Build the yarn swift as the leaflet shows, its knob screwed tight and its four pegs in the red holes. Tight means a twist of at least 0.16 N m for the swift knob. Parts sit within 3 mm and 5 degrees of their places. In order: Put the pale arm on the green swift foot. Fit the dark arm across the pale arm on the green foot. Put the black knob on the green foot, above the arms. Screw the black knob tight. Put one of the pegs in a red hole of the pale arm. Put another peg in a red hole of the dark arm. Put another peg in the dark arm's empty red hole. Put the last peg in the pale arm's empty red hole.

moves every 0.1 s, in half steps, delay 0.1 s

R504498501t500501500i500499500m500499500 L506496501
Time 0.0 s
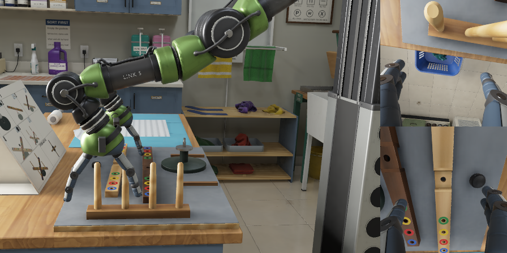C513 R446599584500600500402500482126t500425646i512574647m488574647e510513596 L457588470500600500598500518126t500575645i512426647m488426647e519501483

R503496497500490500500t500509500i500491500m500491500 L502494500500508502500
R502494491498476500500t500512500i500488500m500488500 L496492501501522506500
R500492484497458503500t500511500i500489500m500489500 L488486501500540510500
R502490481495440503500t500510499i500490499m500490499 L484478500501558512500
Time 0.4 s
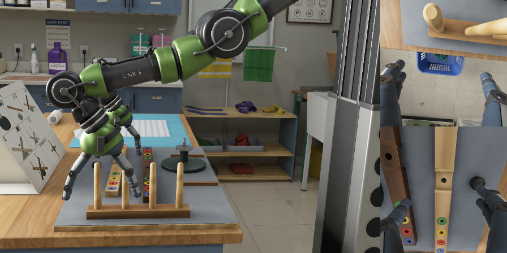C513 R446599583500600499403500474112t500435646i512563647m488563647e509513595 L456588470499600501599501511126t500575645i512426647m488426647e520501484

R504486481495428505500t500511500i500489500m500489500 L481468498501570512500
R502484483495422505500t500511500i500489500m500489500 L484462500501576512500
R499486486497422505500t500512500i500488500m500488500 L488456501498578511500
R495486487497422505500t500511500i500489500m500489500 L493452504498578509500
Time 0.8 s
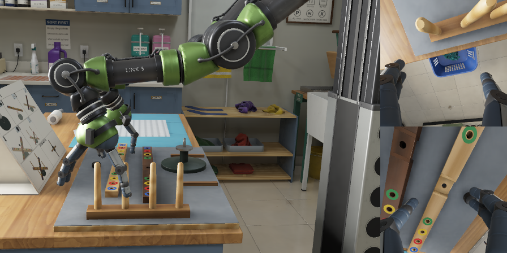C513 R446597580498600496422496438086t500448646i512551647m488551647e514516592 L452583470492600503595509471126t500575645i512426647m488426647e524507487

R494488491497420505500t500511500i500489500m500489500 L500450508497578507500
R494488493497420505500t500503500i500497500m500497500 L509450512497578505500
R495490495498420502500t500515498i500488499m500488499 L518452516497578503500
R495490497498420502500t500503500i500498500m500498500 L527456520497580503500
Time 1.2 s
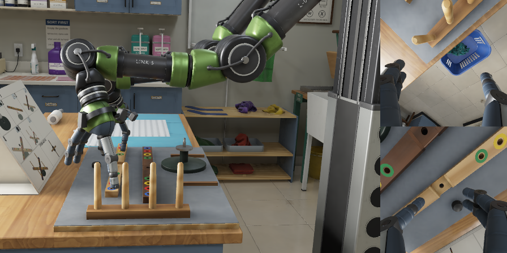C513 R444595578499600493459493409066t500458646i512541647m488541647e519520591 L452575471490599506572512431126t500575645i512426647m488426647e530514490

R495492497498420502500t500516497i500487498m500487498 L534460525497580503500
R498494498498420502500t500497500i500501500m500501500 L544466529496580501500
R498494498498420502500 L548470532496578501500
R500494498500420502500t500493501 L553474533496578501500
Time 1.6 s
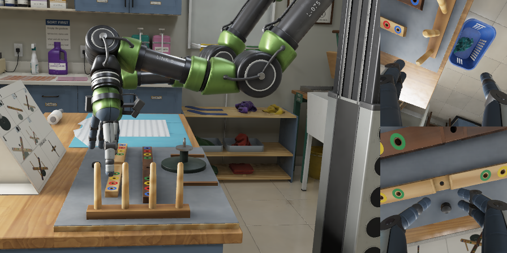C513 R443594578501600492505492400049t500467644i512533646m488533646e525524591 L457568475492599509532511406126t500575645i512426647m488426647e540523494

R502494498500420502500 L555478535496578501500
R503492495500420502500 L557480534496580499500
R506492492501420504500 L561482535494580499500
R508492488499420504500 L563482533494578499500
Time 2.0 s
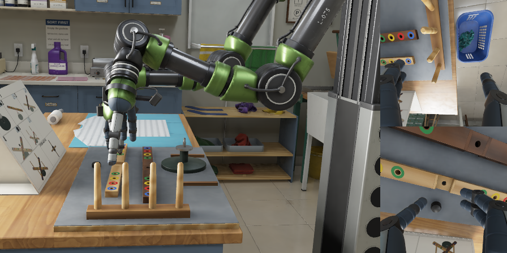C513 R443593577504600493550492414057t500462645i512537646m488537646e531528593 L466564481496600509486508401126t500575645i512426647m488426647e553530497

R511492485499420504500 L564482530494578501500
R512492483501422504500 L564482528494578501500
R514492478501422506500 L565480526494578501500
R514496472502420508500 L565476526492578502500
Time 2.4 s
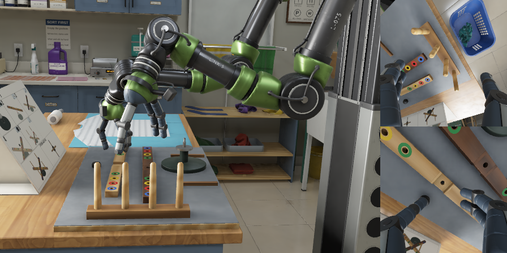C513 R445592574505600496584493446057t500462645i512537646m488537646e538532595 L477562487499600506443505418126t500575645i512426647m488426647e567536499

R516502470502422508500 L563472525492578502500
R517506467502424508500 L559470525492574502500
R516508470504434507500 L552472523494564501500
R515510474504448507500 L541478519496550501500
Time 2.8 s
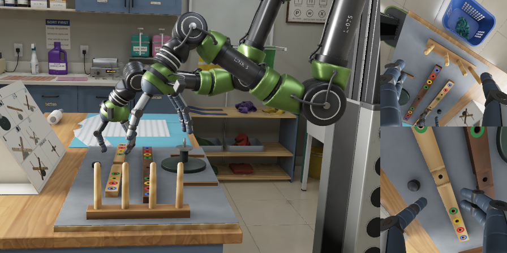C513 R447592569502600499599498489057t500462645i512537646m488537646e544534597 L487557491500600501413501451126t500575645i512426647m488426647e579539499

R510508481501466506500 L527484512498532500500
L513492505500516500500
R503502497500494500500 L507498503500506500500
L502500502
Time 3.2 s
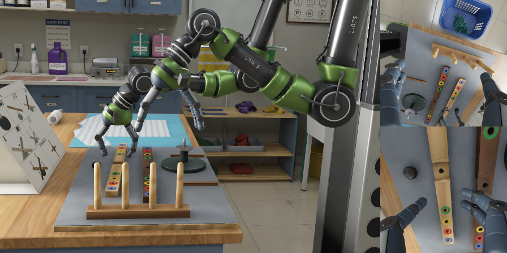C513 R449594566499600500600501509057t500462645i512537646m488537646e548535598 L492555493500600500405500468126t500575645i512426647m488426647e585539499

hold
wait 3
R504496501 L504498501
hold
hold
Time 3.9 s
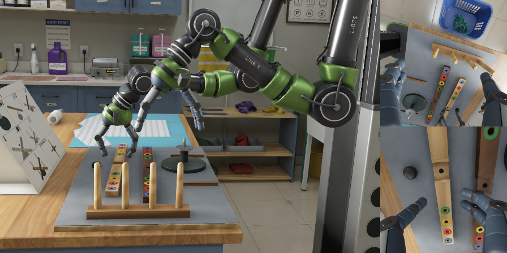C513 R449594566500600500600500509057t500462645i512537646m488537646e548535598 L492555493500600500405500469126t500575645i512426647m488426647e585539499

hold
R500526500t500505500i500495500m500495500
R498552500 L502498500
R500570500t500505500i500495500m500495500
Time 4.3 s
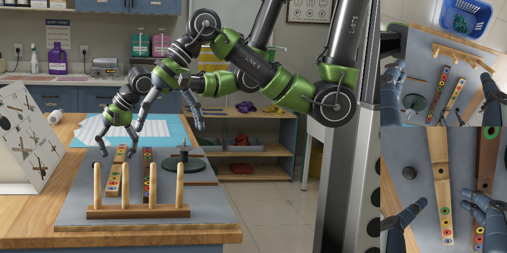C513 R449596566500600500600500509054t500464645i512535646m488535646e548535598 L492555493500600500405500469126t500575645i512426647m488426647e585539499

R500566502498500500500t500505500i500495500m500495500
R502546502t500505500i500495500m500495500
Rt500505500i500495500m500495500
Rt500505500i500495500m500495500
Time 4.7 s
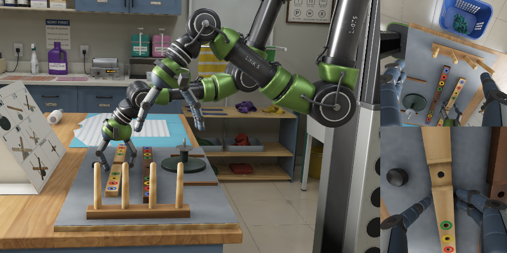C513 R448606566500600500600500509042t500470645i512529647m488529647e546535597 L492555493500600500405500469126t500575645i512426647m488426647e585539499

Rt500505500i500495500m500495500 L504498501
Rt500504500i500495500m500495500
Rt500504500i500495500m500495500
Rt500499500i500495500m500495500
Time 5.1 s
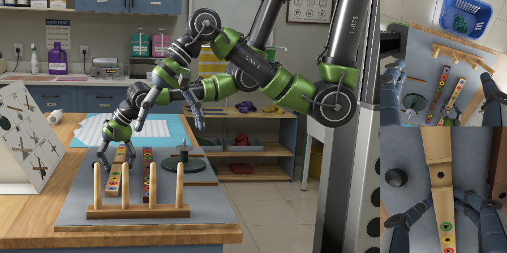C513 R448606566500600500600500509032t500475645i512524647m488524647e546535597 L492554493500600500405500469126t500575645i512426647m488426647e585539499

Rt500506498i500495499m500495499
Rt500519493i500486495m500486495
Rt500531485i500478491m500478491
Rt500533484i500476490m500476490
Ri500475490m500475490
R504484499502500500500
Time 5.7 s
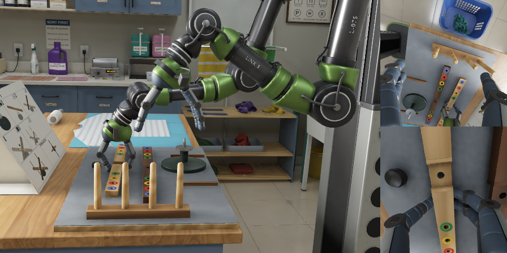C513 R448607566500600500600500509027t500477644i512522646m488522646e546535597 L492554493500600500405500469126t500575645i512426647m488426647e585539499

R504458499506500501500
R515428501508506500500
R530404507506514501500
R554396512504522501500
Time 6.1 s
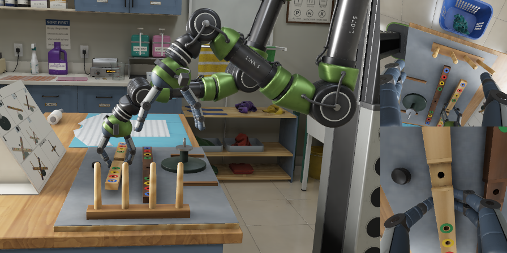C513 R449601566500600502600500509027t500478644i512522647m488522646e547535597 L492554493500600500405500469126t500575645i512426647m488426647e585539499

R574398518502526502500
R591414522502528500500
R606434525502528498500
R615458527502526498500
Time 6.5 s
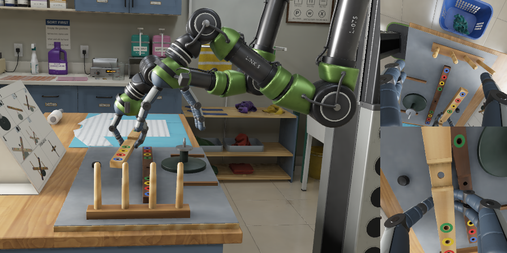C513 R459585569499600504600501495027t500478644i512522646m488522646e557538600 L492554493500600500405500469126t500575645i512426647m488426647e585539499

R620478530500524500500
R622494530500520500500
R622502530500518500500
R611504526502516498500
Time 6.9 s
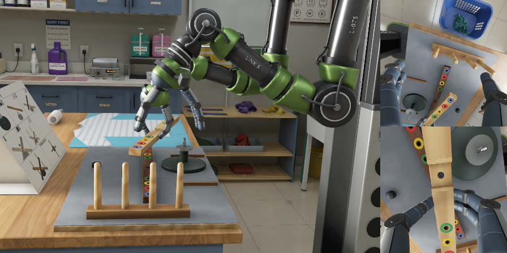C513 R479579574500600503598501480027t500478644i512522647m488522646e573540607 L492554493500600500405500469126t500575645i512426647m488426647e585539499

R591504522502514498500
R565502514t500530486i500474489m500474489
R535500508
hold
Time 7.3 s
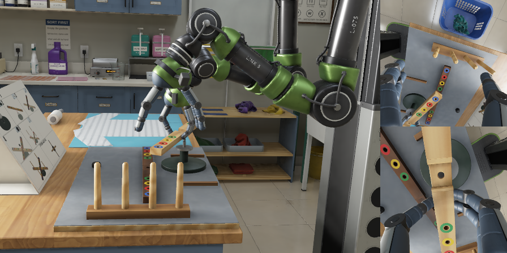C513 R495580578501600503596500472027t500478644i512522646m488522646e586539614 L492554493500600500405500469126t500575645i512426647m488426647e585539499

hold
hold
hold
R504498499
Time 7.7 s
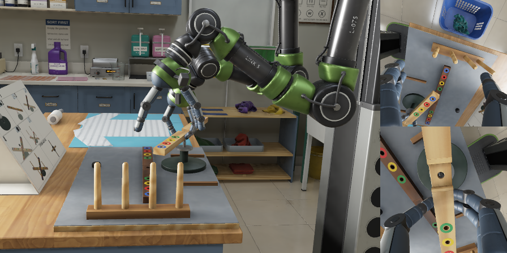C513 R497580579501600504596500472027t500477644i512522646m488522646e587539615 L492554493500600500405500469126t500575645i512426647m488426647e585539499

R502504500
R502508500
R500512500
R502512500
R502512500
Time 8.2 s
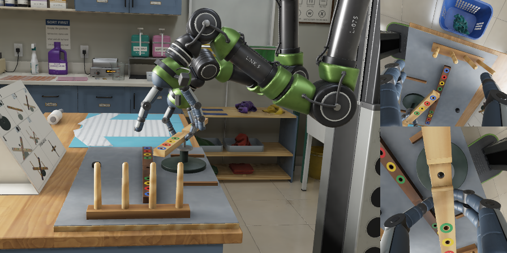C513 R497582579501600504596500472027t500477644i512522646m488522646e587539615 L492554493500600500405500469126t500575645i512426647m488426647e585539499

R502512502
R502512502
R502512502
R502512500
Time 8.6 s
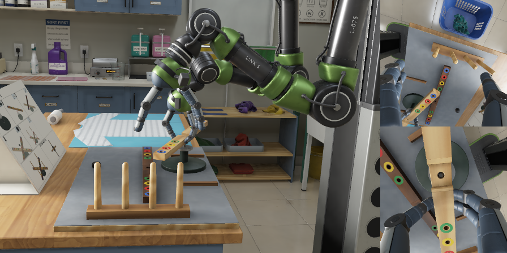C513 R497584579501600504596500472027t500477644i512522646m488522646e587539615 L492554493500600500405500469126t500575645i512426647m488426647e585539499

R502512500
R502512500
R502512500
R502514502
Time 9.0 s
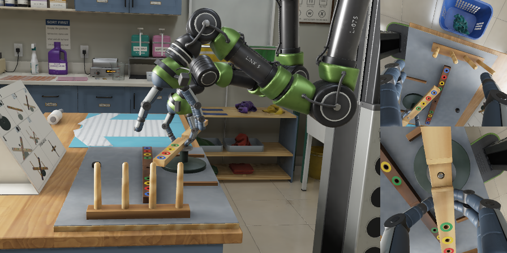C513 R497586578501600504596500472027t500477644i512522646m488522646e587539615 L492554493500600500405500469126t500575645i512426647m488426647e585539499

R502512502
R502512502
R502512500
R502512500
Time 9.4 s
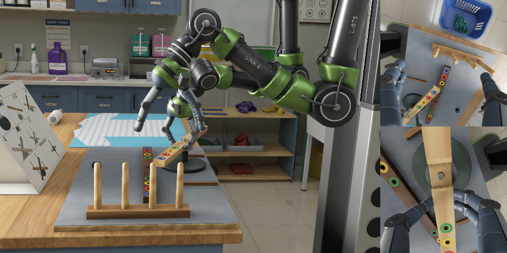C513 R497589579501600504596500472027t500477644i512522646m488522646e588539615 L492554493500600500405500469126t500575645i512426647m488426647e585539499

R502508500
hold
hold
R502500502t500526489i500480492m500480492 L496506519500502500500t500497500i500504500m500504500
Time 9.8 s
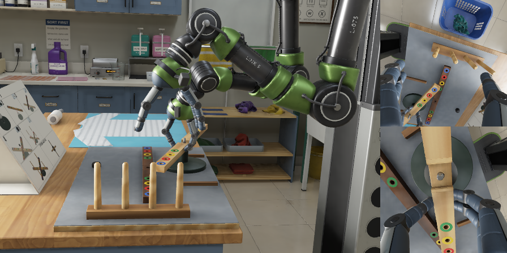C513 R497590578501600504596500472027t500477644i512522646m488522646e587539615 L492554493500600500405500469126t500575645i512426647m488426647e585539499

R502498502t500510497i500492498m500492498 L491514541t500488500i500512500m500512500
R502490502t500499500i500501500m500501500 L486526573500506500500t500488500i500512500m500512500
R502476502t500498500i500502500m500502500 L483534594500506500500t500489500i500511500m500511500
R502452502t500497500i500503500m500503500 L480540609500508500500t500489500i500511500m500511500
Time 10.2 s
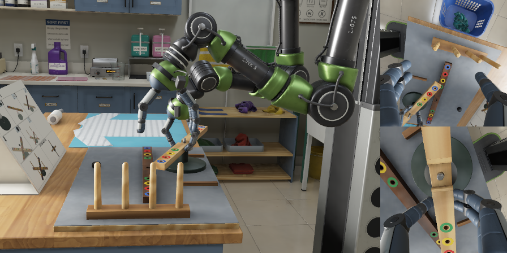C513 R497590579501600504596500472031t500476644i512524647m488523646e587539615 L490557501500600500404500470109t500564646i512438647m488438647e584539499

R503432505498502502500t500497500i500503500m500503500 L477542616500508500500t500489500i500511500m500511500
R504422536498512502500t500488501i500511500m500512500 L476544618502508500500t500489500i500511500m500511500
R509422574498524500500t500490501m500510500 L476544618502508502500t500489500i500511500m500511500
R510428605500534500500m500508500 L476544618502508502500t500489500i500511500m500511500
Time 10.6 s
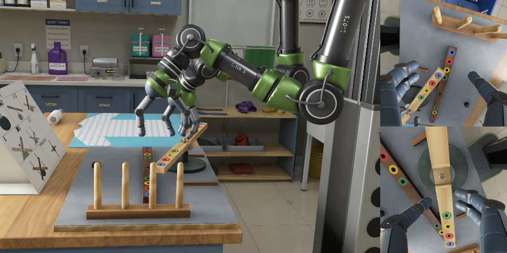C513 R497579582500600503595501469045t500468645i512530647m488530647e588539615 L485565520501600499403500475084t500551646i512450647m488450647e581539502

R513434618500540500500 L476542620500508502500t500489500i500511500m500511500
R514440624500540500500 L476542620500508500500t500497500i500503500m500503500
R513444626500542500500t500499500 L476544620500508500500t500485498i500512499m500512499
R513444626500542502500 L476544618502508500500t500498499i500502499m500502499
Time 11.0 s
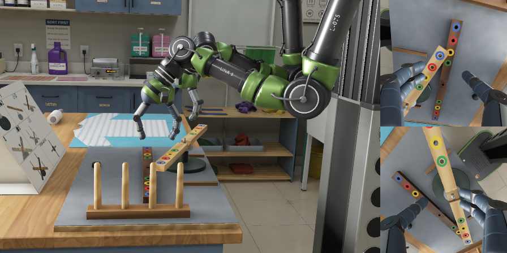C513 R498568602501600501586500448054t500464645i512535647m488535647e592538613 L481573541500600499402500479064t500541646i512460647m488460647e574537508

R513444626500542502500 L475544616502508502500t500485497i500512498m500512498
R513442626500542502500 L477544616502508502500t500504500i500498500m500498500
R513442626500540500500 L477546616500508502500t500504501
R513444628502540500500 L478552612500508500500
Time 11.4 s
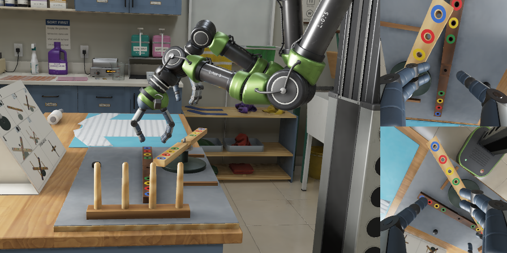C513 R500558623500600500570500429055t500463645i512535647m488535647e591538607 L476581561500600500401500484049t500533644i512467646m488467646e566534516

R511444629502542500500 L479556605500508500500
R511444629502542500500 L484558582
R513444626500542502500 L490552556502504502500
R513448626500542502500 L498536527
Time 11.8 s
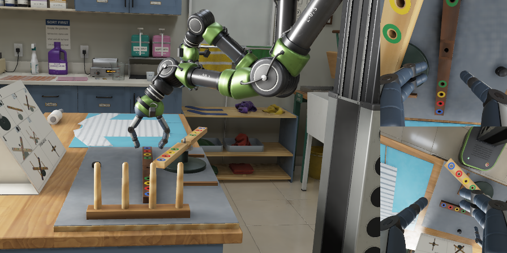C513 R501549645500600500551500414055t500463645i512535647m488535647e580540606 L472590578501600499401501488057t500538646i512464646m488464646e558528527

R514456622500540500500 L502518510
R512478604502534500500
R510500580502526500500
R506510546502516500500
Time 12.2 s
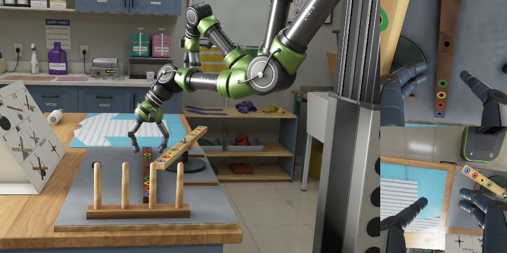C513 R502543665500600499531499405055t500463645i512535647m488535647e567540612 L471594581500600500401500489057t500538646i512464646m488464646e556526529

hold
hold
R502498500
hold
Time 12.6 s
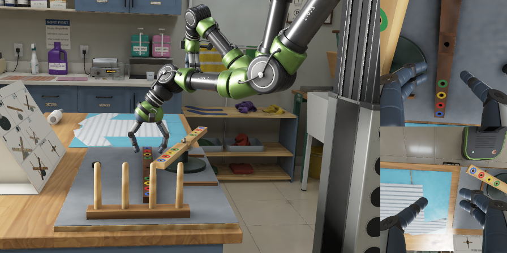C513 R503544669500600499526499403055t500463645i512535647m488535647e566539613 L471594581500600500401500489057t500538646i512464646m488464646e556526529

hold
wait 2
R501498496 L500498498
hold
hold
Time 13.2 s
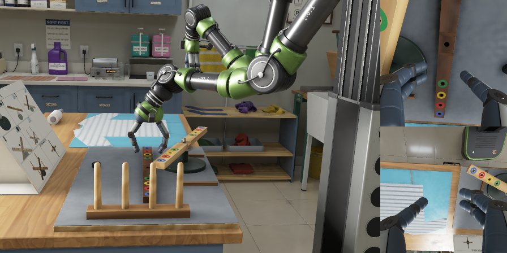C513 R503544669500600500526500403055t500463645i512535647m488535647e565539614 L471594581500600500401500489057t500538646i512464646m488464646e556526529

hold
hold
L502524498t500495500i500505500m500505500
L502548498
L503566497t500495500
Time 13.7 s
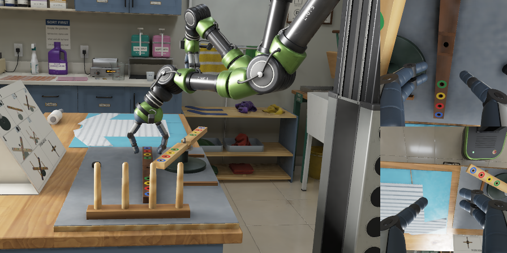C513 R503544669500600500526500403055t500463645i512535647m488535647e565539613 L471596580500600500401500489053t500536646i512465646m488465646e556526529

L502562498t500495500i500505500m500505500
L502542498t500495500i500505500m500505500
L503522497t500495500
Lt500494500i500505500m500505500
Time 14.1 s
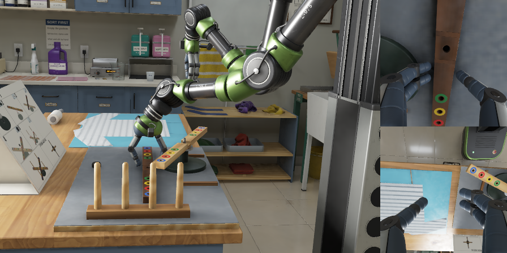C513 R502544669500600500526500403055t500463645i512535647m488535647e565539613 L471606580500600500401500489042t500530646i512471646m488471646e553524531

Lt500494500i500505500m500505500
Lt500494500
Lt500499499i500504500m500504500
Li500504500m500505500
Lt500492498i500504499m500505499
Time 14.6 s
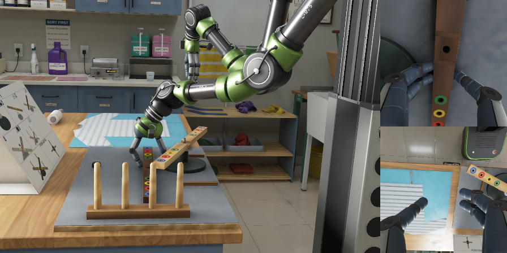C513 R503544669500600500526500403055t500463645i512535647m488535647e565539613 L471606580500600500401500489032t500525646i512476647m488476647e553524531

Lt500478493i500513496m500513496
Lt500467485i500521492m500521492
Lt500467483i500525490m500525490
Li500526489m500526489
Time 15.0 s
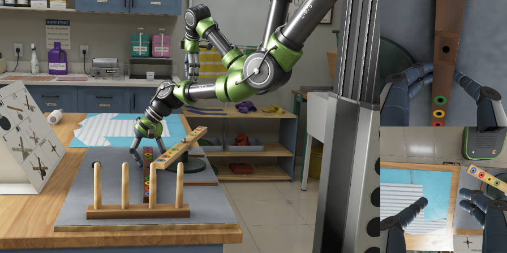C513 R502544669500600500526500403055t500463645i512535647m488535647e565539613 L471606580500600500401500489027t500521645i512477646m488477647e553524531

L498484498498500500500t500469484
L494460499494500499500t500469485m500527489
L471442498492500500500
L439442495
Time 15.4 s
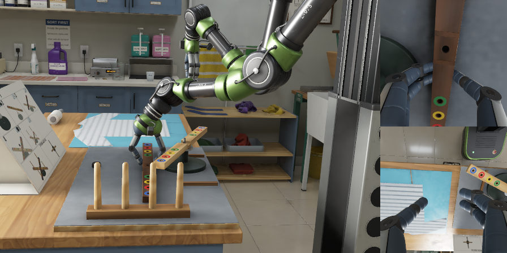C513 R503544669500600500526500403055t500463645i512535647m488535647e565539613 L470603580500600498401500489027t500521644i512477646m488477646e553524531

L426432492
L445410494498496500500
L482394500498484500500
L520398508498468500500
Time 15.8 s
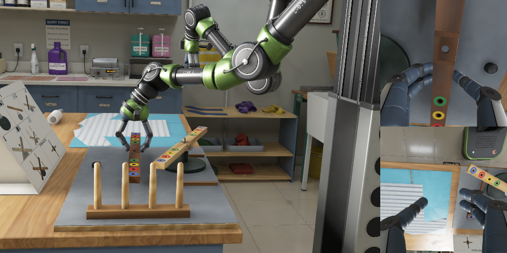C513 R502545669500600500526500403055t500463645i512535647m488535647e565539613 L460591579501600496401500487027t500521644i512477646m488477646e546519534

L547420516498452500500
L558446520500442500500
L558470522500438500500
L556488522500438500500
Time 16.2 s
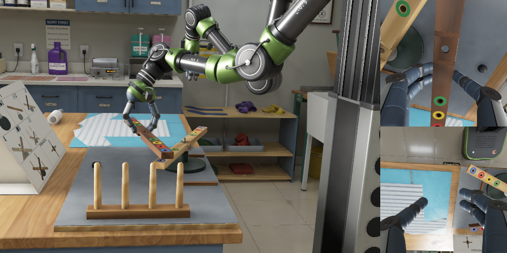C513 R503544669500600500526500403055t500463645i512535647m488535647e566539613 L466578582501600496408500461027t500521644i512477646m488477646e548519536

L556498522498438498500
L556504520498438498500
L558506522500438498500
L560506519500440500500
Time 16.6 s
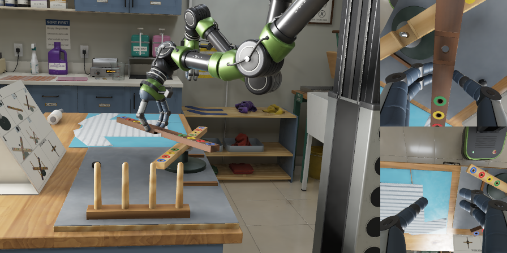C513 R502544669500600500526500403055t500463645i512535647m488535647e565539613 L475578586503600497428500430027t500521644i512477646m488477646e550518540

L560506519500440500500
L556506520500442500500
L549506517500448498500
L540504513500458498500
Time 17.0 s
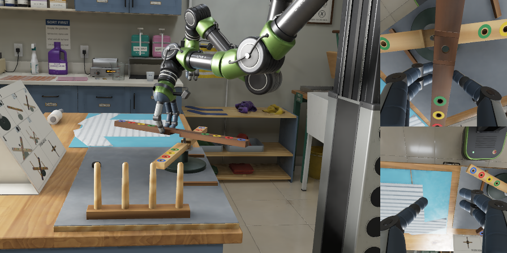C513 R503544669500600500526500403055t500463645i512535647m488535647e566539613 L485579590503600498457500410027t500521644i512477646m488477646e550516544

L528502508500472498500
hold
hold
hold
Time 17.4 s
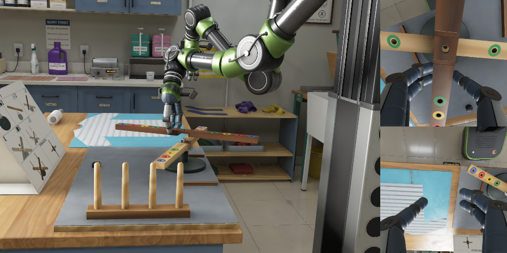C513 R502544669500600500526500403055t500463645i512535647m488535647e565539613 L489580592504600499472500404027t500521644i512477646m488477646e550514546

Lt500470486i500527489
hold
Lt500468484i500526490m500526490
L503502497
L503506495500498500500
L503512495
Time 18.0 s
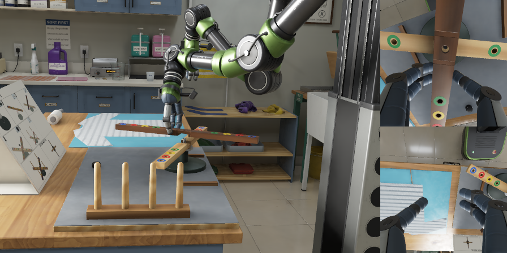C513 R502544669500600500526500403055t500463645i512535647m488535647e566539613 L489581592504600499472500404027t500521644i512477647m488477646e550514546

L503512495
L502512498
L502512500
L502512500
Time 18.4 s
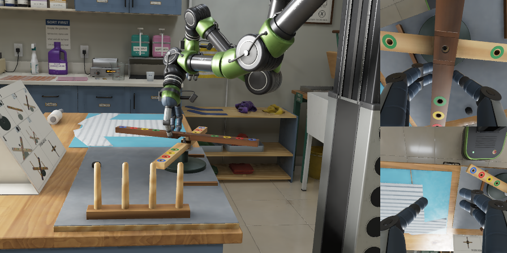C513 R503544669500600500526500403055t500463645i512535647m488535647e566539613 L489583592504600499473500404027t500521644i512477647m488477646e550514546

L503512497
L503510497
L503512497
L503512497
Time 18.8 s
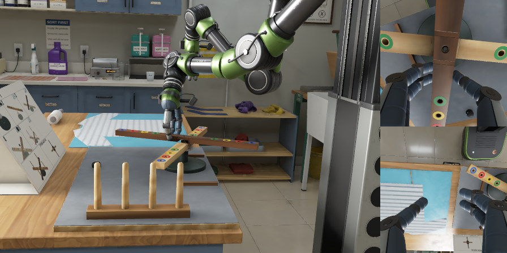C513 R503544669500600500526500403055t500463645i512535647m488535647e566539613 L489586592504600499473500404027t500521644i512477647m488477646e550514547

L504512499
L504512499
L502512500
L502510498
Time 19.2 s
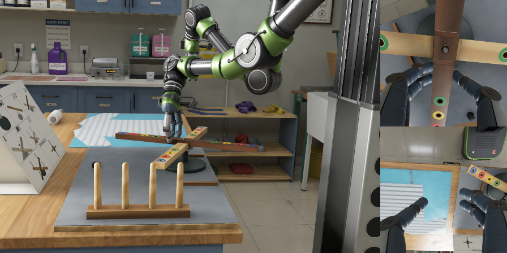C513 R502544669500600500526500403055t500463645i512535647m488535647e566539613 L489588592504600499473500404027t500521644i512477647m488477647e549513547

L503510497500500502500
L503508497
hold
hold
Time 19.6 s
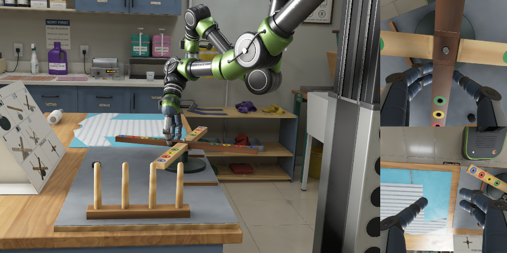C513 R503544669500600500526500403055t500463645i512535647m488535647e566539613 L489590592503600499473500404027t500521644i512477647m488477647e549513547

Lt500470485i500525490m500525490
R495504489 Lt500485494i500512496m500512496
R487508478500498500500 L503496497t500501500i500500501m500500501
R478514468500496500500 L503486497t500502500i500498500m500499500
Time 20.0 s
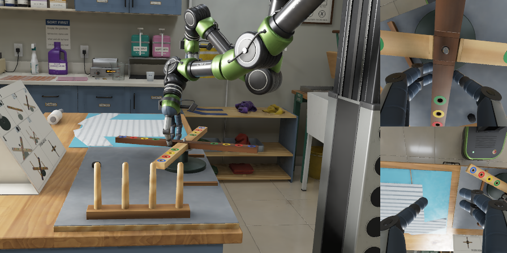C513 R502545668500600500526500403055t500463645i512535647m488535647e566539613 L489590592503600499473500404028t500522644i512476646m488476647e549513548

R473516461500494500500 L503472497t500502500i500497500m500497500
R467520452500494500500 L503454497t500503500i500496500m500496500
R461524445500492502500 L502440491500502500500t500509500i500492499m500492499
R455526438500492502500 L500438463500514502500t500512501i500491500m500490500
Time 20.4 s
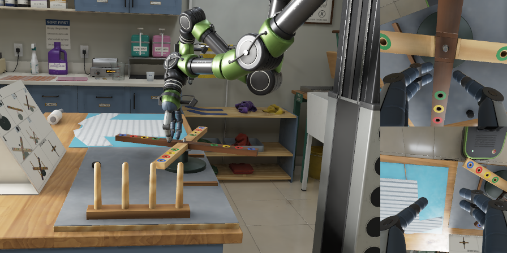C513 R497548662500600500529500404055t500463645i512535647m488535647e566539612 L489585592503600499473500404036t500525645i512473647m488473647e550514547

R455528437500492500500 L496442429500526502500
R452528435500492500500 L498452394500534502500m500496500
R452528433500492500500 L502458372500536502500i500498500
R450528434500490502500 L507464361501532504500t500501500
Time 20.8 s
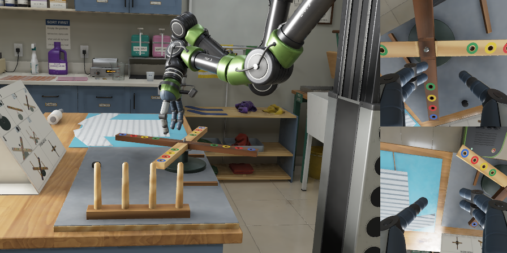C513 R489553651500600500534500406055t500463645i512535647m488535647e566540610 L489576580502600499459500409054t500536646i512465647m488464647e555522538

R450528435498490502500 L513466360501526504500
R450530435498492500500 L521468360501518504500
R452530435498492500500 L528470362500512502500
R450530435500492500500 L537472364498504500500
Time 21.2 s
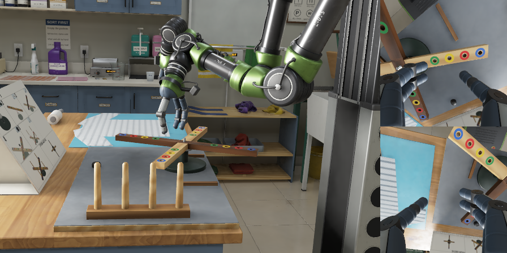C513 R480559640500600500539500408055t500463645i512535647m488535647e564539610 L491570556500600501446501416055t500537646i512464647m488464647e566533521

R450528435500490502500 L541474367498496500500
R450528435500490502500 L548474368498488500500
R452528435500490502500 L552474369500484500500
R452528435500492500500 L554474369500480500500
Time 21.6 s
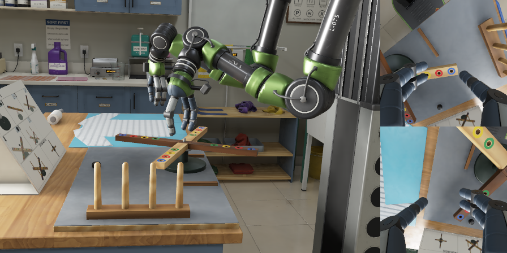C513 R471564629500600500544500410055t500463645i512535647m488535647e560539609 L498566534500600500448500414055t500537646i512464647m488464647e577538509

R452530435500492500500 L556476370498480500500
R450530435498492500500 L556476370498480500500
R450530435498492500500 L555476373498480500500
R450528435498492502500 L555474373498480498500
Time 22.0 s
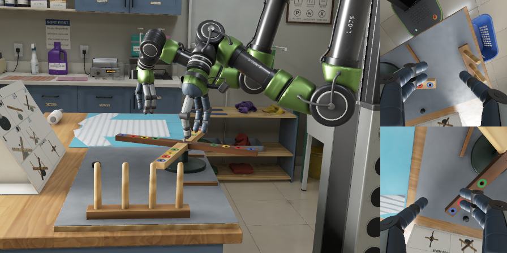C513 R462569618500600500548500412055t500463645i512535647m488535647e554538607 L507561512499600501458500409055t500537646i512464647m488464647e588540501

R452528435500490502500 L555474373498480498500
R452528435500490502500 L555476373498480498500
R450530435500490500500 L555476373498480500500
R451530437498492500500 L554476371498480500500
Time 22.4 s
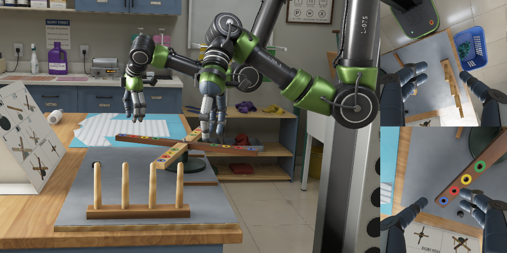C513 R454574607500600500553500415055t500463645i512535647m488535647e548536604 L517557490500600500470500405055t500537646i512464647m488464647e598540498

R451530437498492500500 L554476371498480500500
R451530437498492502500 L554474371498480500500
R451530437500490502500 L553474373498480500500
R451530437500490502500 L553474373498480498500
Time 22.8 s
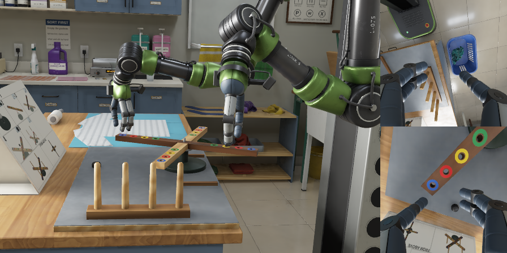C513 R445580596500600500557500418055t500463645i512535647m488535647e540533600 L526553468500600501481500402055t500537646i512464647m488464647e603539500

R451532437500492500500 L553476371498478498500
R453534439500492500500 L554476371498480498500
R456538442500492500500 L554476369498480500500
R462538449 L554474369498480500500
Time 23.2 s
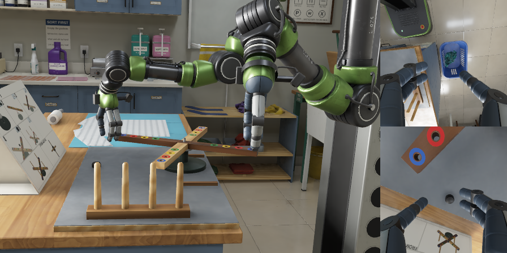C513 R436586585500600500561500421055t500463645i512535647m488535647e531529595 L535549446500600500493500400055t500537646i512464647m488464647e600540502

R470538458498494502500 L553474371498480500500
R476538468 L549476384498482498500
R484536477498496500500 L543480400500484498500
R491524488 L532484425500488498500
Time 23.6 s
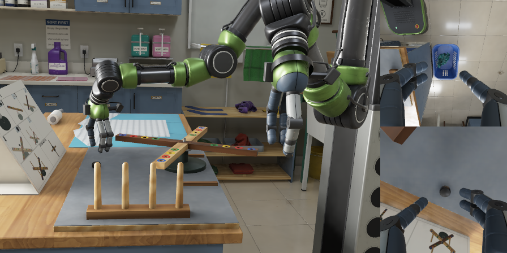C513 R431593578500600500564500423055t500463645i512535647m488535647e524524591 L544545426500600500504500400055t500537646i512464647m488464647e592540496

R497512495 L521488450498492500500
L512492473
L508496490498498500500
hold
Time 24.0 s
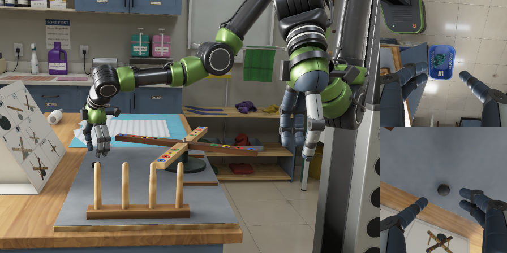C513 R430595576500600500564500423055t500463645i512535647m488535647e522522590 L548543417500600500509500400055t500537646i512464647m488464647e588539490

hold
hold
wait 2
R501498504 L501498504
hold
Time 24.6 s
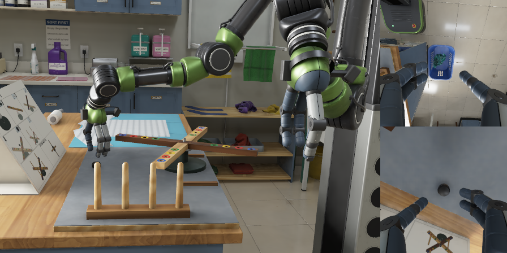C513 R430595576500600500564500423055t500463645i512535647m488535647e522522590 L548543417500600500509500400055t500537646i512464647m488464647e588539490

L501500504
hold
hold
hold
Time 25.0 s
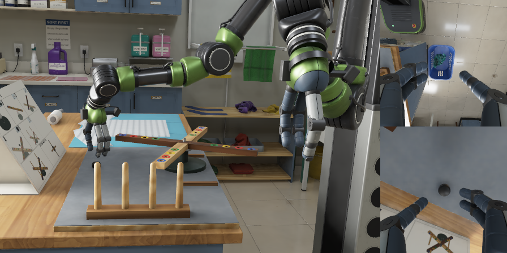C513 R430595576500600500564500423055t500463645i512535647m488535647e522522590 L548543417500600500509500400055t500537646i512464647m488464647e588539490

R502522502t500504500i500496500m500496500
R504546501t500505500i500495500m500495500
R504562501i500495500m500495500
R502558502500500502500t500505500i500495500m500495500
R500538502t500505500i500495500m500495500
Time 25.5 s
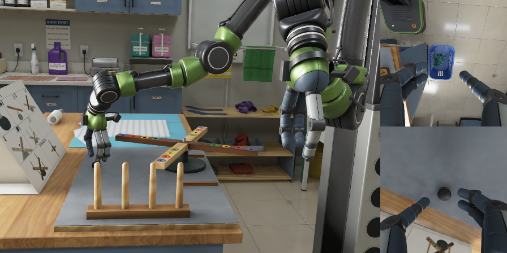C513 R430602576500600500564500423047t500467645i512532647m488532647e520520589 L548543417500600500509500400055t500537646i512464647m488464647e588539490

R502520502t500505500i500495500m500495500
Rt500505500i500495500m500495500
Rt500505500i500495500m500495500
Rt500505500i500495500m500495500
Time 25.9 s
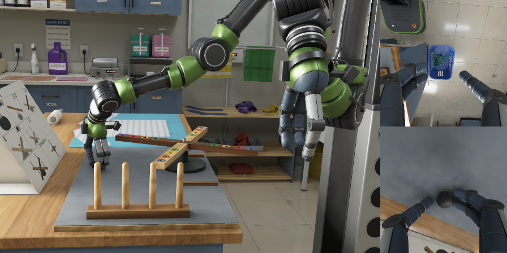C513 R430607576500600500564500423036t500473645i512526647m488526647e518518588 L548544417500600500509500400055t500537646i512464647m488464647e588539490

Rt500504500i500495500m500495500
Rt500504500i500495500m500495500
Rt500504500i500495500m500495500
Rt500504500i500495500m500495500
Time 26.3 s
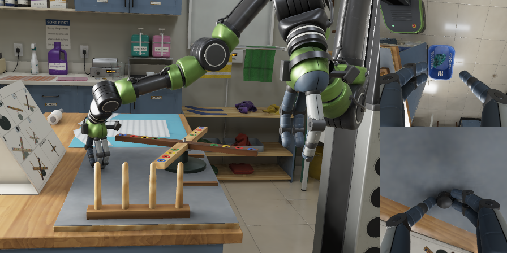C513 R430607576500600500564500423025t500478645i512520647m488520647e518518588 L548543417500600500509500400055t500537646i512464647m488464647e588539490

Rt500502500i500495500m500495500
Ri500499500m500499500
Rt500505498i500497498m500497498
Rt500508497i500495498m500495498
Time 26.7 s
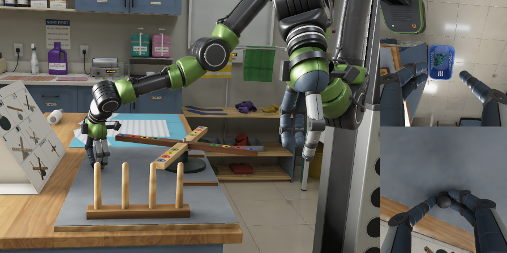C513 R430607576500600500564500423021t500480646i512517647m488518647e518518588 L548543417500600500509500400055t500537646i512464647m488464647e588539490

Rt500509497i500494498m500494498
R502484502i500494498m500494498
R502458502i500493498m500493498
R511436487500492500500
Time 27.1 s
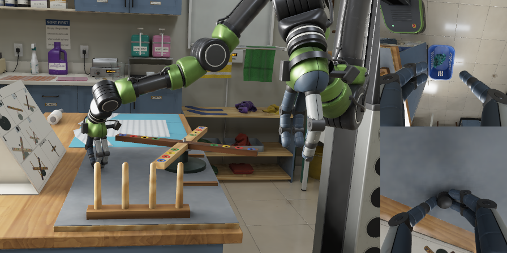C513 R430606576500600500564500423018t500482645i512517647m488517646e518519589 L548544417500600500509500400055t500537646i512464647m488464647e588539490

R526424459500476500500
R544426431500460500500
R555430407500448500500
R561436398500444500500 L502498502
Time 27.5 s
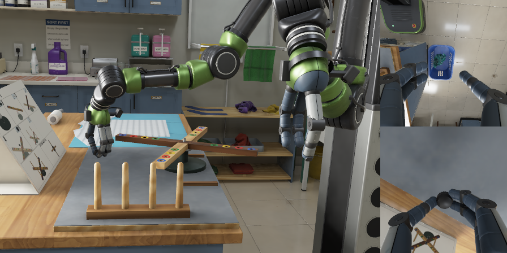C513 R434594569499600500575501434018t500482645i512517647m488517646e526524589 L548543417500600500509500400055t500537646i512464647m488464647e588539490

R562442394500442498500
R562446394500440498500
R562446394500440498500
R562446394500440500500
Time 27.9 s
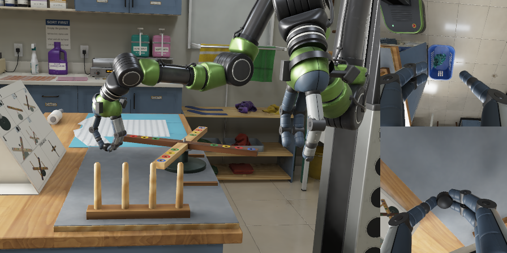C513 R445584550500600500593500463018t500482645i512517647m488517646e536529587 L548543417500600500509500400055t500537646i512464647m488464647e588539490

R562446394500440500500
R562444394498440500500
R562444394498440498500
R562446394498442498500
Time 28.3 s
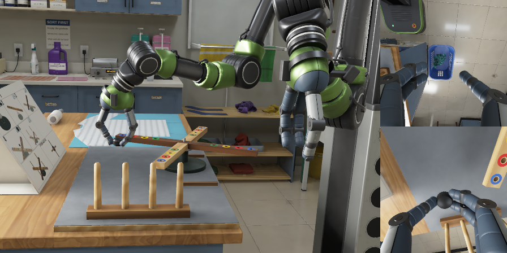C513 R455575532499600501600501498018t500482645i512517647m488517646e541531583 L548543417500600500509500400055t500537646i512464647m488464647e588539490

R560448396500442498500
R559452398500444500500
R557458401500444500500
R552474412498450500500
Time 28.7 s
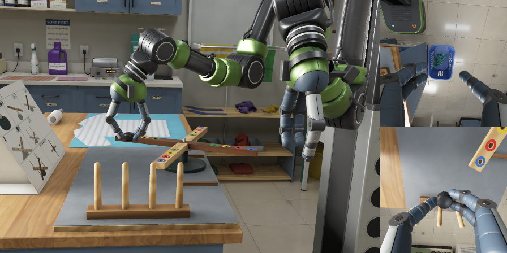C513 R466566514500600501595500532018t500482645i512517647m488517646e543530578 L548543417500600500509500400055t500537646i512464647m488464647e588539490

R543496429498460498500
R531510454498472498500
R515510476
hold
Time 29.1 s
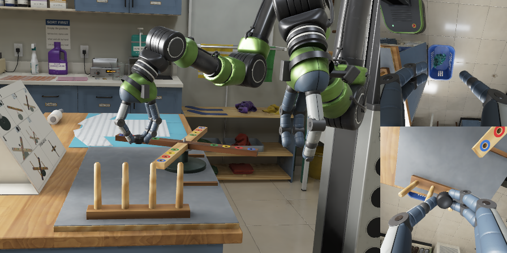C513 R473565502500600500585500553018t500482645i512517647m488517646e544528574 L548543417500600500509500400055t500537646i512464647m488464647e588539490

hold
R503498503
hold
hold
B498500494
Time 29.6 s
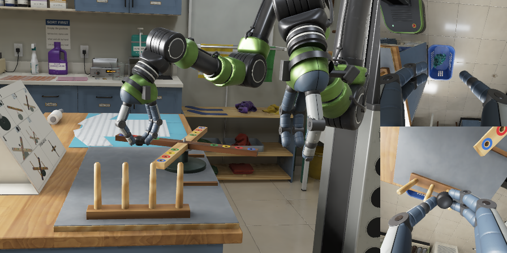C513 R473566501500600500584500554018t500482645i512517647m488517646e544528574 L548543417500600500509500400055t500537646i512464647m488464647e588539490

B494501483
B489502469
B485503457
B482504446
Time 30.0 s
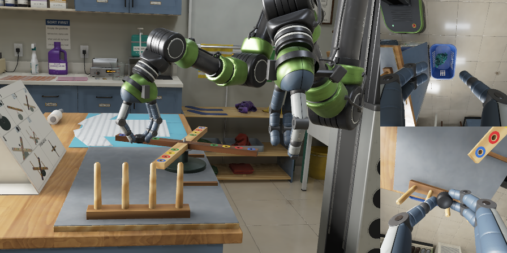C513 R472566509500600500588500548018t500482645i512517647m488517646e547528577 L542544420500600500503500400055t500537646i512464647m488464647e587539491

B479504437
B476505430
B474505425
B474506422
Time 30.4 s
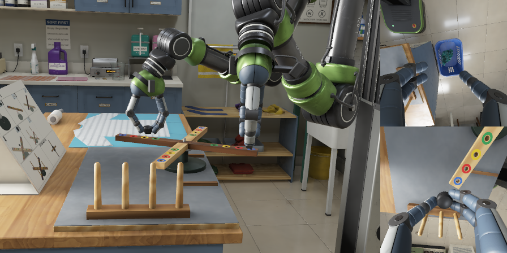C513 R476566535500600500595500531018t500482645i512517647m488517646e561528586 L527543434500600500484500401055t500537646i512464647m488464647e584539495

B474506421
B474506422
B474506425
B476505430
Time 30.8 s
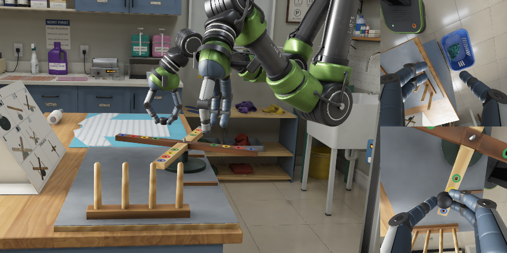C513 R485566564500600500600500509018t500482645i512517647m488517646e580528594 L513543454500600500462500407055t500537646i512464647m488464647e582539500

B479504438
B483503448
R500500502 B486503459
B490502470
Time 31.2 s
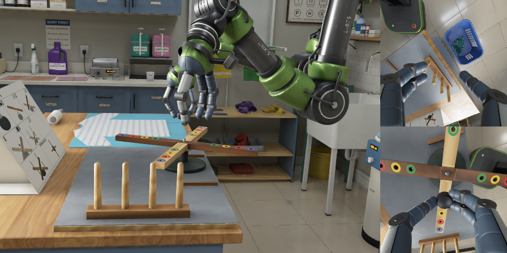C513 R497565583500600500600500491018t500482645i512517647m488517646e596528597 L505543471500600500447500415055t500537646i512464647m488464647e581539504

B495501483
hold
hold
hold
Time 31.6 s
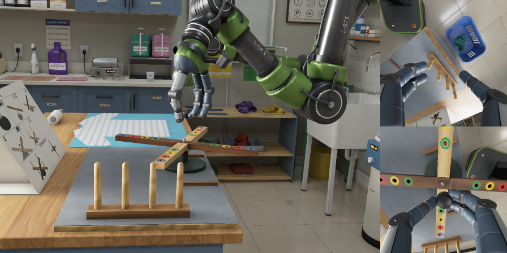C513 R500566588500600500599500487018t500482645i512517647m488517646e601528598 L503543475500600500443500418055t500537646i512464647m488464647e580539506

hold
hold
R504514501
R504532501
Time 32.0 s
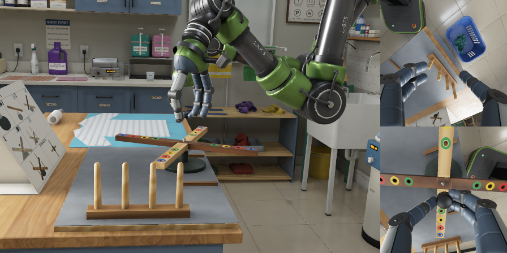C513 R500566588500600500599500487018t500482645i512517647m488517646e601528598 L503543475500600500443500418055t500537646i512464647m488464647e581539506

R503554503
R503564503
R503564503
R504554501
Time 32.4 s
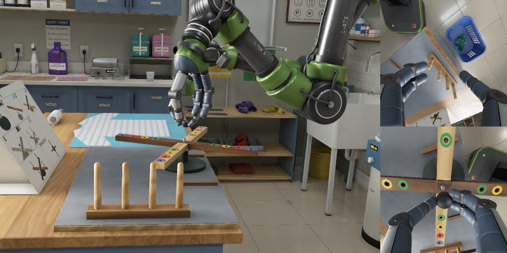C513 R500575588500600500599500487018t500482645i512517647m488517646e602529598 L503543475500600500443500418055t500537646i512464647m488464647e581539506

R504532501
hold
hold
R502500502
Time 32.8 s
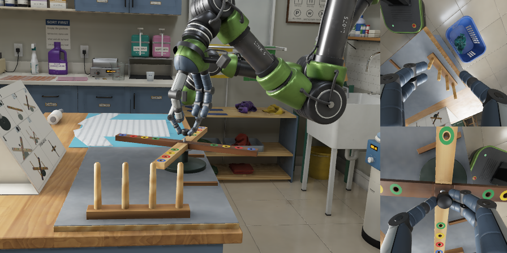C513 R500580588500600500599500487018t500482645i512517647m488517646e603529598 L503543475500600500443500418055t500537646i512464647m488464647e581539506

hold
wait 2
R499500504
R499504504t500506498i500493497
R499508504
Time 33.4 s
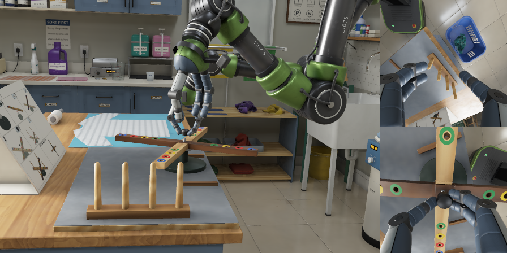C513 R500581588500600500599500487018t500482645i512517647m488517646e603529598 L503543475500600500443500418055t500537646i512464647m488464647e581539506

R500510502
R502512502
R502512502
R502512502
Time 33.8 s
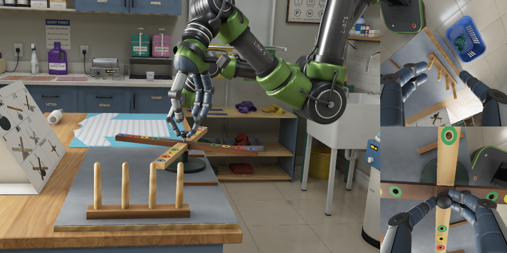C513 R499583589500600500599500487018t500481645i512516646m488517646e603529598 L503543475500600500443500418055t500537646i512464647m488464647e581539506

R502510502
R502498502
hold
hold
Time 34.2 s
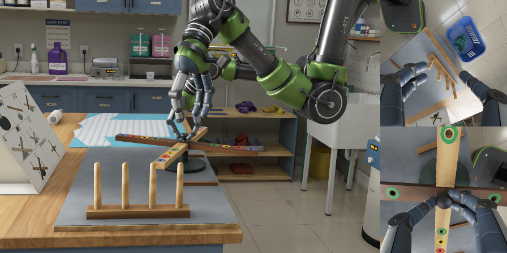C513 R499584589500600500599500487018t500481645i512517646m488517646e602529598 L503543475500600500443500418055t500537646i512464647m488464647e581539506

R502494502
hold
hold
R502486502
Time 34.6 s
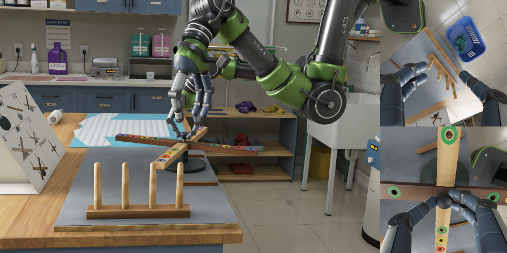C513 R499583589500600500599500487018t500481645i512517646m488517646e603529598 L503543475500600500443500418055t500537646i512464647m488464647e581539506

R502478502
R502478502
R504488501
hold
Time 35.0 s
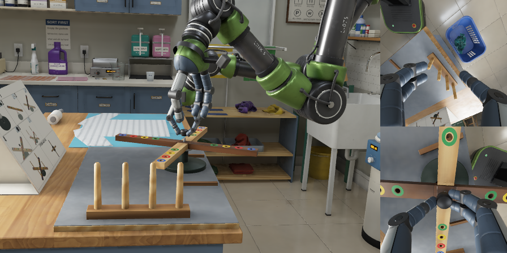C513 R499581589500600500599500487018t500481645i512517646m488517646e602529598 L503543475500600500443500418055t500537646i512464647m488464647e581539506

hold
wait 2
R504504501
R506508501
R506512501
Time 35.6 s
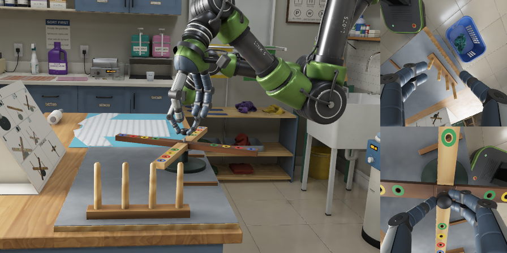C513 R499580589500600500599500487018t500481645i512517646m488517646e603529598 L503543475500600500443500418055t500537646i512464647m488464647e581539506

R504512501
R504512499
R502512500
R502512500
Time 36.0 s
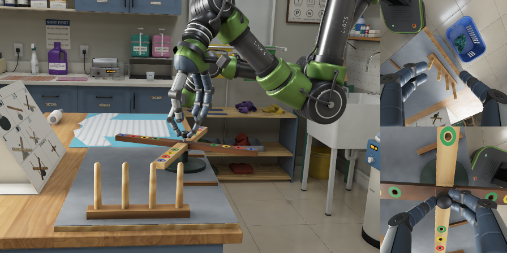C513 R500583589500600500599500487018t500481645i512517646m488517646e603529598 L503543475500600500443500418055t500537646i512464647m488464647e581539506

hold
hold
hold
hold
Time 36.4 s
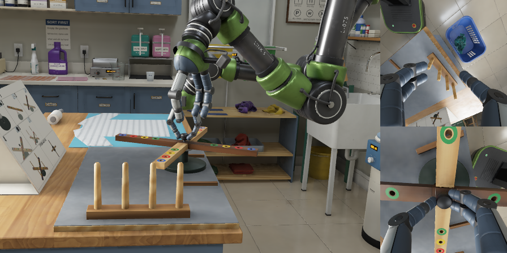C513 R499584589500600500599500487018t500481645i512516646m488517646e603529598 L503543475500600500443500418055t500537646i512464647m488464647e581539506

Rt500507498i500495499
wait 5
R503498503500524502500t500508497i500494498m500493497
R505498503500552502500t500509497i500493498m500492497
R505498503502586500500
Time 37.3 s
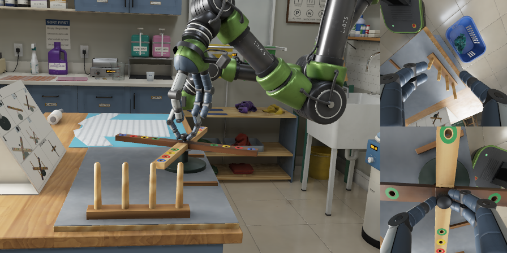C513 R499585589500600500599500485018t500481645i512516646m488517646e603529598 L503543475500600500443500418055t500537646i512464647m488464647e581539506

R505498503500612500500
R503498503500630498500t500510497
R503498503498636498500
R505498503496638499500
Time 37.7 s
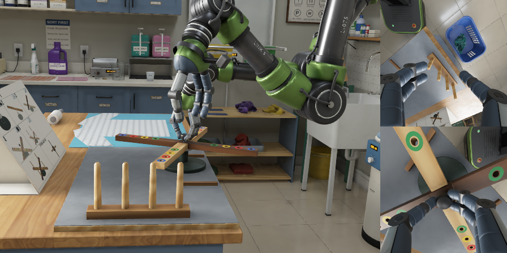C513 R500585589500600499574499433018t500481645i512515646m488516646e598526595 L503543475500600500443500418055t500537646i512464647m488464647e581539506

R505498503493638497500
R505498503491638498500
R505498503492638500500
R504498501494638501500
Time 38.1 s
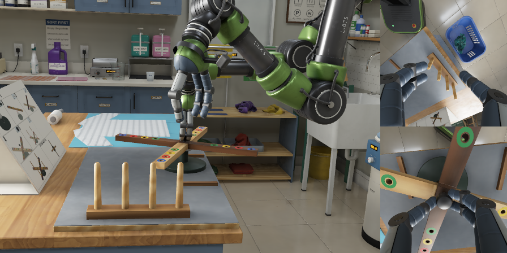C513 R500585589499600495502495400017t500482645i512516646m488516646e585516592 L503543475500600500443500418055t500537646i512464647m488464647e581539506

R504498501496636501500
R504498501496636501500
R504498499498636502500
R504498499500638502500
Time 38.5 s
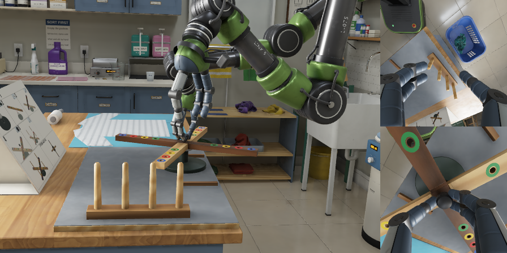C513 R500585589494600495429492430017t500482645i512516646m488516646e573505593 L503543475500600500443500418055t500537646i512464647m488464647e581539506

R504498499500638500500
R502498500498638500500
R502498500498638502500
R500498500498638502500
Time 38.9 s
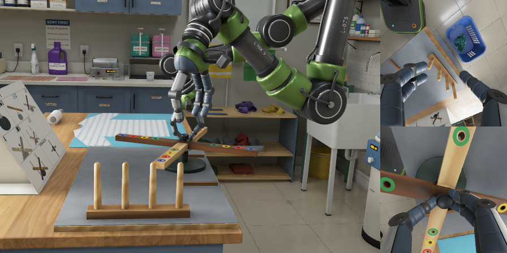C513 R500585589492600501400492503017t500482645i512516646m488517646e569499597 L503543475500600500443500418055t500537646i512464647m488464647e581539506

R500498500499638504500
R500498502498638502500
R500498502499638504500
R498498502500638502500
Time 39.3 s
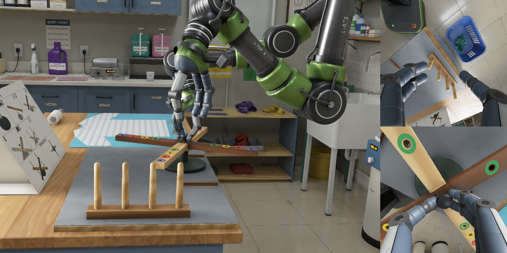C513 R500585589495600508433491574017t500482645i512516646m488516646e576508601 L503543475500600500443500418055t500537646i512464647m488464647e581539506

R498498502501640504500
R499498504501640504500
R501498504501640504500
R501498504501638504500
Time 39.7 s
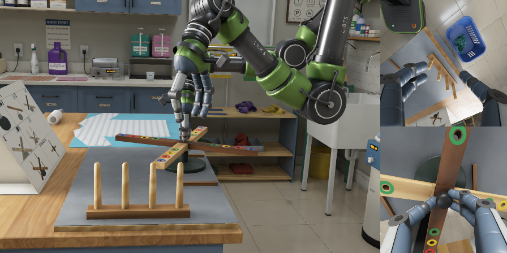C513 R500585588503599510508490599017t500482645i512516646m488516646e586519603 L503543475500600500443500418055t500537646i512464647m488464647e581539506

R501498504501638504500
R501498506503638505500
R503498505503632505500
R503498503503594505500
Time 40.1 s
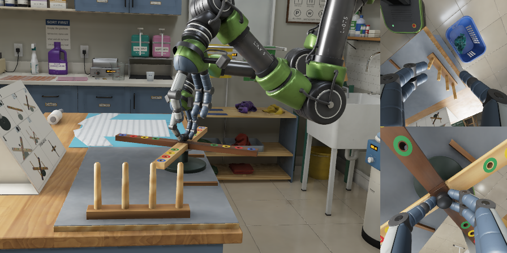C513 R499585589509599505577489563017t500481645i512516646m488516646e595525601 L503543475500600500443500418055t500537646i512464647m488464647e581539506

hold
hold
R503498503
hold
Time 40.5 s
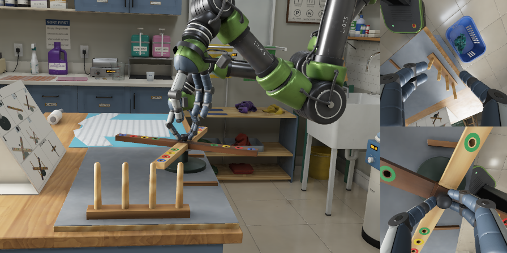C513 R499585589509600502596491526017t500481645i512516646m488516646e598527600 L503543475500600500443500418055t500537646i512464647m488464647e581539506

hold
R503494503501496504500t500505499i500497499m500496499
R503492503501490504500t500499500i500499500m500499500
R503492503500478502500t500498500i500501500m500502500
R503494503500464502500t500498500i500503500m500503500
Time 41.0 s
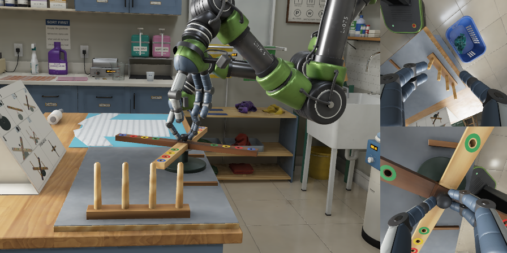C513 R499585589508600502595491529019t500480645i512516647m488516647e598527600 L503543475500600500443500418055t500537646i512464647m488464647e581539506

R503494503502432500500t500497500i500504500m500504500
R504496501502402500500t500495500i500508500m500507500
R504498499500380500500t500494500
R504498499498372500500t500495500
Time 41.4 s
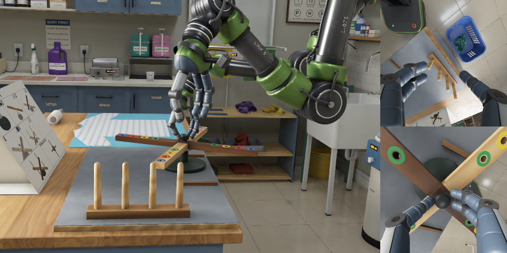C513 R500584589507600507575490565030t500475645i512522647m488522647e596526601 L503543475500600500443500418055t500537646i512464647m488464647e581539506

R502498500498370500500t500499500
R502496500500370500500t500501500
R502498500500370500500t500502500
R504498499500370500500
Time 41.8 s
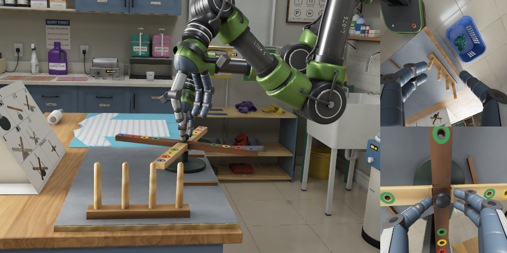C513 R500584589501600510509490599035t500473645i512525647m488525647e589521603 L503543475500600500443500418055t500537646i512464647m488464647e581539506

R504498501498370500500
R504496501500370498500
R504496501500370498500
R504496501500370498500
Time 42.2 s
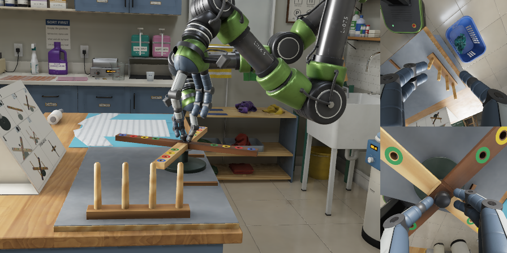C513 R500584589494599508437490577034t500474645i512525647m488525647e579512602 L503543475500600500443500418055t500537646i512464647m488464647e581539506

R506498501500370498500
R506496501500370500500
R506496501502370500500
R504496501502370500500
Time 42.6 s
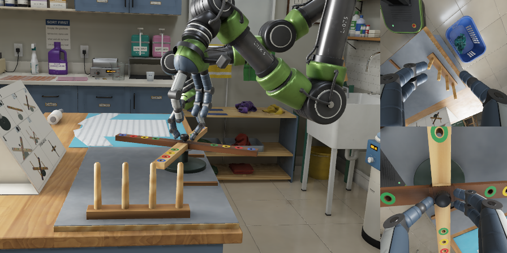C513 R500584589490600501401490512034t500474645i512525647m488525647e571503598 L503543475500600500443500418055t500537646i512464647m488464647e581539506

R504498501502370500500
R502498502502370500500
R505498503502368500500
R505498503502368500500
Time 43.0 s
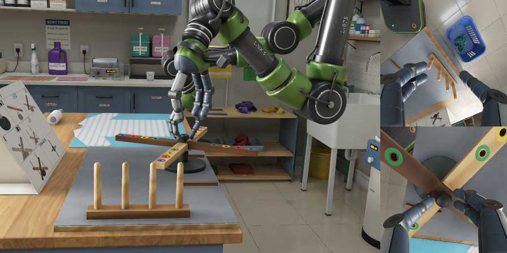C513 R500584589492600495421490440034t500474645i512525647m488525647e573504594 L503543475500600500443500418055t500537646i512464647m488464647e581539506

R505498503502370500500
R502498502502370500500
R502498502502370500500
R502498502502370500500
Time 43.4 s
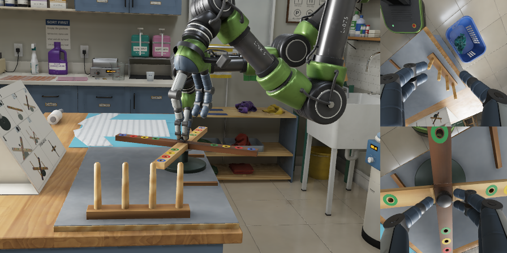C513 R499584589498600491485490402034t500474645i512525647m488525647e581513593 L503543475500600500443500418055t500537646i512464647m488464647e581539506

R502498502502370502500
R502498502502370502500
R504498501502370502500
R502498502502370502500
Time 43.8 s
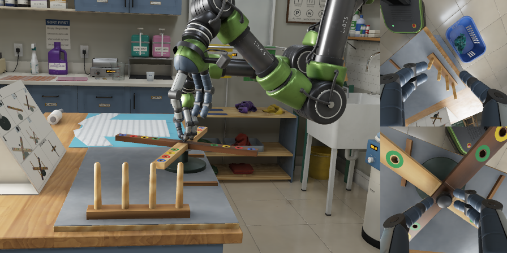C513 R499584589505600493558491419034t500474645i512525647m488525647e591522594 L503543475500600500443500418055t500537646i512464647m488464647e581539506

R502498500500370502500
R500498500500378502500
R500498502500414502500
R500498502500454502500
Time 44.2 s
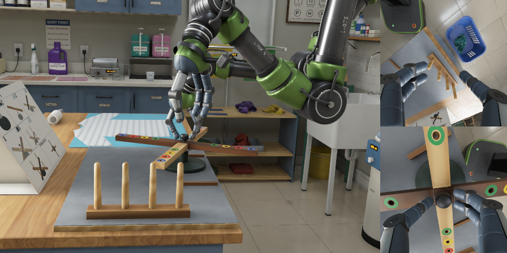C513 R499584589508600498598492480034t500474645i512525647m488525647e598526597 L503543475500600500443500418055t500537646i512464647m488464647e581539506

hold
hold
hold
hold
hold
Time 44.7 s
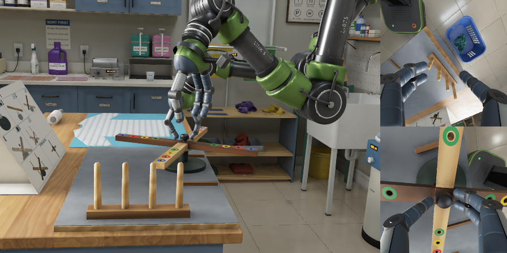C513 R499584589508600499599492492034t500474645i512525647m488525647e599527598 L503543475500600500443500418055t500537646i512464647m488464647e581539506

R504498501
hold
R506498501
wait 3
Rt500504500i500495500m500496500
Rt500505500i500494500m500495500
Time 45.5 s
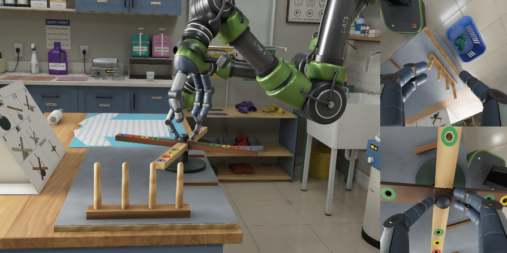C513 R500584589508600499599492492034t500474645i512525647m488525647e599527599 L503543475500600500443500418055t500537646i512464647m488464647e581539506

Rt500505500m500495500
Rt500505500i500495500m500495500
Rt500502499i500498499m500499499
Rt500505498i500497499m500497499
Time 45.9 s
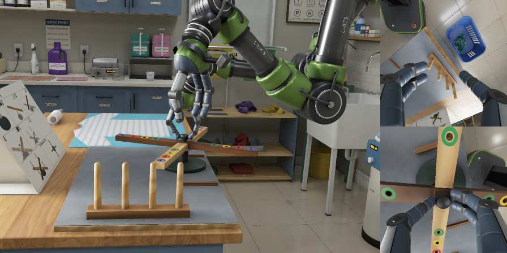C513 R500584589508600499599492492024t500478646i512519647m488520647e599527599 L503543475500600500443500418055t500537646i512464647m488464647e581539506

Rt500509497i500495498m500495498
Rt500510497i500494498m500494498
R504498501500504500500t500511497i500494498m500493498
R504498501500522500500m500493498
R504498501500548498500
R504498501500582498500
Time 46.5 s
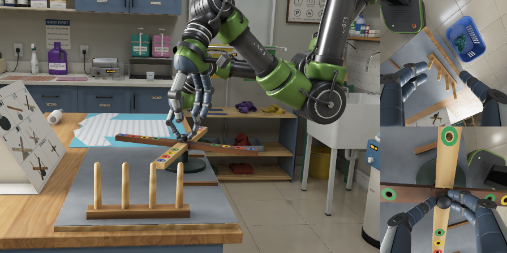C513 R499584589508600499599492488020t500480645i512516646m488518646e599527598 L503543475500600500443500418055t500537646i512464647m488464647e581539506

R504498501500612498500
R504498501500630500500m500492498
R504498501500638500500
R504498501502640502500
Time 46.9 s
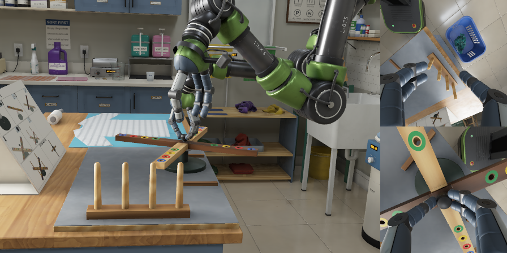C513 R500584589508600494577490437020t500480645i512516646m488518646e595524596 L503543475500600500443500418055t500537646i512464647m488464647e581539506

R504498501502640500500
R504498501502640500500
R504498501502640500500
R504498501502640500500
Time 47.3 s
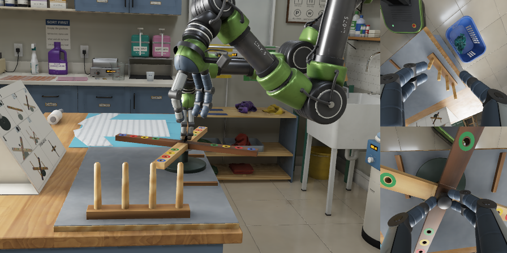C513 R500584589500600490507490401019t500481645i512516646m488518646e586517593 L503543475500600500443500418055t500537646i512464647m488464647e581539506

R504498501502640498500
R502498502500640498500
R503498503500640498500
R503498503500640500500
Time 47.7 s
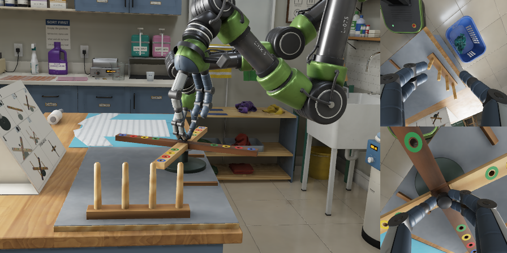C513 R500584589494600493432491427019t500481645i512516646m488518646e575507593 L503543475500600500443500418055t500537646i512464647m488464647e581539506

R503498503500640500500
R503498503500640500500
R503498503500640498500
R503498503498640500500
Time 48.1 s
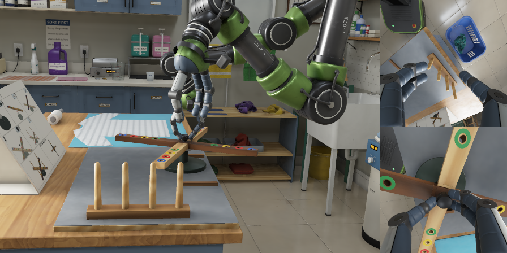C513 R500584589491600501400491499019t500481645i512516646m488518646e570501597 L503543475500600500443500418055t500537646i512464647m488464647e581539506

R503498503498640500500
R503498503498640500500
R503498505498642500500
R503498505498642500500
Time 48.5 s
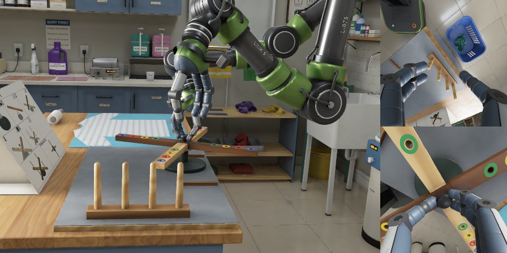C513 R500584588494600507431490572020t500480645i512516646m488518646e576509601 L503543475500600500443500418055t500537646i512464647m488464647e581539506

R503498505498640500500
R505498505498640502500
R505500503498640502500
R505500503500640502500
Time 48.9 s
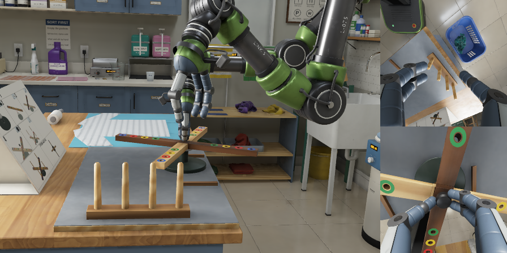C513 R499584589501600509505491599020t500479645i512515646m488517646e586519603 L503544475500600500443500418055t500537646i512464647m488464647e581539506

R505500503500640502500
R505498503500640502500
R505498503500632502500
R505498503499594504500
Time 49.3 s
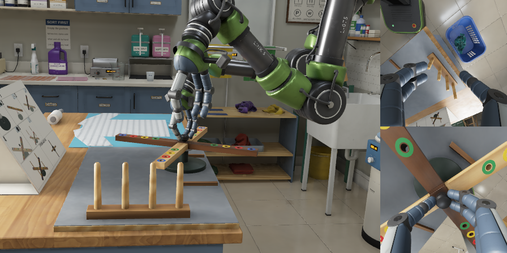C513 R499584589508599506577490564020t500479645i512515645m488517646e595525602 L503543475500600500443500418055t500537646i512464647m488464647e581539506

R504498501501550504500
R504498501500518502500
hold
hold
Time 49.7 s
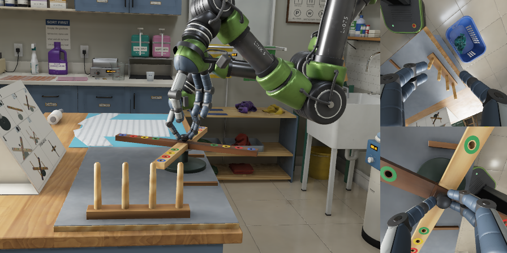C513 R499584589508600502596491528020t500479645i512515646m488517646e598527600 L503543475500600500443500418055t500537646i512464647m488464647e581539506

hold
R504498499500496500500t500506498i500498499m500497498
R504498499500490500500t500499500i500499500m500499500
R502498498500480500500t500498500i500501500m500501500
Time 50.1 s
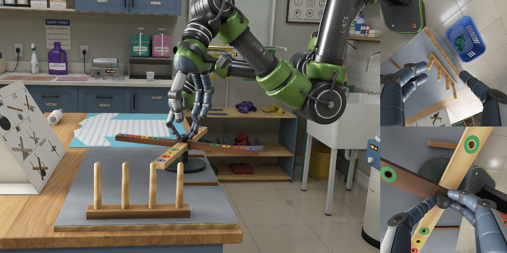C513 R499584589509600502596491528020t500479645i512516646m488518646e598527600 L503543475500600500443500418055t500537646i512464647m488464647e581539506

R504498499500464500500t500497500i500503500m500503500
R504500499500434500500t500497500i500504500m500504500
R504500499500402500500t500496500i500507500m500506500
R502498500500380500500t500498500
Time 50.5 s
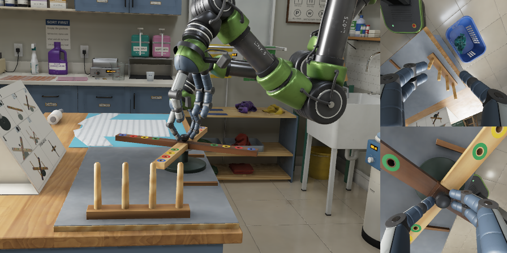C513 R500585589508600505585491552027t500476645i512519646m488521646e597526601 L503543475500600500443500418055t500537646i512464647m488464647e581539506

R502496500498372500500
R502498500498370500500i500502501
R502498500498370500500
R504498499498370500500i500501500
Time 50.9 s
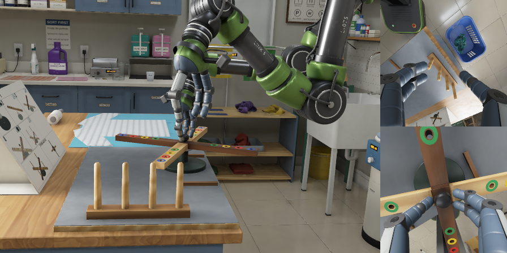C513 R500585589503600509527490596033t500474646i512524646m488525646e591522603 L503543475500600500443500418055t500537646i512464647m488464647e581539506

R504496499498370500500
R504496501498370500500
R504496501500370500500
R504496501500370498500
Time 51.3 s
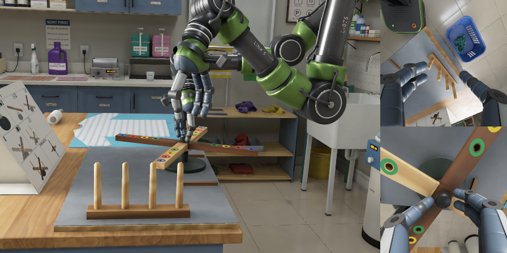C513 R500585589495600508453491588033t500474646i512525646m488525646e581514603 L503543475500600500443500418055t500537646i512464647m488464647e581539506

R504496501500370498500
R504496501500370498500
R506498501500370498500
R506496501500370500500
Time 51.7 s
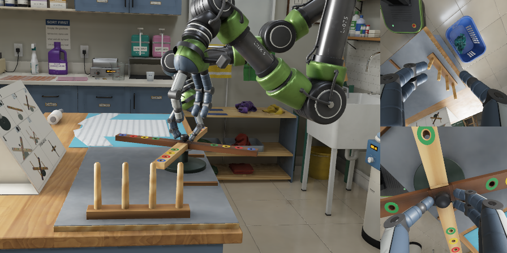C513 R499585589491600503405491530033t500474646i512525646m488525646e571503599 L503543475500600500443500418055t500537646i512464647m488464647e581539506

R506496501500370500500
R507498503500370500500
R505498503502370500500
R504498501502368500500
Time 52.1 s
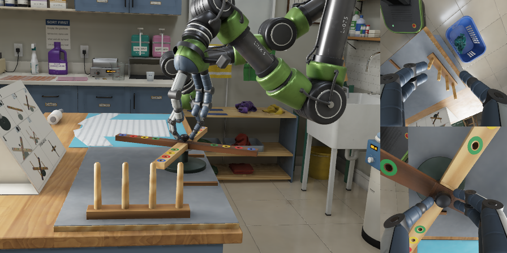C513 R500585589492600496411491456033t500474646i512525646m488525646e570502595 L503543475500600500443500418055t500537646i512464647m488464647e581539506

R502498502502368500500
R502498502502370500500
R503498503502370500500
R504498501500370500500
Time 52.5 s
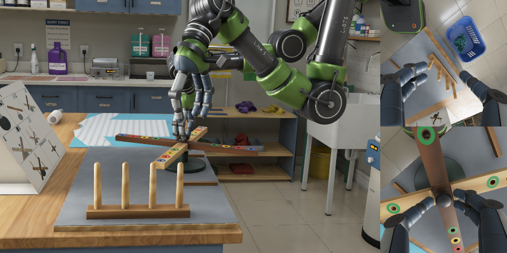C513 R499585589497600492467491406033t500474646i512525646m488525646e578510592 L503543475500600500443500418055t500537646i512464647m488464647e581539506

R504498501500370500500
R502498502500370500500
R502498502500370502500
R502498502500370502500
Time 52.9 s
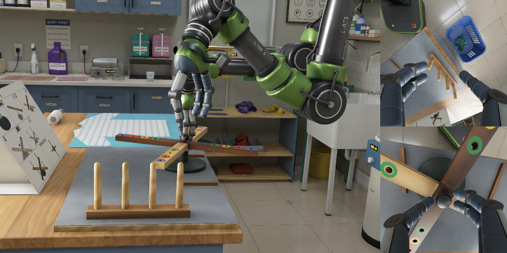C513 R499584589504600492542490410033t500474646i512525646m488525646e588520593 L503543475500600500443500418055t500537646i512464647m488464647e581539506

R502498502500370502500
R502498500500370502500
R500498500500378502500
R500498502500412502500
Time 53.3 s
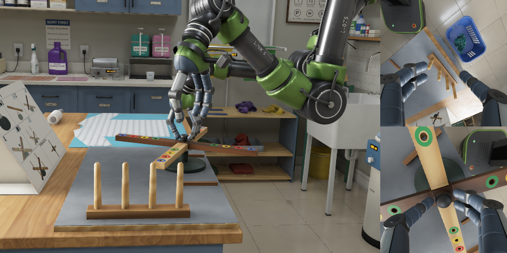C513 R500584589509600497593490464033t500474646i512525646m488525646e596525597 L503543475500600500443500418055t500537646i512464647m488464647e581539506

hold
hold
hold
hold
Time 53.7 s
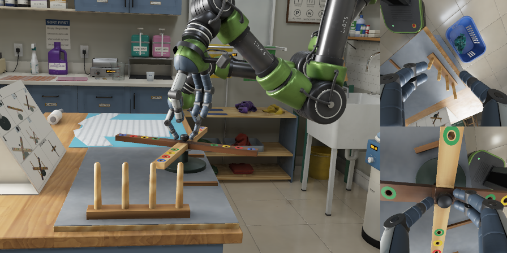C513 R499584589509600500599491492033t500474646i512525646m488525646e598527598 L503543475500600500443500418055t500537646i512464647m488464647e581539506

Rt500504500i500497500m500496500
Rt500505500i500496500m500495500
Rt500505500
Rt500505500i500496500m500495500
Ri500496500
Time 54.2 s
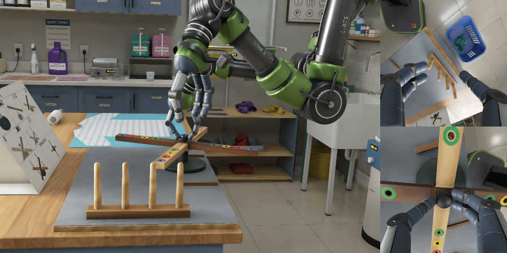C513 R499584589509600500599491492025t500479645i512521646m488520646e598527598 L503543475500600500443500418055t500537646i512464647m488464647e581539506

Rt500501500i500499501m500499500
Rt500504499i500499500m500497499
Rt500507497i500497499m500495498
R504498499500504500500t500509496i500495497m500493497
R504498501500522500500i500495498
R504498501500548500500m500493498
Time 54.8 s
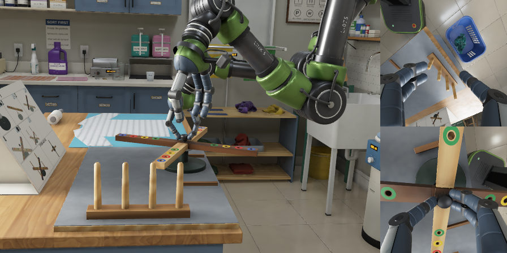C513 R499585589509600499599491492020t500482645i512518646m488519646e598527598 L503543475500600500443500418055t500537646i512464647m488464647e581539506

R504498501500584500500t500508498i500497500
R504498501500612500500t500507498m500494499
R504498501500630502500t500508498
R504498501500638502500t500510497i500496499m500493498
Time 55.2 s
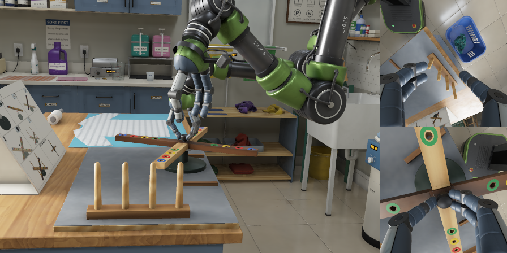C513 R499585589509600495588490453019t500481645i512517646m488518646e596525597 L503543475500600500443500418055t500537646i512464647m488464647e581539506

R504498501502640502500t500511496i500495498m500492497
R504498501502640500500
R504498501502640500500
R504496499500638498500t500510497m500492498
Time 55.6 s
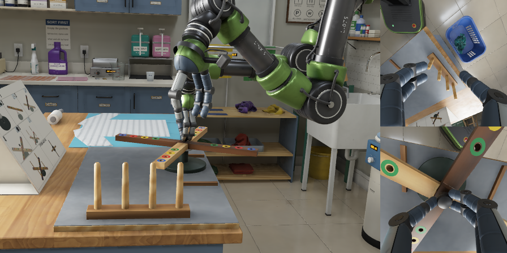C513 R500585589502600491526491404018t500482645i512517646m488518646e588519593 L503543475500600500443500418055t500537646i512464647m488464647e581539506

R504496499500638498500
R504496499500638498500
R504496499500640498500
R504496499500640498500
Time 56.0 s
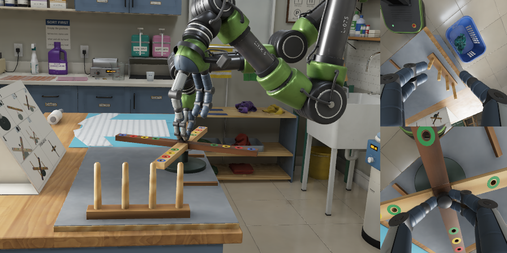C513 R500585589495600492448491415018t500482645i512517646m488517646e577509593 L503543475500600500443500418055t500537646i512464647m488464647e581539506

R502496500500640498500
R502496500500640498500
R502496500498640500500
R502496500498640500500
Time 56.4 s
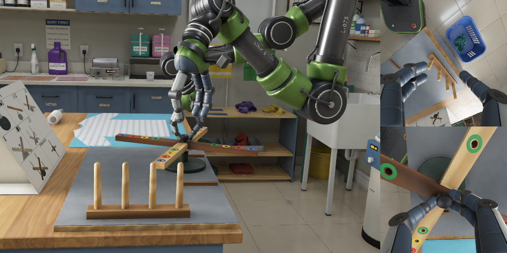C513 R500585589491600499403491479018t500482645i512517645m488517646e569500595 L503543475500600500443500418055t500537646i512464647m488464647e581539506

R502498500498640500500
R500498500498640500500
R500498502496640501500
R500498502497640503500
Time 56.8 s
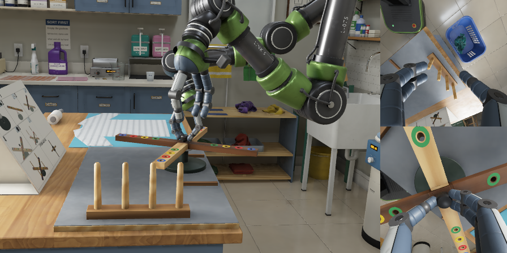C513 R500585589493600507418491557018t500482645i512517645m488517646e573506600 L503543475500600500443500418055t500537646i512464647m488464647e581539506

R500498502497640503500
R500498502498640502500
R500498502498640502500
R501498504498640502500
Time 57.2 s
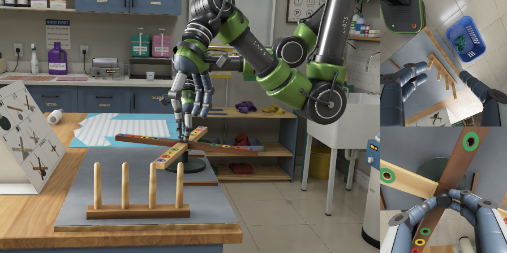C513 R500585589499600510486490599018t500481645i512517645m488517646e584516603 L503543475500600500443500418055t500537646i512464647m488464647e581539506

R501498504498640502500
R503498503498640502500
R503498503500638502500
R503498503501632504500
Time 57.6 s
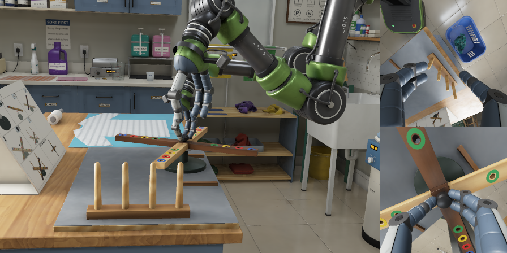C513 R499585589507600507563490577018t500481645i512517645m488517646e593524602 L503543475500600500443500418055t500537646i512464647m488464647e581539506

R502498502501594504500
hold
hold
hold
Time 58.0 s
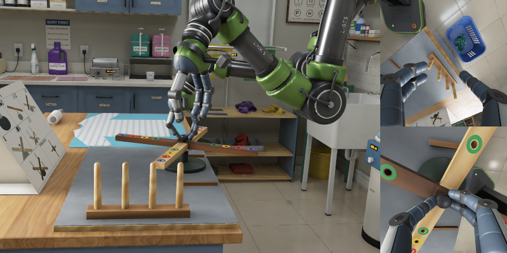C513 R499585589509600502596491528018t500481645i512517645m488517646e598527600 L503543475500600500443500418055t500537646i512464647m488464647e581539506

hold
R504496501500496502500t500508497i500497499m500495498
R505496503500490500500t500503499i500499500m500498499
R505496503500480500500t500499500i500501500m500501500
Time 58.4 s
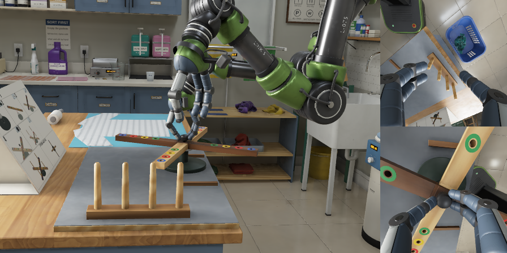C513 R499585589508600502596491528019t500481645i512517646m488517646e598527600 L503543475500600500443500418055t500537646i512464647m488464647e581539506

R504496501500464500500t500498500i500502500m500502500
R504498501500434500500t500497500i500503500m500504500
R504498499500402500500t500496500i500505500m500505500
R504498499500380500500t500495499i500505500m500506500
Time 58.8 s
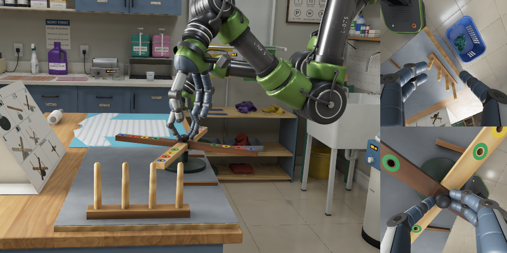C513 R500585589508600505585491552025t500477646i512519646m488520646e597526601 L503543475500600500443500418055t500537646i512464647m488464647e581539506

R502498500498372500500
R502498500498370500500t500498500i500503501
R502498500498370500500
R504498499498370500500t500500501
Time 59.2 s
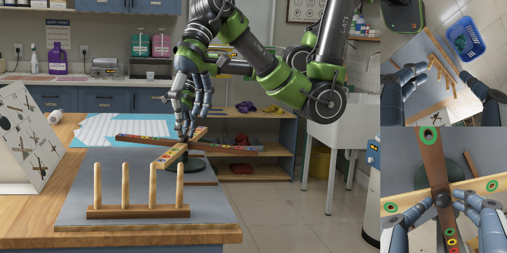C513 R500585589503600509527490596034t500473645i512524646m488525646e591522603 L503543475500600500443500418055t500537646i512464647m488464647e581539506

R504496499498370500500t500501500
R504496501498370500500
R504496501500370500500
R504496501500370500500
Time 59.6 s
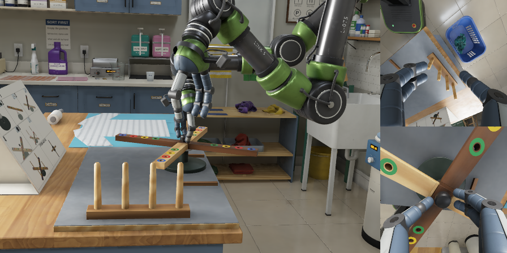C513 R500585589495600508453491588034t500474645i512525647m488525646e581514603 L503543475500600500443500418055t500537646i512464647m488464647e581539506

R504496501500370498500
R504496501500370498500
R506496501500370498500
R506498501500370500500
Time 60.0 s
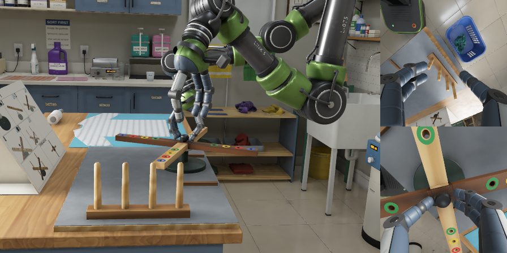C513 R500585589491600503405491531034t500474645i512525647m488525646e572503600 L503543475500600500443500418055t500537646i512464647m488464647e581539506

R506498501500368500500
R506498501502368500500
R505496503502370500500
R504498501502370500500
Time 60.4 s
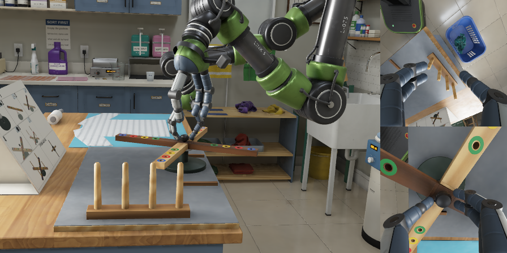C513 R500585589492600496411491455034t500474645i512525647m488525646e570501595 L503543475500600500443500418055t500537646i512464647m488464647e581539506

R503498503500370500500
R502498502502370500500
R503498503502370500500
R502498502502370502500
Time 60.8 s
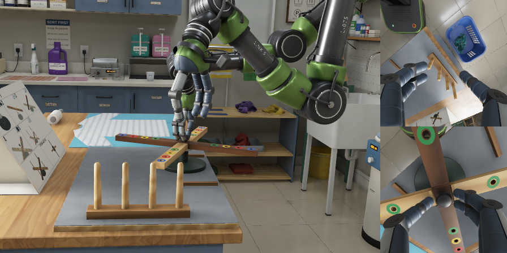C513 R499585589497600491467491406034t500474645i512525647m488525646e578510593 L503543475500600500443500418055t500537646i512464647m488464647e581539506

R502498502500370502500
R502498502500370502500
R502498502500370500500
R502498502500370500500
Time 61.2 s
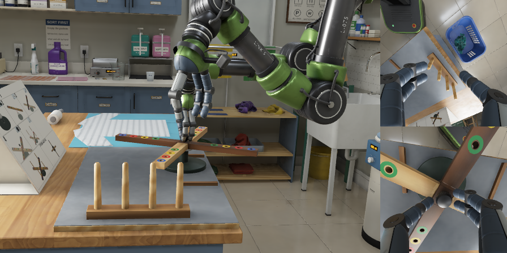C513 R499585589504600491542491410034t500474645i512525647m488525646e588520593 L503543475500600500443500418055t500537646i512464647m488464647e581539506

R502498500500370502500
R502498500500370502500
R502498500500376502500
R502498502500412502500
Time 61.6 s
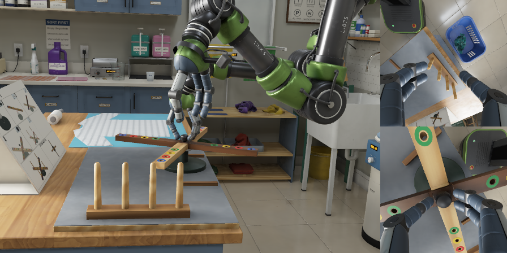C513 R500585589509600497593490464034t500474645i512525647m488525646e596525597 L503543475500600500443500418055t500537646i512464647m488464647e581539506

hold
hold
hold
hold
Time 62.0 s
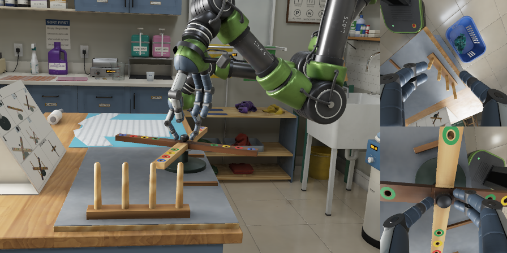C513 R499585589509600499599491492034t500474645i512525647m488525646e598527598 L503543475500600500443500418055t500537646i512464647m488464647e581539506

Rt500504500i500496500m500496500
Ri500495500m500495500
R502498502t500504500i500495500
Rt500504500i500495500m500495500
Rt500500501i500499500m500499500
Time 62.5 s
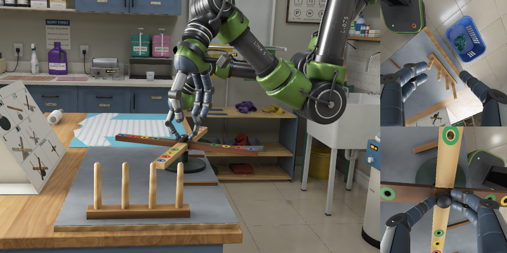C513 R499585589509600499599491492025t500478645i512520647m488521646e598527598 L503543475500600500443500418055t500537646i512464647m488464647e581539506

Rt500503499i500497499m500498499
Rt500507497i500495498m500495498
Rt500511496i500492497m500492497
R504498501500502502500t500509497m500493498
R504498501500522502500t500509497m500493498
R504498501500548500500
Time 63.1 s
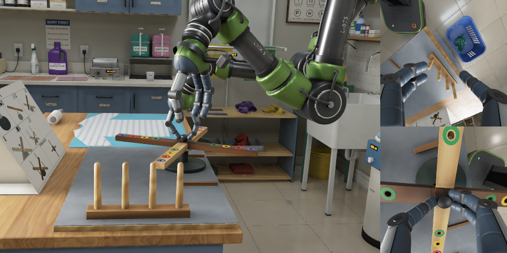C513 R499585589509600499599491491020t500481645i512517646m488518646e598527598 L503543475500600500443500418055t500537646i512464647m488464647e581539506

R504498501500584500500
R504498501500612500500
R504498501500630500500
R504498501500638500500
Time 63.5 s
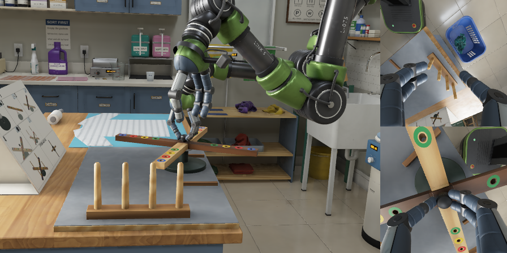C513 R499585589507600495583491445020t500481645i512517646m488518646e596526597 L503543475500600500443500418055t500537646i512464647m488464647e581539506

R504498501500640500500
R504498501502640500500
R504498501502640500500
R504498501502638500500
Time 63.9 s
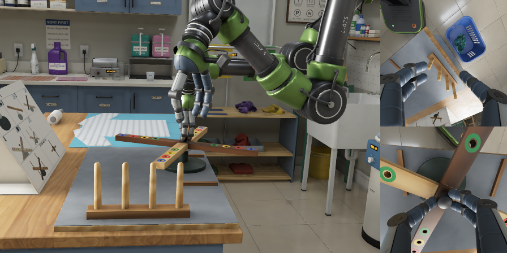C513 R500585589501600491517491402020t500481644i512517646m488518646e588519593 L503543475500600500443500418055t500537646i512464647m488464647e581539506

R504498501500638500500
R504496501500638498500
R502496500500640498500
R502496500500640498500
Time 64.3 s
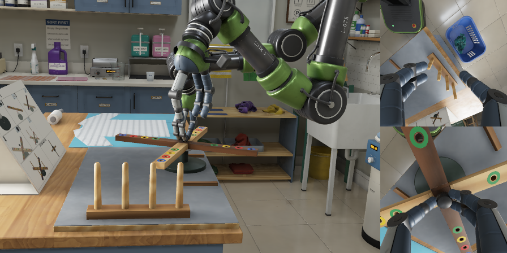C513 R500585589494600493440491420020t500481644i512517646m488518646e578510593 L503543475500600500443500418055t500537646i512464647m488464647e581539506

R502496500498640498500
R502496502498640500500
R502496502498640500500
R502498502498640500500
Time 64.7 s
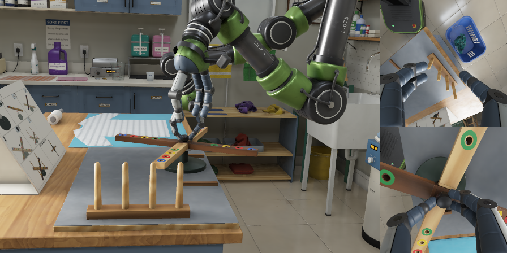C513 R500585589491600500401491489020t500480644i512516646m488517646e570501595 L503543475500600500443500418055t500537646i512464647m488464647e581539506

R502498502496640501500
R500498502496640501500
R500498502496640501500
R500498502496640501500
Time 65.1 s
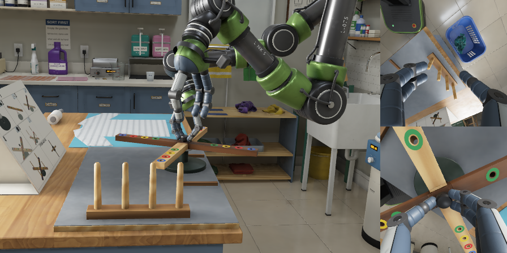C513 R500585589493600507425490565020t500480644i512516645m488517646e574506600 L503543475500600500443500418055t500537646i512464647m488464647e581539506

R500498502498640500500
R500498502498640502500
R502498502498640502500
R503498503498640502500
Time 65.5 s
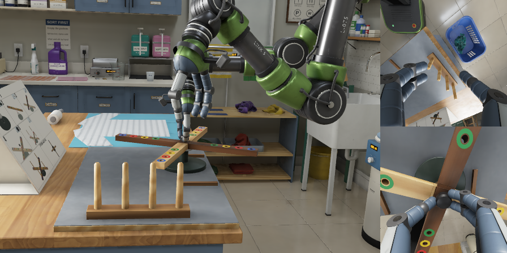C513 R499585589500599510496490599020t500480645i512516645m488517646e583516603 L503543475500600500443500418055t500537646i512464647m488464647e581539506

R503498503498640502500
R503498503498640502500
R503498503499640504500
R503498503499632504500
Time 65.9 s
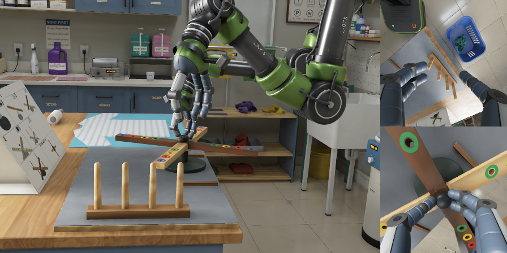C513 R499585589508599507570490571020t500480645i512516645m488517646e593524602 L503543475500600500443500418055t500537646i512464647m488464647e581539506

R502498502499594504500
hold
hold
hold
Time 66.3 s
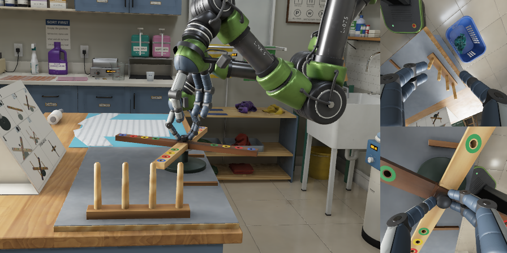C513 R499585589508600502596492527020t500480645i512516645m488517646e598527600 L503543475500600500443500418055t500537646i512464647m488464647e581539506

Rt500506499i500498500m500497499
Rm500496499
R502498502502498500500t500503499i500499499m500498499
R502498502502494500500t500500499i500499500m500499500
R502498500502486500500t500498500i500501500m500501500
R504498499500476500500t500497500i500502500m500502500
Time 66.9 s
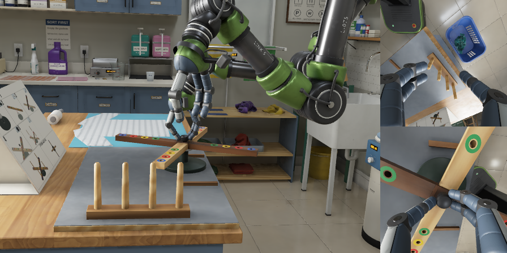C513 R499585589508600503596491528021t500479645i512517646m488518646e598527600 L503543475500600500443500418055t500537646i512464647m488464647e581539506

R504498499500452500500t500496500i500503500m500504500
R504498499500420500500t500497500
R504498499500396500500t500499500i500504500m500503500
R502498500500382500500t500499500i500504500m500503500
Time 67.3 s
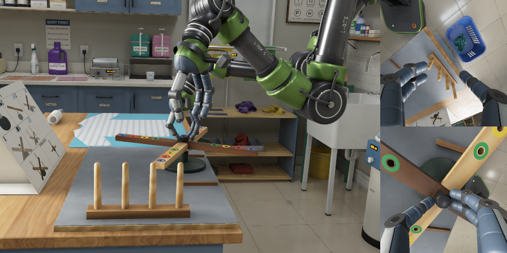C513 R500585589508600505586491551028t500476645i512520646m488521646e597526601 L503543475500600500443500418055t500537646i512464647m488464647e581539506

R502496500498378500500i500504500
R504498499498376500500
R504496501498376500500t500499501
R504498501500378500500
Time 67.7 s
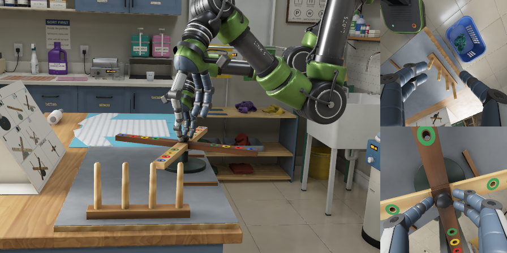C513 R500585589503600509532490594032t500475645i512524646m488524646e590522603 L503543475500600500443500418055t500537646i512464647m488464647e581539506

R502496502500378498500i500501500
R504498499500378498500
R504496499500378498500
R504498501500378498500
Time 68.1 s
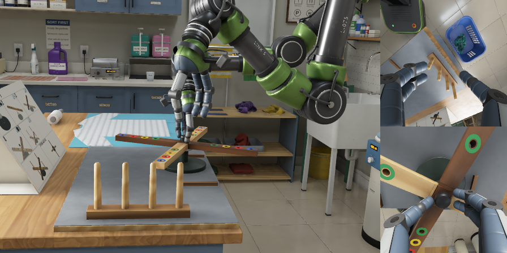C513 R500585589496600509461490592034t500474646i512525646m488524646e580514602 L503543475500600500443500418055t500537646i512464647m488464647e581539506

R504496501500398498500
R506496501498436498500
hold
hold
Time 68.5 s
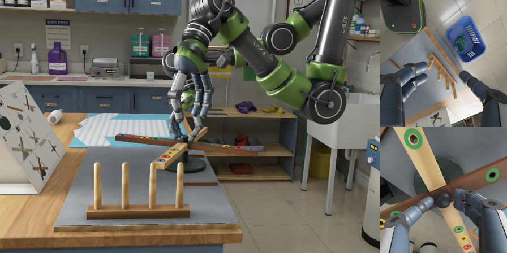C513 R500585589493600505416491553034t500474646i512525646m488524646e573505600 L503543475500600500443500418055t500537646i512464647m488464647e581539506

hold
hold
Rt500505500i500497501m500497501
R502498500t500506500i500496501m500496501
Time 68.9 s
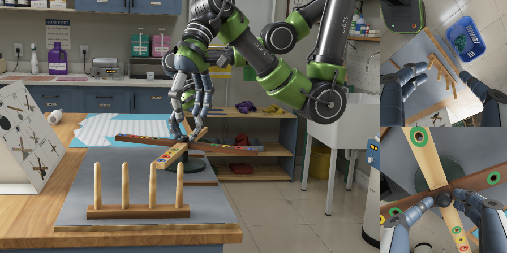C513 R500585589493600504414492550034t500474646i512525646m488524646e572504600 L503543475500600500443500418055t500537646i512464647m488464647e581539506

Rt500506500i500495500m500496500
Rt500505500i500494500m500494500
Rt500503499i500498499m500498499
Rt500506498i500497499m500497499
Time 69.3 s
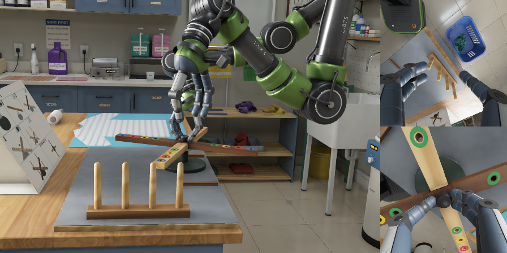C513 R500585589493600504414492551023t500479646i512519647m488519647e572504600 L503543475500600500443500418055t500537646i512464647m488464647e581539506

R502498502500504502500t500510496i500495498m500495498
R502498502500524502500t500510496i500494498m500494498
R500498502500550502500t500512496i500493498m500493498
R500496502500580502500t500511496
R500496502500602502500
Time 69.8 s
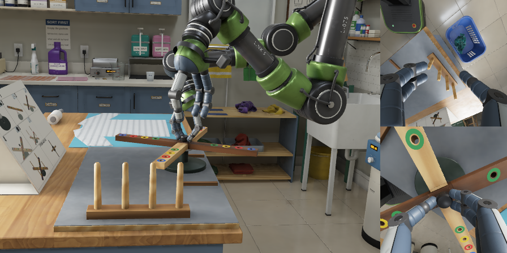C513 R500585589493600505421491560020t500481645i512517646m488518646e574506601 L503543475500600500443500418055t500537646i512464647m488464647e581539506

R500496502500614502500
R500498502500620500500
R500498502498620500500
R500496502498616502500
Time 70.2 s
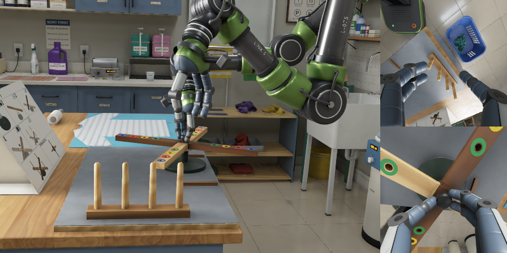C513 R500585589497600510470490595019t500481645i512517646m488517646e582515602 L503543475500600500443500418055t500537646i512464647m488464647e581539506

R502496502498582502500
R502496502498544502500
hold
hold
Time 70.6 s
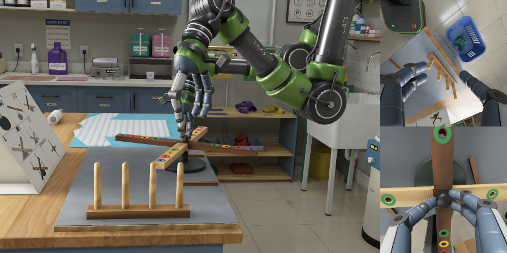C513 R500585588502600509521491597019t500481645i512517646m488518646e589521603 L503543475500600500443500418055t500537646i512464647m488464647e581539506

hold
Rt500513495i500493497m500491497
Rt500518493i500489496m500487495
R503496503500504500500i500488496
R503496503500516500500t500518493m500487495
R503496503500528500500
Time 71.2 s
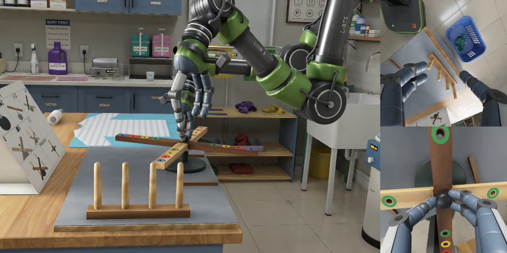C513 R499585588502600509523491597018t500481645i512517646m488517646e589521603 L503543475500600500443500418055t500537646i512464647m488464647e581539506

R502496502500538500500
R502496502500542502500
R502496502500544502500
R502496502500546502500
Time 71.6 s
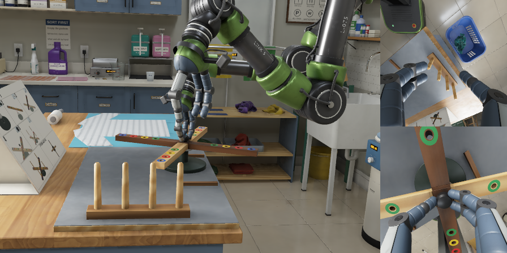C513 R499585589504600508541491591018t500482645i512516646m488517646e591522603 L503543475500600500443500418055t500537646i512464647m488464647e581539506

R502496502500546500500
R502496502500544500500
R502496502500534500500
R502496502500524502500
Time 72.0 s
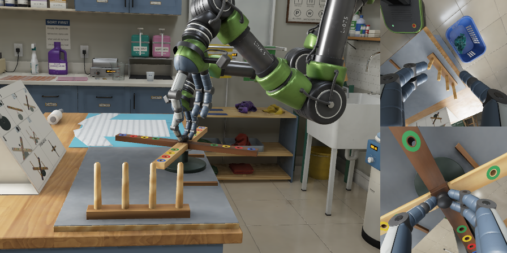C513 R499585589506600507563491577017t500482645i512516646m488517646e594524602 L503543475500600500443500418055t500537646i512464647m488464647e581539506

R502496502500518502500
R504496501500516502500
R504496501500516500500
R504498501500496500500
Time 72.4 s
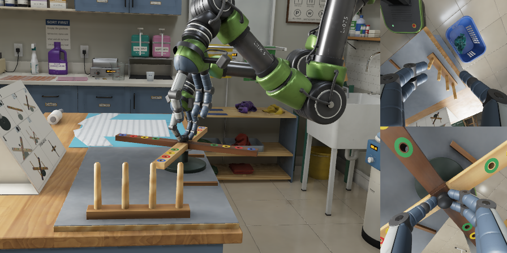C513 R499585589506600506572491569017t500482645i512516646m488517646e595525602 L503543475500600500443500418055t500537646i512464647m488464647e581539506

hold
Rm500486495
hold
hold
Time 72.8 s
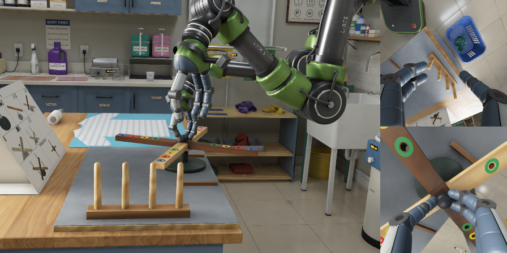C513 R499585589506600506571491570017t500482645i512516646m488517646e595525602 L503543475500600500443500418055t500537646i512464647m488464647e581539506

Rt500510496i500493497m500492497 L479508507t500495500i500505500m500505500
R502496502t500502500i500499500m500499500 L452518515
R502494502t500499500i500501500m500501500 L417532523t500495500i500505500m500505500
R502488502t500498500i500503500m500503500 L394540530t500495500i500505500m500505500
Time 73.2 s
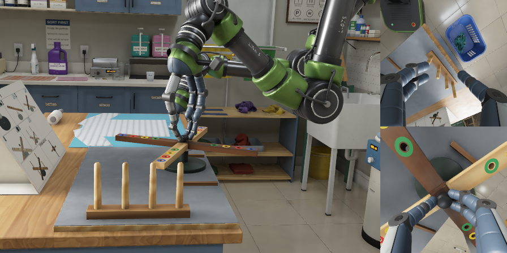C513 R499585589506600506571491570019t500481645i512516646m488518646e595525602 L498545476500600500443500418048t500533646i512468647m488468647e579539505

R502468502t500497500i500504500m500503500 L380546534t500496499i500503499m500503499
R507446505500502500500t500495500i500507500m500506500 L375546535t500486496i500511497m500511497
R534436525500512500500t500492500i500509500m500508500 L377548534t500496499i500503499m500503499
R567438550500522502500 L377550534t500489497i500509498m500509498
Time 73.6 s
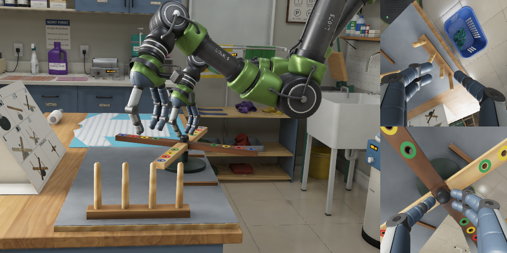C513 R499580589506600506571491570029t500476645i512522646m488522646e595525602 L477554481501600500443500418031t500524644i512475645m488475645e566536505

R595448573500530502500t500496500 L380554534t500506502i500497502m500497502
R607456584500534502500 L388558532
R612464587498536500500 L412562526
R613468589500536500500 L437560519
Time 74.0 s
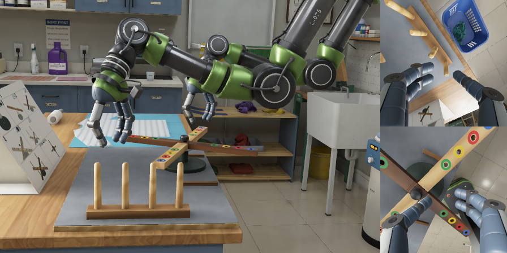C513 R514571601505600505582493556039t500471645i512527646m488528646e608532605 L457563486501600500443501418035t500526645i512474647m488474647e551531506

R611468590500538500500 L465542510i500499500
R611468590500538502500
R613468589500538502500
R613468589500536502500
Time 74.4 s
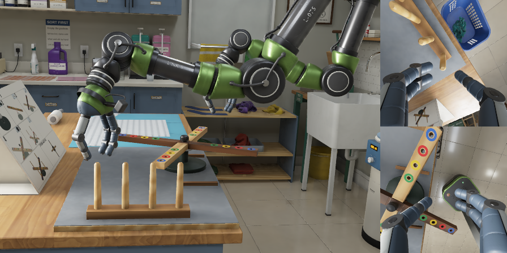C513 R532566616505600503593494537039t500471645i512528646m488528646e625537607 L450570488500600500443500418038t500528645i512473647m488473647e546528506

R613468589500536500500
R611468590500536500500
R611470590502536500500
R611470590502538500500
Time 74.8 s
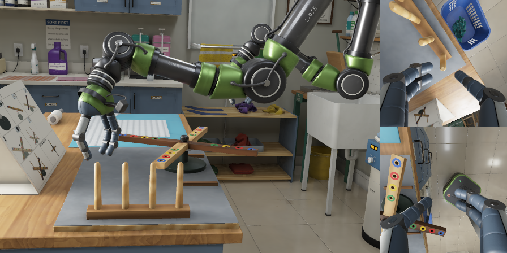C513 R551560632504600502599496517039t500471645i512528646m488528646e638540607 L450570488500600500443500418038t500528645i512473647m488473647e546528506

R613470589502538500500
R613468589500538502500
R613468589500536502500
R611468590500536502500
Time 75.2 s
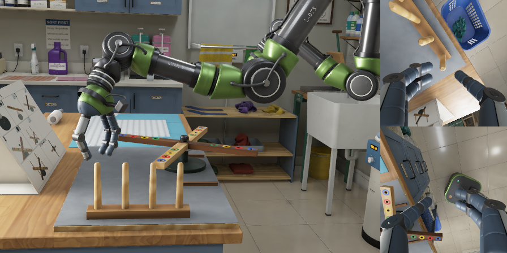C513 R569555647503600501600497494039t500471645i512528646m488528646e647540603 L450570488500600500443500418038t500528645i512473647m488473647e546528506

R611470590500536500500
R611470590502536500500
R611470590502536500500
R611470590502538500500
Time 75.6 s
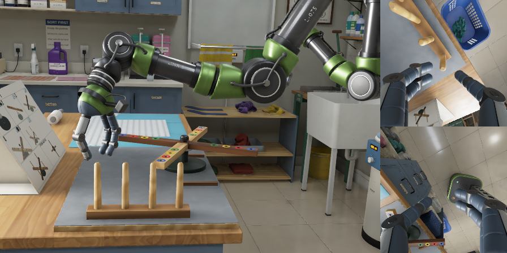C513 R587549662502600500596498473039t500471645i512528646m488528646e649540601 L450570488500600500443500418038t500528645i512473647m488473647e546528506

R611468590500538500500
R613468591500538502500
R613468591500536502500
R613472591502536500500
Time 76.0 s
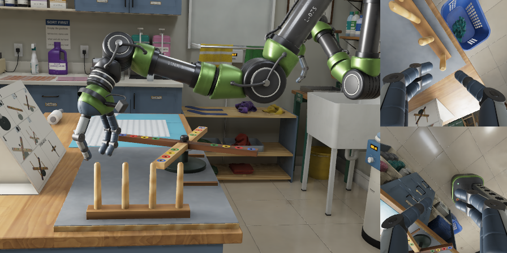C513 R605544677501600500588499453039t500471645i512528646m488528646e646540604 L450570488500600500443500418038t500528645i512473647m488473647e546528506

R613476591500536500500
R610484588500536500500
R593502575500530500500
R570518556502522500500
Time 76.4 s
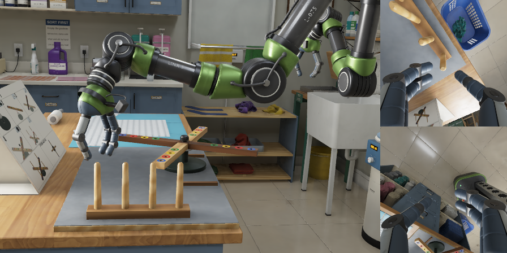C513 R624540692500600499576500435039t500471645i512528646m488528646e645539614 L450570488500600500443500418038t500528645i512473647m488473647e546528506

R540520532502514500500
R520512514
hold
hold
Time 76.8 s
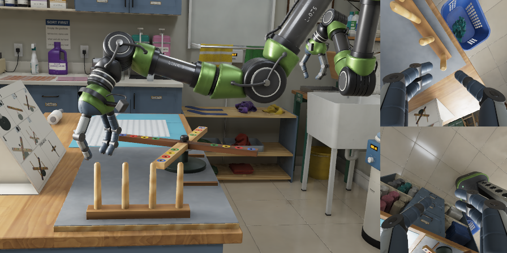C513 R630543698500600500571500429039t500471645i512528646m488528646e645539617 L450570488500600500443500418038t500528645i512473647m488473647e546528506

hold
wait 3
R502500498
hold
hold
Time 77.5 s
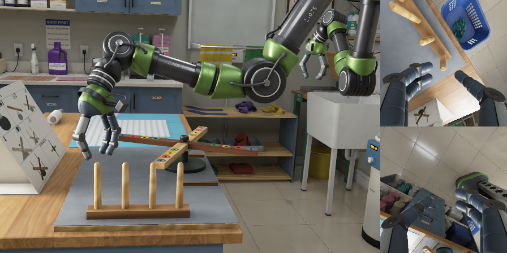C513 R630543698500600500571500429039t500471645i512528646m488528646e645539617 L450570488500600500443500418038t500528645i512473647m488473647e546528506

hold
L502522498t500496500i500505500m500505500
L502546498t500488500i500512500m500512500
L502564498i500512500m500513500
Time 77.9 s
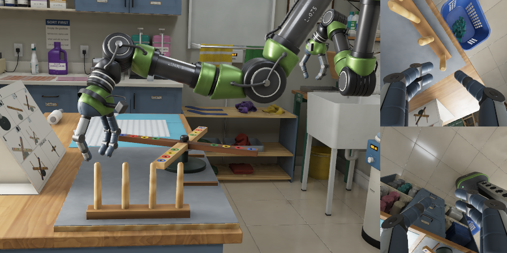C513 R630543698500600500571500429039t500471645i512528646m488528646e645539616 L450572488500600500443500418034t500526645i512475647m488475647e546528506

L500564498t500488500i500512500m500512500
L500562500t500497499i500503499m500503499
L502558500t500492497i500507497m500507497
L502540500t500499500i500502500m500502500
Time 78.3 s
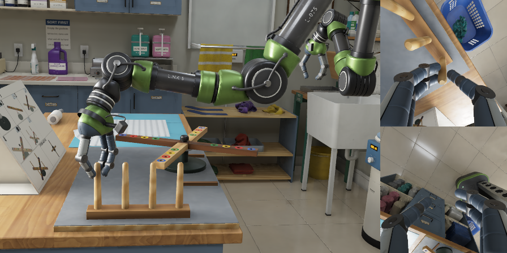C513 R630543698500600500571500429039t500471645i512528646m488528646e645539616 L450583488500600500443500418011t500515645i512486646m488487646e546528506

Lt500494499i500506499m500506499
Lt500489496i500509497m500509497
Lt500485493i500512495m500512495
hold
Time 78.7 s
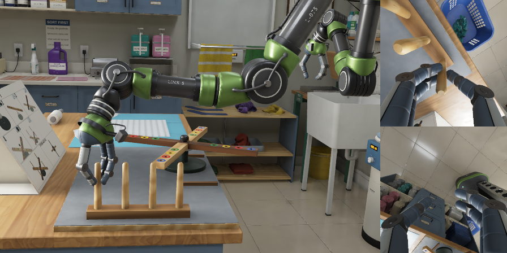C513 R630543698500600500571500429039t500471645i512528646m488528646e645539616 L450587488500600500443500418004t500511644i512490646m488490646e546528506

Lm500513495
Lt500487494
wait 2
L502474500
L505446503
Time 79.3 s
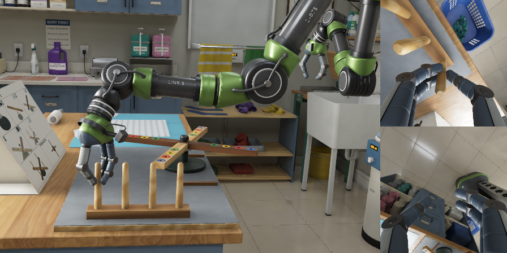C513 R630543698500600500571500429039t500471645i512528646m488528646e645539616 L450587488500600500443500418003t500511644i512491645m488490646e546529506

L511418520500502500500
L522410542500504500500
R502500500 L535420574500508498500
L547440600500510498500
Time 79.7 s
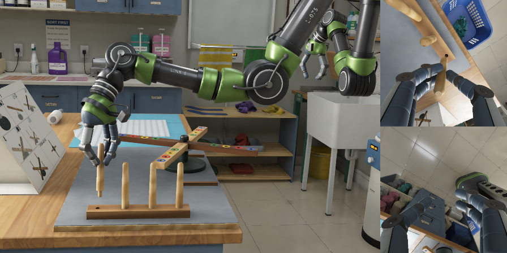C513 R630543698500600500571500429039t500471645i512528646m488528646e645539616 L452574492500600500442500418003t500511644i512491645m488490646e548529507

L553462617502512498500
L557474622502514498500
L557480624502514498500
L557482622502514498500
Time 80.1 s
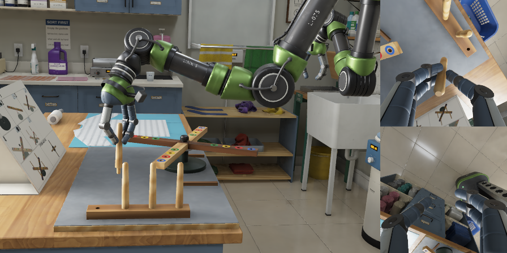C513 R630543698500600500571500429039t500471645i512528646m488528646e645539616 L460568512500600500436500423003t500511644i512491645m488490646e554532513

L557482622502512498500
L557482624502512498500
L557482624502512498500
L555482625502514500500
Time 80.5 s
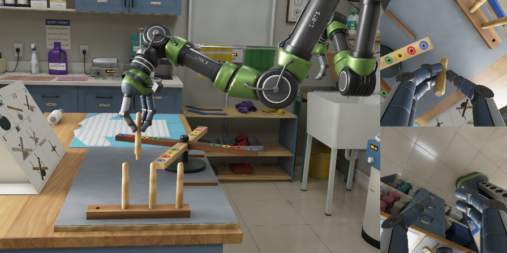C513 R630543698500600500571500429039t500471645i512528646m488528646e645539616 L470565533501600500431501428003t500511644i512491645m488490646e559534518

L557484622502514500500
L557484622502514498500
L557482622502512498500i500510496m500514494
L555482623502512498500
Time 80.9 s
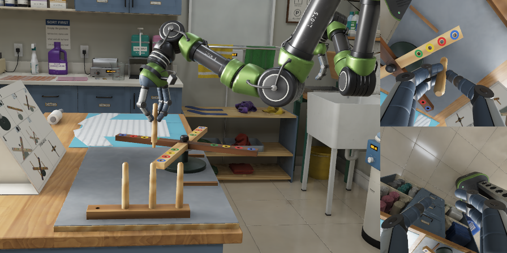C513 R630543698500600500571500429039t500471645i512528646m488528646e645539616 L479562555502600500425501434003t500511644i512491645m488490646e562534524

L555482623502514498500
L557482622502514498500
R502498498 L557482622502514498500
L557482622502512500500
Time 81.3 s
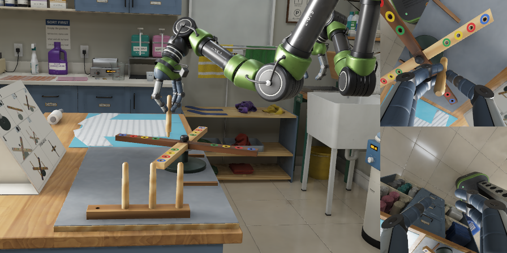C513 R630543698500600500571500429039t500471645i512528646m488528646e645539616 L488559577503600500420502440003t500511644i512491645m488490646e562532533

L557482622502512500500
L557482622502514500500
L557482622502514498500
L557482622502514498500
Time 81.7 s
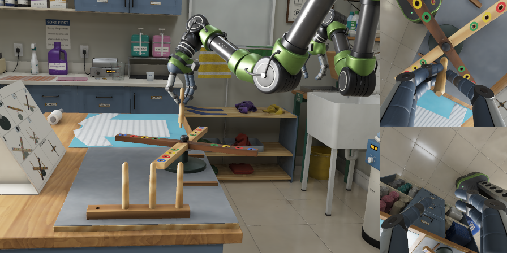C513 R630543698500600500571500429039t500471645i512528646m488528646e645539616 L497556598503600500416503446003t500511644i512491645m488490646e562528543

L554486621502512498500
L553494617502512498500
L549510608502512500500
L547528596502510500500
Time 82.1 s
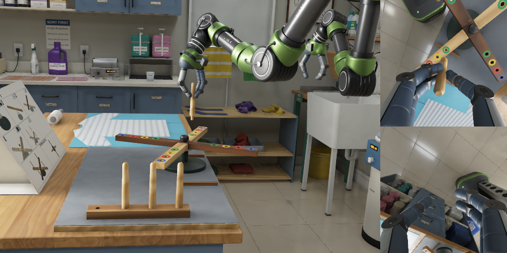C513 R630543698500600500571500429039t500471645i512528646m488528646e645539616 L506555620504600500412504453003t500511644i512491645m488490646e562522555

L535546570502508500500
L522556544
L510542518
hold
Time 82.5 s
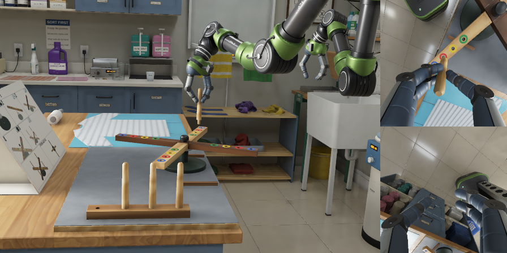C513 R630543698500600500571500429039t500471645i512528646m488528646e645539616 L511563632505600500410504457003t500511644i512491645m488490646e563517563

L502504498
hold
hold
hold
hold
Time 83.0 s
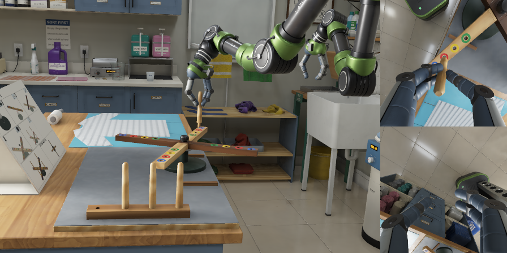C513 R630543698500600500571500429039t500471645i512528646m488528646e645539616 L512564632505600500410504457003t500511644i512491645m488490646e564517563

hold
L499498494
hold
hold
hold
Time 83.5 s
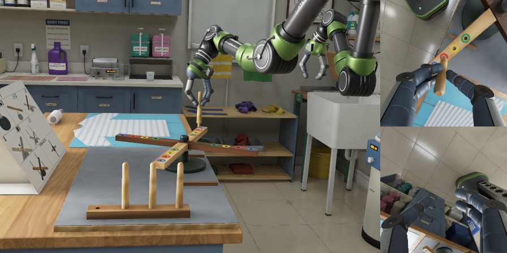C513 R630543698500600500571500429039t500471645i512528646m488528646e645539616 L511564632505600500410504457003t500511644i512491645m488490646e564517563

L502500498t500488495m500515493
L502504498
L504508499502500502500
L504510499
L503512497
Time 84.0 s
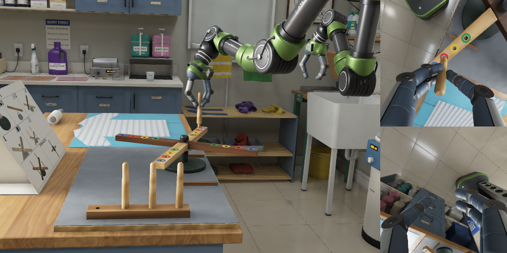C513 R630543698500600500571500429039t500471645i512528646m488528646e645539616 L511565632504600501410504457003t500511644i512491645m488490646e564517563

L501512496
L501514496
L502514498
L502512498
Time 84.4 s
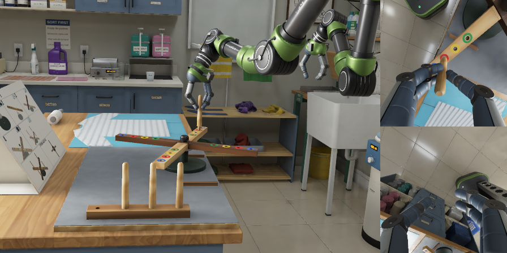C513 R630543698500600500571500429039t500471645i512528646m488528646e645539616 L512568632504600501410504457003t500511644i512491645m488490646e564518562

L502512498
L501514496
L501514496
L501516496
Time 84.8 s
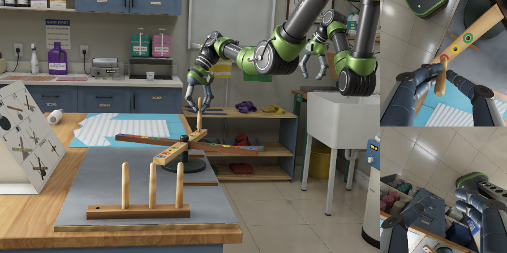C513 R630543698500600500571500429039t500471645i512528646m488528646e645539616 L512570633504600501410504457003t500511644i512491645m488490646e564518562

L501516496
L501518496i500509497
L501520496
L501522496
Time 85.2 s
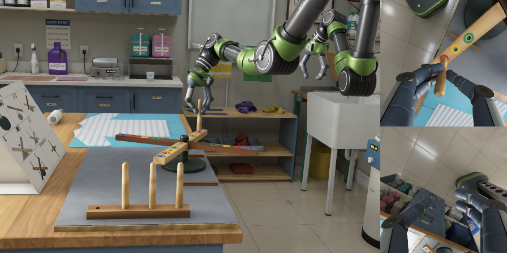C513 R630543698500600500571500429039t500471645i512528646m488528646e645539616 L512571633504600501410504457003t500511644i512491645m488490646e564518562

L501520496
L501518496
L501516496
L501514496
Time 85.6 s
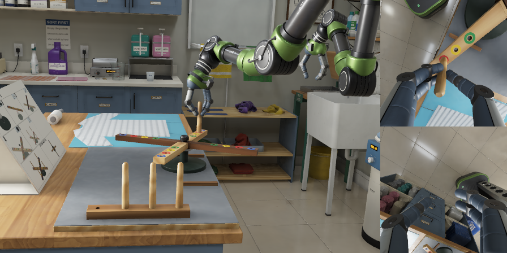C513 R630543698500600500571500429039t500471645i512528646m488528646e645539616 L512574633504600501410504457003t500511644i512491646m488490646e564518562

hold
L503510495
L503504493
L503500493
hold
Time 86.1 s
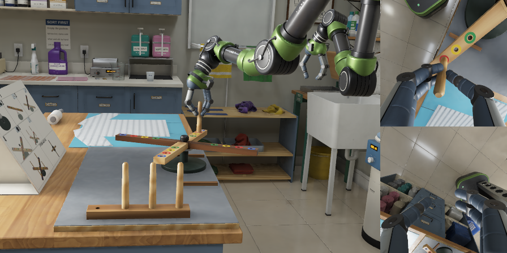C513 R630543698500600500571500429039t500471645i512528646m488528646e645539616 L512573633504600502410504457003t500511644i512491646m488490646e564518562

hold
hold
L501492494t500492497i500506498m500510496
L500478492t500498499i500501499m500502499
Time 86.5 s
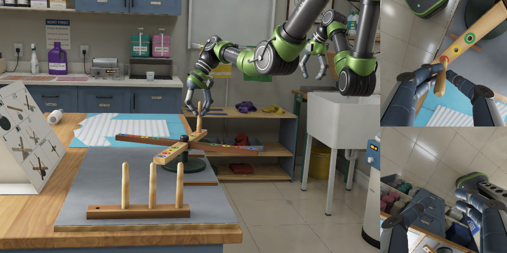C513 R630543698500600500571500429039t500471645i512528646m488528646e645539616 L512573633504600501410504457003t500511644i512491646m488490646e564518562

L498454490t500501500i500499500m500499500
L496432491t500502500i500498500m500498500
L494410485t500503500i500497500m500497500
L491400471500498500500t500505500i500493500m500494500
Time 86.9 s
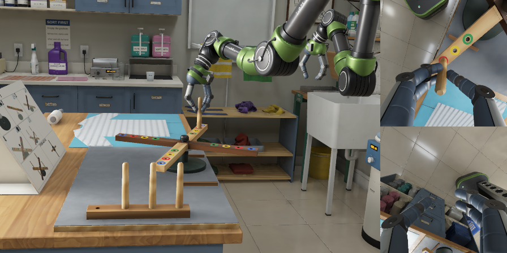C513 R630543698500600500571500429039t500471645i512528646m488528646e645539616 L511567631504600501410504457007t500513644i512489646m488488646e564519561

L481420437498494500500t500514501i500485500m500485500
L469450400498490500500
L459480376498486500500m500491500
L457496366500486500500
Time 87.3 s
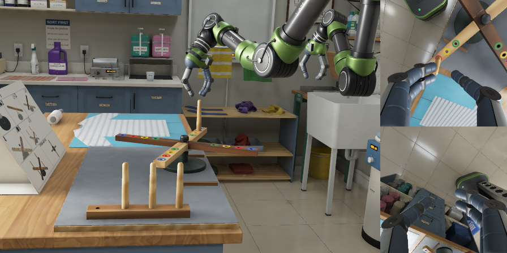C513 R630543698500600500571500429039t500471645i512528646m488528646e645539616 L509554623503600501411504454030t500524645i512478646m488477646e563521558

L457506364500486500500m500499500
L457510364498486500500t500501500i500499500
L457512366498486500500
L457512366498486502500
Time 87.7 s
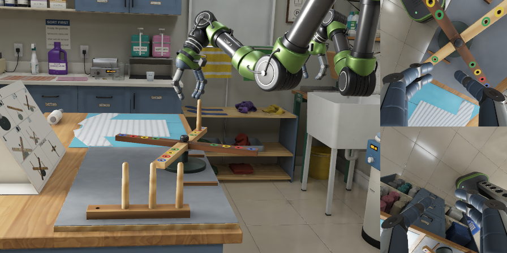C513 R630543698500600500571500429039t500471645i512528646m488528646e645539616 L501554600503600502415504447037t500528645i512474646m488473646e563528545

L457512366498486502500
L457512366498486502500
L459512366498486500500
L459512366498486500500
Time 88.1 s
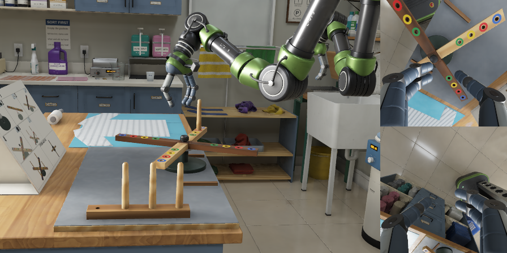C513 R630543698500600500571500429039t500471645i512528646m488528646e645539616 L494556578502600501420503440037t500528645i512473646m488473646e565533533

L457512366498486500500
L457512366498486502500
L457512366498486502500
L459512366498486502500
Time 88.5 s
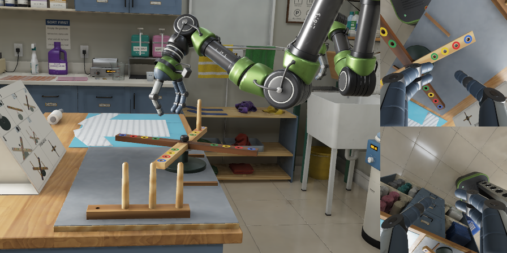C513 R630543698500600500571500429039t500471645i512528646m488528646e645539616 L487558555502600501425502434037t500528645i512473646m488473646e566535524

L457512366498486502500
L457512366498486502500
L459512366498486500500
L459512366498486500500
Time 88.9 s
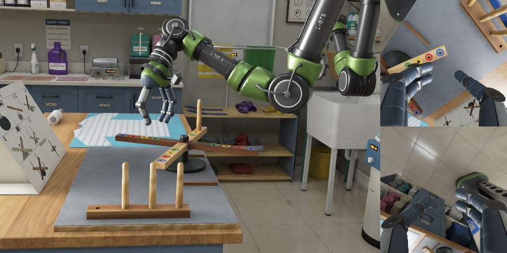C513 R630543698500600500571500429039t500471645i512528646m488528646e645539616 L479560532501600501431502428037t500528645i512473646m488473646e566536517

L458512368498486502500
L458514368498486502500
L460520370498486502500
L461526376498488502500
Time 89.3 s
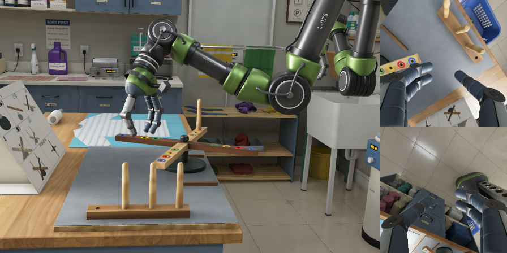C513 R630543698500600500571500429039t500471645i512528646m488528646e645539616 L472563510501600501437501422037t500528645i512473646m488473646e563536512

L469536398498490502500
L479542427498492500500
L491532459
L496516482
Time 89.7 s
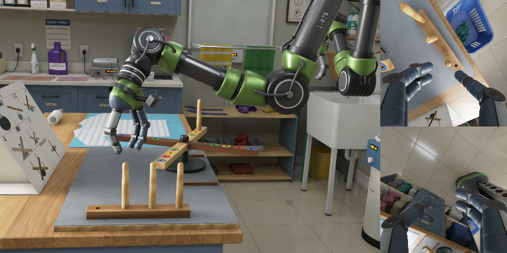C513 R630543698500600500571500429039t500471645i512528646m488528646e645539616 L466569491501600501442501418037t500528645i512473646m488473646e560535507

L501504496
hold
hold
hold
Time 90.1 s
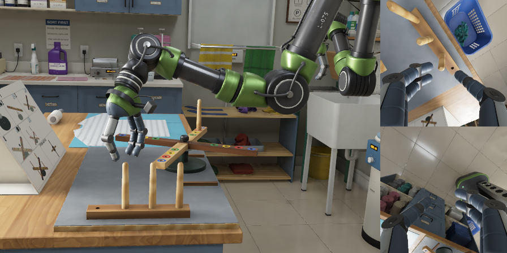C513 R630543698500600500571500429039t500471645i512528646m488528646e645539616 L466571489501600500443500418037t500528645i512473646m488473646e560534507

hold
hold
L502498502
hold
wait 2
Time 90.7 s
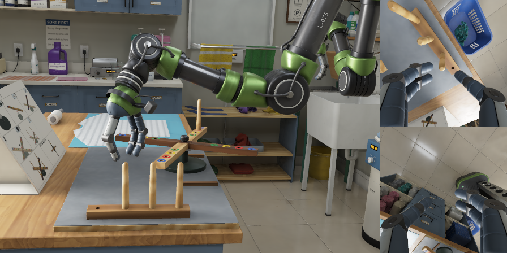C513 R630543698500600500571500429039t500471645i512528646m488528646e645539616 L466571490501600500443500418037t500528645i512473646m488473646e560534507

L502524500t500496500i500503500m500504500
L502548500500500502500t500489500i500511500m500512500
L502564500t500489500
L502564500t500488500i500511500m500512500
L502562500t500498500i500501500m500502500
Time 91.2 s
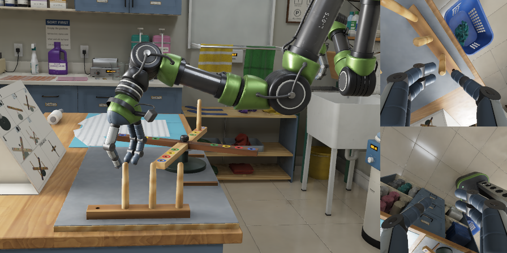C513 R630543698500600500571500429039t500471645i512528646m488528646e645539616 L466577490500600500443500418021t500520645i512481646m488482647e561535507

L502558500t500493497i500505498m500506498
L502540500t500497500i500504500m500503500
L502520500i500504501
Lt500503501i500498501m500499501
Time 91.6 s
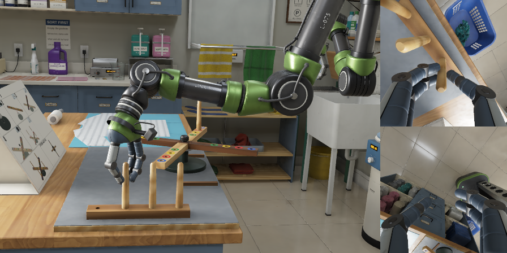C513 R630543698500600500571500429039t500471645i512528646m488528646e645539616 L466587490500600500443500418008t500513644i512486645m488488646e562535507

Lt500496497i500502498m500504498
Lt500489494i500507496m500508496
Lt500488494i500509496m500509495
Lt500493498i500506498m500506498
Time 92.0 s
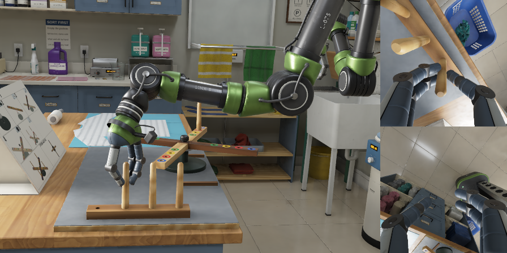C513 R630543698500600500571500429039t500471645i512528646m488528646e645539616 L466588490500600500443500418006t500512643i512488645m488489646e562535507

Li500507498
Lt500493498
Lt500492497i500508497m500506498
Lt500491497i500509497m500507498
Lt500491496m500508497
L502486500i500510496
L502462500t500490496i500511496m500508497
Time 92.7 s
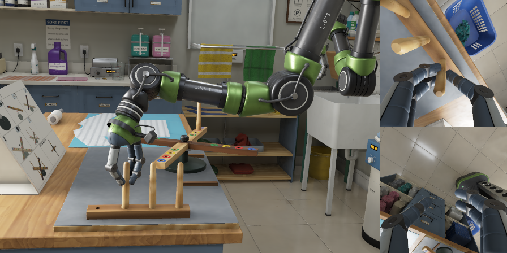C513 R630543698500600500571500429039t500471645i512528646m488528646e645539616 L466588490500600500443500418004t500510644i512488646m488491646e562535507

L499440515500504500500
L497430542502508498500t500489496m500509497
L495438577502514498500t500489495m500509496
L493452604502518498500
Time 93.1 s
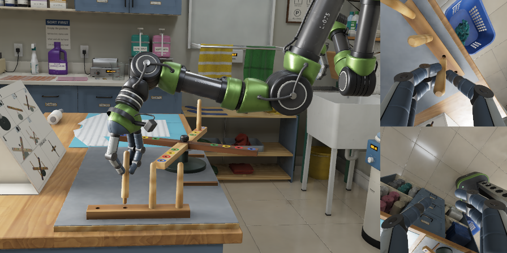C513 R630543698500600500571500429039t500471645i512528646m488528646e645539616 L466580492500600500442500419003t500510644i512488646m488491646e562535508

L491466621502522498500t500488495i500512495m500510496
L491472629501524496500i500513495
L491476631501524496500
L491478631501524496500t500487494
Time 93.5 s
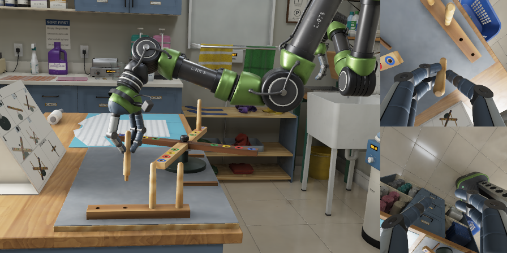C513 R630543698500600500571500429039t500471645i512528646m488528646e645539616 L464573511502600500433501426003t500510644i512488646m488492646e558534513

L491478629502524498500
L491478629502524498500
L491478629502524498500
L491478631502524498500
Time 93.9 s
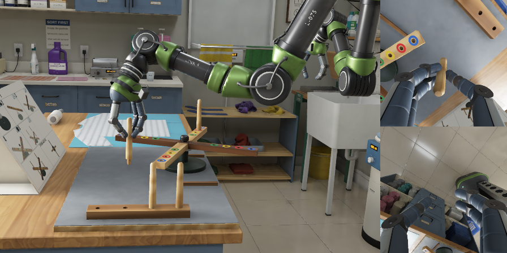C513 R630543698500600500571500429039t500471645i512528646m488528646e645539616 L461569534504600500423503437003t500510644i512488646m488492646e554531520

L491476631503522497500
L489476630503522497500
L489476630502522498500
L491478629501524496500
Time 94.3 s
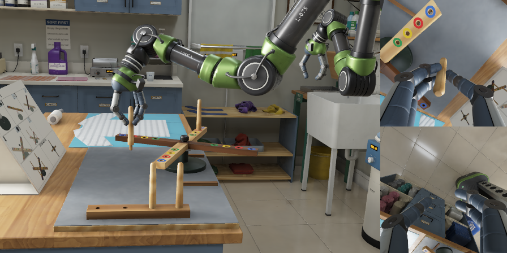C513 R630543698500600500571500429039t500471645i512528646m488528646e645539616 L459566557506600500415505448003t500510644i512488646m488492646e548526529

L491478629502524498500
L490480627502524498500
L492484625502524498500
L491490621502522498500
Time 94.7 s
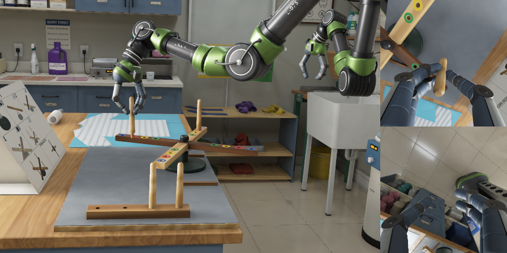C513 R630543698500600500571500429039t500471645i512528646m488528646e645539616 L457562579508600499409507460003t500510644i512488646m488492646e541519540

L494502606503520497500
L494516581503514497500
L498522552502510500500
L499516523
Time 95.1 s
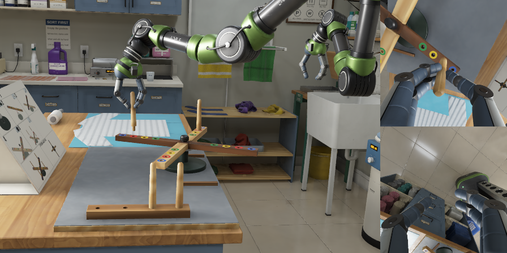C513 R630543698500600500571500429039t500471645i512528646m488528646e645539616 L455562599510600499405509472003t500510644i512488646m488492646e535508551

hold
L502500498
hold
hold
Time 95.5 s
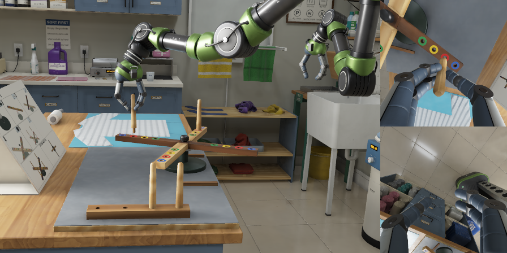C513 R630543698500600500571500429039t500471645i512528646m488528646e645539616 L455565602509600499404509474003t500510644i512488646m488492646e535506553

hold
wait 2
L499498496i500514494
hold
hold
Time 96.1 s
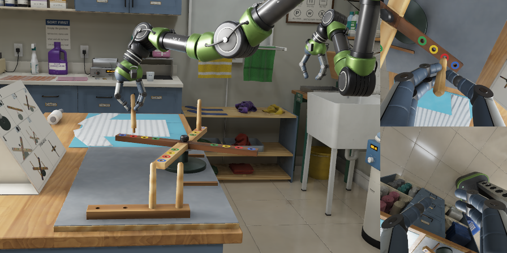C513 R630543698500600500571500429039t500471645i512528646m488528646e645539616 L455565602509600499404509474003t500510644i512488646m488492646e535506553

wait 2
L503502495
L503506495500500502500
L503512495
L502512498
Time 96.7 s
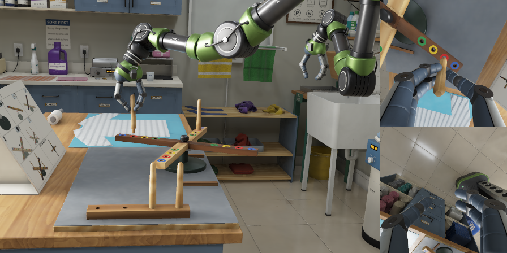C513 R630543698500600500571500429039t500471645i512528646m488528646e645539616 L455565602509600499404508474003t500510644i512488646m488492646e535506553

L502514498502500502500
L502512498
L503514495
L501512496
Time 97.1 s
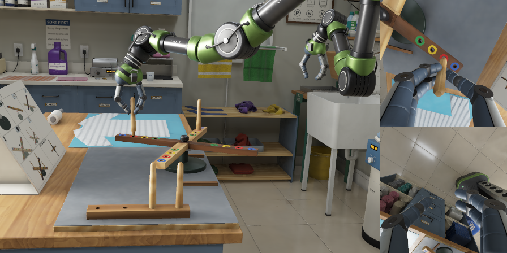C513 R630543698500600500571500429039t500471645i512528646m488528646e645539616 L455568602508600500404508474003t500510644i512488646m488492646e535507553

L501514496
L502514498
L502514498
L503514497
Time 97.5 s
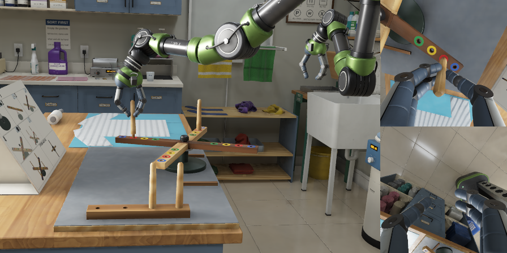C513 R630543698500600500571500429039t500471645i512528646m488528646e645539616 L455570602508600500404508474003t500510644i512488646m488492646e535507553

L503516497
L503516497
L501518496
L501518496
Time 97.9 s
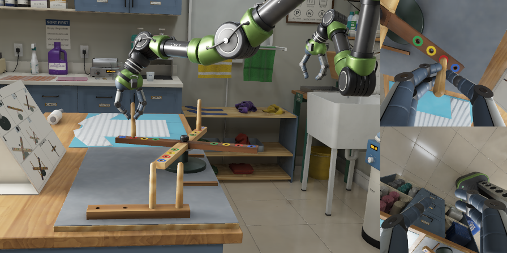C513 R630543698500600500571500429039t500471645i512528646m488528646e645539616 L455572602508600500404507474003t500510644i512488646m488492646e535507553

L501516496
L502514498
L503514497
L503516495t500488495i500514494
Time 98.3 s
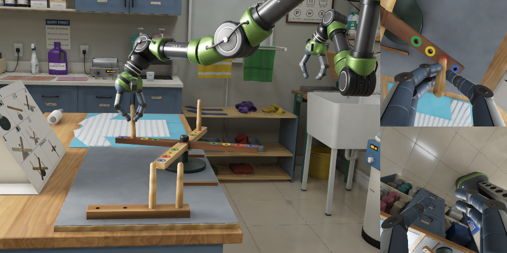C513 R630543698500600500571500429039t500471645i512528646m488528646e645539616 L454574602508600500404507474002t500510644i512488646m488492646e534506553

L503514495
L503512495
L500500498500500500500
L501500496
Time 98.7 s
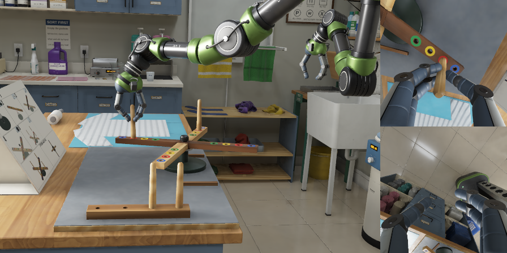C513 R630543698500600500571500429039t500471645i512528646m488528646e645539616 L454574602508600500404507474002t500510644i512488645m488492646e534506553

hold
hold
hold
hold
L505500495t500491497i500511496m500507497
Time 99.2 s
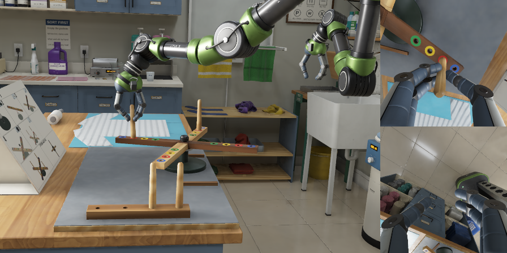C513 R630543698500600500571500429039t500471645i512528646m488528646e645539616 L454574602508600500404507474003t500510644i512488645m488492646e535506553

L507496494t500497499i500504499m500502499
L507492496t500501500i500499500m500499500
L507486496t500502500i500498500m500498500
L505468497t500503500i500497500m500497500
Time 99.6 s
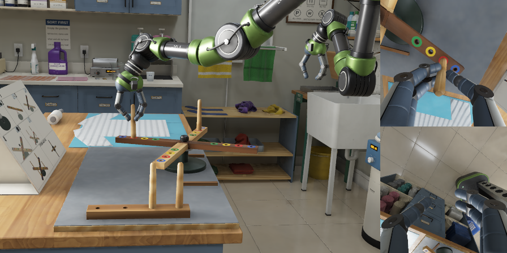C513 R630543698500600500571500429039t500471645i512528646m488528646e645539616 L455573601507600500404507474005t500512644i512487646m488491646e535507552

L503448495t500504500i500496500m500496500
L499422496500500500500t500513501i500487500m500483501
L501406485500498498500t500513501
L509416451498492500500i500491500
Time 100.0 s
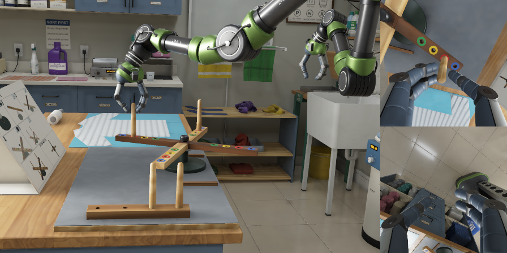C513 R630543698500600500571500429039t500471645i512528646m488528646e645539616 L455564601507600500404507474022t500520645i512479646m488482646e536508552

L520438409498484500500t500505500
L531470376498478502500
L533490359498474502500
L535506357498474502500t500501500
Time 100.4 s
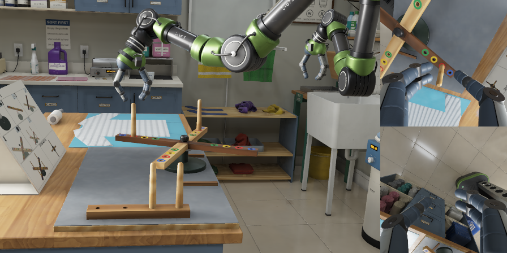C513 R630543698500600500571500429039t500471645i512528646m488528646e645539616 L458554587506600500407506465037t500527645i512473646m488473647e539515546

L535514357498474500500
L535516359498474500500
L535516359498474502500
L535516359498474502500
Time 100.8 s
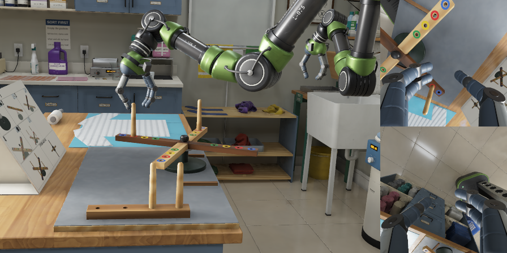C513 R630543698500600500571500429039t500471645i512528646m488528646e645539616 L465556563505600501413505451038t500528645i512473646m488473647e548525533

L535516359498476502500
L535516359498476502500
L535516359498476502500
L534514361498474502500
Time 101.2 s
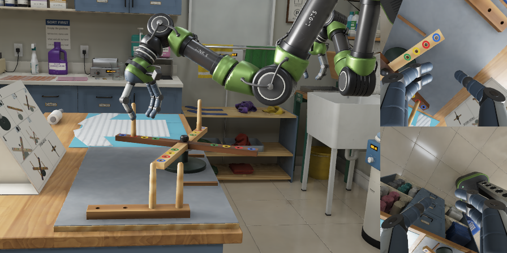C513 R630543698500600500571500429039t500471645i512528646m488528646e645539616 L471559539503600501421503439038t500528645i512473646m488473647e557532522

L534514361496474501500
L534516361496474501500
L536518360497474503500
L534524363498476502500
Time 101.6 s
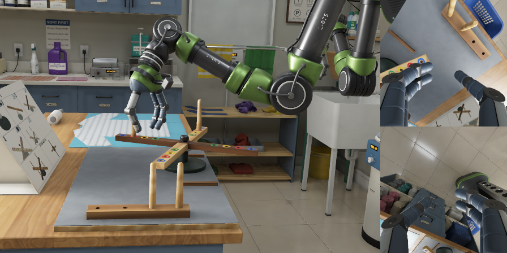C513 R630543698500600500571500429039t500471645i512528646m488528646e645539616 L476561516502600500431502427038t500528645i512473646m488473647e565536514

L534530369498476502500
L527540393498482502500
L521544423498486502500
L513534458
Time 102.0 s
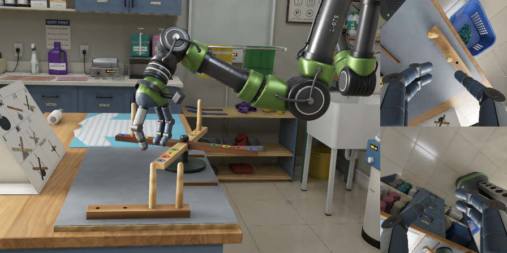C513 R630543698500600500571500429039t500471645i512528646m488528646e645539616 L482567495501600500441501419038t500528645i512473646m488473647e573538509

L506518482
hold
hold
hold
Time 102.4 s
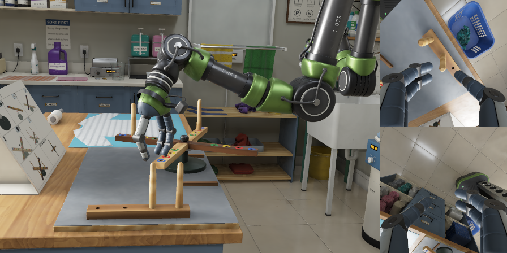C513 R630543698500600500571500429039t500471645i512528646m488528646e645539616 L483570491500600500443500418038t500528645i512473646m488473647e576539508

hold
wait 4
L500524500t500492500i500508500m500509499
L498546502t500489500i500511500m500513499
L500564502t500489500i500511500m500512500
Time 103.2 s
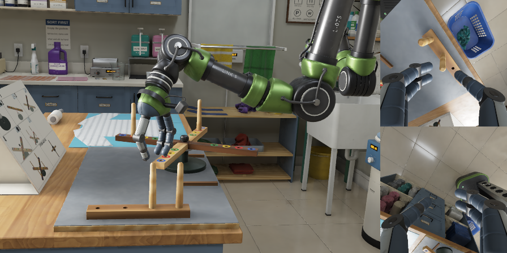C513 R630543698500600500571500429039t500471645i512528646m488528646e645539616 L483571491500600500443500418035t500527645i512474646m488474647e576539508

L500564500t500490500i500511500m500510500
L502564498t500496499i500503499m500502499
L502558498t500498500i500502500m500503500
L502540500t500498499i500502499m500502499
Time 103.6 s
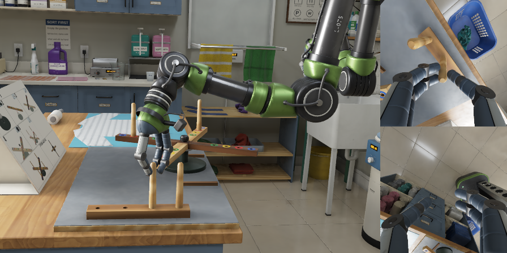C513 R630543698500600500571500429039t500471645i512528646m488528646e645539616 L482582492500600500443500418010t500514645i512486646m488487646e578539508

L502520500t500491497i500507498m500507498
Lt500500501i500499500m500500501
Lt500495498i500503499m500504499
Lt500490495i500508497m500509496
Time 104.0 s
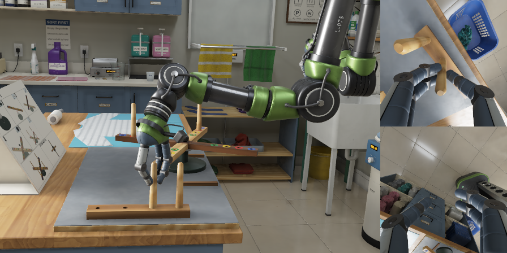C513 R630543698500600500571500429039t500471645i512528646m488528646e645539616 L482587492500600500443500418006t500512644i512488646m488489646e578539508

Lt500486493i500511496m500512495
hold
Li500510496
hold
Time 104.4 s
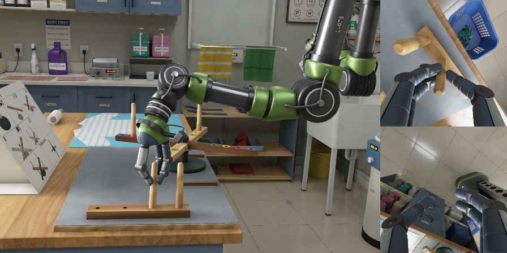C513 R630543698500600500571500429039t500471645i512528646m488528646e645539616 L482588492500600500443500418004t500510643i512489645m488490645e578539508

hold
L502474498
L505448503
L518430525500508500500
L538430551500516500500
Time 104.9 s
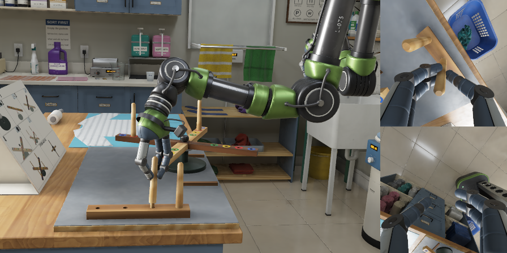C513 R630543698500600500571500429039t500471645i512528646m488528646e645539616 L483582492500600500443500418004t500510643i512489645m488490646e578539508

L561444576500524500500
L573458594502528500500
L581470604502530498500
L582474606502532498500
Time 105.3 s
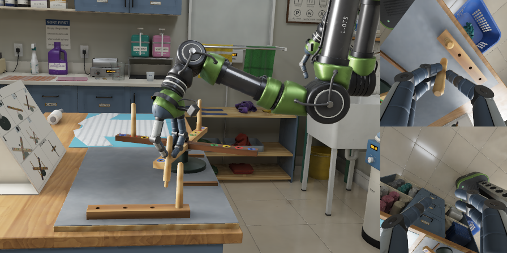C513 R630543698500600500571500429039t500471645i512528646m488528646e645539616 L492573505500600500432500426004t500510643i512489645m488490646e585540509

L582476606502532498500
L580478607502534500500
L580478607504534499500
L580478609504534499500
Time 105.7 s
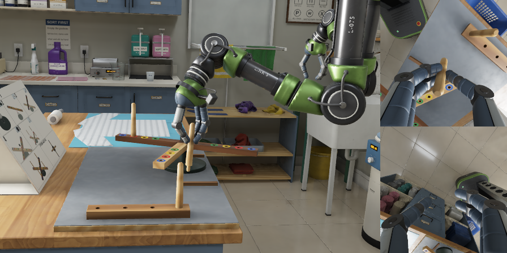C513 R630543698500600500571500429039t500471645i512528646m488528646e645539616 L505569524500600500419500441004t500510643i512489645m488490646e596540507

L582476608503532497500
L582478608502532498500
L580478607502532498500t500488495m500512495
L580478607503532497500
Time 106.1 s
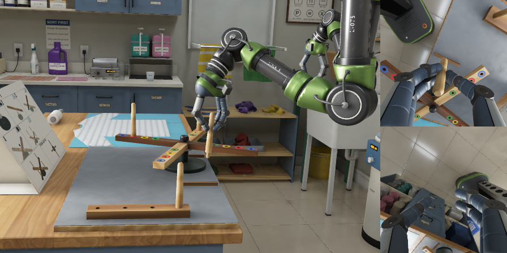C513 R630543698500600500571500429039t500471645i512528646m488528646e645539616 L519565543501600500410501457004t500510643i512489645m488490646e599539503

L580478607503532497500
L580480607504532499500t500487494m500510495
L577486605504532499500
L574494598502530500500
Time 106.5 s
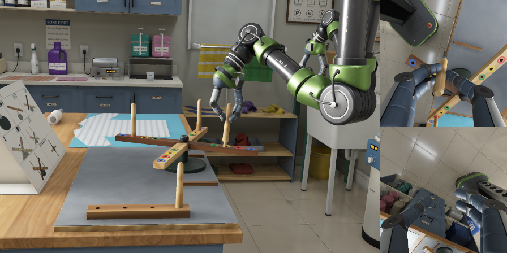C513 R630543698500600500571500429039t500471645i512528646m488528646e645539617 L532562562501600501403501475003t500510643i512489645m488490645e597540502

L561510580502524498500
L546524559502518498500
L528524533
L513514513502506500500
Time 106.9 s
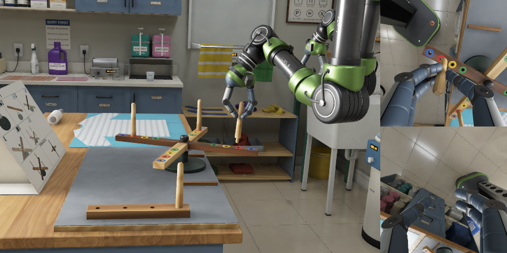C513 R630543698500600500571500429039t500471645i512528646m488528646e645539617 L542564575502600501401502489003t500510643i512489645m488490645e593540504

L502502502502502500500
hold
hold
hold
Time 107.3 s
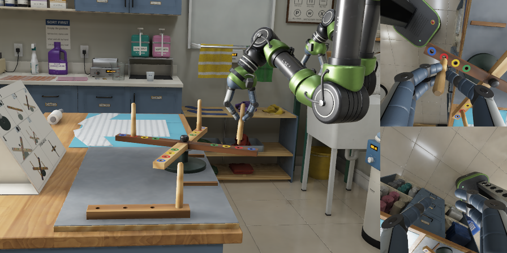C513 R630543698500600500571500429039t500471645i512528646m488528646e645539616 L543565576502600501400502490003t500510643i512489645m488490645e593540504

hold
L502500498
L502504498500500498500
L502506498497500497500
L502510498
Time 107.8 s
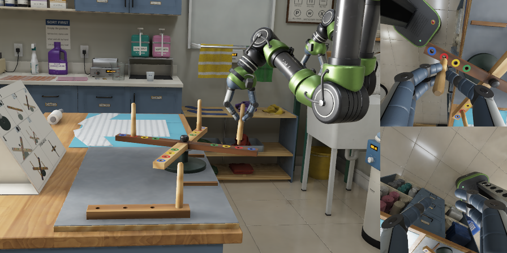C513 R630543698500600500571500429039t500471645i512528646m488528646e645539617 L543565576503600501400503490003t500510643i512489645m488490645e593540504

L502512498
L502514498
L502514498
L502514498
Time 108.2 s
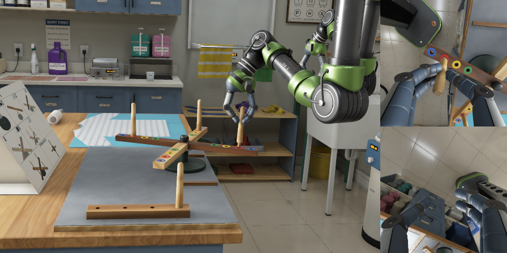C513 R630543698500600500571500429039t500471645i512528646m488528646e645539617 L543567576504600500401504490003t500510643i512489645m488490645e593540505

L502514498
L502514498
L500514498
L499514496
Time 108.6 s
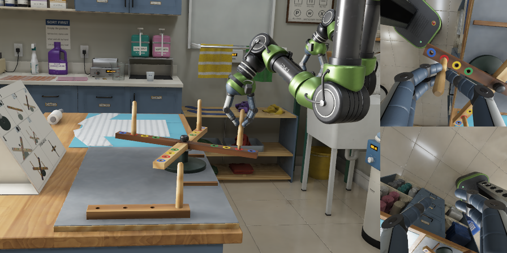C513 R630543698500600500571500429039t500471645i512528646m488528646e645539616 L543570577504600500401504490003t500510643i512489645m488490645e593540504

L501516496
L501518496
L501518496
L501520496
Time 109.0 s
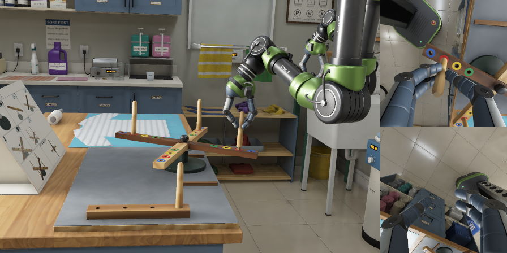C513 R630543698500600500571500429039t500471645i512528646m488528646e645539616 L543571577504600500401504490003t500509643i512489645m488490645e594540504

L501520496
L501520496
L501518496
L501518496
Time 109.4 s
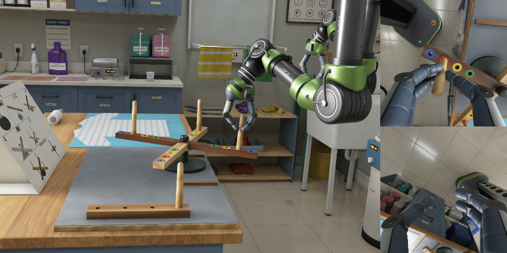C513 R630543698500600500571500429039t500471645i512528646m488528646e645539616 L543574577504600500401504490003t500509643i512489645m488490645e594540503

L501516496
L500500498500500500500
L500498498
hold
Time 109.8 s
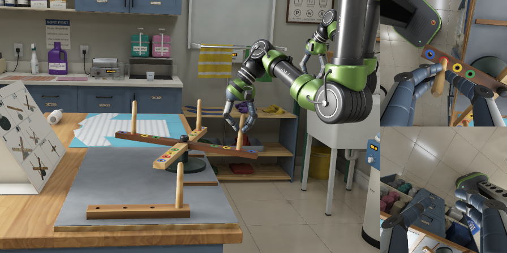C513 R630543698500600500571500429039t500471645i512528646m488528646e645539616 L543573577504600500401504490003t500509643i512489645m488490645e594540503

hold
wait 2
L500498498t500489495m500511496
L498494498t500494497i500505498m500506498
L498490498t500506501i500495500m500495500
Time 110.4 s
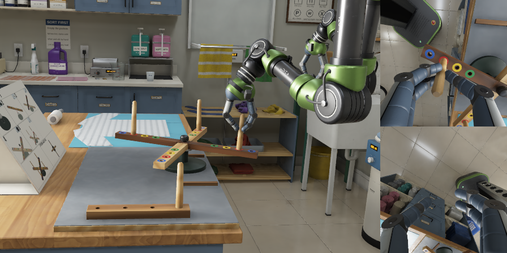C513 R630543698500600500571500429039t500471645i512528646m488528646e645539617 L542573577504600500401504490003t500509643i512489645m488489645e594540503

L496486499t500517502i500486501m500486501
L497474497t500519503i500484502m500484502
L497458497m500487501
L497434497t500506501m500494501
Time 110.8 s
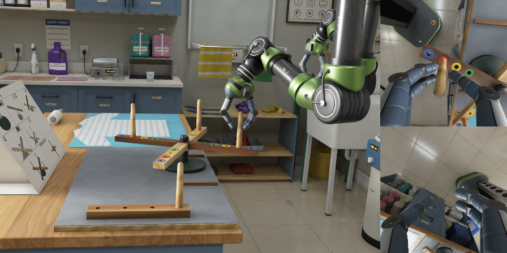C513 R630543698500600500571500429039t500471645i512528646m488528646e645539617 L542571577504600500401504490026t500522645i512479646m488479646e593540504

L494418493i500498500m500498500
L482418467500496500500
L466432434500492500500
L451458402500488502500
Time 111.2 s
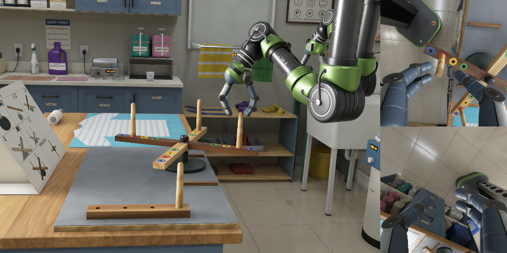C513 R630543698500600500571500429039t500471645i512528646m488528646e645539617 L540559576504600501401504490038t500528646i512473647m488473647e592540508

L443484386498488502500
L439504378498486502500
L437514377498486502500
L437518377498486502500
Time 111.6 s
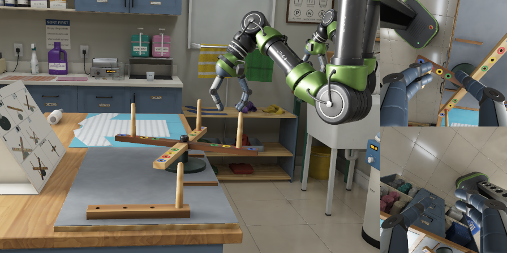C513 R630543698500600500571500429039t500471645i512528646m488528646e645539616 L531554558503600501402503483038t500528646i512473647m488473647e596540503

L437520379498486502500
L437520379498486502500
L437520379498484502500
L437520379498484502500
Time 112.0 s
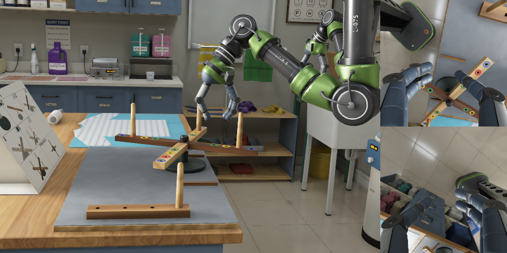C513 R630543698500600500571500429039t500471645i512528646m488528646e645539617 L521557538503600501403503475038t500528646i512473647m488473647e603539501

L437520379499486504500
L437520379499486504500
L437524379498486502500
L438528381498486502500
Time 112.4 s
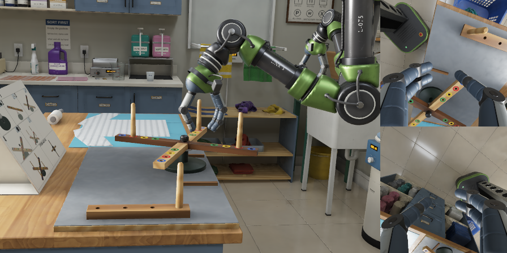C513 R630543698500600500571500429039t500471645i512528646m488528646e645539617 L510561517501600501406502466038t500528646i512473647m488473647e603539506

L441536386498486502500
L452542408
L466546434498492502500
L481534463
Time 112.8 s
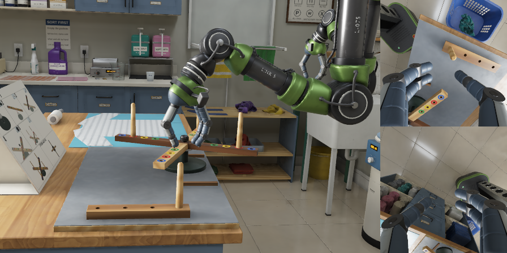C513 R630543698500600500571500429039t500471645i512528646m488528646e645539617 L501566498501600501409501459038t500528646i512473647m488473647e597540508

L492520483
hold
hold
hold
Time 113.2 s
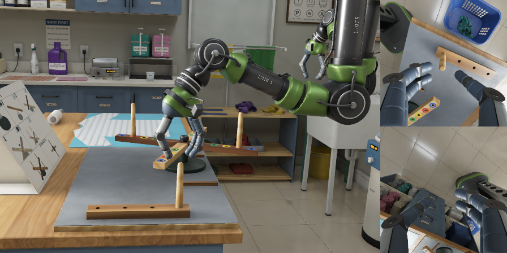C513 R630543698500600500571500429039t500471645i512528646m488528646e645539616 L498571493500600501410500457038t500528646i512473647m488473647e596540509

L502522500t500496500i500505500m500504500
L502546498498500500500t500488500i500512500m500512500
L502562498t500488500i500512500m500512500
L502564498t500487500i500513500m500513500
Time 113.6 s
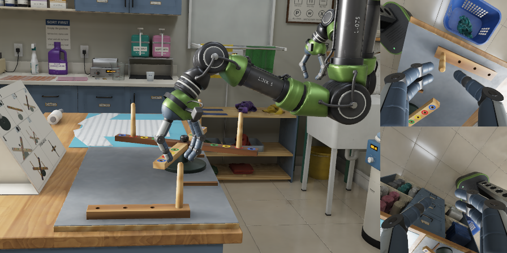C513 R630543698500600500571500429039t500471645i512528646m488528646e645539617 L498574494500600500410500457030t500524646i512477647m488477647e597540509

L502562500t500497499i500503499m500503499
L502558500t500491497i500507498m500507498
L502540500t500497499i500503499m500502499
Lt500491497i500507498m500507498
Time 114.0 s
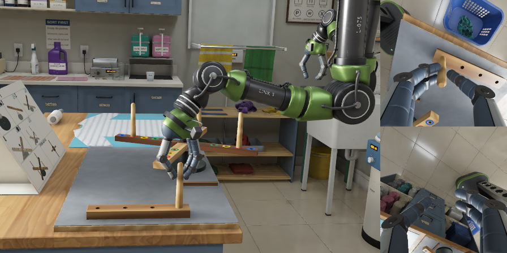C513 R630543698500600500571500429039t500471645i512528646m488528646e645539617 L498585494500600499410500457009t500513645i512487646m488487646e599540509

Lt500488495i500511496m500510496
Lt500485493i500513495m500512495
Lm500511496
L502502498m500510496
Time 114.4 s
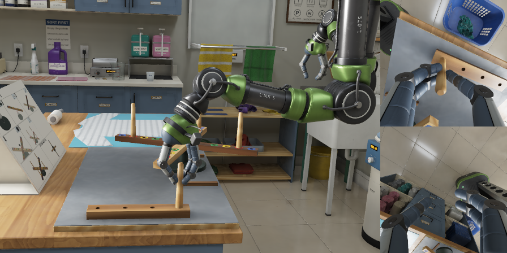C513 R630543698500600500571500429039t500471645i512528646m488528646e645539617 L498587494500600499410500457003t500510644i512489646m488490645e599540509

Lt500487494
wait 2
L502478500
L500454502
L495430524502500500500
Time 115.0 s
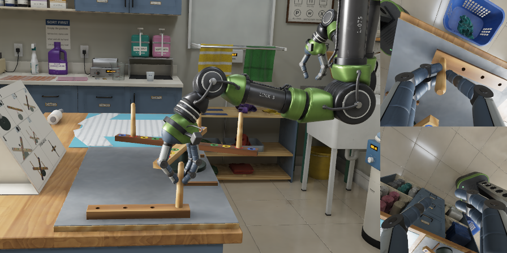C513 R630543698500600500571500429039t500471645i512528646m488528646e645539616 L498586494500600499410500457003t500510644i512489646m488490645e599540509

L491422549
L483428580503500497500
L478438601503500495500
L475450614
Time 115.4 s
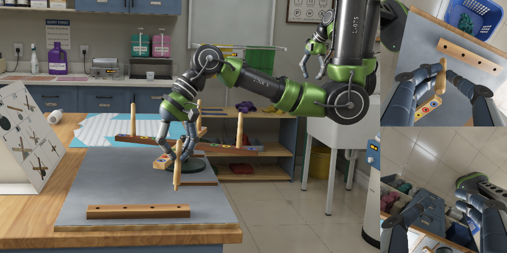C513 R630543698500600500571500429039t500471645i512528646m488528646e645539617 L496574503501600501410501457003t500510644i512489646m488490645e596540508

L474454619503500495500
L476458618505500495500
L475460616505500495500
L477466614505500495500
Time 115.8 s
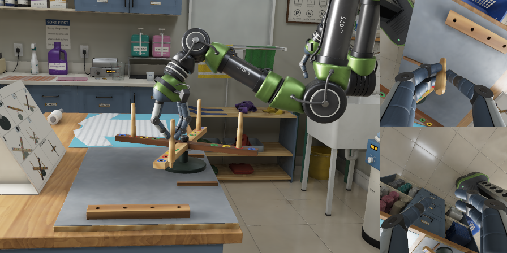C513 R630543698500600500571500429039t500471645i512528646m488528646e645539617 L491566523504600502410504457003t500510644i512489646m488490645e585540510

L478474610
L482494590503500495500
L487512569
L492516539
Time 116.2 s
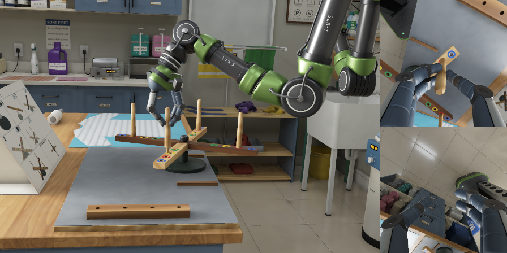C513 R630543698500600500571500429039t500471645i512528646m488528646e645539616 L487563541506600503410507457003t500510644i512489646m488490645e574538515

hold
hold
hold
L502500498502500500500
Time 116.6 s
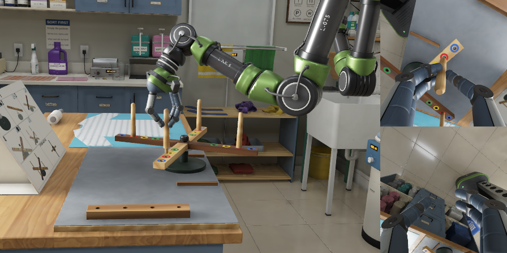C513 R630543698500600500571500429039t500471645i512528646m488528646e645539616 L486565545507600504410508457003t500510644i512489646m488490645e572538517

hold
hold
hold
L502500498498500502500
L503502497497500505500
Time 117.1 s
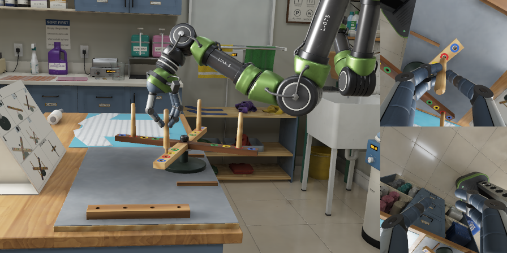C513 R630543698500600500571500429039t500471645i512528646m488528646e645539616 L486565545507600505410508457003t500510644i512489646m488490645e572538517

L503506497495500505500
L503510497
L502512498
L502514498
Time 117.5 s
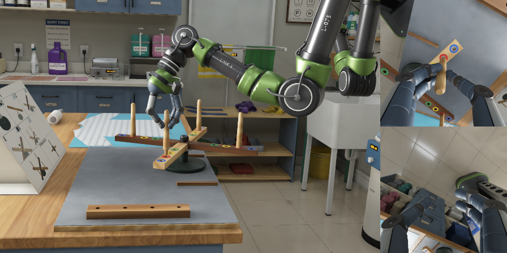C513 R630543698500600500571500429039t500471645i512528646m488528646e645539616 L486566545505600502410505457003t500510644i512489646m488490645e573538516

L502514498
L502514498
L502514498
L502514498
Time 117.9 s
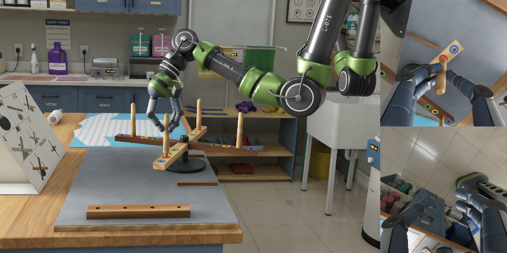C513 R630543698500600500571500429039t500471645i512528646m488528646e645539616 L486568545505600502410505457003t500510644i512489646m488490645e574538516

L502514498
L502514498i500513494m500509497
L502516498
L502520498
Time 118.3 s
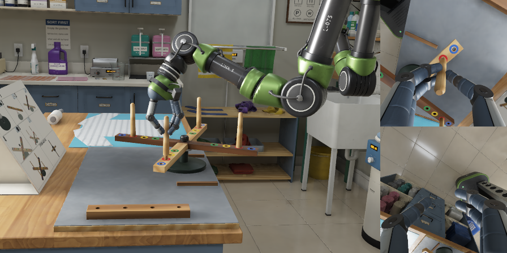C513 R630543698500600500571500429039t500471645i512528646m488528646e645539616 L486570545504600502410505457003t500510644i512489646m488490645e575538516

L502522498
L503522497
L503522497
L503522497
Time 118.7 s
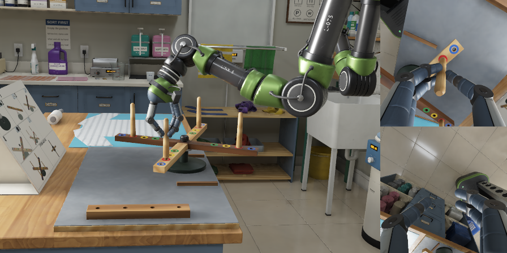C513 R630543698500600500571500429039t500471645i512528646m488528646e645539616 L486572545504600502410505457003t500510643i512489645m488491645e575538516

L502520498
L503520497
hold
L502500498500500500500
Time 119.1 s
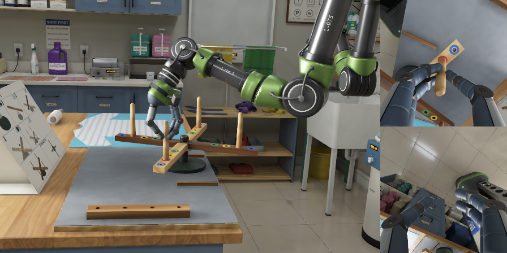C513 R630543698500600500571500429039t500471645i512528646m488528646e645539616 L486574545504600502410505457003t500510643i512489645m488491645e575538516

hold
L500500498
hold
hold
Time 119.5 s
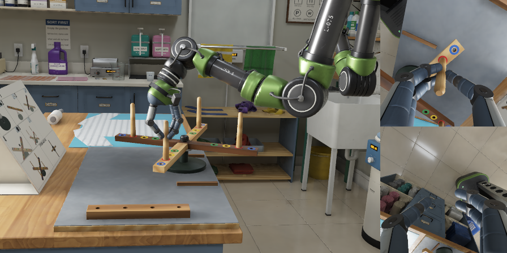C513 R630543698500600500571500429039t500471645i512528646m488528646e645539617 L486573545504600502410505457003t500510643i512489645m488490646e575538516

hold
L502498498t500491496i500511496m500508497
L502496500t500496499i500504499m500503499
L502492502t500501500i500499500m500499500
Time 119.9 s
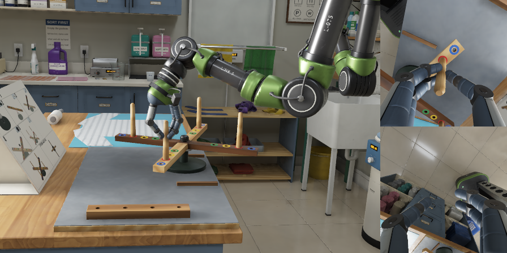C513 R630543698500600500571500429039t500471645i512528646m488528646e645539616 L486573545504600502410505457003t500510643i512489645m488490646e575538516

L502488502t500502500i500498500m500498500
L502476502t500503500i500497500m500497500
L500460500t500504500i500496500m500496500
L500436500t500512501i500488500m500486500
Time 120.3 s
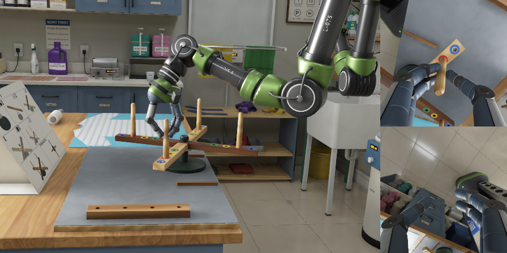C513 R630543698500600500571500429039t500471645i512528646m488528646e645539616 L486571545504600502410505457008t500512644i512486646m488488646e575538516

L501418494t500521501i500479500m500477500
L507408466t500527501i500474500m500473500
L515410433498500502500t500523500i500478500m500478500
L523418404t500515500
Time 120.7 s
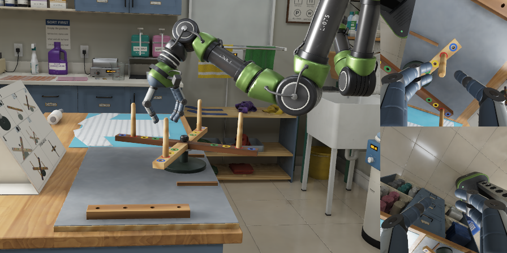C513 R630543698500600500571500429039t500471645i512528646m488528646e645539616 L486559544504600502410504457046t500532645i512468646m488468646e571537517

L528426391499500504500i500494500m500493500
L531436384499500504500
L529446387497500505500
L525474404
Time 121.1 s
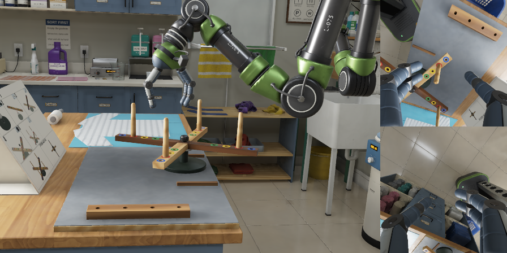C513 R630543698500600500571500429039t500471645i512528646m488528646e645539616 L490546527501600502410502457074t500546645i512455646m488455646e574538513

L518498428
L511510458498500500500
L506508480
hold
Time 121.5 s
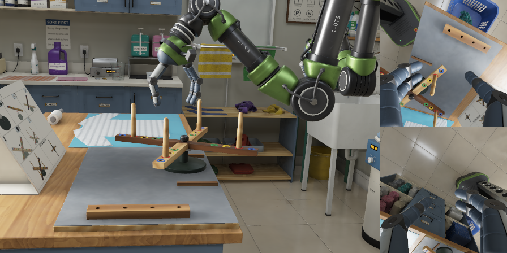C513 R630543698500600500571500429039t500471645i512528646m488528646e645539616 L494543514500600501410501457074t500546645i512455646m488455646e578539510

hold
hold
hold
hold
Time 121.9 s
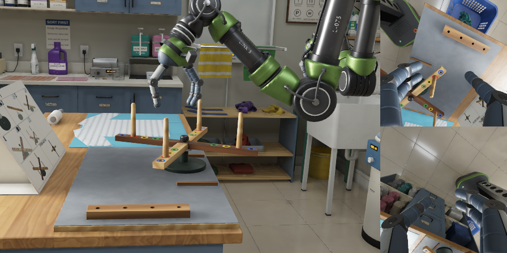C513 R630543698500600500571500429039t500471645i512528646m488528646e645539616 L494544513500600500410500457074t500546645i512455646m488455646e578539510

hold
hold
hold
hold
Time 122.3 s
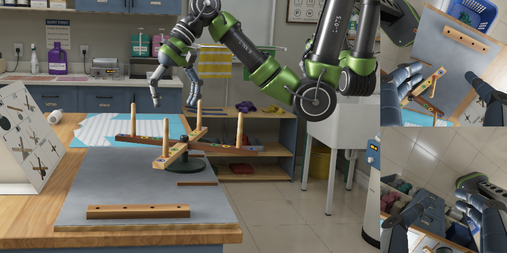C513 R630543698500600500571500429039t500471645i512528646m488528646e645539616 L494544513500600500410500457074t500546645i512455646m488455646e578539510

done
